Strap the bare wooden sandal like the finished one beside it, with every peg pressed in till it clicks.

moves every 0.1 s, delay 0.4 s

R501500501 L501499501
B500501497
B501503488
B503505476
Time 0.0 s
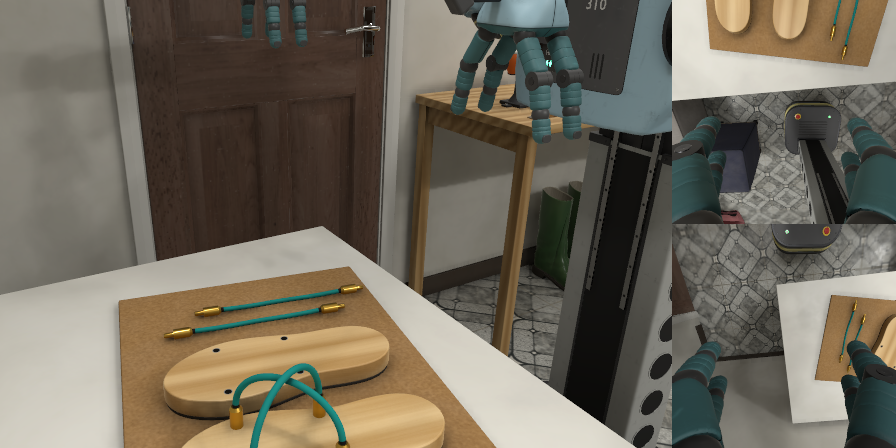C523 R475525481500600500542500409112t519434631i519566631m481566631r481434631e516484545 L543537409500600500458500591112t519566631i519434631m481434631r481566631e613496381

B504508463
B505511452
B507513442
B508514434
R501499501 B509516427
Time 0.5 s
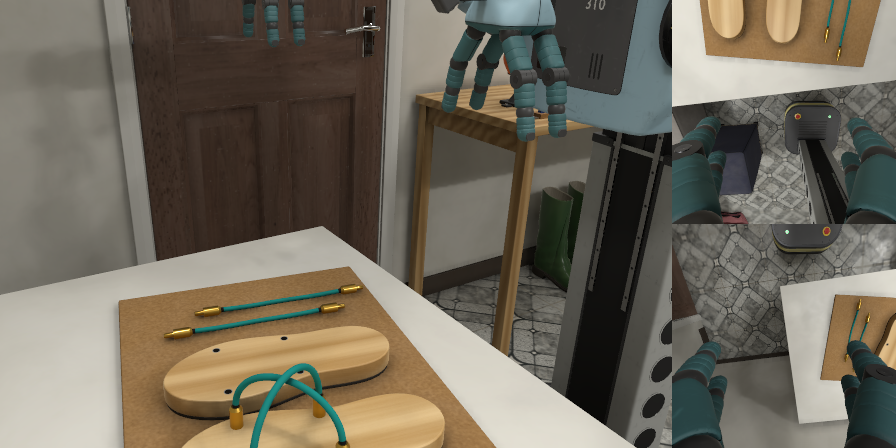C523 R474525486500600500537500407112t519434631i519566631m481566631r481434631e517484547 L539537411500600500462500593112t519566631i519434631m481434631r481566631e609496380

B509517421
B510518418
B510518417
B510518418
B510517421
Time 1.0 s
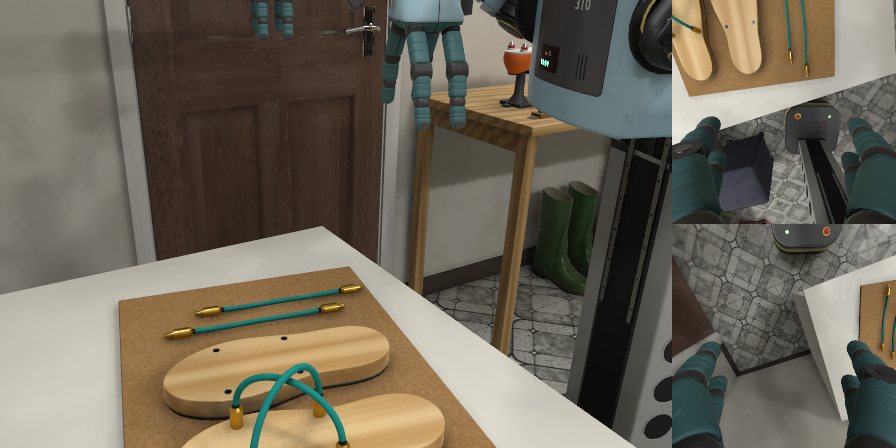C523 R472525510500600500516500401112t519434631i519566631m481566631r481434631e527484559 L519537423500600500484500599112t519566631i519434631m481434631r481566631e582496377

B509516426
B508514433
B507513441
B505511451
B504508463
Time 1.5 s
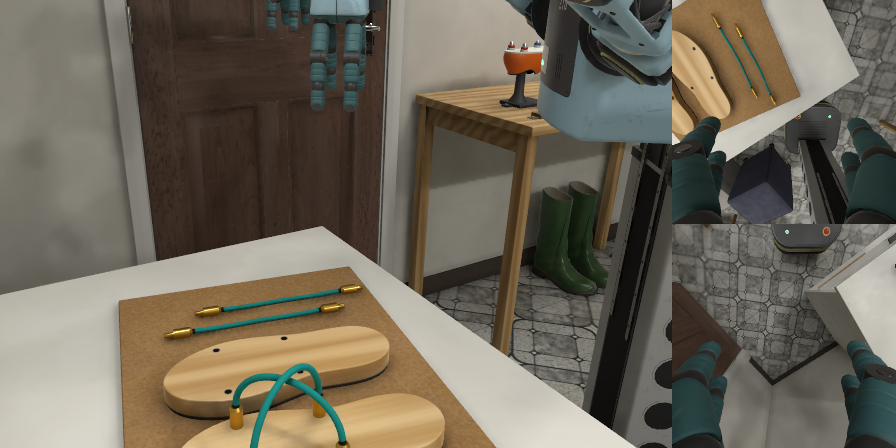C523 R478525540500600500487500401112t519434631i519566631m481566631r481434631e544484572 L497537443500600500513500599112t519566631i519434631m481434631r481566631e545496382

B503505475
B502503487
hold
hold
L507509478500490498500t500498500i500502500m500502500r500497500 B500500500
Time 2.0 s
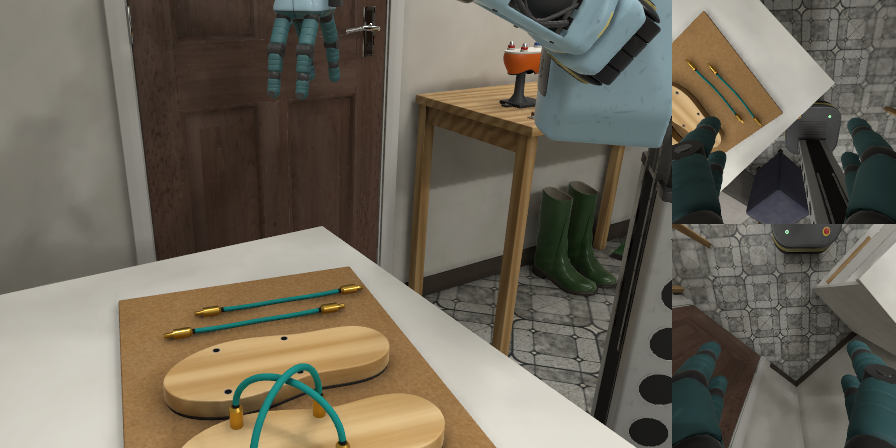C523 R486525558500600500469500405112t519434631i519566631m481566631r481434631e558484578 L488537459500600500530500595112t519566631i519434631m481434631r481566631e521496391

L513521458499481496500t500488500i500512500m500512500r500488500
L516535442499474493500t500488500i500512500m500512500r500488500
L517545440499473490500t500489500i500511500m500511500r500489500
L515553444499475488500t500489500i500511500m500511500r500489500
L513559449500477486500t500489500i500511500m500511500r500489500
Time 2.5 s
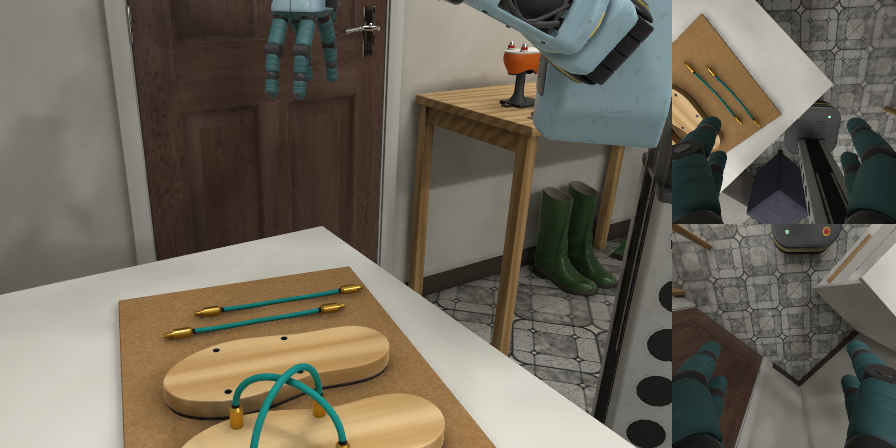C523 R486525560500600500468500405112t519434631i519566631m481566631r481434631e560484578 L488538458501600500527500596112t519564631i519435631m481435631r481564631e519496391

L511562455500479485500t500489500i500511500m500511500r500489500
L509564460501481484500t500489500i500511500m500511500r500489500
L508563467502484485500t500489500i500511500m500511500r500489500
L506563473502487485500t500489500i500511500m500511500r500489500
L504562477503489485500t500488500i500512500m500512500r500488500
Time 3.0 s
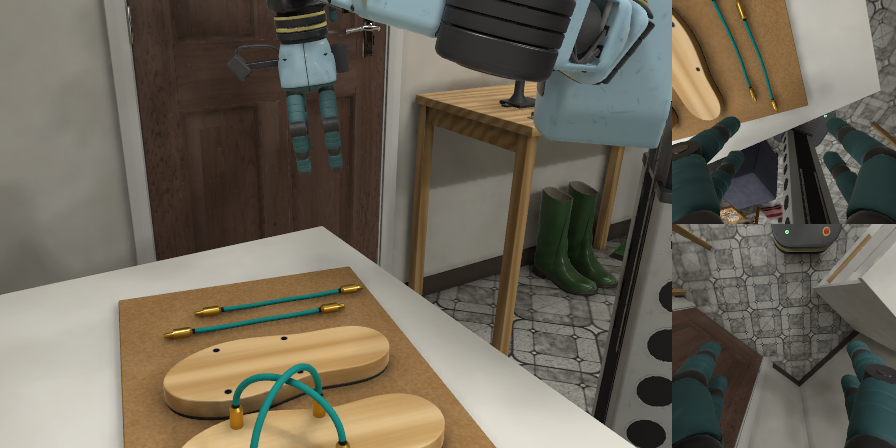C523 R486525560500600500468500405112t519434631i519566631m481566631r481434631e560484578 L493558435516599503492498600075t519545631i519454632m481454632r481546631e531510375

L503558480503490486500t500488500i500512500m500512500r500488500
L502542486502493491500t500488500i500513500m500513500r500487500
L502522493501496496500t500494499i500512499m500512499r500489499
L502507498t500496499i500507499m500507499r500494499
Lt500496498i500505498m500505498r500495498
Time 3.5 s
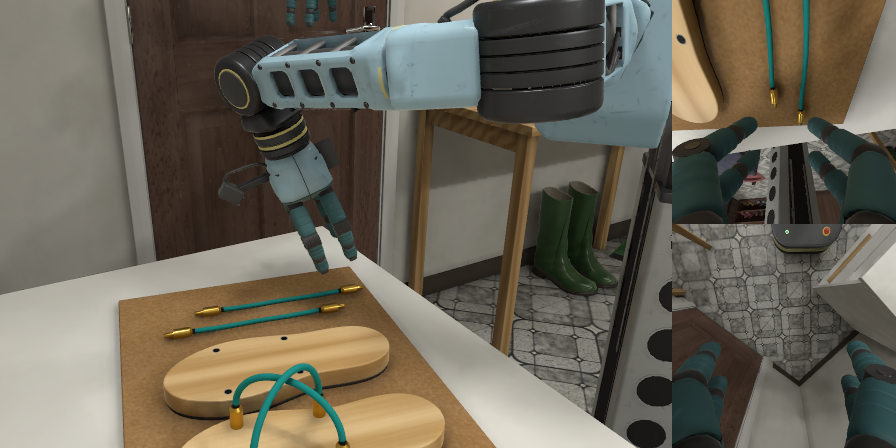C523 R486525560500600500468500405112t519434631i519566631m481566631r481434631e560484578 L496584423536592511472500596041t519527632i519470632m481470632r481530632e537518371

Lt500489497i500514495m500514495r500486495
Lt500497499i500506498m500506498r500494498
Lt500492497i500515494m500515494r500485494
Lt500506502i500494503m500494503r500506503
L502498501
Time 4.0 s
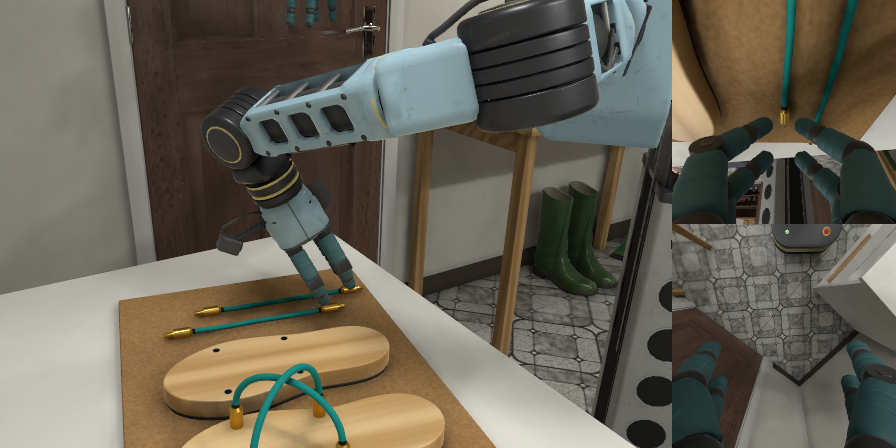C523 R486525560500600500468500405112t519434631i519566631m481566631r481434631e560484578 L496592420541590514467500594017t519516630i519483630m481483630r481517630e535519372

L502498502i500490504
hold
L501499501
hold
Lm500499500
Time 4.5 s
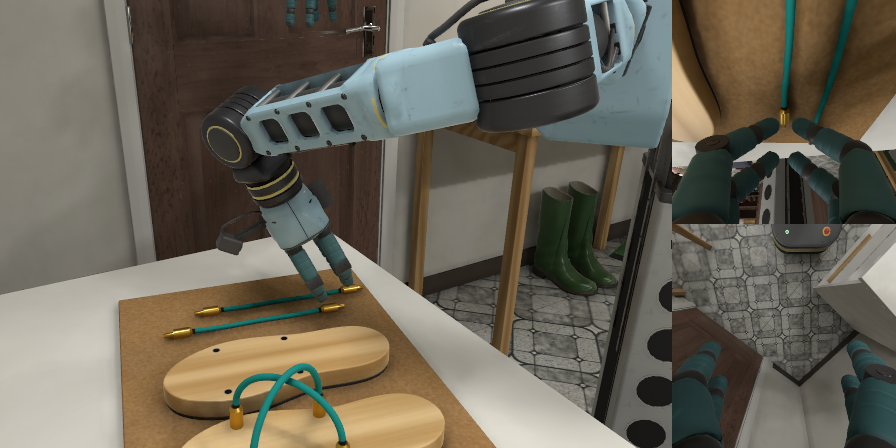C523 R486525560500600500468500405112t519434631i519566631m481566631r481434631e560484578 L496592420541590514467500594014t519516630i519486630m481486630r481514630e535519372

hold
L500499500502500493500e489496506
L499500498506499482500
Re499499499 L496501497510499471500e460496529
L494502497512499465500
L494501499511499470500
L496500500508499481500
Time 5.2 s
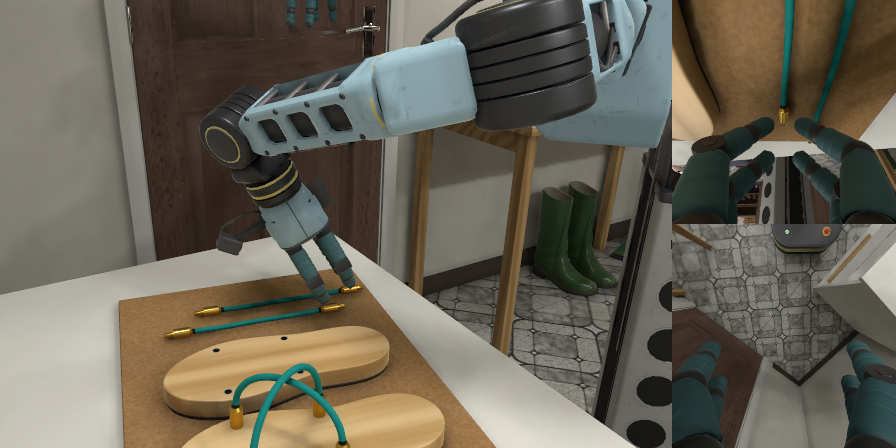C523 R486525560500600500468500405112t519434631i519566631m481566631r481434631e560484578 L496592421544588515467500594018t519517631i519483631m481483631r481517631e535519373

L500499501
hold
hold
hold
hold
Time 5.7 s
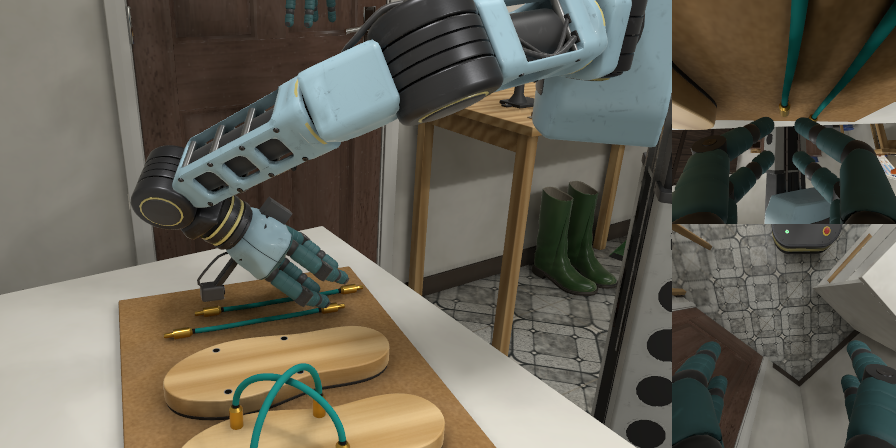C523 R486525560500600500468500405112t519434631i519566631m481566631r481434631e560483578 L495592420573562527466500594018t519517631i519483631m481483631r481517631e520520385

L501502500
L501504500
L502506500
L502507501
L501507501
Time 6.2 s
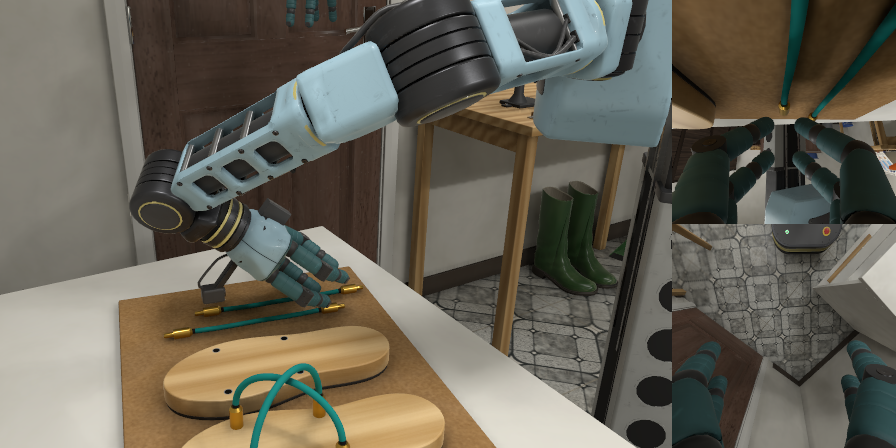C523 R486525560500600500468500405112t519434631i519566631m481566631r481434631e560484578 L495592420574562528465499594018t519517631i519483631m481483631r481517631e519521385

L501507501
L501507500
L501507500
L501507500
L501506501
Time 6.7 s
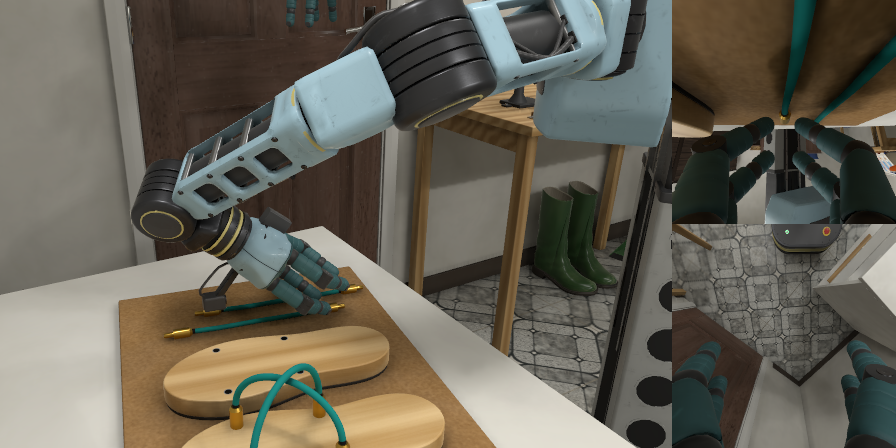C523 R486525560500600500468500405112t519434631i519566631m481566631r481434631e560483578 L495595420574561527466499594018t519517631i519483631m481483631r481517631e519522386

L501499501
hold
hold
hold
hold
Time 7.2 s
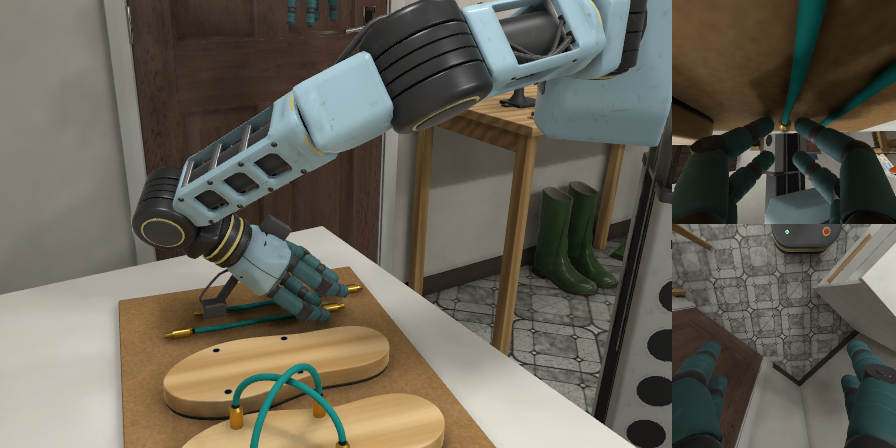C523 R487525560500600500468500405112t519434631i519566631m481566631r481434631e560483578 L495597420574562527465500594018t518517631i519483631m481483631r481517631e518523387

hold
Li500501500m500502500r500498500
Lt500497499i500506498m500507498r500493498
Lt500493498i500511496m500511496r500489496
L501500501499500500500t500495498i500509497m500508497r500492497
Lt500494498i500509497m500508497r500492497
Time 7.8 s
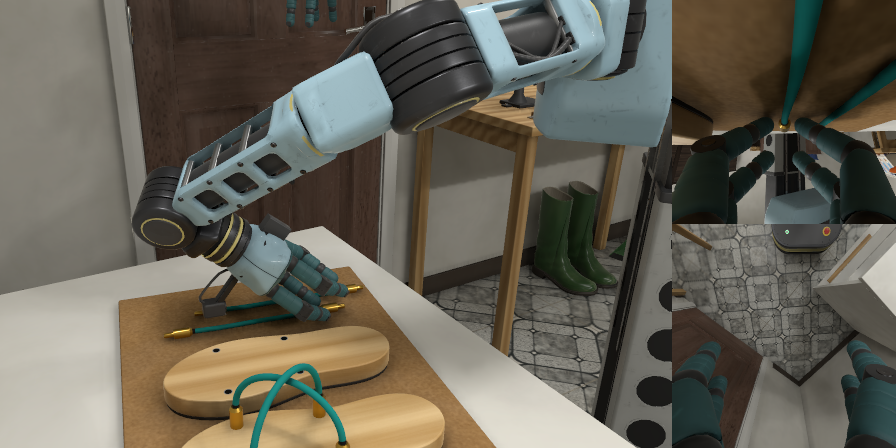C523 R486525560500600500468500405112t519434631i519566631m481566631r481434631e560484578 L495596420574562527465500594018t519517631i519483631m481483631r481517631e518523387

Lt500500502i500498503m500499503r500501503
Li500498503
Lt500499502i500500503m500500503r500500503
Lt500497501i500503501m500503501r500497501
Lt500496500i500504500m500505500r500495500
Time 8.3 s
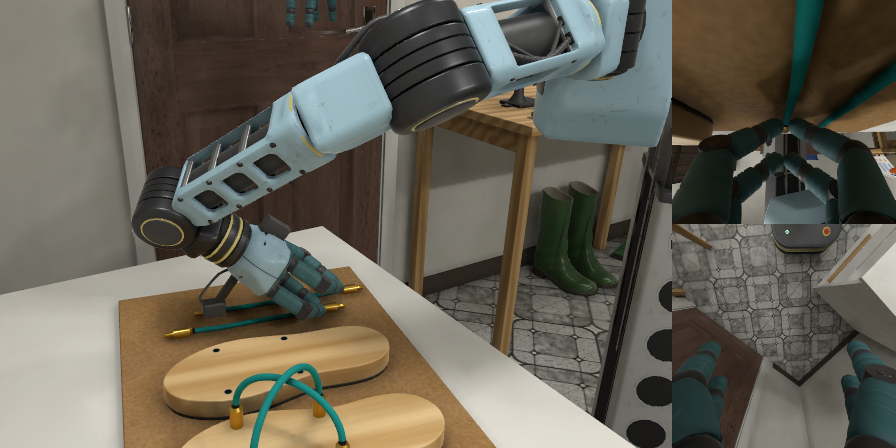C523 R486525560500600500468500405112t519434631i519566631m481566631r481434631e560483578 L495597420574562527465500594003t519511629i519492628m481493628r481507628e518523387

Lt500494500i500505500m500506500r500494500
L502500500t500494500i500506500m500506500r500494500
Lt500495499i500507499m500507499r500494499
Lt500494497i500507497m500508496r500492496
Lt500490495i500513494m500514493r500486493
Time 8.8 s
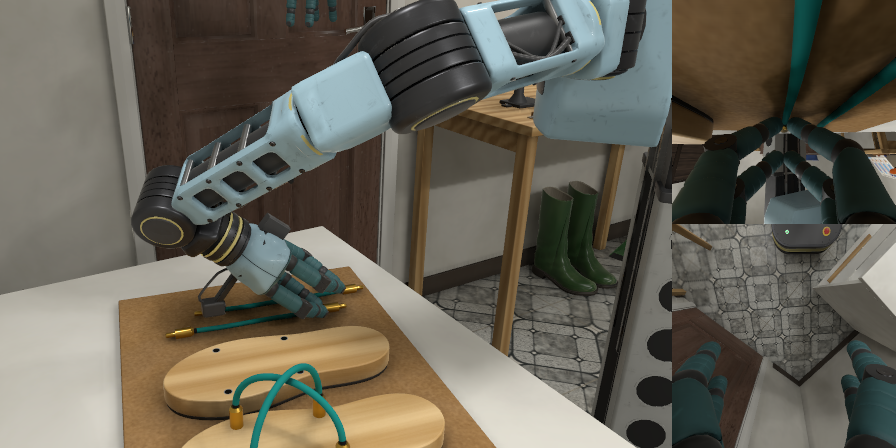C523 R486525560500600500468500405112t519434631i519566631m481566631r481434631e560483578 L495596420574562527465500594003t518510632i519491632m481493632r481507632e518523387

Lt500490496
Lm500513494r500487494
L502498501500501501500
L503486500499505506500
L505473497497510512500
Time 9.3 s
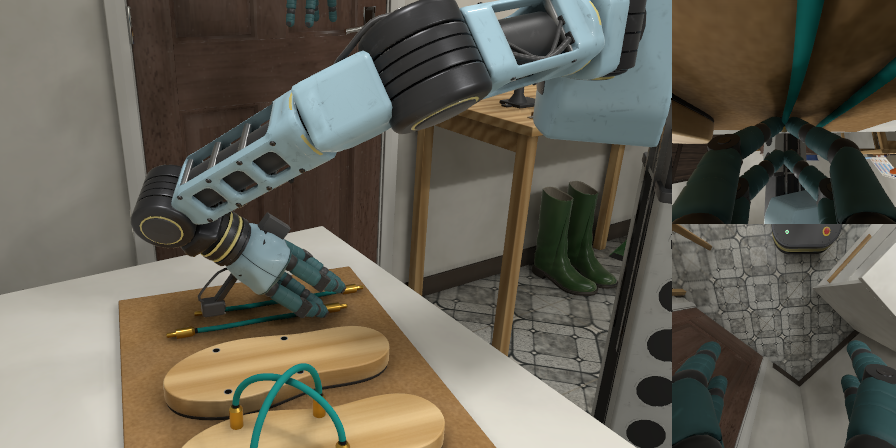C523 R486525560500600500468500405112t519434631i519566631m481566631r481434631e560484578 L495596420574562527465500594001t518509632i519492632m481494633r481506633e518523387

L507467489497517518500
L508469481497523522500i500512495
L508475475498527524500
L507478472498528524500
L506482470500528524500
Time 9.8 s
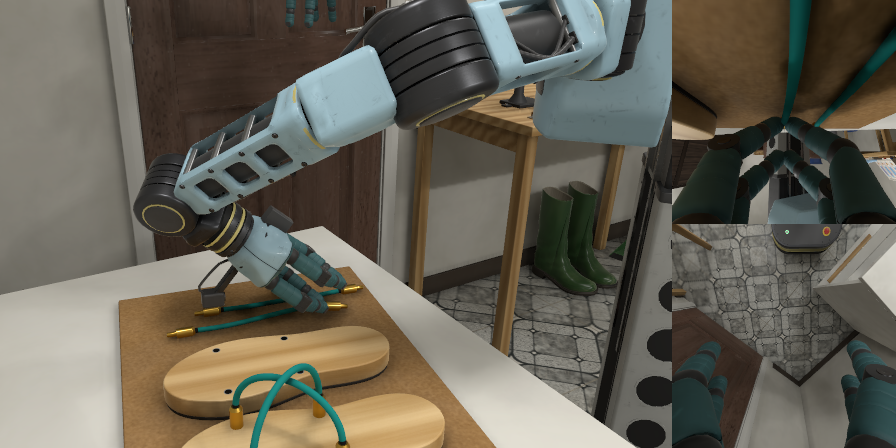C523 R486525560500600500468500405112t519434631i519566631m481566631r481434631e560484578 L495593419572566523470500595000t518508632i519492632m481494633r481506633e520521384

L504486469501528524500
L502492469504529524500
L499497469506529523500
L497501469507528523500
L495502469508528523500e551521488
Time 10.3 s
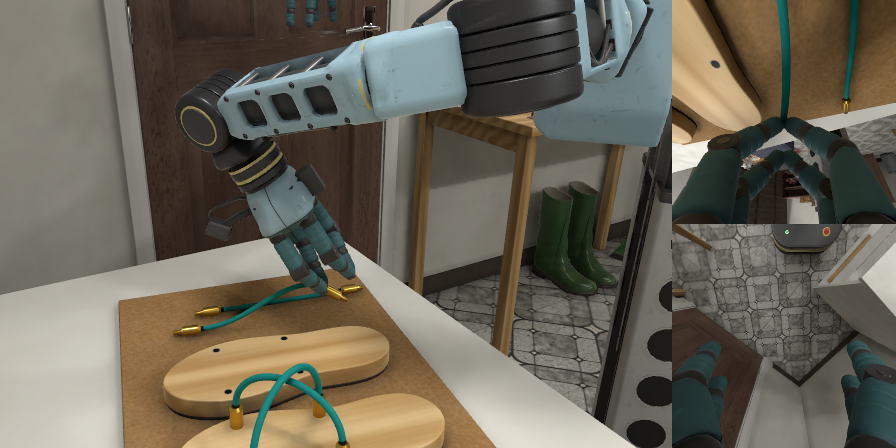C523 R486525560500600500468500405112t519434631i519566631m481566631r481434631e560484578 L497584409550587500504498600000t518508632i519492632m481494633r481506633e535518373

L491503469510528522500m500512495r500488495e548522492
L488503468511529521500t500492497i500510496m500510496r500489496e543521496
L484503468513529519500i500511496m500512495r500488495e535518499
L483503469513528517500t500491496i500512495m500513494r500487494
L487502477510520513500
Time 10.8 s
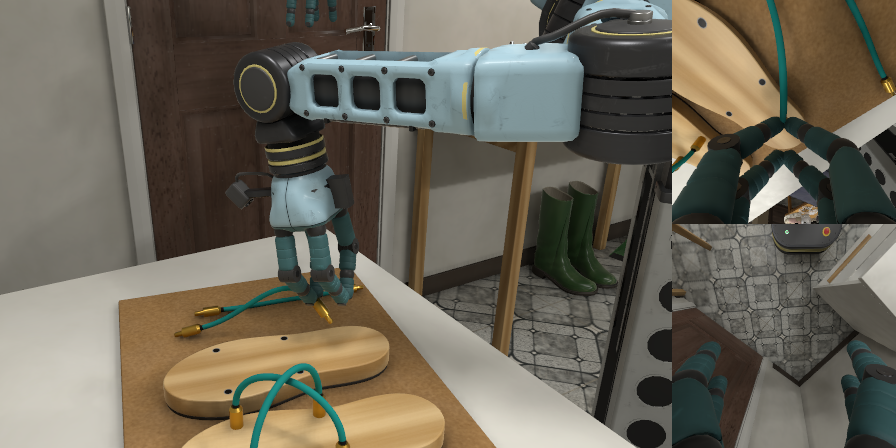C523 R486525560500600500468500405112t519434631i519566631m481566631r481434631e560484578 L496583396517598494543498590000t518508632i519492632m481494633r481506633e555524365

L493501487505512508500
hold
hold
Lt500493497i500510496m500511495r500490495
hold
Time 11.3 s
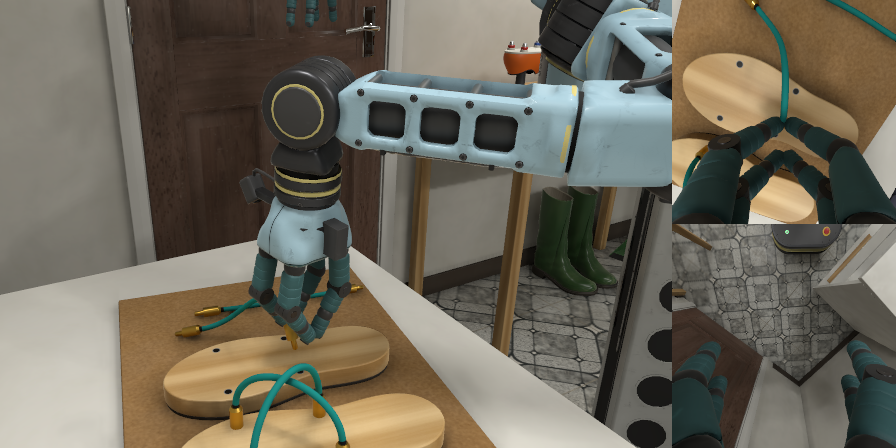C523 R486525560500600500468500405112t519434631i519566631m481566631r481434631e560484578 L489584384492599510574499567000t518508632i519492632m481494633r481505633e569531364

hold
hold
hold
L502499501
hold
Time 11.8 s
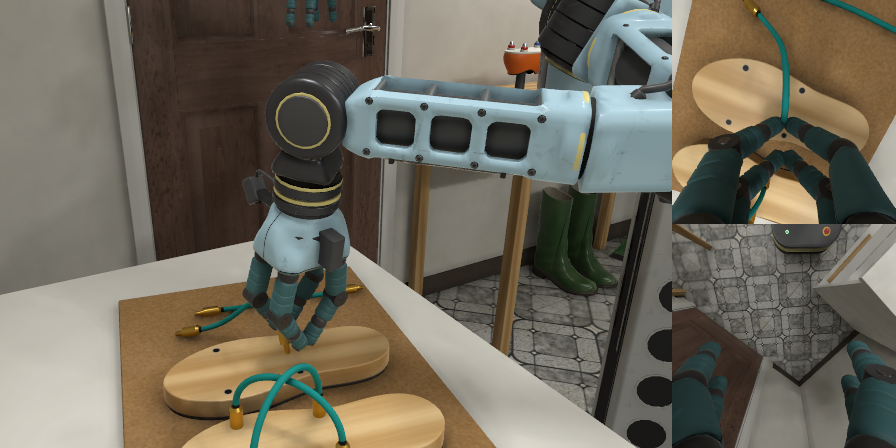C523 R486525560500600500468500405112t519434631i519566631m481566631r481434631e560484578 L488584383489599512577501564000t518508632i519492632m481494633r481506633e570531364

hold
hold
L507503494505500504500
L512506488509500507500
L514507486511500509500
L512506488509500508500
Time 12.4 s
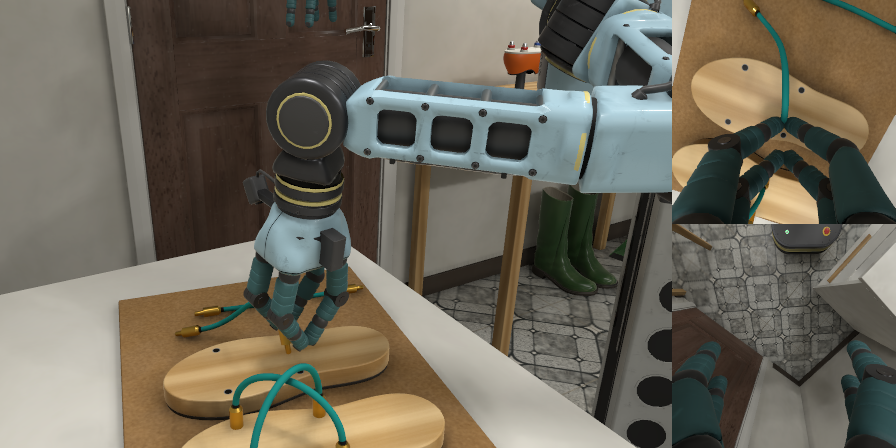C523 R486525560500600500468500405112t519434631i519566631m481566631r481434631e560484578 L488584383489599512577501564000t518508632i519492632m481494633r481506633e570531364

hold
hold
hold
hold
L502499500
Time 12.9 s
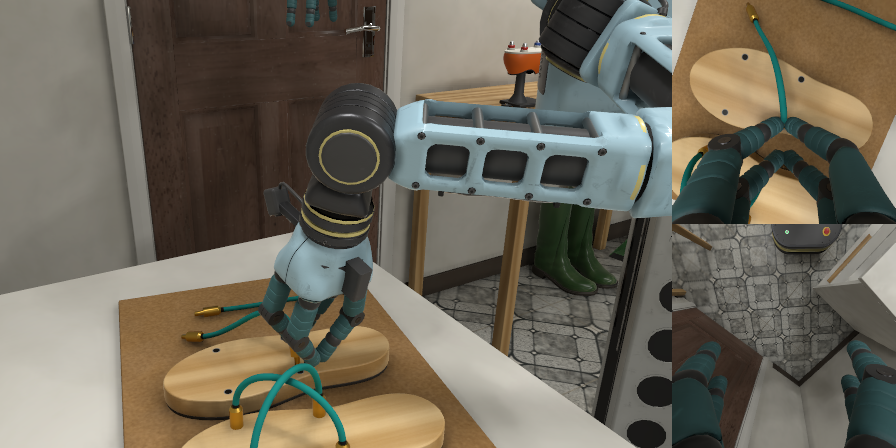C523 R487525559500600500468500405112t519434631i519566631m481566631r481434631e560484578 L492586379481596522577500564000t518508632i519492632m481494633r481506633e578535365

hold
hold
L502499500
L502500500
L502501500
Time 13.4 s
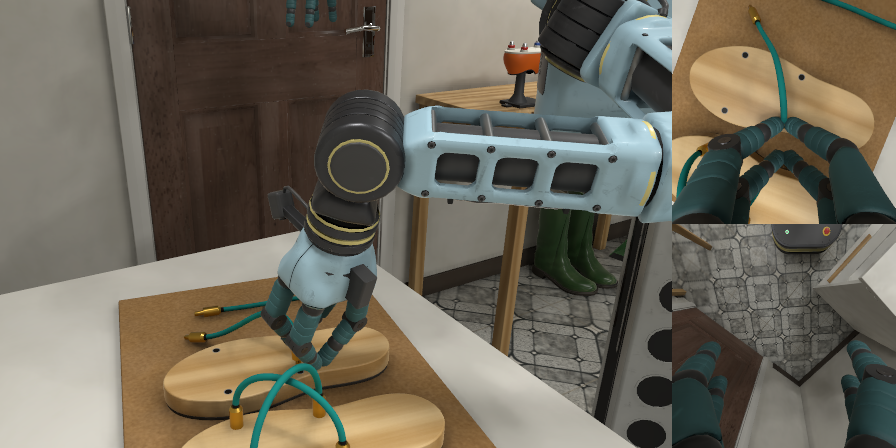C523 R486525560500600500468500405112t519434631i519566631m481566631r481434631e560484578 L492587379480595523577501564000t518508632i519492632m481494633r481506633e580536366

L501503500
L501504500
L502503500
L503501498e501504501
L504500497499500499500
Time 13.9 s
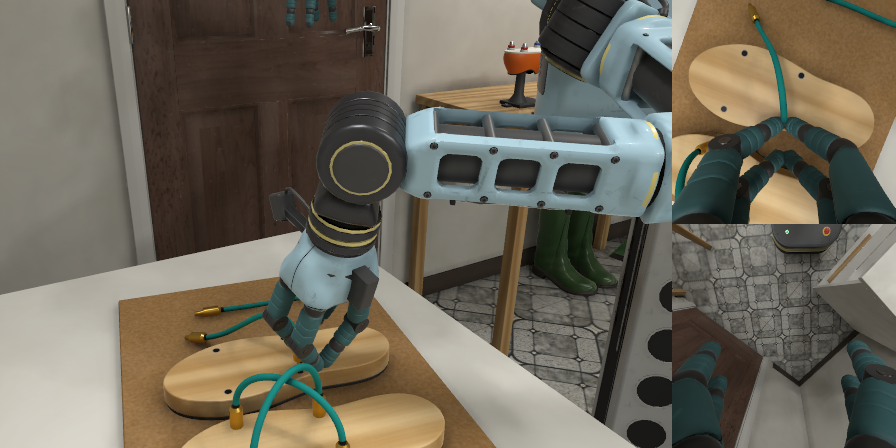C523 R486525560500600500468500405112t519434631i519566631m481566631r481434631e560484578 L493587379480595523577501564000t518508632i519492632m481494633r481506633e580536366

L504499496496500497500t500492497r500489495
L503500496493500494500t500491496i500512495m500513494r500487494
L502501497491500493500
L502502499492500493500
hold
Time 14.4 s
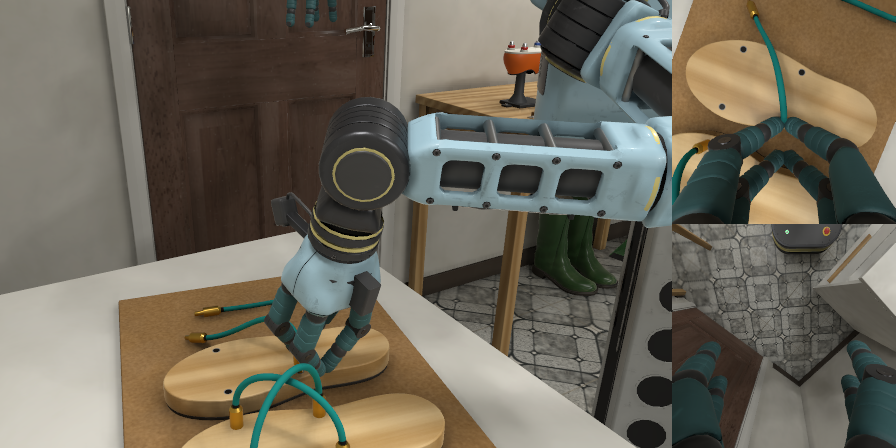C523 R486525560500600500468500405112t519434631i519566631m481566631r481434631e560484578 L493588378480595523577500564000t518508632i519492632m481494633r481506633e581537366

hold
L501502500
hold
hold
hold
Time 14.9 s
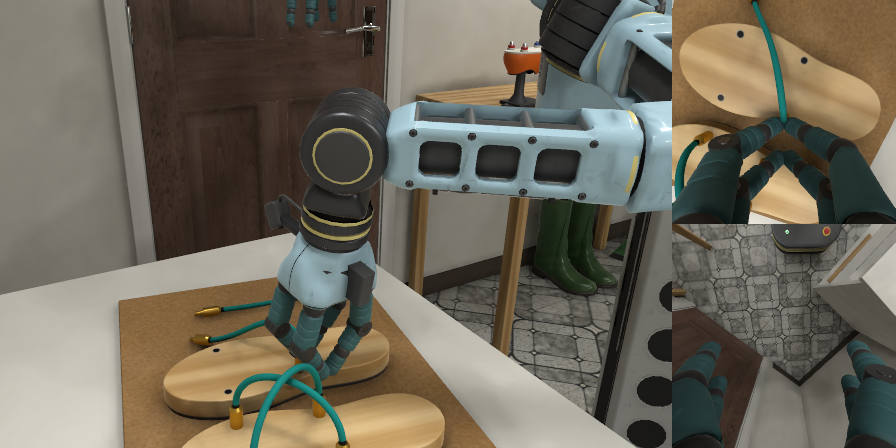C523 R486525560500600500468500405112t519434631i519566631m481566631r481434631e559484578 L494588377488598514577500564000t518507632i519492632m481494633r481506633e577534365

L501500500
L501498500t500494497i500508496m500509495r500491495
Lt500503499i500499498m500498498r500502498
Lt500508499i500493499m500491498r500509498
Lt500508499i500492499m500491499r500509499
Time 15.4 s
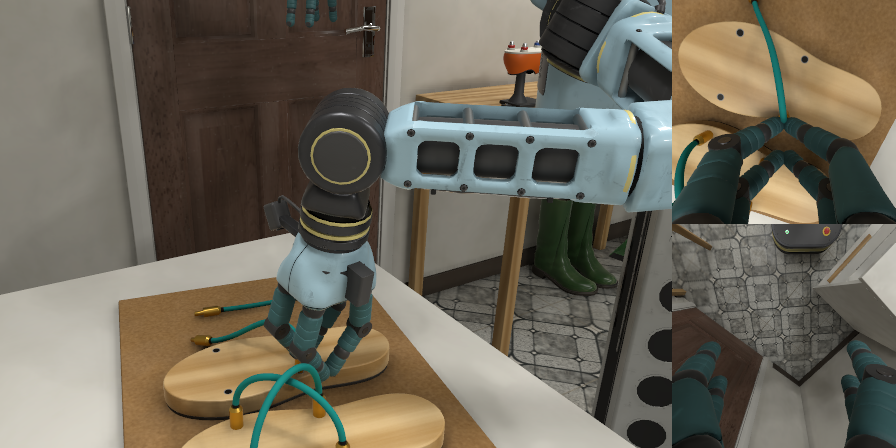C523 R486525560500600500468500405112t519434631i519566631m481566631r481434631e559484578 L494588376488598514577500564000t518507632i519493632m481494633r481506633e577533365

hold
Lt500502500i500497500
L501499501499500499500t500499500i500501500m500499500r500501500
L499499503496500497500i500501500
L497500505493500494500
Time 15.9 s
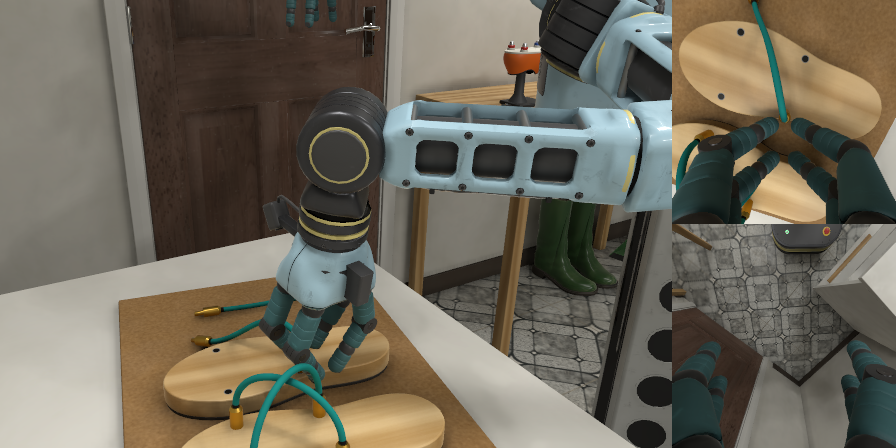C523 R486525560500600500468500405112t519434631i519566631m481566631r481434631e560484578 L494588376488598514577500564013t518515631i519486631m481487631r481513631e577533365

L497500505493500495500
hold
hold
Lt500496500i500505500m500505500r500495500
hold
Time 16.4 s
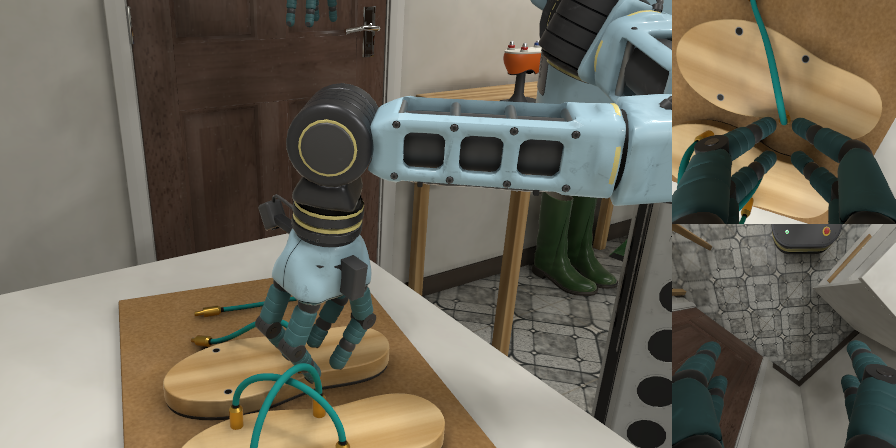C523 R486525560500600500468500405112t519434631i519566631m481566631r481434631e560484578 L493588377492599509577500564013t518515631i519485631m481485631r481515631e575532364

Lt500496500i500505500m500505500r500495500
Lt500496500i500505500m500505500r500495500
Lt500496500i500505500m500505500r500495500
Lt500495500i500506500m500505500r500495500
Lt500494500i500507500m500505500r500495500
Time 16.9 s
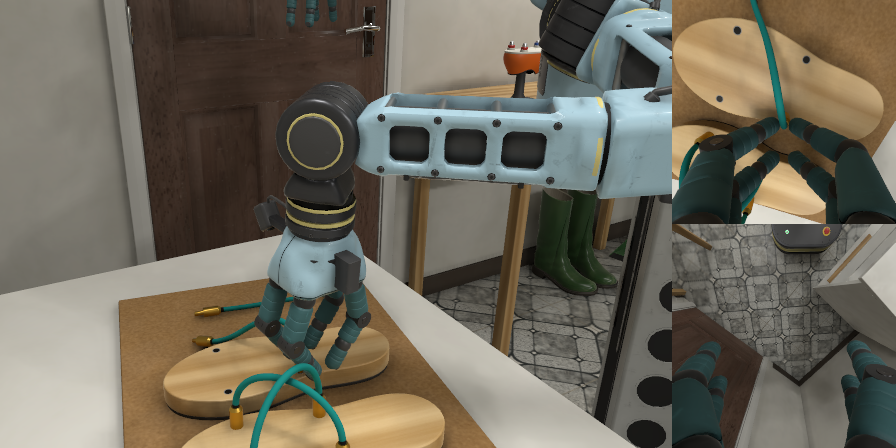C523 R486525560500600500468500405112t519434631i519566631m481566631r481434631e560484578 L493588377494600506577501564006t518511631i519489631m481489631r481511631e572531364

Lt500499499i500502499m500506500r500494500
Lt500496498i500505498m500505499r500495499
Lt500491496i500512494m500510495r500490495
Lt500490496i500514494m500511494r500489494
L502500500i500513495
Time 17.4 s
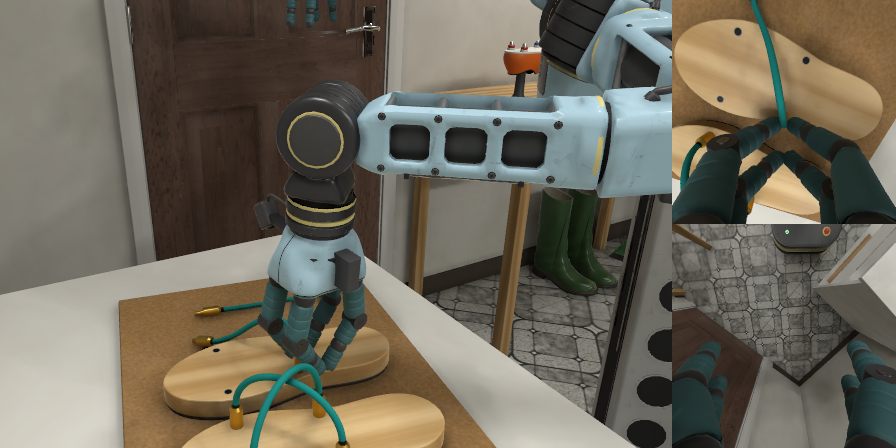C523 R486525560500600500468500405112t519434631i519566631m481566631r481434631e560484578 L493588377494600506577501564003t518510633i519491633m481493632r481507632e572531364

L502501500
L502504500
L501507500
L501511500
L501513500e497504501
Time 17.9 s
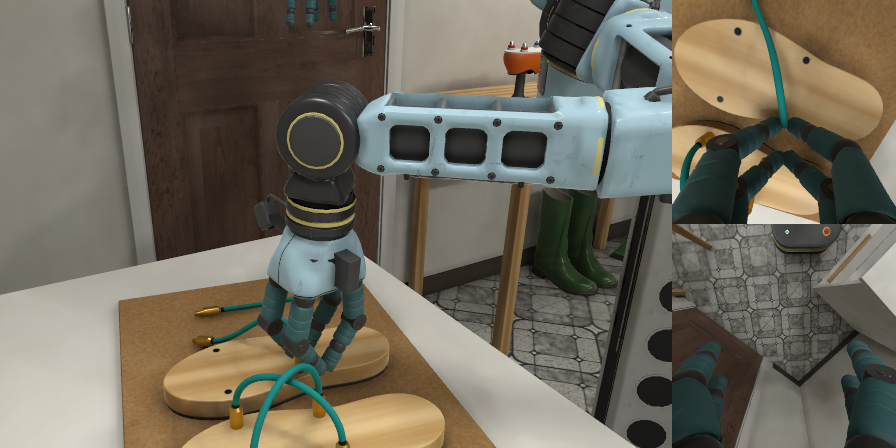C523 R486525560500600500468500405112t519434631i519566631m481566631r481434631e559484578 L493588377494600507577501564003t518510632i519491632m481494632r481506632e572531364

L501512500e497504501
Le498504501
hold
hold
hold
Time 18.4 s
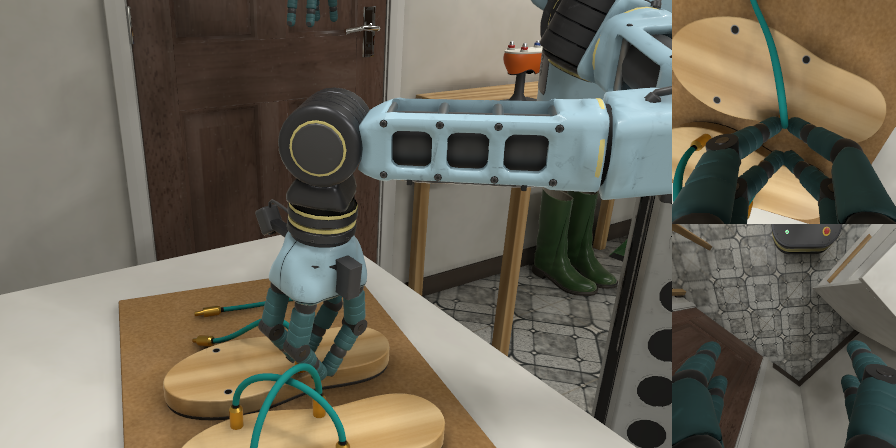C523 R487525560500600500468500405112t519434631i519566631m481566631r481434631e559484578 L493590378493600507577501564003t518510632i519491632m481494632r481506632e572531364

hold
L502503499
L502500499t500493497i500509496m500506496r500494496
L502496499t500502499i500499499m500496499r500504499
L502493499t500507499i500493499m500490499r500511499
L502486500t500507500i500492499m500490500
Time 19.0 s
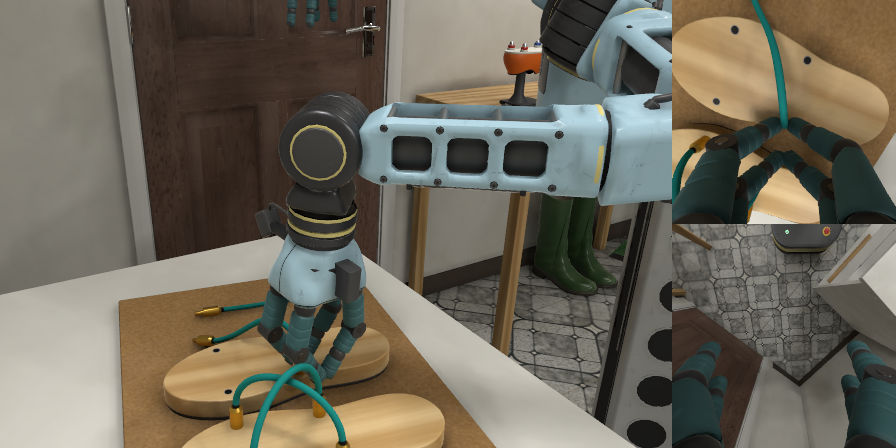C523 R487525560500600500468500405112t519434631i519566631m481566631r481434631e559484578 L493590378493600507577501564003t518510632i519491632m481494632r481506632e572532364

L501479502500499500500r500508500
L494471507500495500500
L485467513501491501500i500499500
L472475521504488504500
L462488529507486508500e475495500
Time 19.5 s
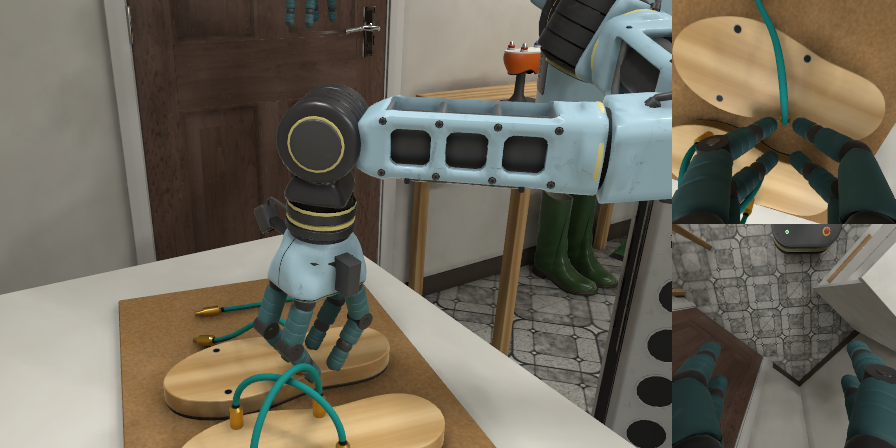C523 R486525559500600500468500405112t519434631i519566631m481566631r481434631e560484578 L493588377494600507577500564015t518516631i519485631m481486631r481515631e573532364

L457500534509485511500e475496501
L456507536511485513500e477498502
L459513534511487515500
L463518531512488516500
L467523528511489517500
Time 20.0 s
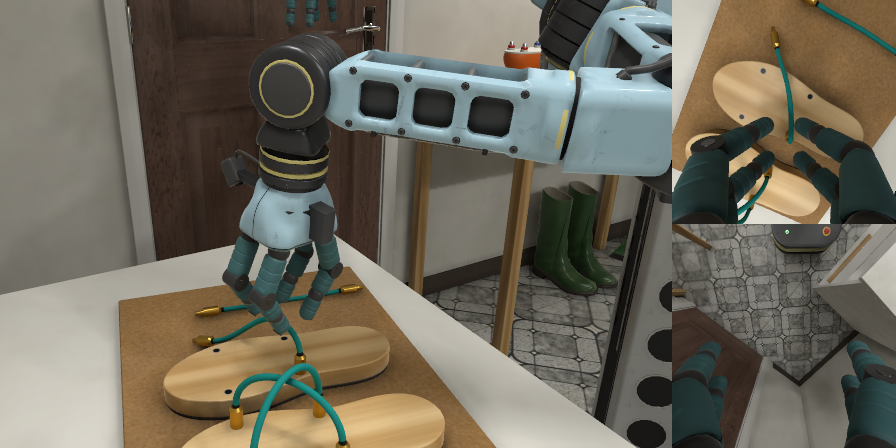C523 R486525560500600500468500405112t519434631i519566631m481566631r481434631e560484578 L484579384488599510567501574018t518517631i519483631m481483631r481517631e566529364

L471525525511490517500
L480519518508493513500
hold
hold
L501500501501500502500
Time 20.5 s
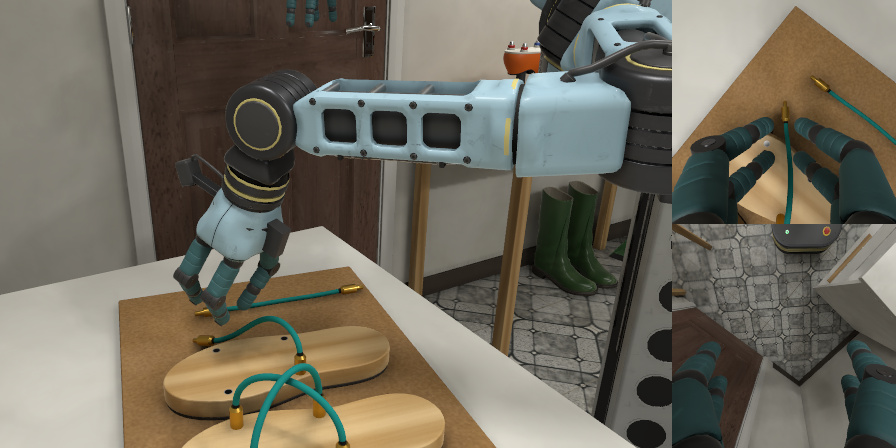C523 R486525560500600500468500405112t519434631i519566631m481566631r481434631e560484578 L467585397467592520553500585018t518517631i519483631m481483631r481517631e559528364

hold
hold
L501509502492509503500t500499500i500501500r500499500e493490500
L501517503485518504500m500502500
L502522504484519505500t500496498i500506498m500507497r500494498
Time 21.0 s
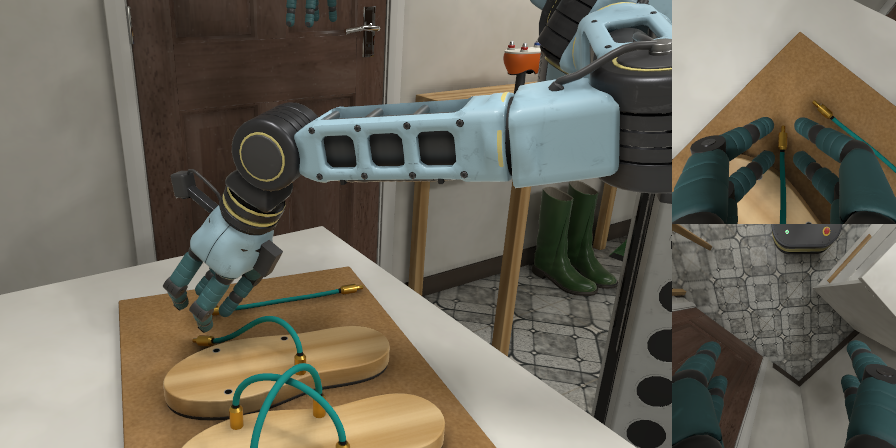C523 R486525560500600500468500405112t519434631i519566631m481566631r481434631e560484578 L463589401458588523549500587018t518517631i519483631m481483631r481517631e558528364

L502521503488515503500t500495500i500504500m500505500r500496500
L502515502i500504500m500504500r500496500
Lt500497501m500502501r500497501
Lt500495500i500503501m500504501r500496501
Lt500495500i500504501m500504501r500496501
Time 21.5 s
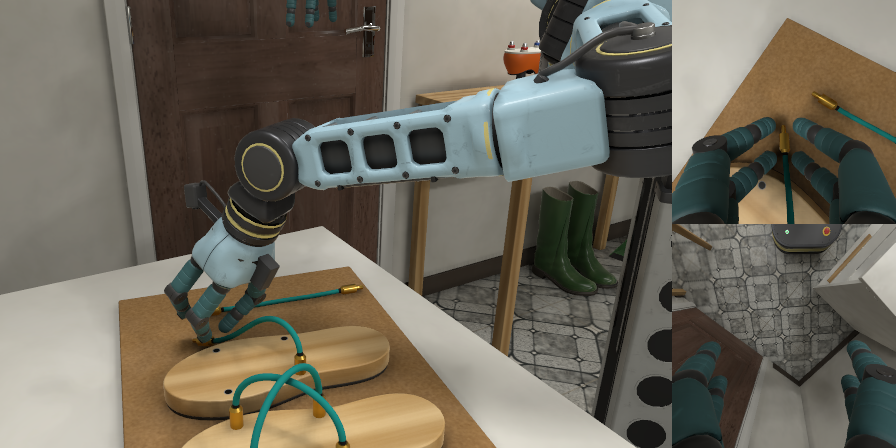C523 R486525560500600500468500405112t519434631i519566631m481566631r481434631e560484578 L462594401458589519562513578013t518515630i519486630m481487630r481514630e555525365

Lt500495500i500504500m500505500r500495500
Lt500495500i500505500m500507500r500494500
Lt500495500i500505500m500508499r500493499
L500498500501499500500t500494500i500505500m500503499r500495499
L499488498505496494500i500507499m500503498r500497498
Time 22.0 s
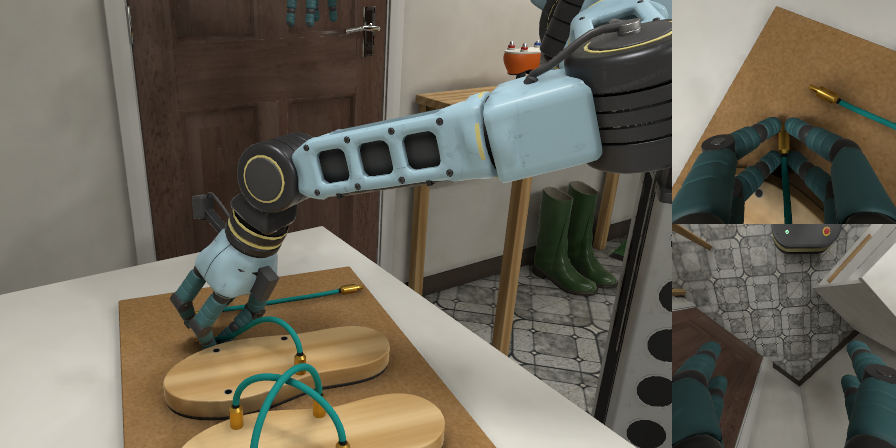C523 R486525560500600500468500405112t519434631i519566631m481566631r481434631e560484578 L463597401458589517565516574001t518508631i519490631m481490632r481510632e554524365

L498476496508493487500t500497498i500505498m500507497r500495498
L501467492504492480500t500493496i500511495m500513495r500489495
L506466488495492476500t500489494i500516492m500519492r500483493
L510471483487493473500t500486493i500520489m500523489r500478490
L511478480482493472500
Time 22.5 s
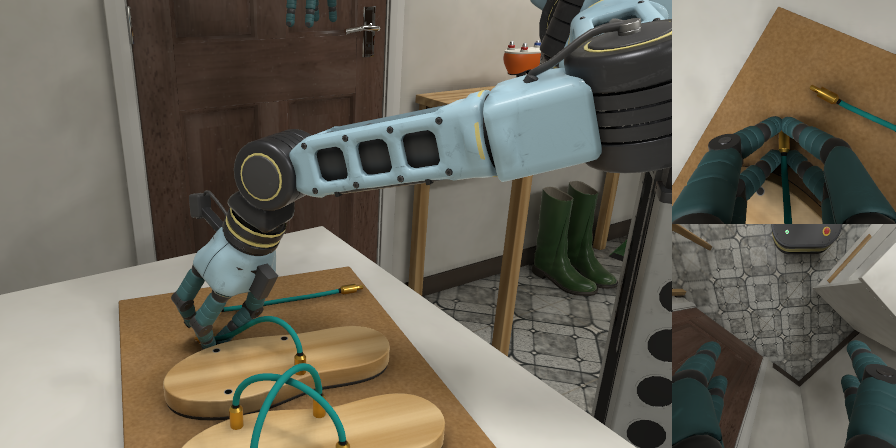C523 R486525560500600500468500405112t519434631i519566631m481566631r481434631e560484578 L463596401460590519564513576000t518504633i519492633m481491633r481510632e554524365

L513488477480493471500t500491495i500514493m500515493r500484493
L513496478481493472500t500492497i500512495m500512495r500487495
L511499483486495479500i500512495
Lm500513494r500487494
hold
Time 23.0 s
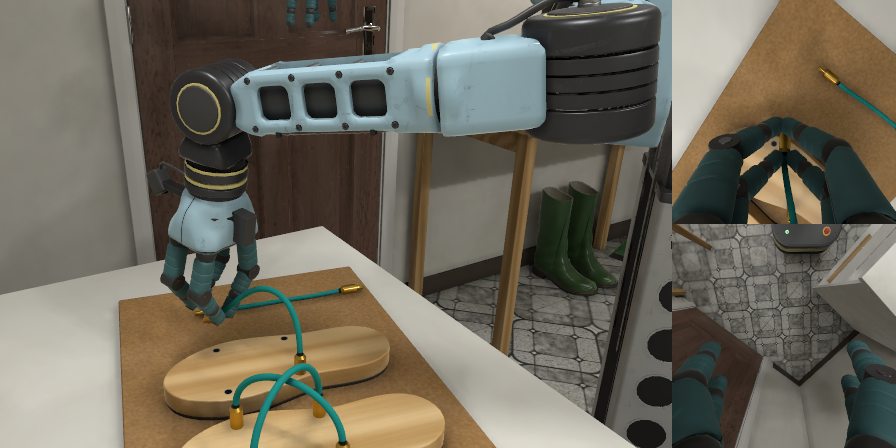C523 R486525560500600500468500405112t519434631i519566631m481566631r481434631e560484578 L465585394491599507557500582000t518503632i519493632m481494632r481509633e545521368

hold
L501499500499500500500
hold
hold
hold
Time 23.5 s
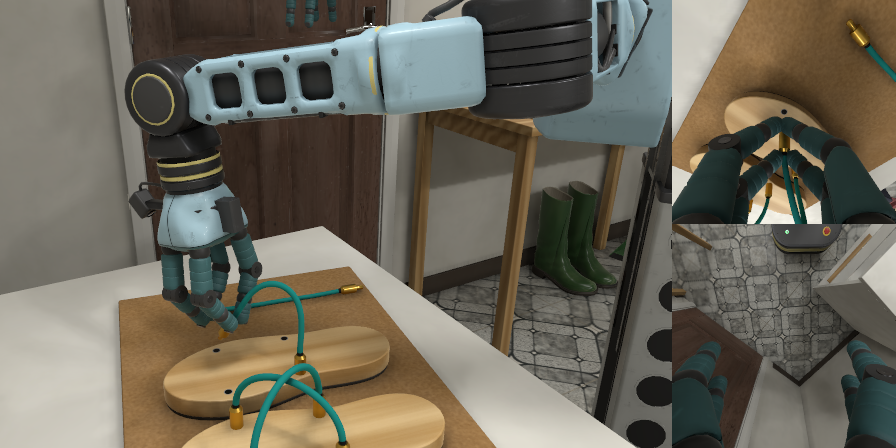C523 R486525560500600500468500405112t519434631i519566631m481566631r481434631e560484578 L469585389513599492552500585000t518503632i519492633m481493633r481509633e535518372

L502499501
hold
hold
hold
hold
hold
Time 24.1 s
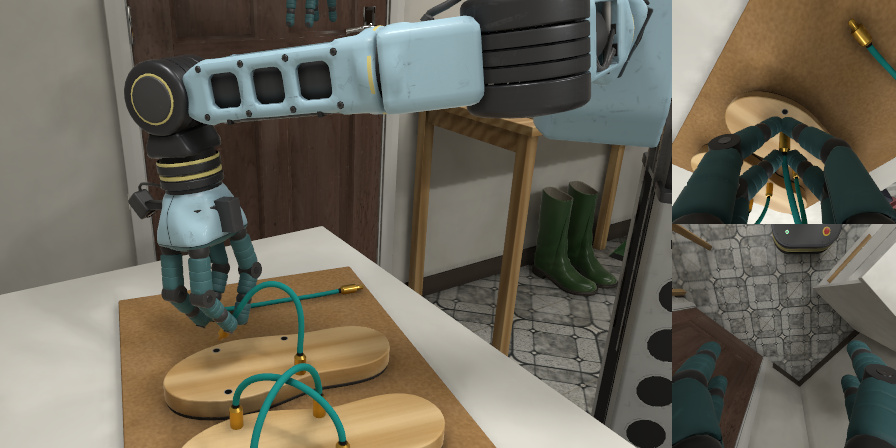C523 R486525560500600500468500405112t519434631i519566631m481566631r481434631e560484578 L469585389513599492553500585000t518503632i519492633m481493633r481509633e535517373

hold
hold
hold
hold
hold
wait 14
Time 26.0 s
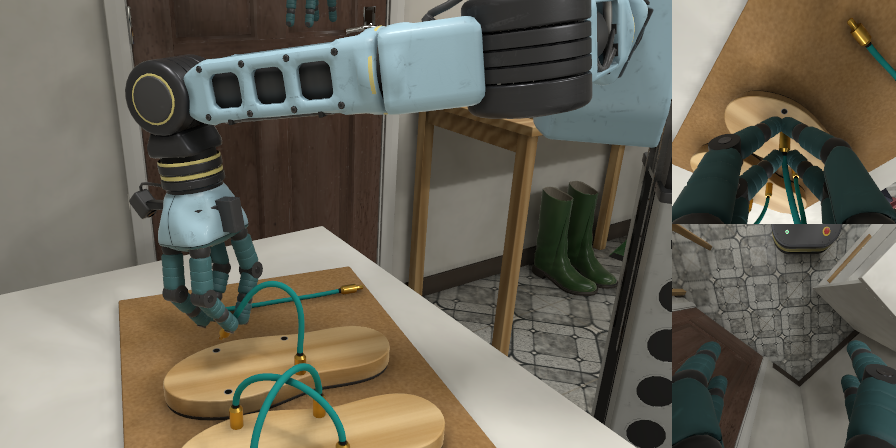C523 R486525560500600500468500405112t519434631i519566631m481566631r481434631e560484578 L469585389513599492553500585000t518503632i519492633m481493633r481509633e535517372

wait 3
L498503502496500495500
L495507504494500490500e471493521
L493509505492500488500e465492526
L494507505494500490500
L497506503496500495500
L500505501498500498500
L502505500
L501503501
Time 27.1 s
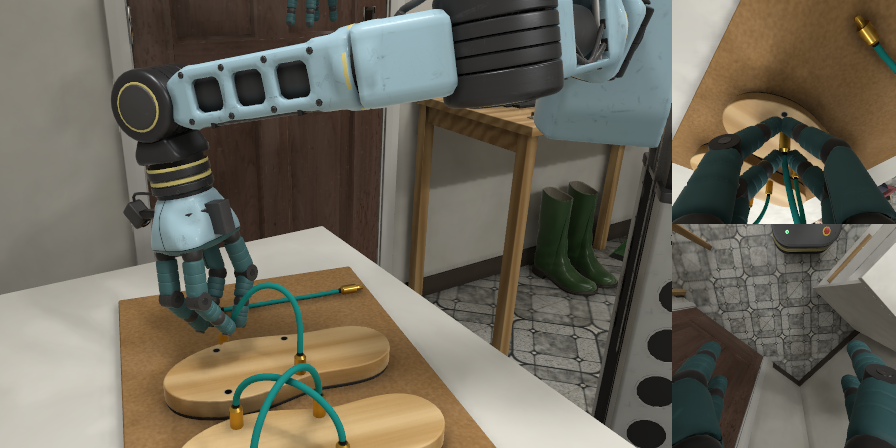C523 R486525560500600500468500405112t519434631i519566631m481566631r481434631e560484578 L468587389521597487553500585000t518503632i519492633m481493633r481510633e528516377

L498501503
L494499506
L492497507502500503500
L491498507504500507500
L494499505506500510500
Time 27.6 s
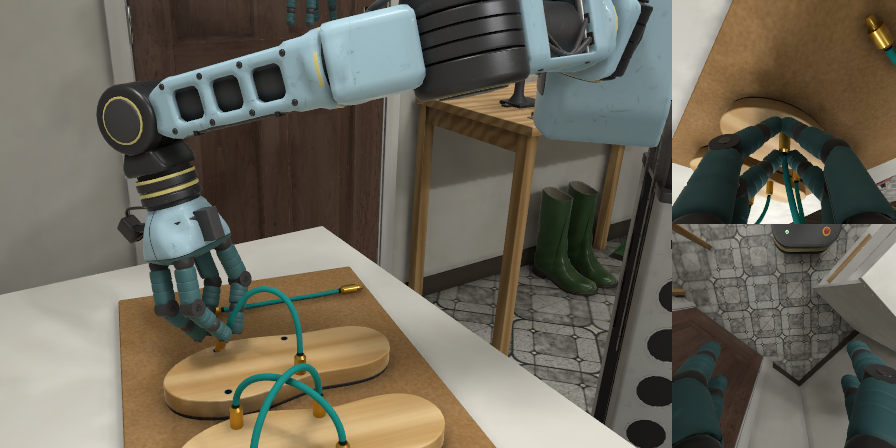C523 R486525559500600500468500405112t519434631i519566631m481566631r481434631e560483578 L467589390526595484552500585000t518503632i519492633m481493633r481510633e524516380

L497500503506500510500
L499501502505500508500
hold
hold
hold
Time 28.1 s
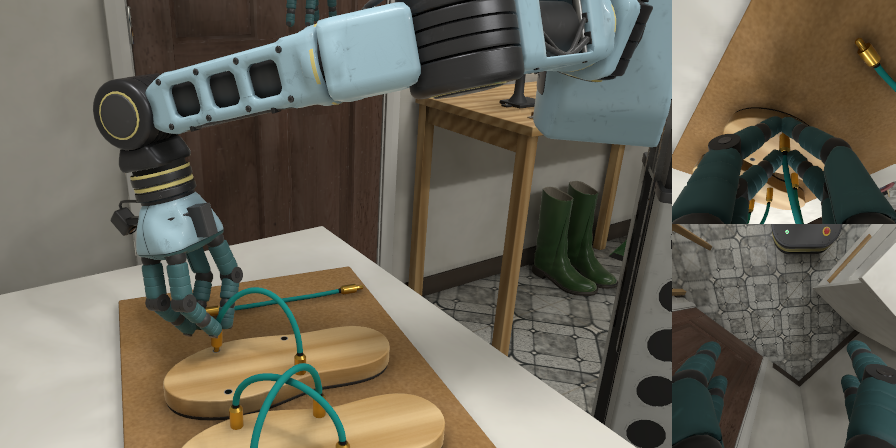C523 R486525560500600500468500405112t519434631i519566631m481566631r481434631e560484578 L464589392521597487552500585000t518503632i519492633m481493633r481510633e524516381

hold
hold
hold
hold
hold
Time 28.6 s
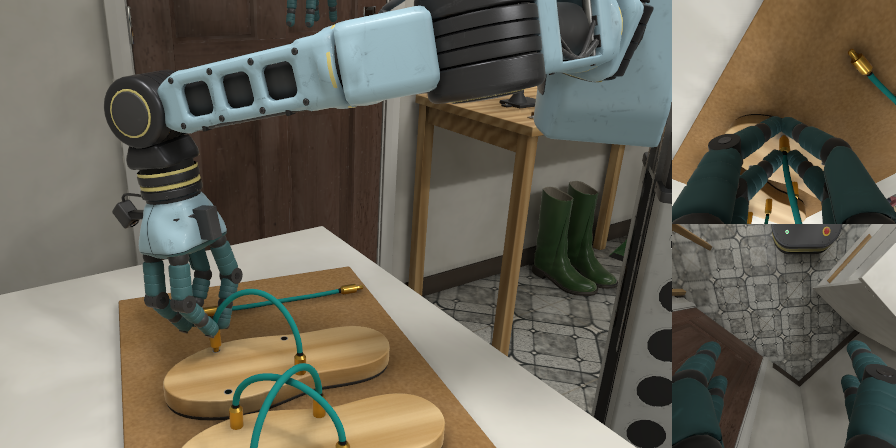C523 R486525560500600500468500405112t519434631i519566631m481566631r481434631e560484578 L463589393515598490552500585000t518503632i519492633m481493633r481510633e527516378

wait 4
L502501499
L502501497
L502504497
L502507498
L502510499
L502512500
L501512500
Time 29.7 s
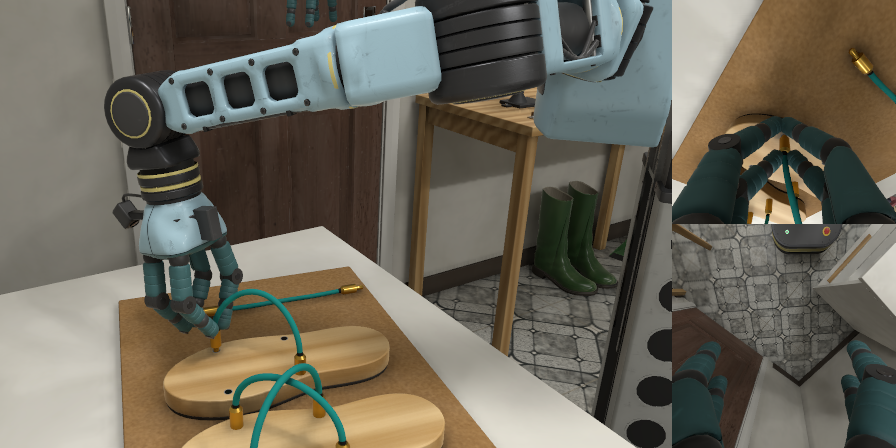C523 R486525560500600500468500405112t519434631i519566631m481566631r481434631e560484578 L463589392515598491552500585000t518503632i519492633m481493633r481510633e527516378

hold
hold
Lr500486495
hold
hold
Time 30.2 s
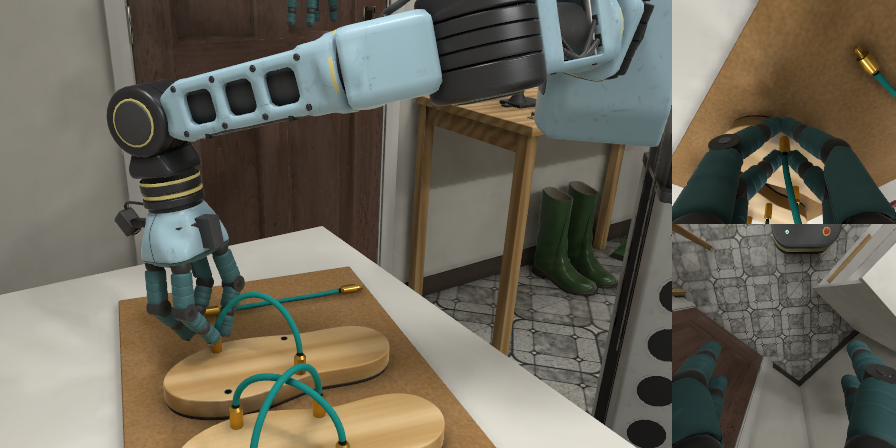C523 R487525560500600500468500405112t519434631i519566631m481566631r481434631e560484578 L463591392515598490552500585000t518503632i519492633m481493632r481510632e527517378

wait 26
L501503499
L501500499t500494496i500510495m500511495r500488495
L501496499t500504499i500501498m500501498r500498498
L501493499t500512499i500493498m500492499r500505499
L501486500t500512500i500491499m500491499r500507499
L502477501500499501500t500509500m500491499r500507499
L504462503501495502500m500495500r500504500
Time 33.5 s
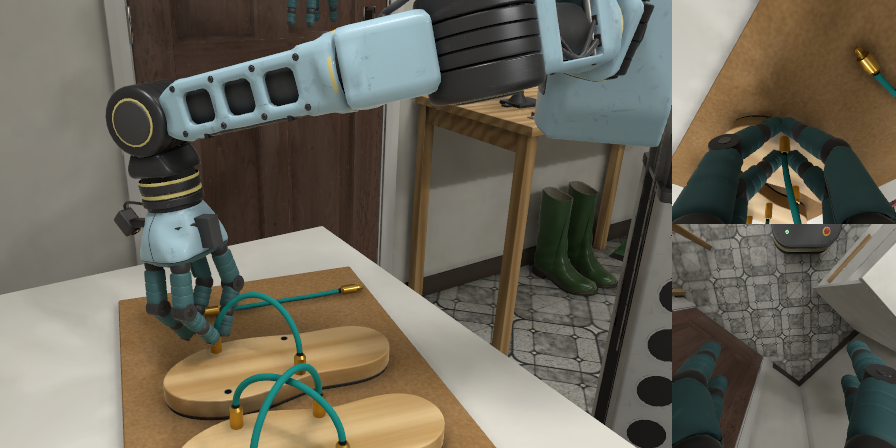C523 R487525560500600500468500405112t519434631i519566631m481566631r481434631e559484578 L463591392515598490552500585000t518503632i519492633m481493632r481510632e527517378

L508451506502490503500m500498500
L520456517502482502500
L532469531501476499500
L543486543499471496500
L548496550499470493500
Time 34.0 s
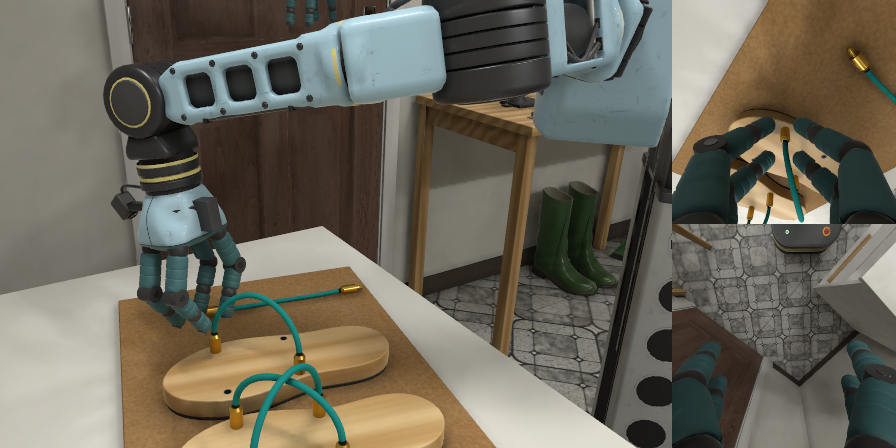C523 R486525560500600500468500405112t519434631i519566631m481566631r481434631e560484578 L463584392514599491551500586017t518517631i519484631m481483631r481517631e529516377

L550504551499469492500
L550508550499470491500
L546515547500472490500
L542523543501475488500
L537531538503478487500
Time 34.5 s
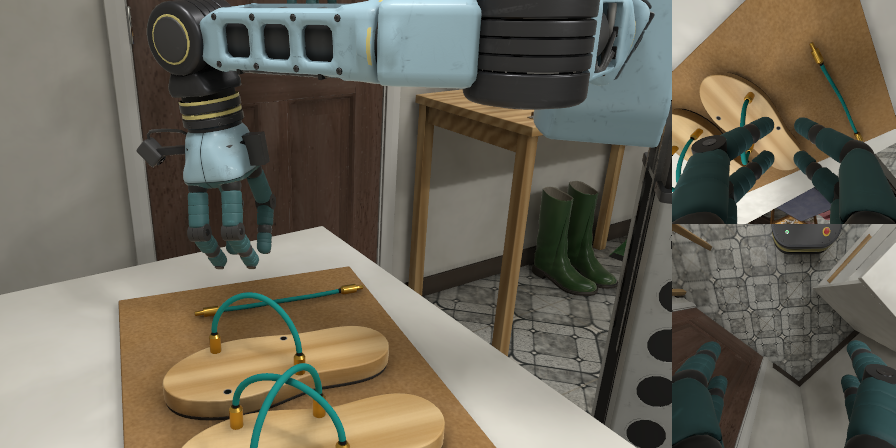C523 R486525560500600500468500405112t519434631i519566631m481566631r481434631e560484578 L475573404516599496522500597018t518517631i519483631m481483631r481518631e535516372

Re498501499 L533535534503481487500e490500506
L530538531503482487500
L527536528503483488500
L520527520503488491500
L512515511502493495500
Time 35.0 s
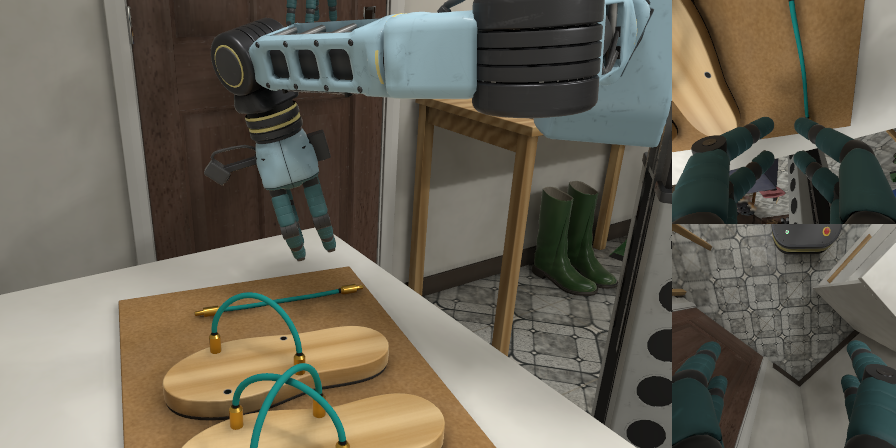C523 R486525560500600500468500405112t519434631i519566631m481566631r481434631e560484578 L493579422529596504485500599018t518517631i519483631m481483631r481518631e536517372

hold
hold
L502500501
hold
L500501500502500494500m500501500r500499500
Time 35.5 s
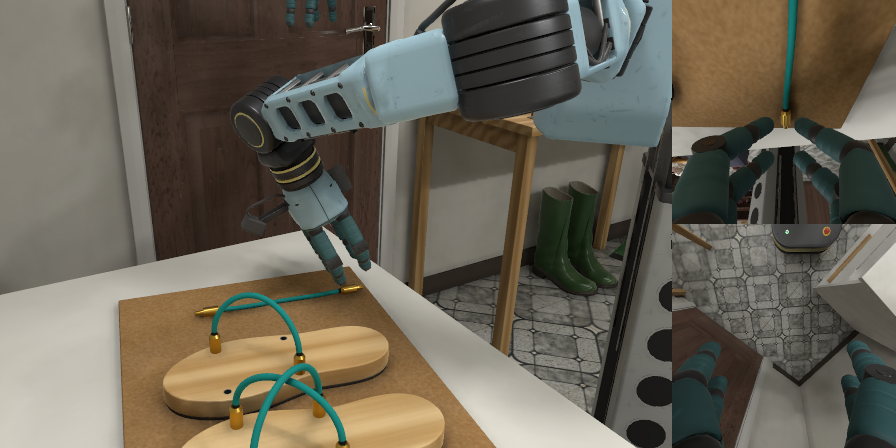C523 R486525560500600500468500405112t519434631i519566631m481566631r481434631e560484578 L502592432541590514466500594018t518517631i519483631m481483631r481518631e532518374

L498502499506501484500
L496504499509501474500t500499500i500501500
L495505499512501468500r500499500
L495508500511501471500t500499500m500501500r500499500
L497512500508501479500i500501500
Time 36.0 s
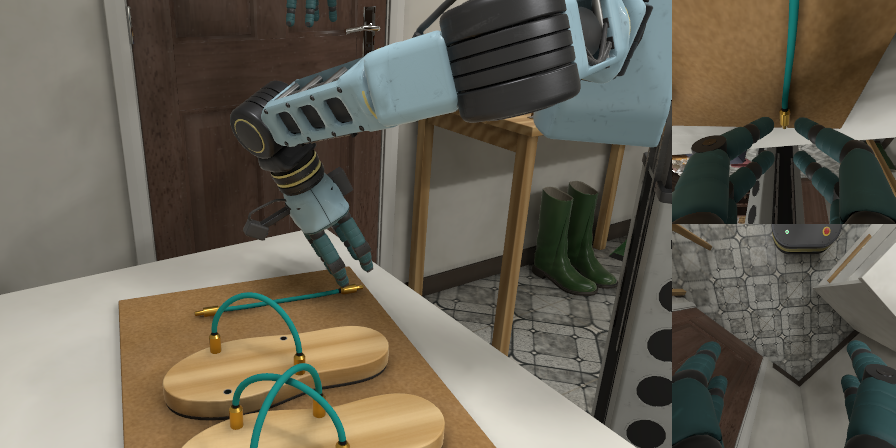C523 R486525560500600500468500405112t519434631i519566631m481566631r481434631e560484578 L502592433544589516465500594018t518517631i519483631m481483631r481517631e532518374

L499512501
L501508501502500495500
Lt500495500i500505500m500505500r500494500
hold
Lt500494500i500505500m500505500r500494500
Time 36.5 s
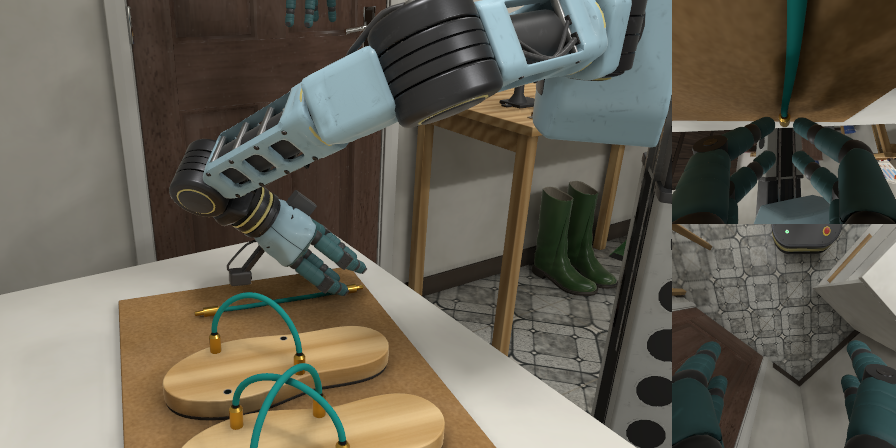C523 R486525560500600500468500405112t519434631i519566631m481566631r481434631e560484578 L501595432573564525467500594016t518516631i519484631m481484631r481516631e520521385

Lt500494500i500505500m500505500r500494500
Lt500494500i500506500m500505500r500494500
L501501501500500501500t500495500m500505500r500495500
Lt500499500i500502499m500505500r500494500
Lm500506500r500494500
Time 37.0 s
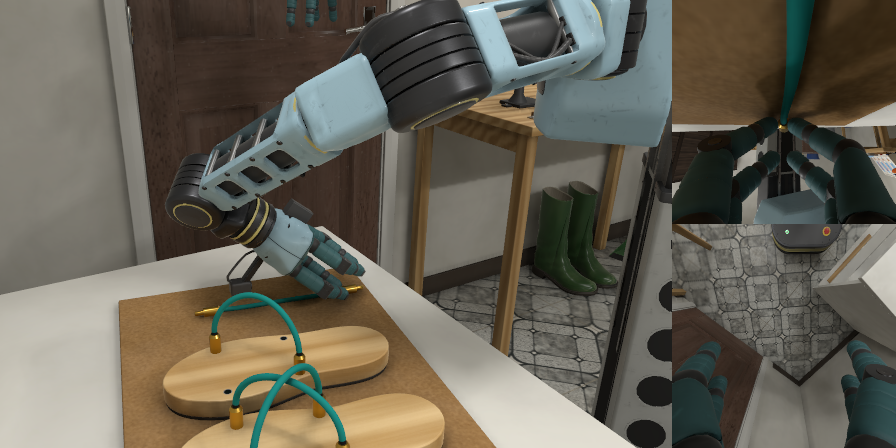C523 R486525560500600500468500405112t519434631i519566631m481566631r481434631e560484578 L501596432575561526467500594007t518510631i519487632m481489631r481510631e518523387

L502493499499504504500m500507499r500494499
L503478497498510510500t500496498i500506498m500505497r500495497
L503468491498518517500t500493497i500511496m500510495r500489494
L503467482498526522500t500492497i500511496m500512494r500487493
L502472474499531524500t500493497i500510496m500513494r500486493
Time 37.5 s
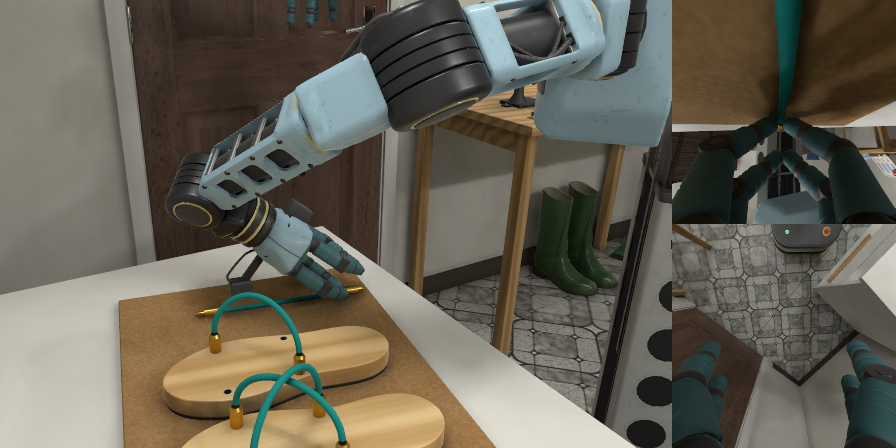C523 R486525560500600500468500405112t519434631i519566631m481566631r481434631e560484578 L501596432574562526467500594004t518507632i519487632m481493633r481506633e518523387

L501476469499534524500t500493497i500511495m500514493r500485493
L498480468501535524500t500493496i500512494m500515492r500486492
L496485468503535524500
L493491469506535523500
L490496470508535523500t500498500i500504499m500506497r500494497
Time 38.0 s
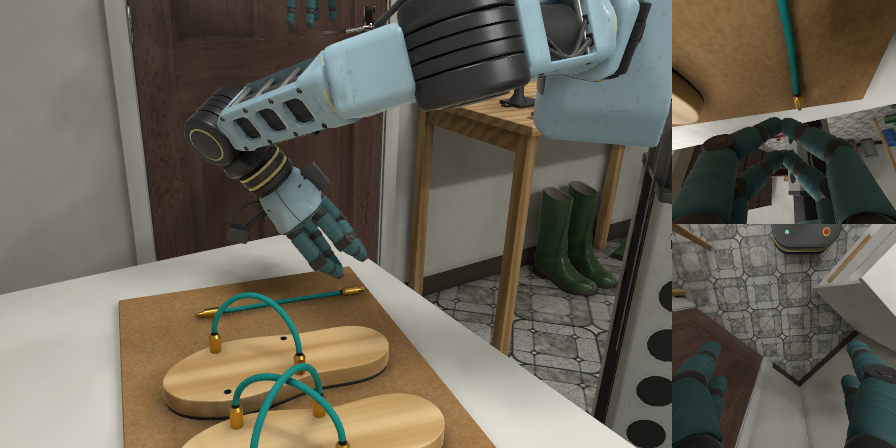C523 R486525560500600500468500405112t519434631i519566631m481566631r481434631e560484578 L501586426561579504496497600000t518503630i519492631m481494632r481505632e524517380

L488499471510534522500t500499500i500503499r500495497
L486501472511534522500i500503499m500505497
L483502473513534520500e544519486
L479503475515535518500
L476503477517536516500
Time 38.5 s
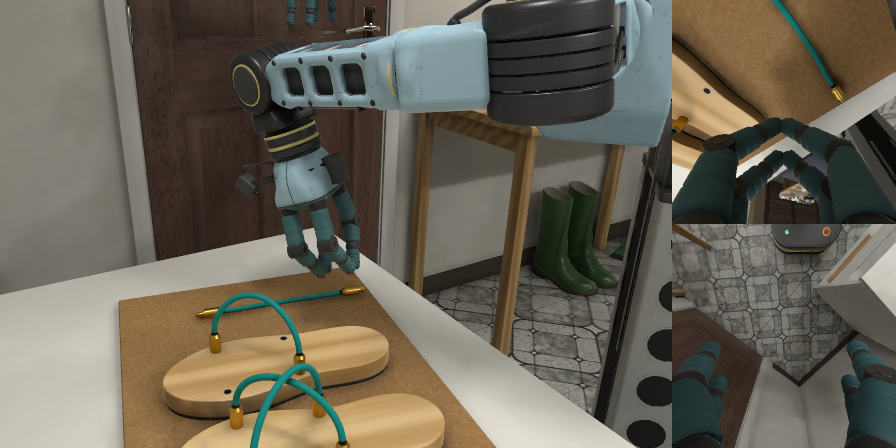C523 R486525560500600500468500405112t519434631i519566631m481566631r481434631e560484578 L498582413529595489544497590000t518504631i519491631m481494632r481506632e538518371

L473504479518536515500m500505498
L477503482515530512500r500495498
L485501489509519508500
hold
hold
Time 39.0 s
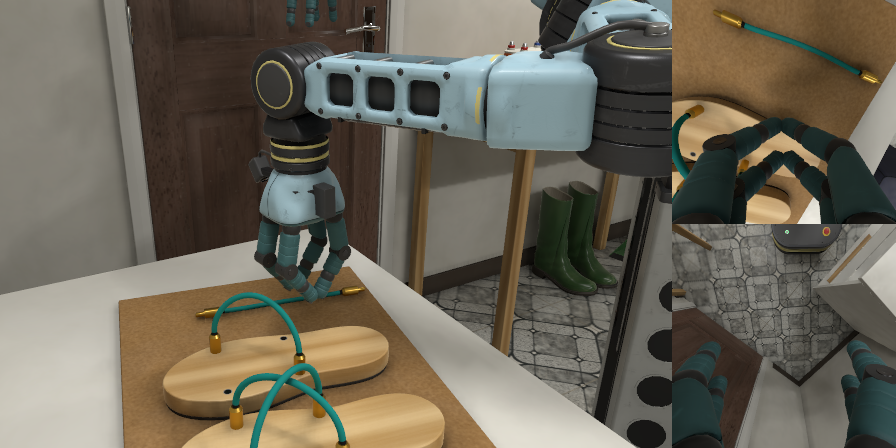C523 R486525560500600500468500405112t519434631i519566631m481566631r481434631e560484578 L489584402501600503581498558000t518504631i519491631m481493631r481506631e555525365

Lm500504498
Lr500496498
L502499502499498500500t500499499i500503499
L506500509496489495500t500502499i500500499m500500498r500500498
L511500516491479491500t500509500i500494500m500492500r500508500
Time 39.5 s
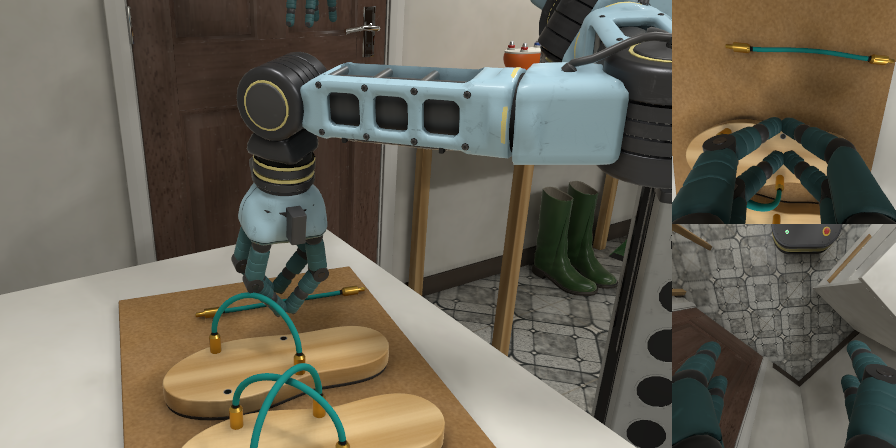C523 R486525560500600500468500405112t519434631i519566631m481566631r481434631e560484578 L483584399494599514592500539000t518504631i519491631m481493631r481506631e559527364

L515500523488471487500t500513500i500491500m500488500r500513500
L517500525486467485500t500511501i500492501
L517500526486465485500r500507500
L517500526485465485500t500502500m500498500
L516500527485465485500
L515501527486466483500t500499500r500499500
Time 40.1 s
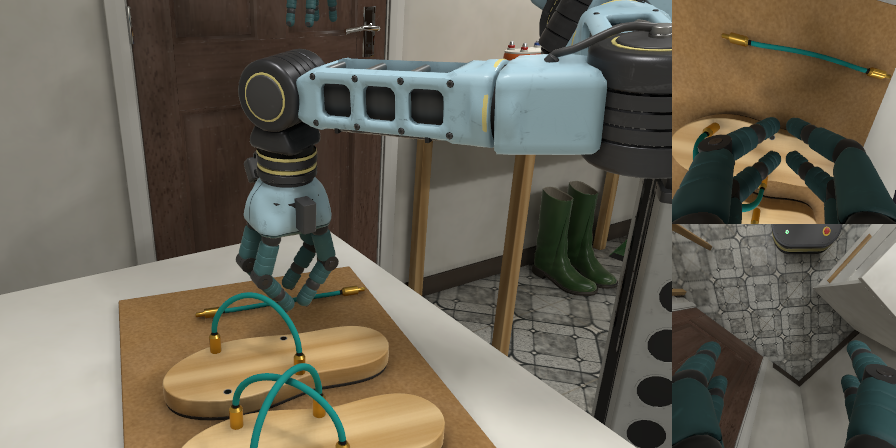C523 R486525560500600500468500405112t519434631i519566631m481566631r481434631e560484578 L486585402500600506584497555009t518512631i519487631m481487631r481512631e555525365

L513503527489467480500m500501500
L512506526493468477500e461489525
L511509526496469475500i500501500r500499500e463491526
L511510525498470474500
L510511524499470474500
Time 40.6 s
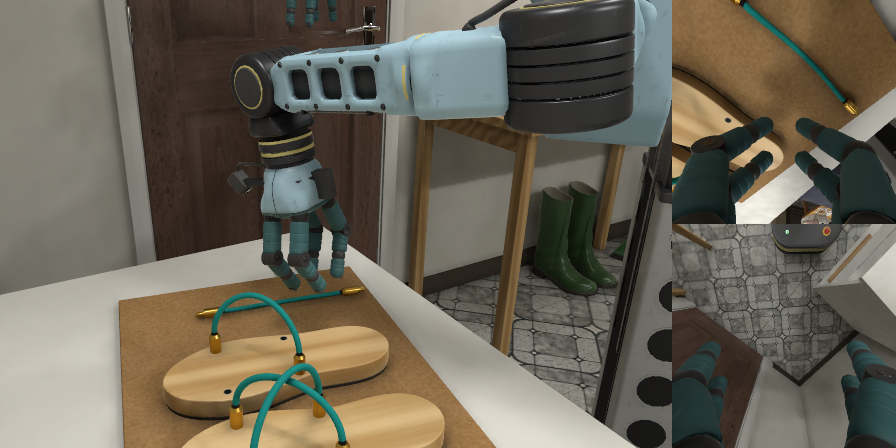C523 R486525560500600500468500405112t519434631i519566631m481566631r481434631e560484578 L493585413522597491547497588019t518518631i519482631m481482631r481519631e539519370

L510511524499470473500
L510512523500470473500
L509511522500472475500
L507508516500480482500
L504504509
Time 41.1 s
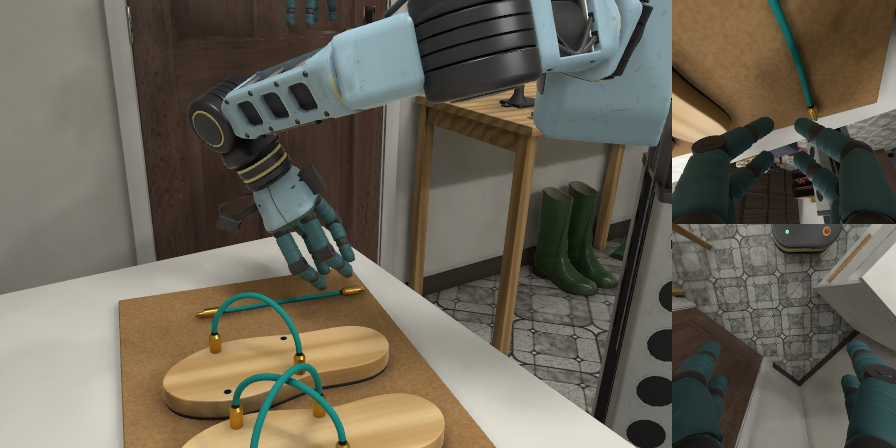C523 R486525560500600500468500405112t519434631i519566631m481566631r481434631e560483578 L498588423556583501505495600018t518517631i519483631m481482631r481517631e525516380

L502501503500495497500
hold
hold
hold
L501501501
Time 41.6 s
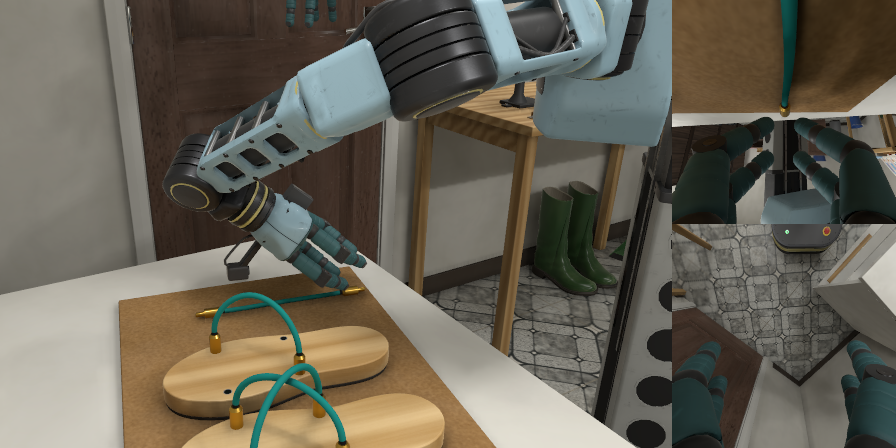C523 R486525560500600500468500405112t519434631i519566631m481566631r481434631e560483578 L501592431575562523470500596018t518517631i519483631m481482631r481517631e519520386

L502503501
L502505501
L502506500500501500500
L502507500
L502507500
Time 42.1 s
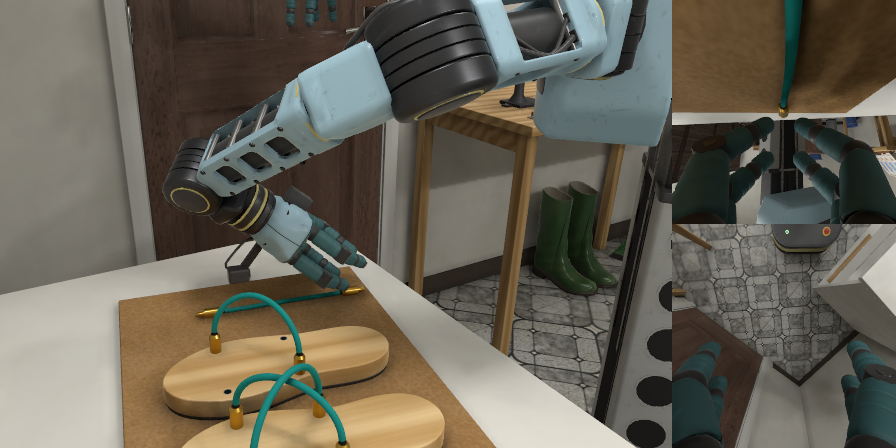C523 R486525560500600500468500405112t519434631i519566631m481566631r481434631e560483578 L501592431575562524469500595018t518517631i519483631m481482631r481517631e519520386

L502507500
L502507500
L502507500
L501507501
L501499501
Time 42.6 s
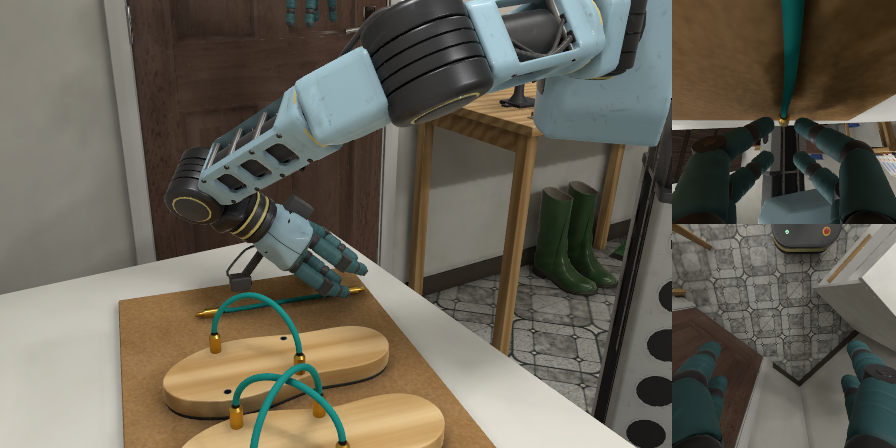C523 R486525560500600500468500405112t519434631i519566631m481566631r481434631e560483578 L501595431575562524470500595018t518517631i519483631m481482631r481517631e518521387

Li500499500
hold
L501499500
hold
hold
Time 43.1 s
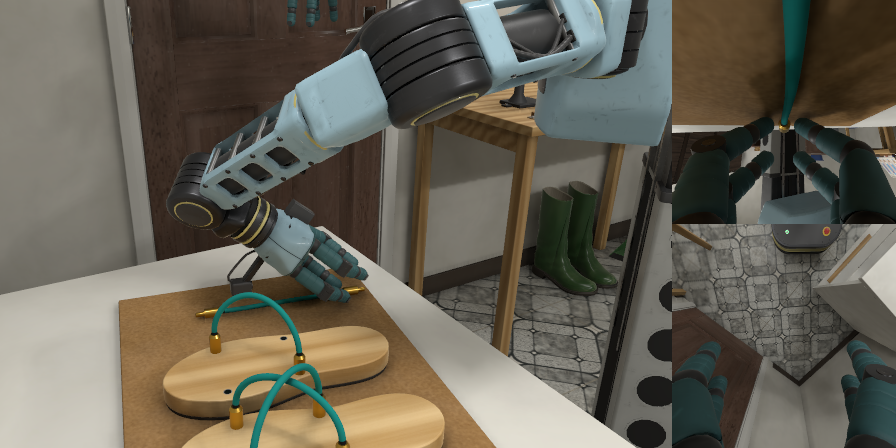C523 R487525560500600500468500405112t519434631i519566631m481566631r481434631e560483578 L501597431575562524469501595018t518517631i519483631m481482631r481517631e517522387

Lt500499500i500501500m500502500r500498500
L502500500t500497499i500505499m500504499r500495499
Lt500495500i500504500m500504500r500496500
Li500504500m500504500r500496500
Lt500496501i500504501m500503501r500496501
Lt500495500i500504500m500504500r500496500
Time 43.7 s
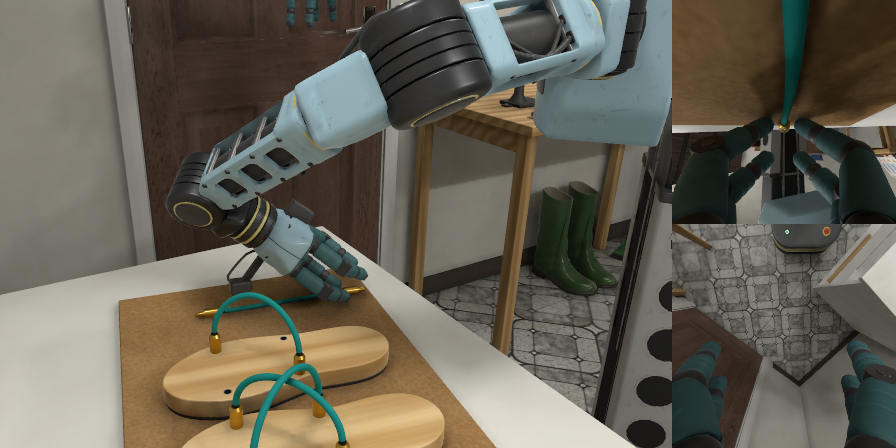C523 R486525560500600500468500405112t519434631i519566631m481566631r481434631e560483578 L501596431575562524470500595018t518517631i519483631m481483631r481517631e518522387

Lt500495500i500505500m500504500r500495500
L501500501t500494500i500506500m500505500r500495500
Lt500495500m500504500r500495500
Lt500500499i500504499m500504500r500495500
Li500502499m500505500r500495500
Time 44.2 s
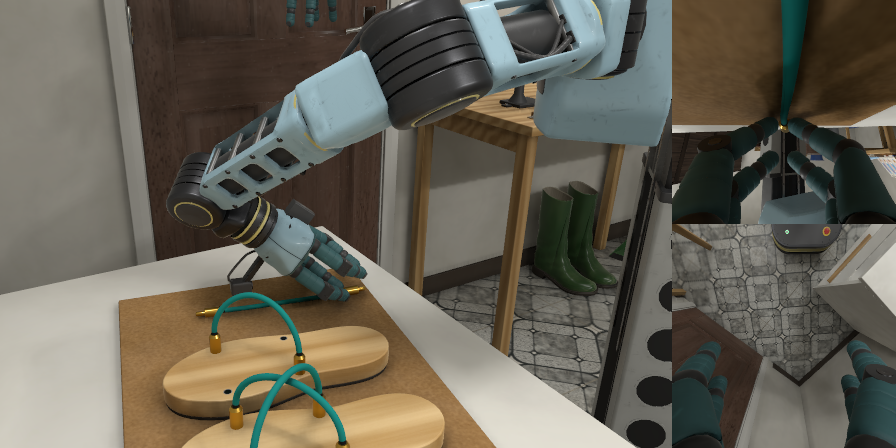C523 R486525560500600500468500405112t519434631i519566631m481566631r481434631e560483578 L502596431575562524470500595007t518510631i519487631m481488631r481511631e518522387

Lm500505500r500494500
L501500501501500500500m500506499
Li500503499m500504498r500496498
Lt500496499i500508497m500509496r500491496
Lt500493497i500513494m500514493r500486492
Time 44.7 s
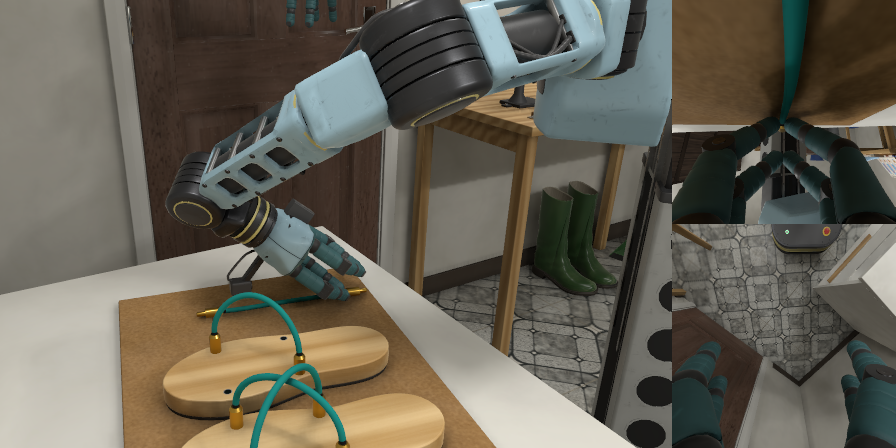C523 R486525560500600500468500405112t519434631i519566631m481566631r481434631e560483578 L501596431575562524470500595004t518508631i519489632m481492632r481506632e518522387

Lt500494498i500511496m500511495r500489494
Li500510496
hold
hold
hold
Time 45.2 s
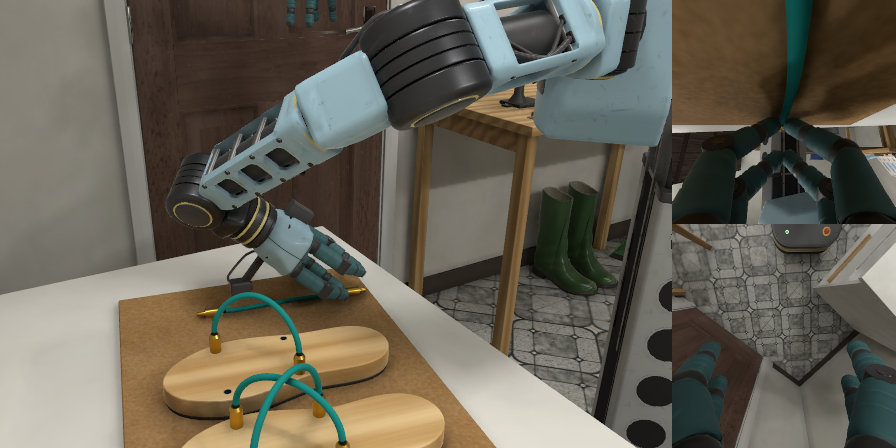C523 R486525560500600500468500405112t519434631i519566631m481566631r481434631e560483578 L501596431575562524470500595002t518507631i519490631m481493632r481505632e518522387

hold
hold
hold
hold
hold
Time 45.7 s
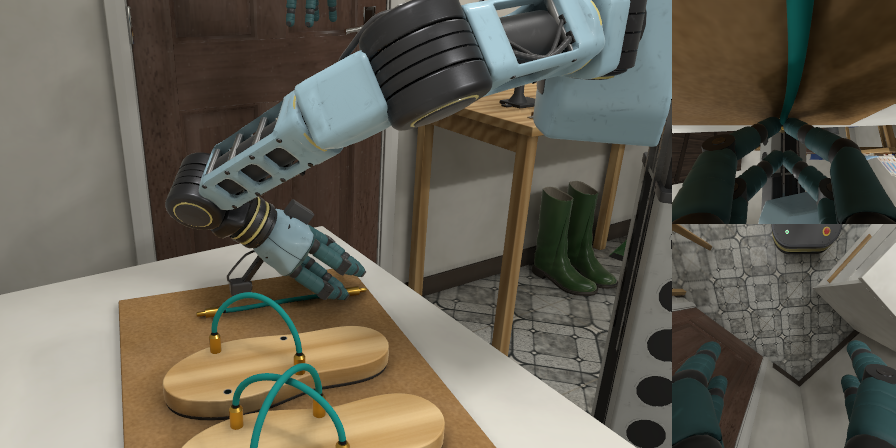C523 R486525560500600500468500405112t519434631i519566631m481566631r481434631e560483578 L501596431575562524470500595001t518507631i519490631m481493632r481505632e518522387

hold
hold
L503485499499506507500
L503471495498513513500
L503465487498522520500
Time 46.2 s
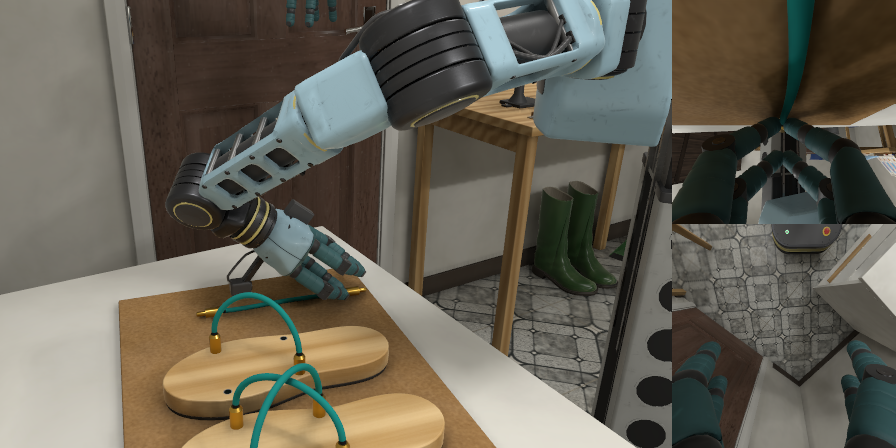C523 R486525560500600500468500405112t519434631i519566631m481566631r481434631e560483578 L501596431575562524470500595001t518507631i519490631m481493632r481505632e518522387

L501469478499528523500
L500475471499533524500
L498478468500534524500
L496483468502534524500
L494487469505534524500
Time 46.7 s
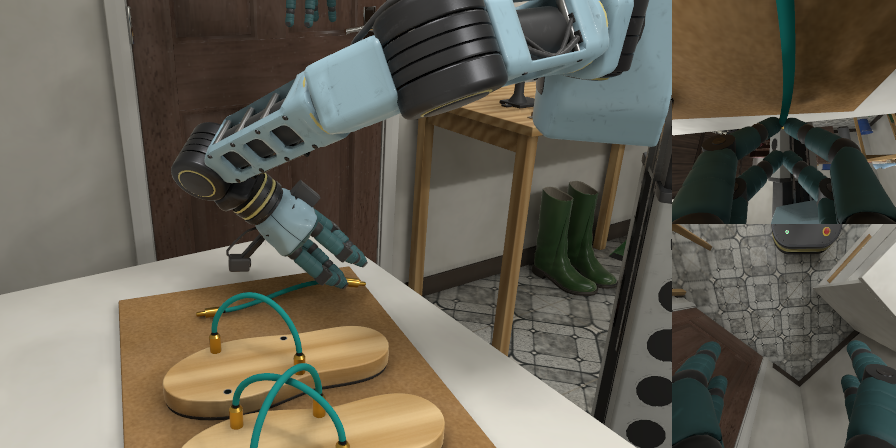C523 R486525560500600500468500405112t519434631i519566631m481566631r481434631e560483578 L502590429570570515480498598001t518507631i519490631m481493632r481505632e521518383

L491493470508534523500
L489497471510534522500
L486501472511534521500
L484502473512534521500
L481503475514534520500e541517488
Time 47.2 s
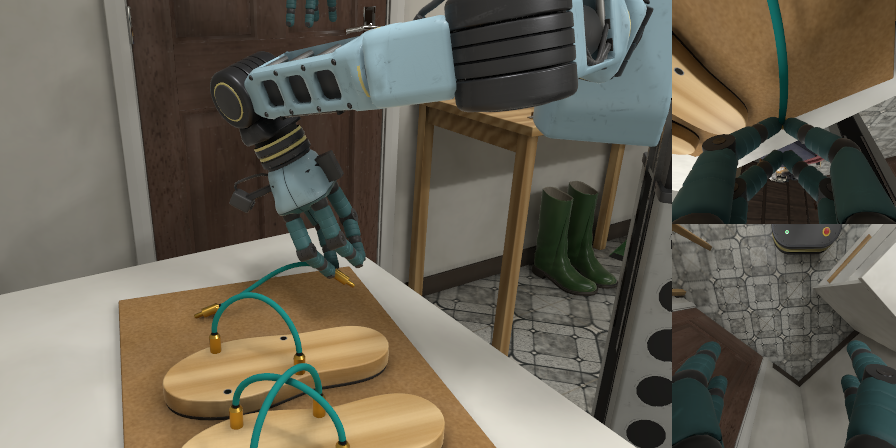C523 R486525560500600500468500405112t519434631i519566631m481566631r481434631e560483578 L500583417543590491526497596001t518507631i519490631m481493632r481505632e534517373

L478503477516534518500e536516491
L474503479517535516500e526514495
L473503481517533514500e515509498
L480502487512524510500e509507499
L489501493e503504500
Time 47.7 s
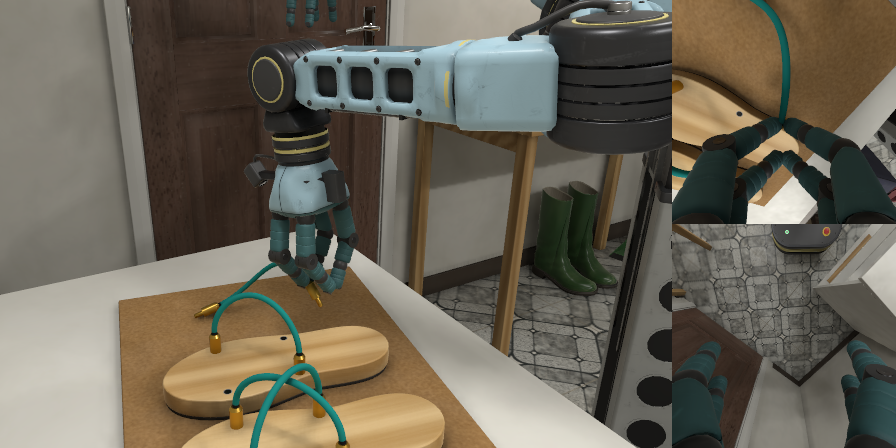C523 R486525560500600500468500405112t519434631i519566631m481566631r481434631e560484578 L493583405510599494568497573001t518507631i519490631m481493632r481505632e551522365

Le501501500
hold
Lt500497498i500507497m500508496r500491496
hold
L503501496503500502500
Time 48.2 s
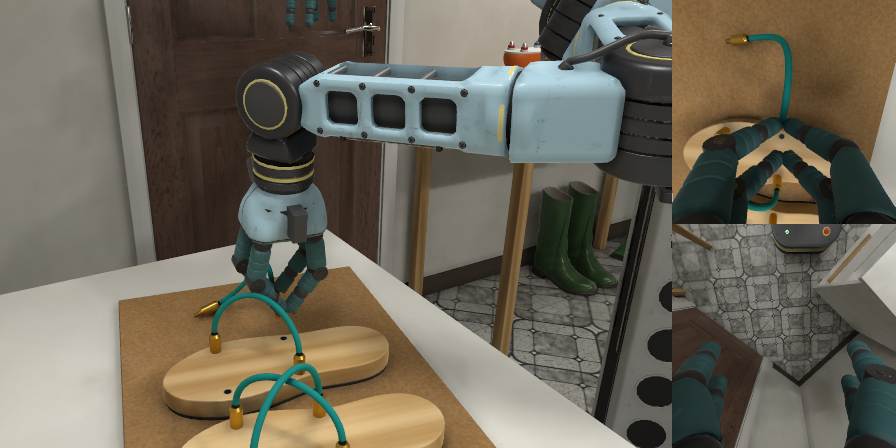C523 R486525559500600500468500405112t519434631i519566631m481566631r481434631e560484578 L483584399494599514591499541001t518507631i519490631m481493632r481505632e558527364

L507504488508500504500
L510507484512500505500t500496499
L510507483512500505500
L508506488509500504500
L504505494
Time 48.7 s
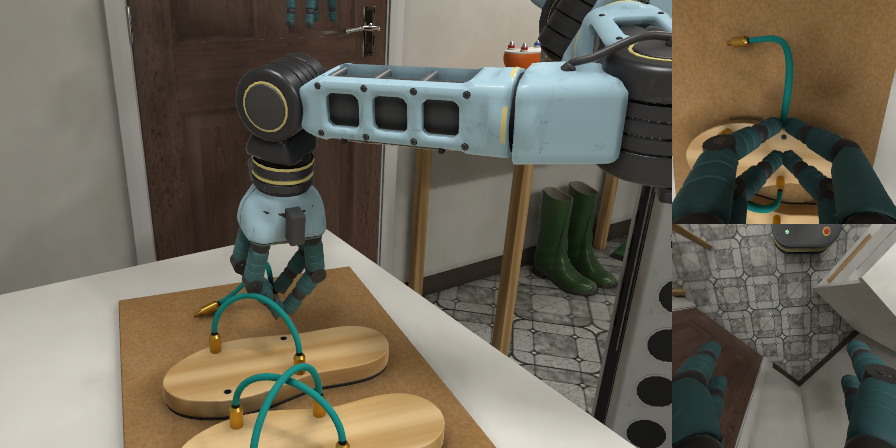C523 R486525560500600500468500405112t519434631i519566631m481566631r481434631e560483578 L483585398493599515592500540001t518508630i519491631m481493632r481505632e559527364

L502505498
L501505500
L502504499
L503502498
L504500496498500499500
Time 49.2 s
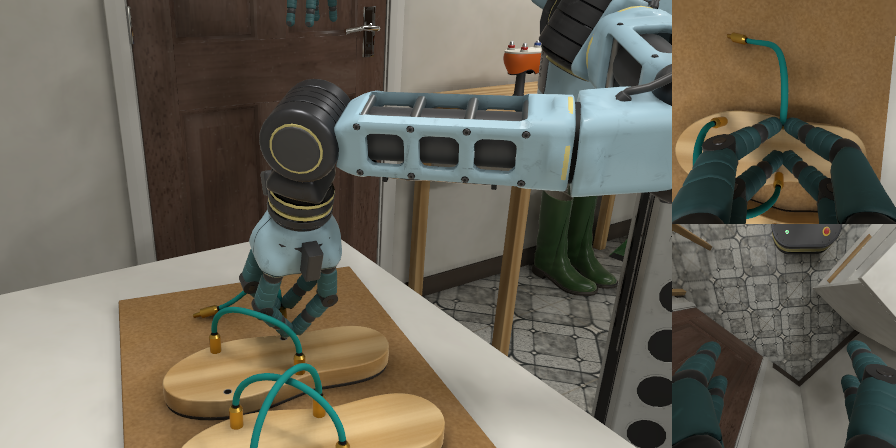C523 R486525559500600500468500405112t519434631i519566631m481566631r481434631e560483578 L486587393488595528592500540001t518508631i519490631m481493632r481505632e568531364

L504499495495500497500
L503500496491500496500
L502501497489500496500t500496498i500508497m500510496r500490496
L501502498490500496500t500495498i500509496m500511495r500489495
hold
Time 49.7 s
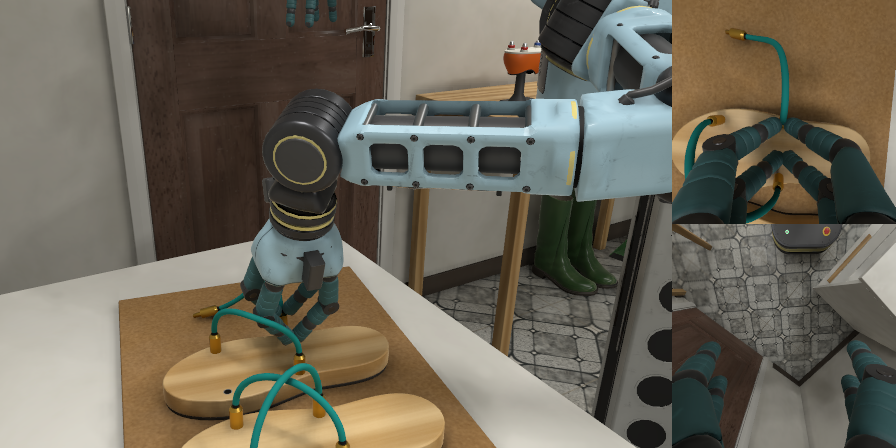C523 R486525560500600500468500405112t519434631i519566631m481566631r481434631e560483578 L486589393487595528592500540001t518508631i519490631m481493632r481505632e569531364

L501502500
hold
hold
hold
hold
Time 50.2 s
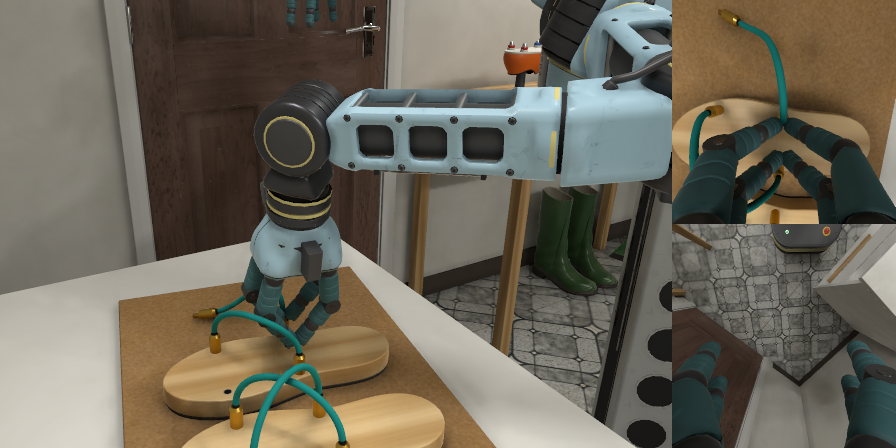C523 R486525560500600500468500405112t519434631i519566631m481566631r481434631e560483578 L487589391492598517592500540000t518507630i519491631m481493632r481505632e565528364

L501500501
L501498501t500497499i500506498m500508497r500493496
Lt500503500i500500499m500500498r500502498
Lt500507500i500494500m500493499r500509499
Lt500508500i500494500m500491499r500510499
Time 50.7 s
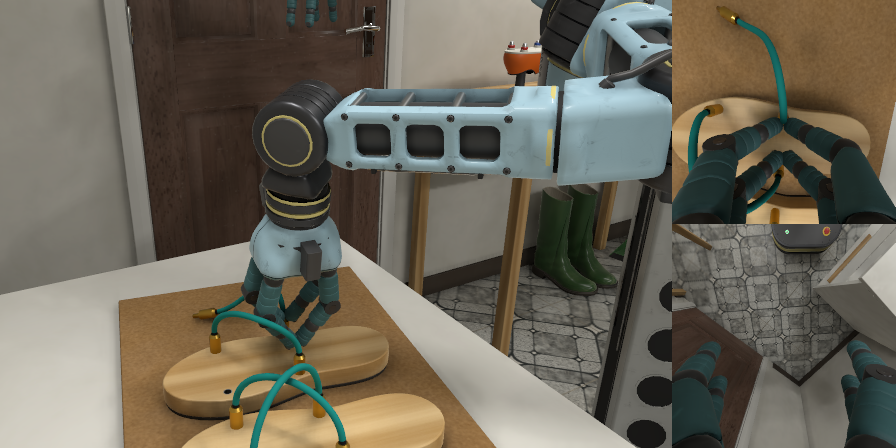C523 R486525560500600500468500405112t519434631i519566631m481566631r481434631e560483578 L487589391493598517592500540000t518507630i519491631m481493632r481505632e565528364

Lm500491500r500508500
Lm500493500
L501499501499500500500t500499500i500500501m500498500r500501500
L500498502495500498500m500501500
L499497504492500497500t500496500i500505500m500504500r500495500
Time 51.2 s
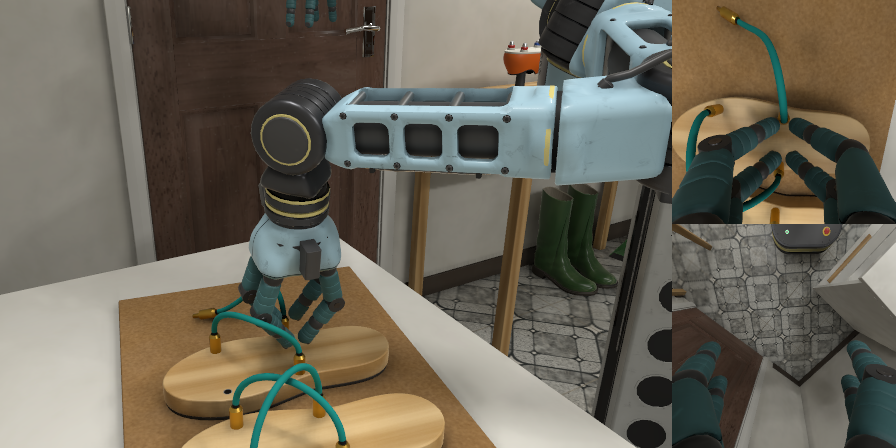C523 R486525560500600500468500405112t519434631i519566631m481566631r481434631e560483578 L487589391493598516592500540010t518513631i519487631m481488631r481511631e565528364

L498497504492500497500t500496500i500506499
Lt500496500i500506499m500504500r500495500
Lt500496500i500505500m500504500r500495500
L501499501t500496500i500505500m500504500r500495500
Lt500495500i500505500m500504500r500495500
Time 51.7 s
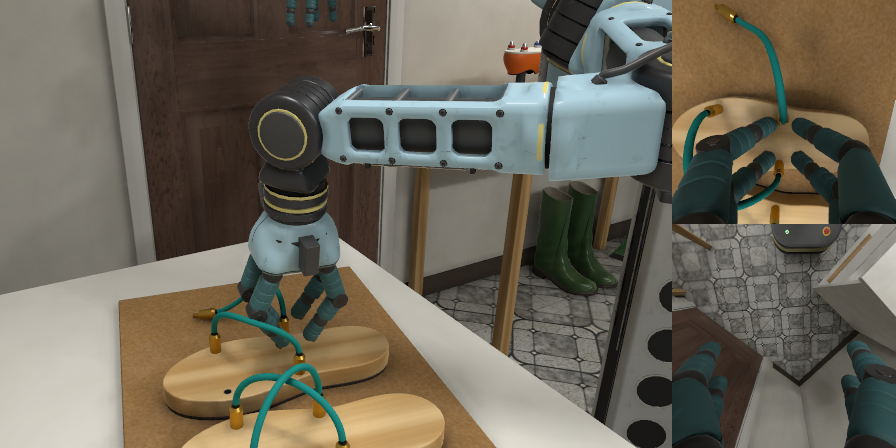C523 R486525560500600500468500405112t519434631i519566631m481566631r481434631e560483578 L487588391495599512592500540012t518514631i519486632m481485631r481514631e563527364

Lt500494500i500506499m500504500r500495500
Lt500499499i500502499m500504500r500495500
Lm500504500r500495500
Lm500505500
Lm500506499r500495499
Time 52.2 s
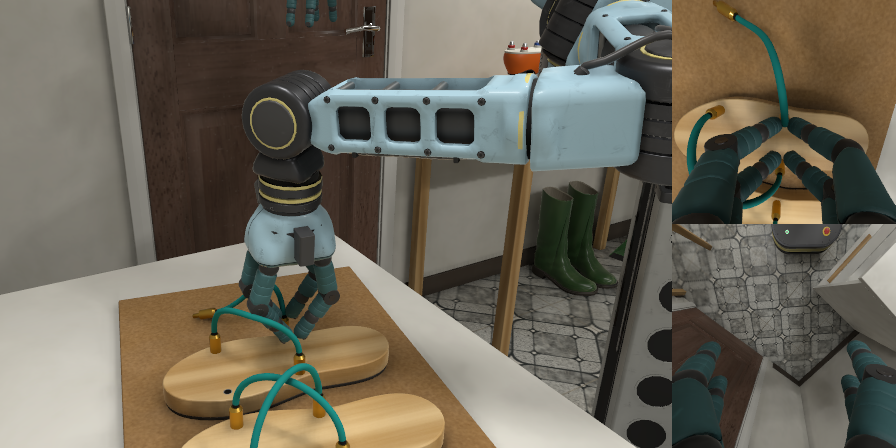C523 R486525560500600500468500405112t519434631i519566631m481566631r481434631e560483578 L486588392496600508592500540004t518510632i519491632m481490631r481507631e561526364

Lm500507499
Lr500496498
Lt500494498i500509497m500510496r500489495
Lt500490496i500516493m500516491r500482490
Lt500487494i500520490m500521488r500477487
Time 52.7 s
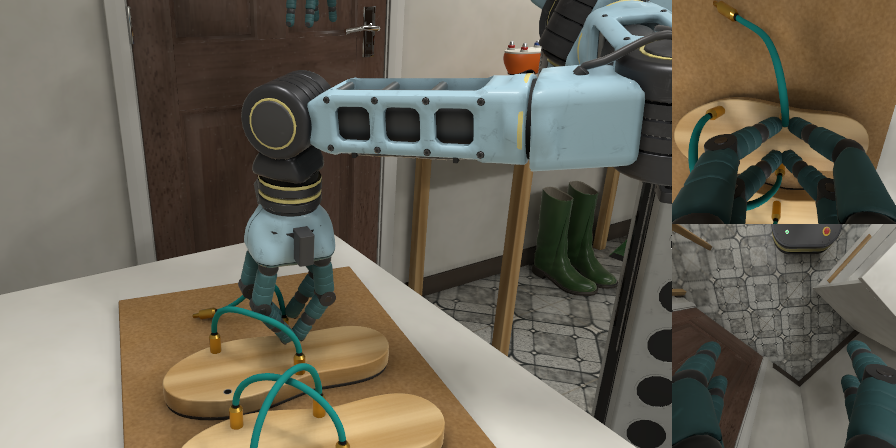C523 R486525560500600500468500405112t519434631i519566631m481566631r481434631e560483578 L486588392496600508592500540004t519511631i519491632m481492632r481505633e561526364

hold
L502500500
L502501499
L502504499
L501507500t500491496i500514494m500514493r500484492
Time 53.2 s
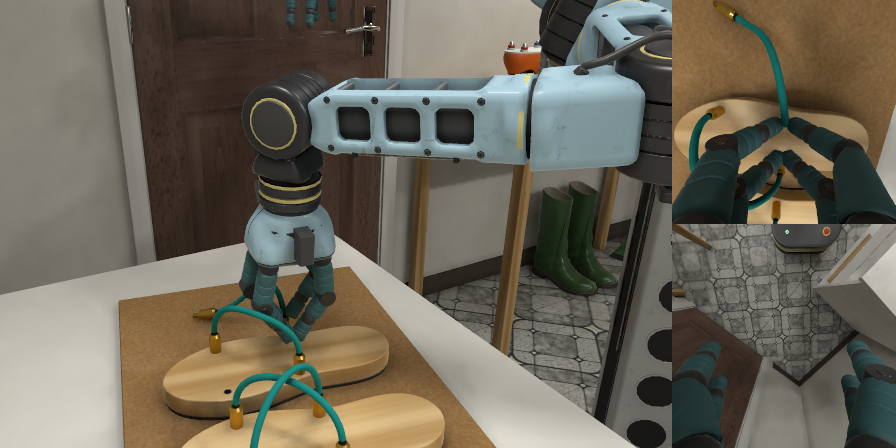C523 R486525560500600500468500405112t519434631i519566631m481566631r481434631e560483578 L486588392496600508592500540003t519510631i519492632m481494632r481504632e561526364

L501510500t500494498i500510496m500510495r500488494
L501513500e496503501
Lm500511495
hold
L501506500
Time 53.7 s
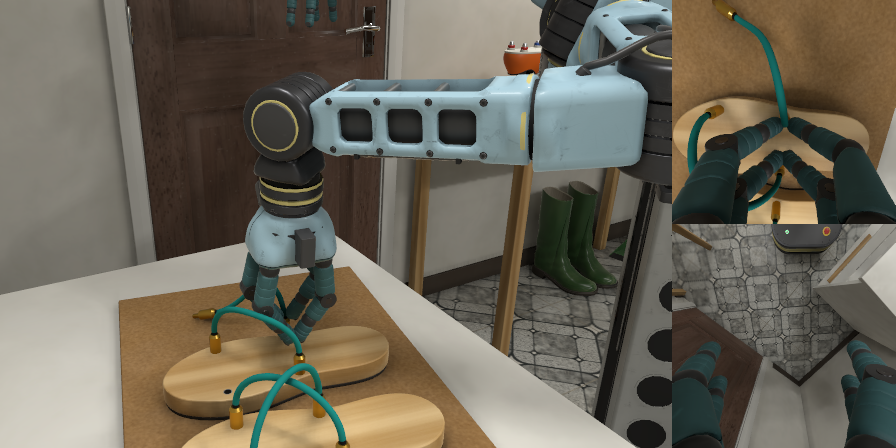C523 R487525560500600500468500405112t519434631i519566631m481566631r481434631e560483578 L486589392496600508592500540003t519510631i519492631m481493632r481504632e561526364

L502506500
hold
hold
L502502500t500495498i500509496m500510495r500490495
L502499500t500498499i500503498m500503497r500498497
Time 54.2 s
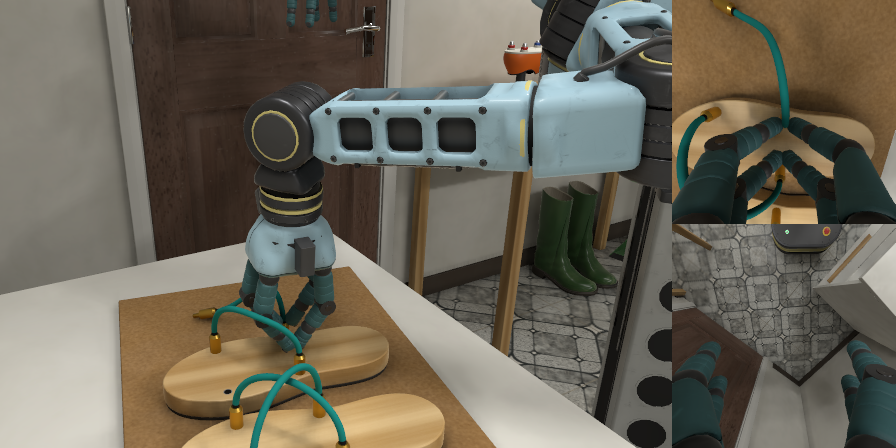C523 R487525560500600500468500405112t519434631i519566631m481566631r481434631e559484578 L486590392496600509592501540003t519510631i519491631m481493632r481504632e561527364

L502496500t500505500i500494500m500493499r500509499
L501492500t500507500i500492500m500491499r500512499
L501485500t500507501i500492500
L500478502500499500500t500503500i500495500m500495500r500507500
L495470506500489500500t500501500i500498500m500496500
L488467511500478501500m500498500
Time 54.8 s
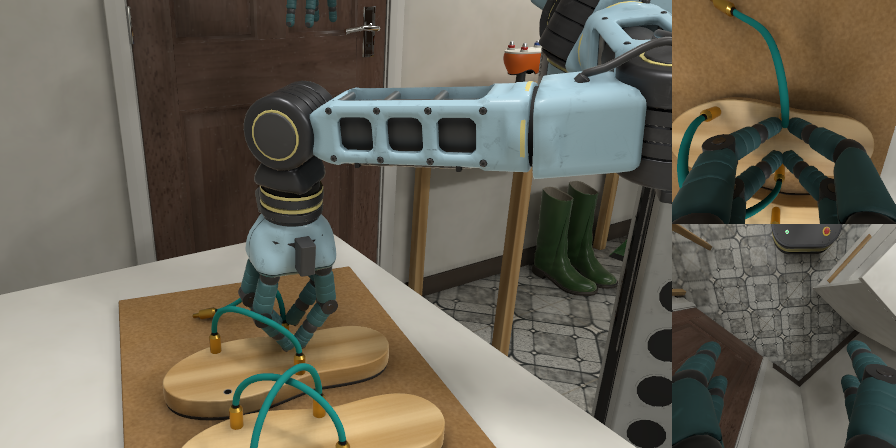C523 R486525560500600500468500405112t519434631i519566631m481566631r481434631e559484578 L486590392496600509592500540005t519511631i519490631m481491631r481506631e561527364

L478475520503468503500
L470488528506464506500
L465498533508462509500
L464504535509462511500
L465510535510462514500
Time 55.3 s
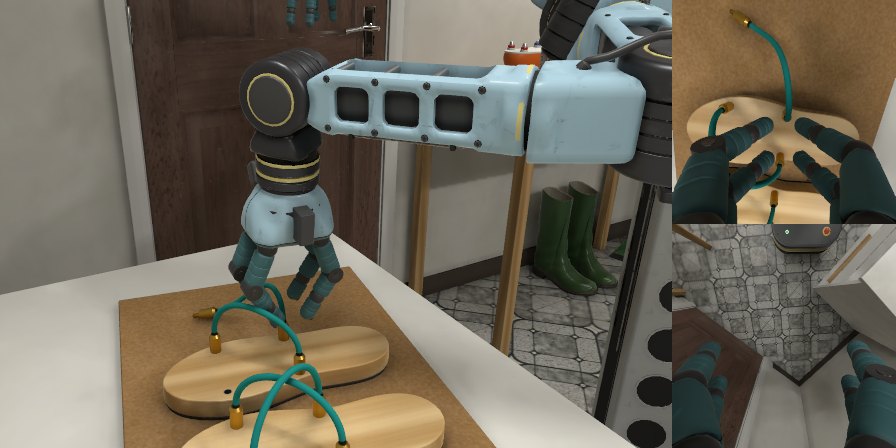C523 R486525560500600500468500405112t519434631i519566631m481566631r481434631e560483578 L485582393495600508588500548019t519517631i519483631m481483631r481517631e560526364

L468517534510464516500
L470525533509465519500
L474528530508469520500
L483522523506478516500
L492512514
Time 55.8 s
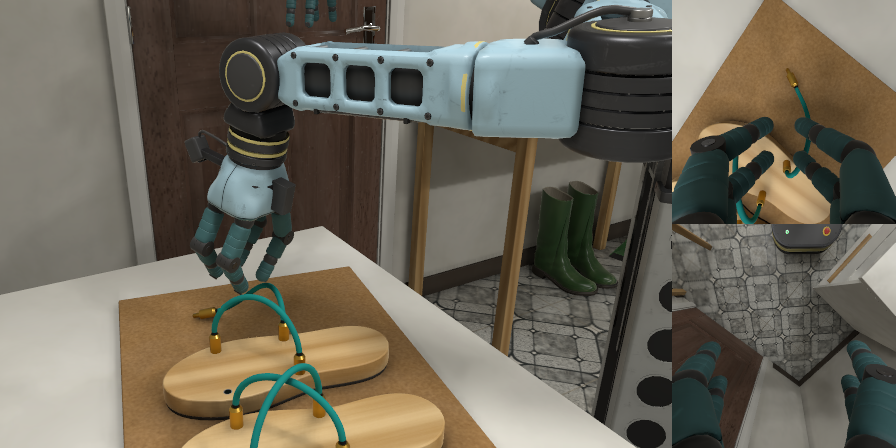C523 R486525560500600500468500405112t519434631i519566631m481566631r481434631e560483578 L471580405479597511552502585019t519517631i519483631m481483631r481517631e551522365

hold
hold
hold
hold
L500510501t500498499i500503499m500503499r500496498
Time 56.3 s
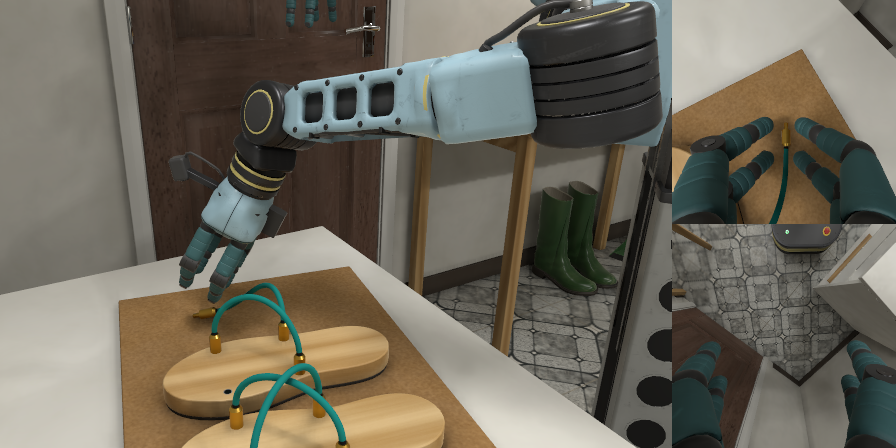C523 R486525560500600500468500405112t519434631i519566631m481566631r481434631e560483578 L460589415456589507516500599019t519517631i519483631m481483631r481517631e545521367

L499519501500499499500t500495498i500508497m500508497r500491497
L499523501t500499499i500502499m500502499r500497499
L500520500t500497499i500506498m500505498r500494498
L501512500t500499502i500501502m500501502r500499502
hold
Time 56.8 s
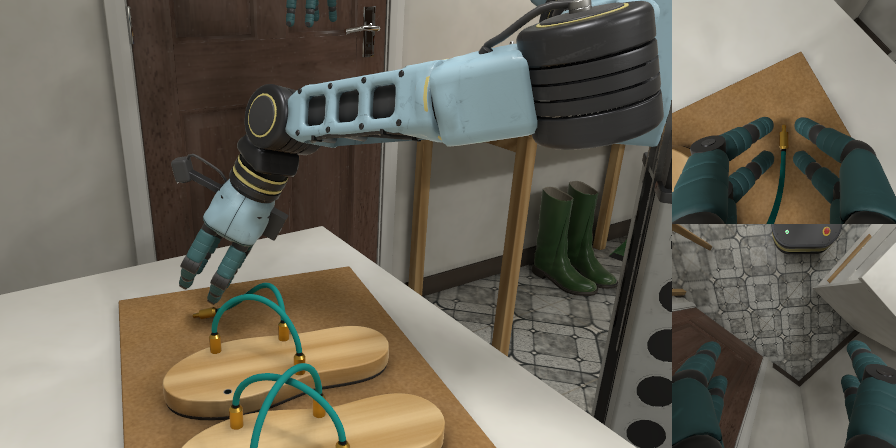C523 R486525560500600500468500405112t519434631i519566631m481566631r481434631e560483578 L460590415454589507515500599018t519517631i519483631m481483631r481517631e545521367

Lt500498501i500501502m500501502r500499502
Lt500495500i500504501m500503501r500496501
L501499501t500495500i500505500m500505500r500495500
Lt500495500i500505500m500506500r500494500
Lt500495500i500506500m500507499r500498499
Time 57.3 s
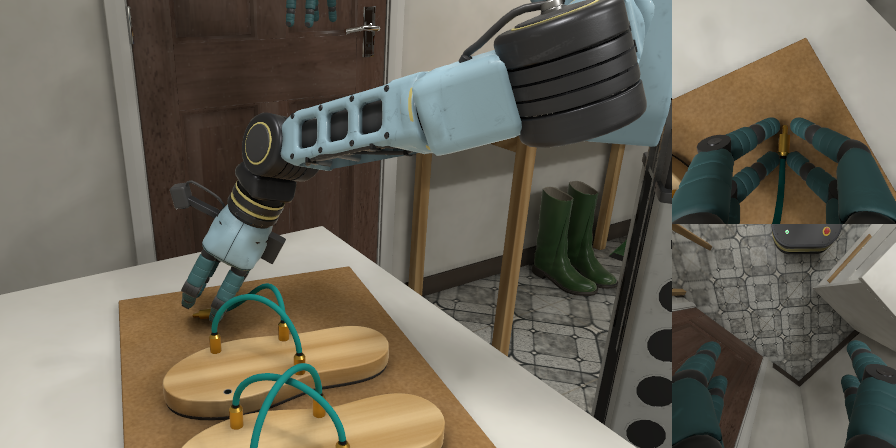C523 R486525560500600500468500405112t519434631i519566631m481566631r481434631e560483578 L459597415455589507514499599009t519513631i519488630m481488630r481511631e542521369

Lt500495500i500505500m500503499
Lt500494500i500506500
L501497500t500495499i500505498m500504498r500496498
L499483498499496497500t500494497i500510495m500511496r500489496
L497468492499491492500t500490495i500517492m500517493r500483493
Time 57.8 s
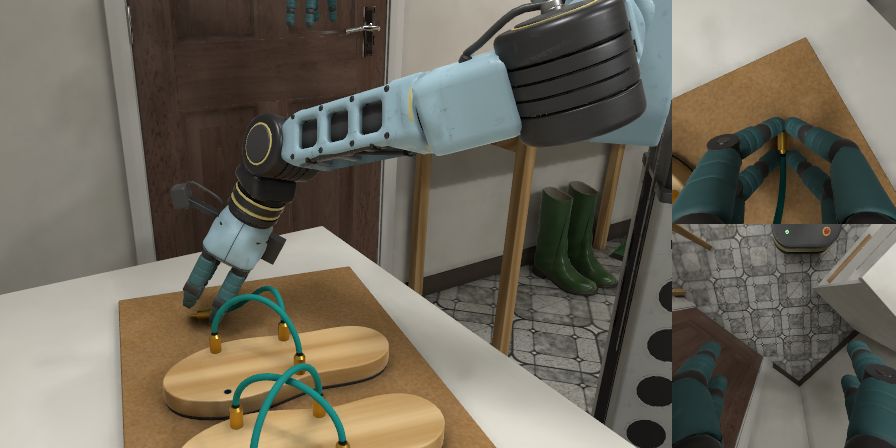C523 R486525560500600500468500405112t519434631i519566631m481566631r481434631e560483578 L459597416455589507514499599000t519507631i519493632m481490633r481509633e542521369

L491456479499484486500t500489494i500518491m500519492r500481492
L487453465500478481500t500493496i500513494m500513495r500487495
L486453454502474477500
L490456448503471477500t500493497
L500463445505468478500
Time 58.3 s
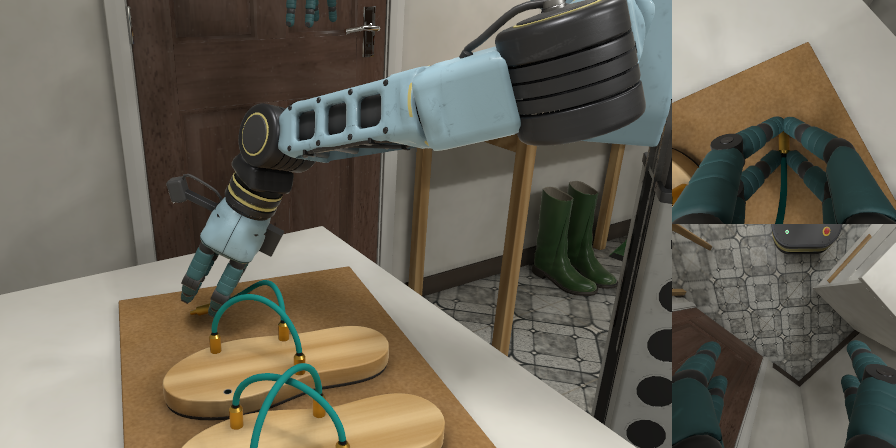C523 R486525560500600500468500405112t519434631i519566631m481566631r481434631e560483578 L459593415457590505511500599000t519505632i519494632m481491632r481510632e542520369

L511472445506465480500
L522482447506463483500
L530492451507462485500
L538504458507462487500
L542516465508463488500
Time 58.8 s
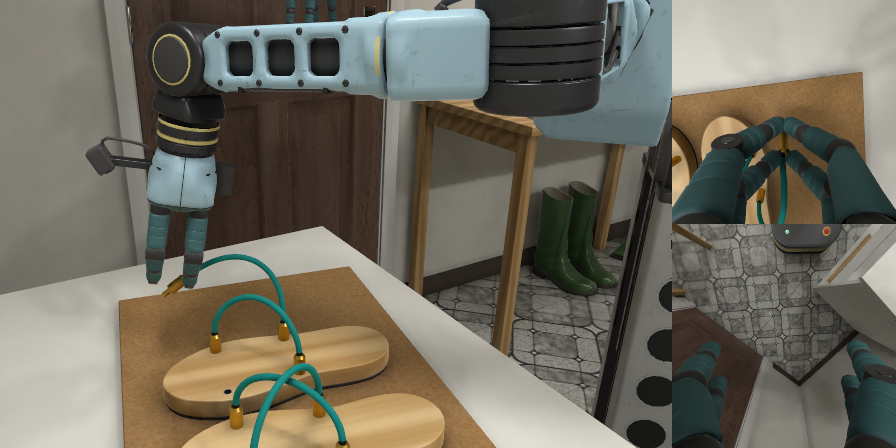C523 R486525560500600500468500405112t519434631i519566631m481566631r481434631e560483578 L455576397484599498476498597000t519506632i519494632m481491632r481510632e536517372

L538530476507471490500
L529537485506481493500
L517531493503490496500
hold
hold
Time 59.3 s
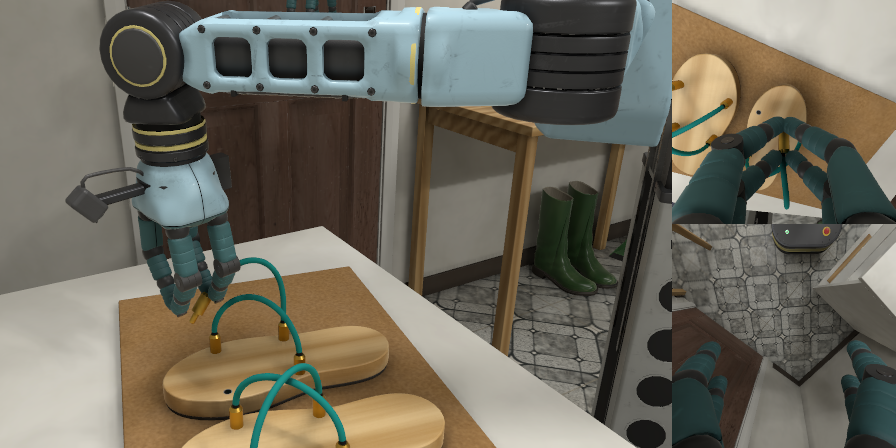C523 R486525560500600500468500405112t519434631i519566631m481566631r481434631e560483578 L467574378504600506431498572000t519506632i519494632m481491632r481510632e541518369

L502500501500500500500
L502499501
hold
hold
hold
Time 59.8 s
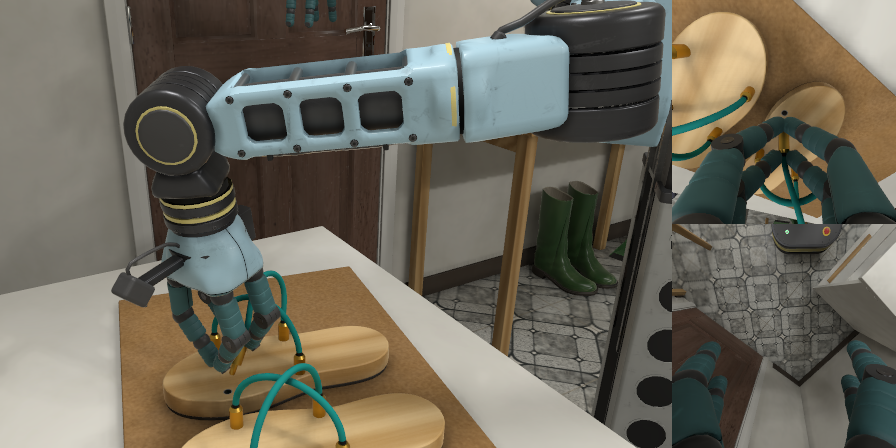C523 R486525560500600500468500405112t519434631i519566631m481566631r481434631e560484578 L474585374509599513419500559000t519506632i519494632m481491632r481510632e545520367

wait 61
L499504498505500496500
L496508495509500493500
L495509494511500492500
L495507495509500494500
L498506497506500496500
L500505499
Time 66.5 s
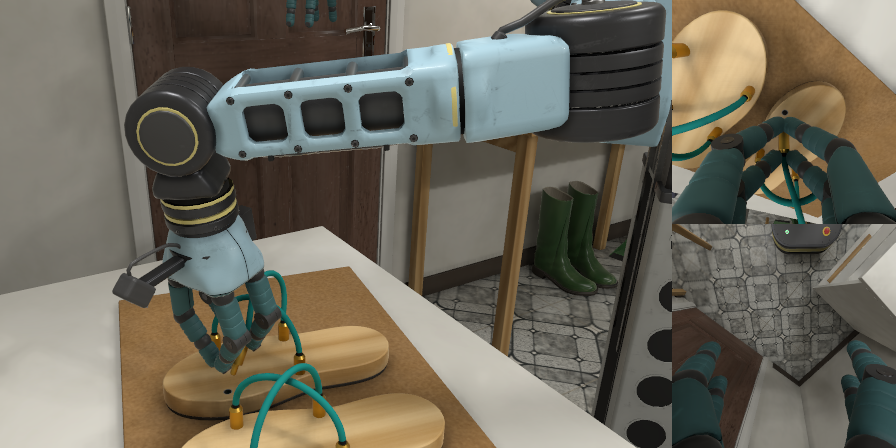C523 R486525560500600500468500405112t519434631i519566631m481566631r481434631e560483578 L474585374510599514419500559000t519506632i519494632m481491632r481510632e545520367

L501504500
L500503500
L499501497
L497499494499500501500
L496498492496500503500
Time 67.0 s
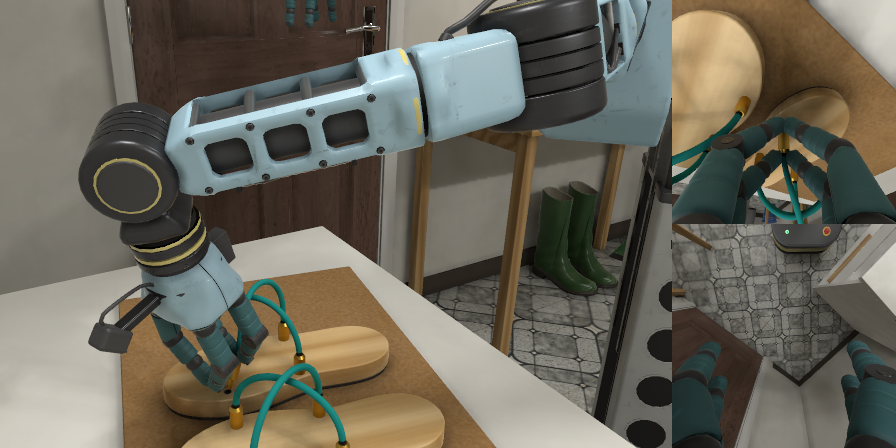C523 R486525560500600500468500405112t519434631i519566631m481566631r481434631e560483578 L472588373519595525419500559000t519506632i519494632m481491632r481510632e536519372

L495499491493500505500
L497500493491500506500
L499501496491500507500
L500501498493500506500
hold
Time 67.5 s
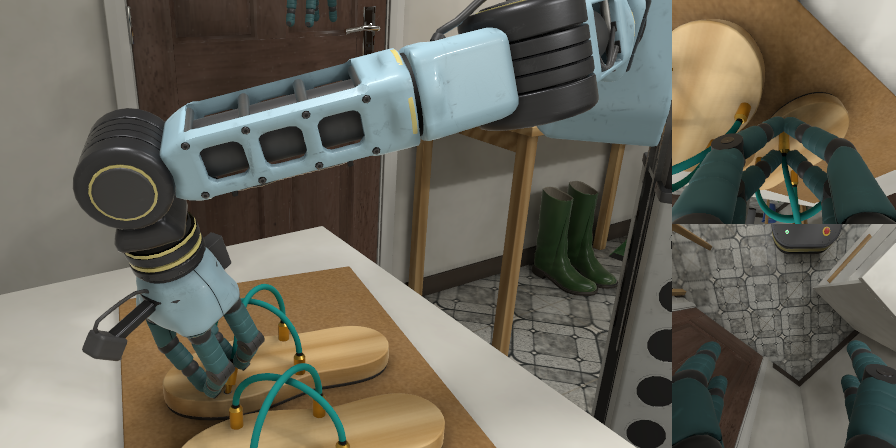C523 R486525560500600500468500405112t519434631i519566631m481566631r481434631e560483578 L471589371518595525419500559000t519506632i519494632m481491632r481510632e535519372

L500501500
hold
hold
hold
hold
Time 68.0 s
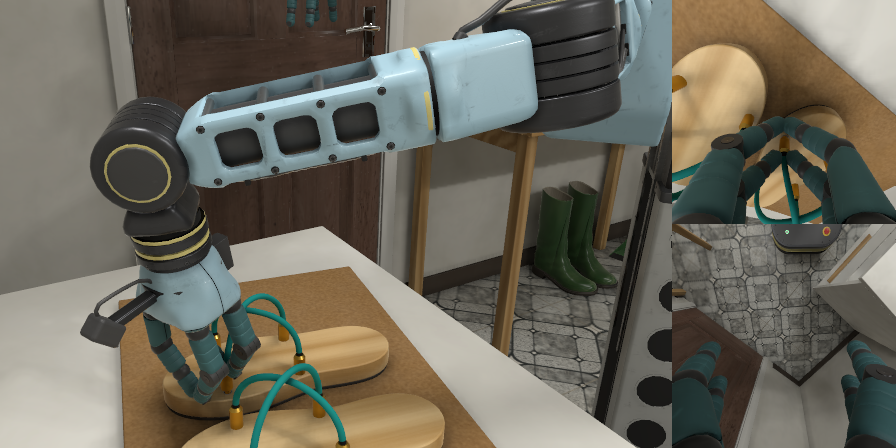C523 R486525560500600500468500405112t519434631i519566631m481566631r481434631e560483578 L470589369511598515419500559000t519506632i519494632m481491632r481510632e539519370

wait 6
L502501501
hold
L502504501
L502507501
L502510500
L502512500499500500500
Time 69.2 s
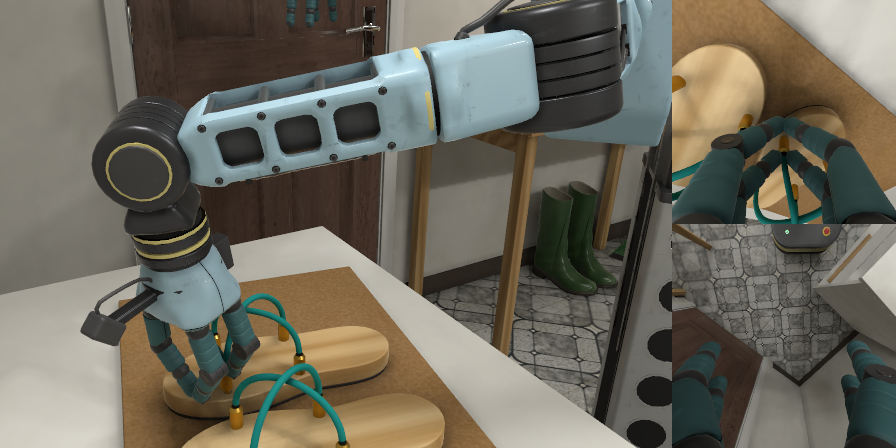C523 R486525560500600500468500405112t519434631i519566631m481566631r481434631e560483578 L470589369510598515419499559000t519506632i519494632m481491632r481510632e539519370

hold
L501510499
hold
hold
hold
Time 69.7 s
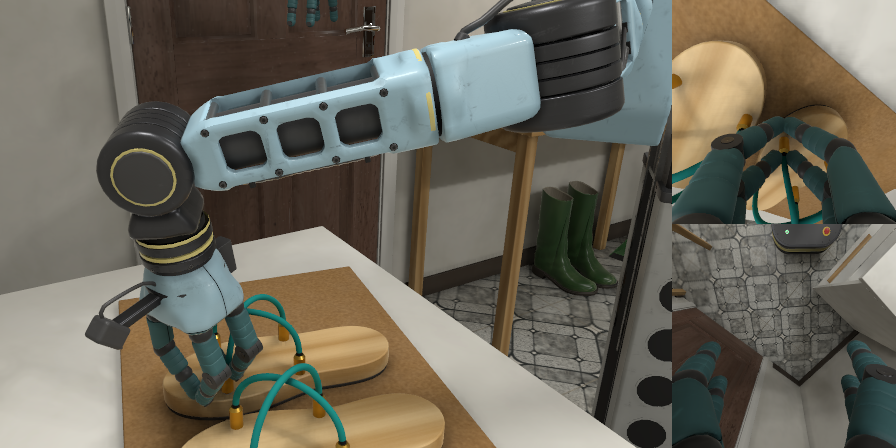C523 R487525560500600500468500405112t519434631i519566631m481566631r481434631e560483578 L470590370510598515419500559000t519506632i519494632m481491632r481509632e539519370

hold
L501503499i500512495
L501500499t500495497i500509495m500509496r500490496
L501496500t500504499i500497498m500499498r500500498
L501493500t500510500i500490499m500493499r500506499
L501486500t500510500i500489499m500492499r500508499
L502477501t500505500i500494500m500496500r500504500
L502461502t500508500i500491500m500492500r500508500
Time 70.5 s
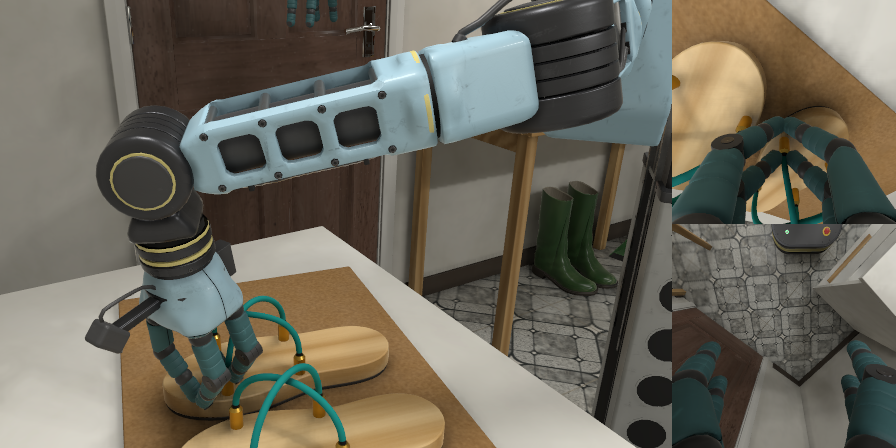C523 R487525560500600500468500405112t519434631i519566631m481566631r481434631e559484578 L470591369511598515419500559000t519506632i519494632m481491632r481510632e539520370

L504447504t500505500i500494500m500495500r500505500
L513442510t500509500i500491500m500491500r500509500
L525444519t500504500i500495500m500495500r500505500
L536451528t500507500i500493500m500493500r500507500
L541459532m500495500
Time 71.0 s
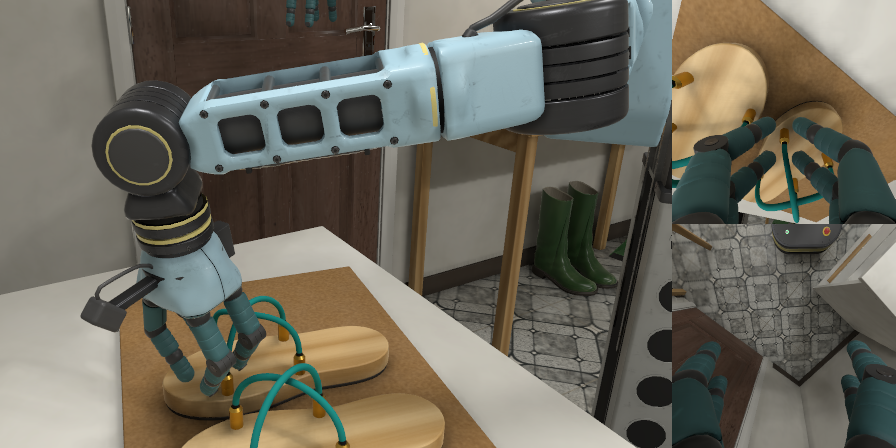C523 R486525560500600500468500405112t519434631i519566631m481566631r481434631e560483578 L470584369510598514419500559017t519516631i519484631m481484631r481517631e541519369

L532473525
L519486515
hold
hold
L502499501
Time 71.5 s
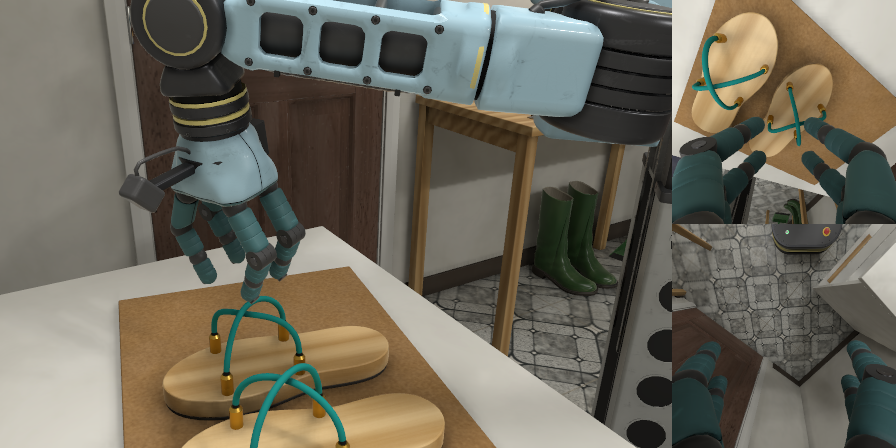C523 R486525560500600500468500405112t519434631i519566631m481566631r481434631e560483578 L479564377509599514419499559037t519527631i519474631m481474631r481526631e550520366

hold
hold
hold
hold
hold
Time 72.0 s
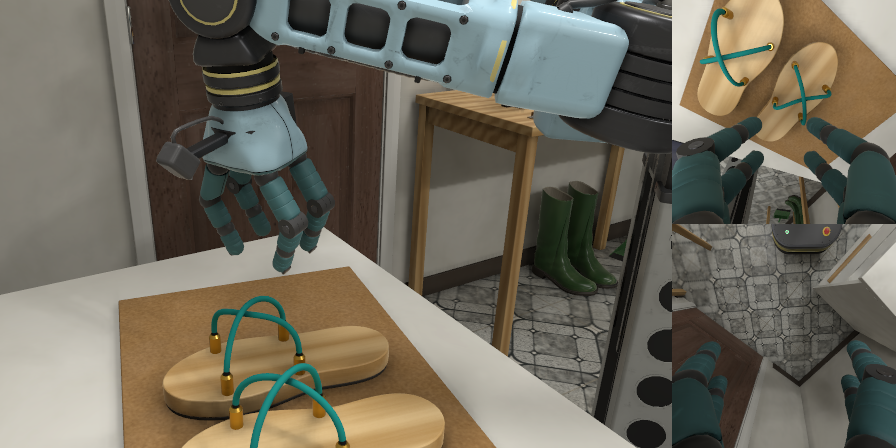C523 R486525559500600500468500405112t519434631i519566631m481566631r481434631e560484578 L484560380510598514419500559040t519528631i519472631m481472631r481528631e553520365

L501499501
hold
hold
hold
hold
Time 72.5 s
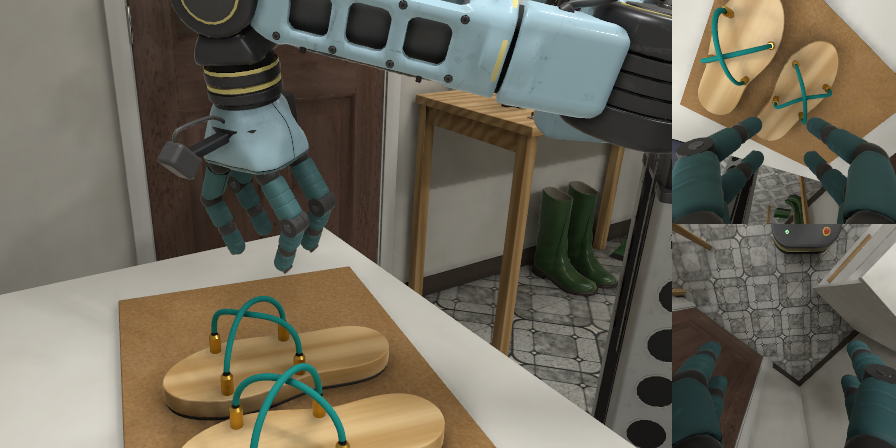C523 R486525560500600500468500405112t519434631i519566631m481566631r481434631e560483578 L484560380510598514419500559040t519528631i519472631m481472631r481528631e553520365

hold
hold
hold
hold
hold
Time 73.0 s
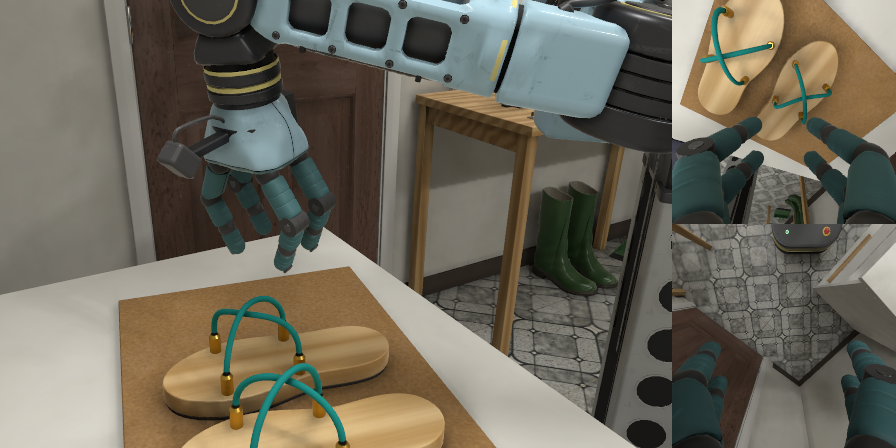C523 R486525560500600500468500405112t519434631i519566631m481566631r481434631e560483578 L484560380510598514419500559040t519528631i519472631m481472631r481528631e553520365

done
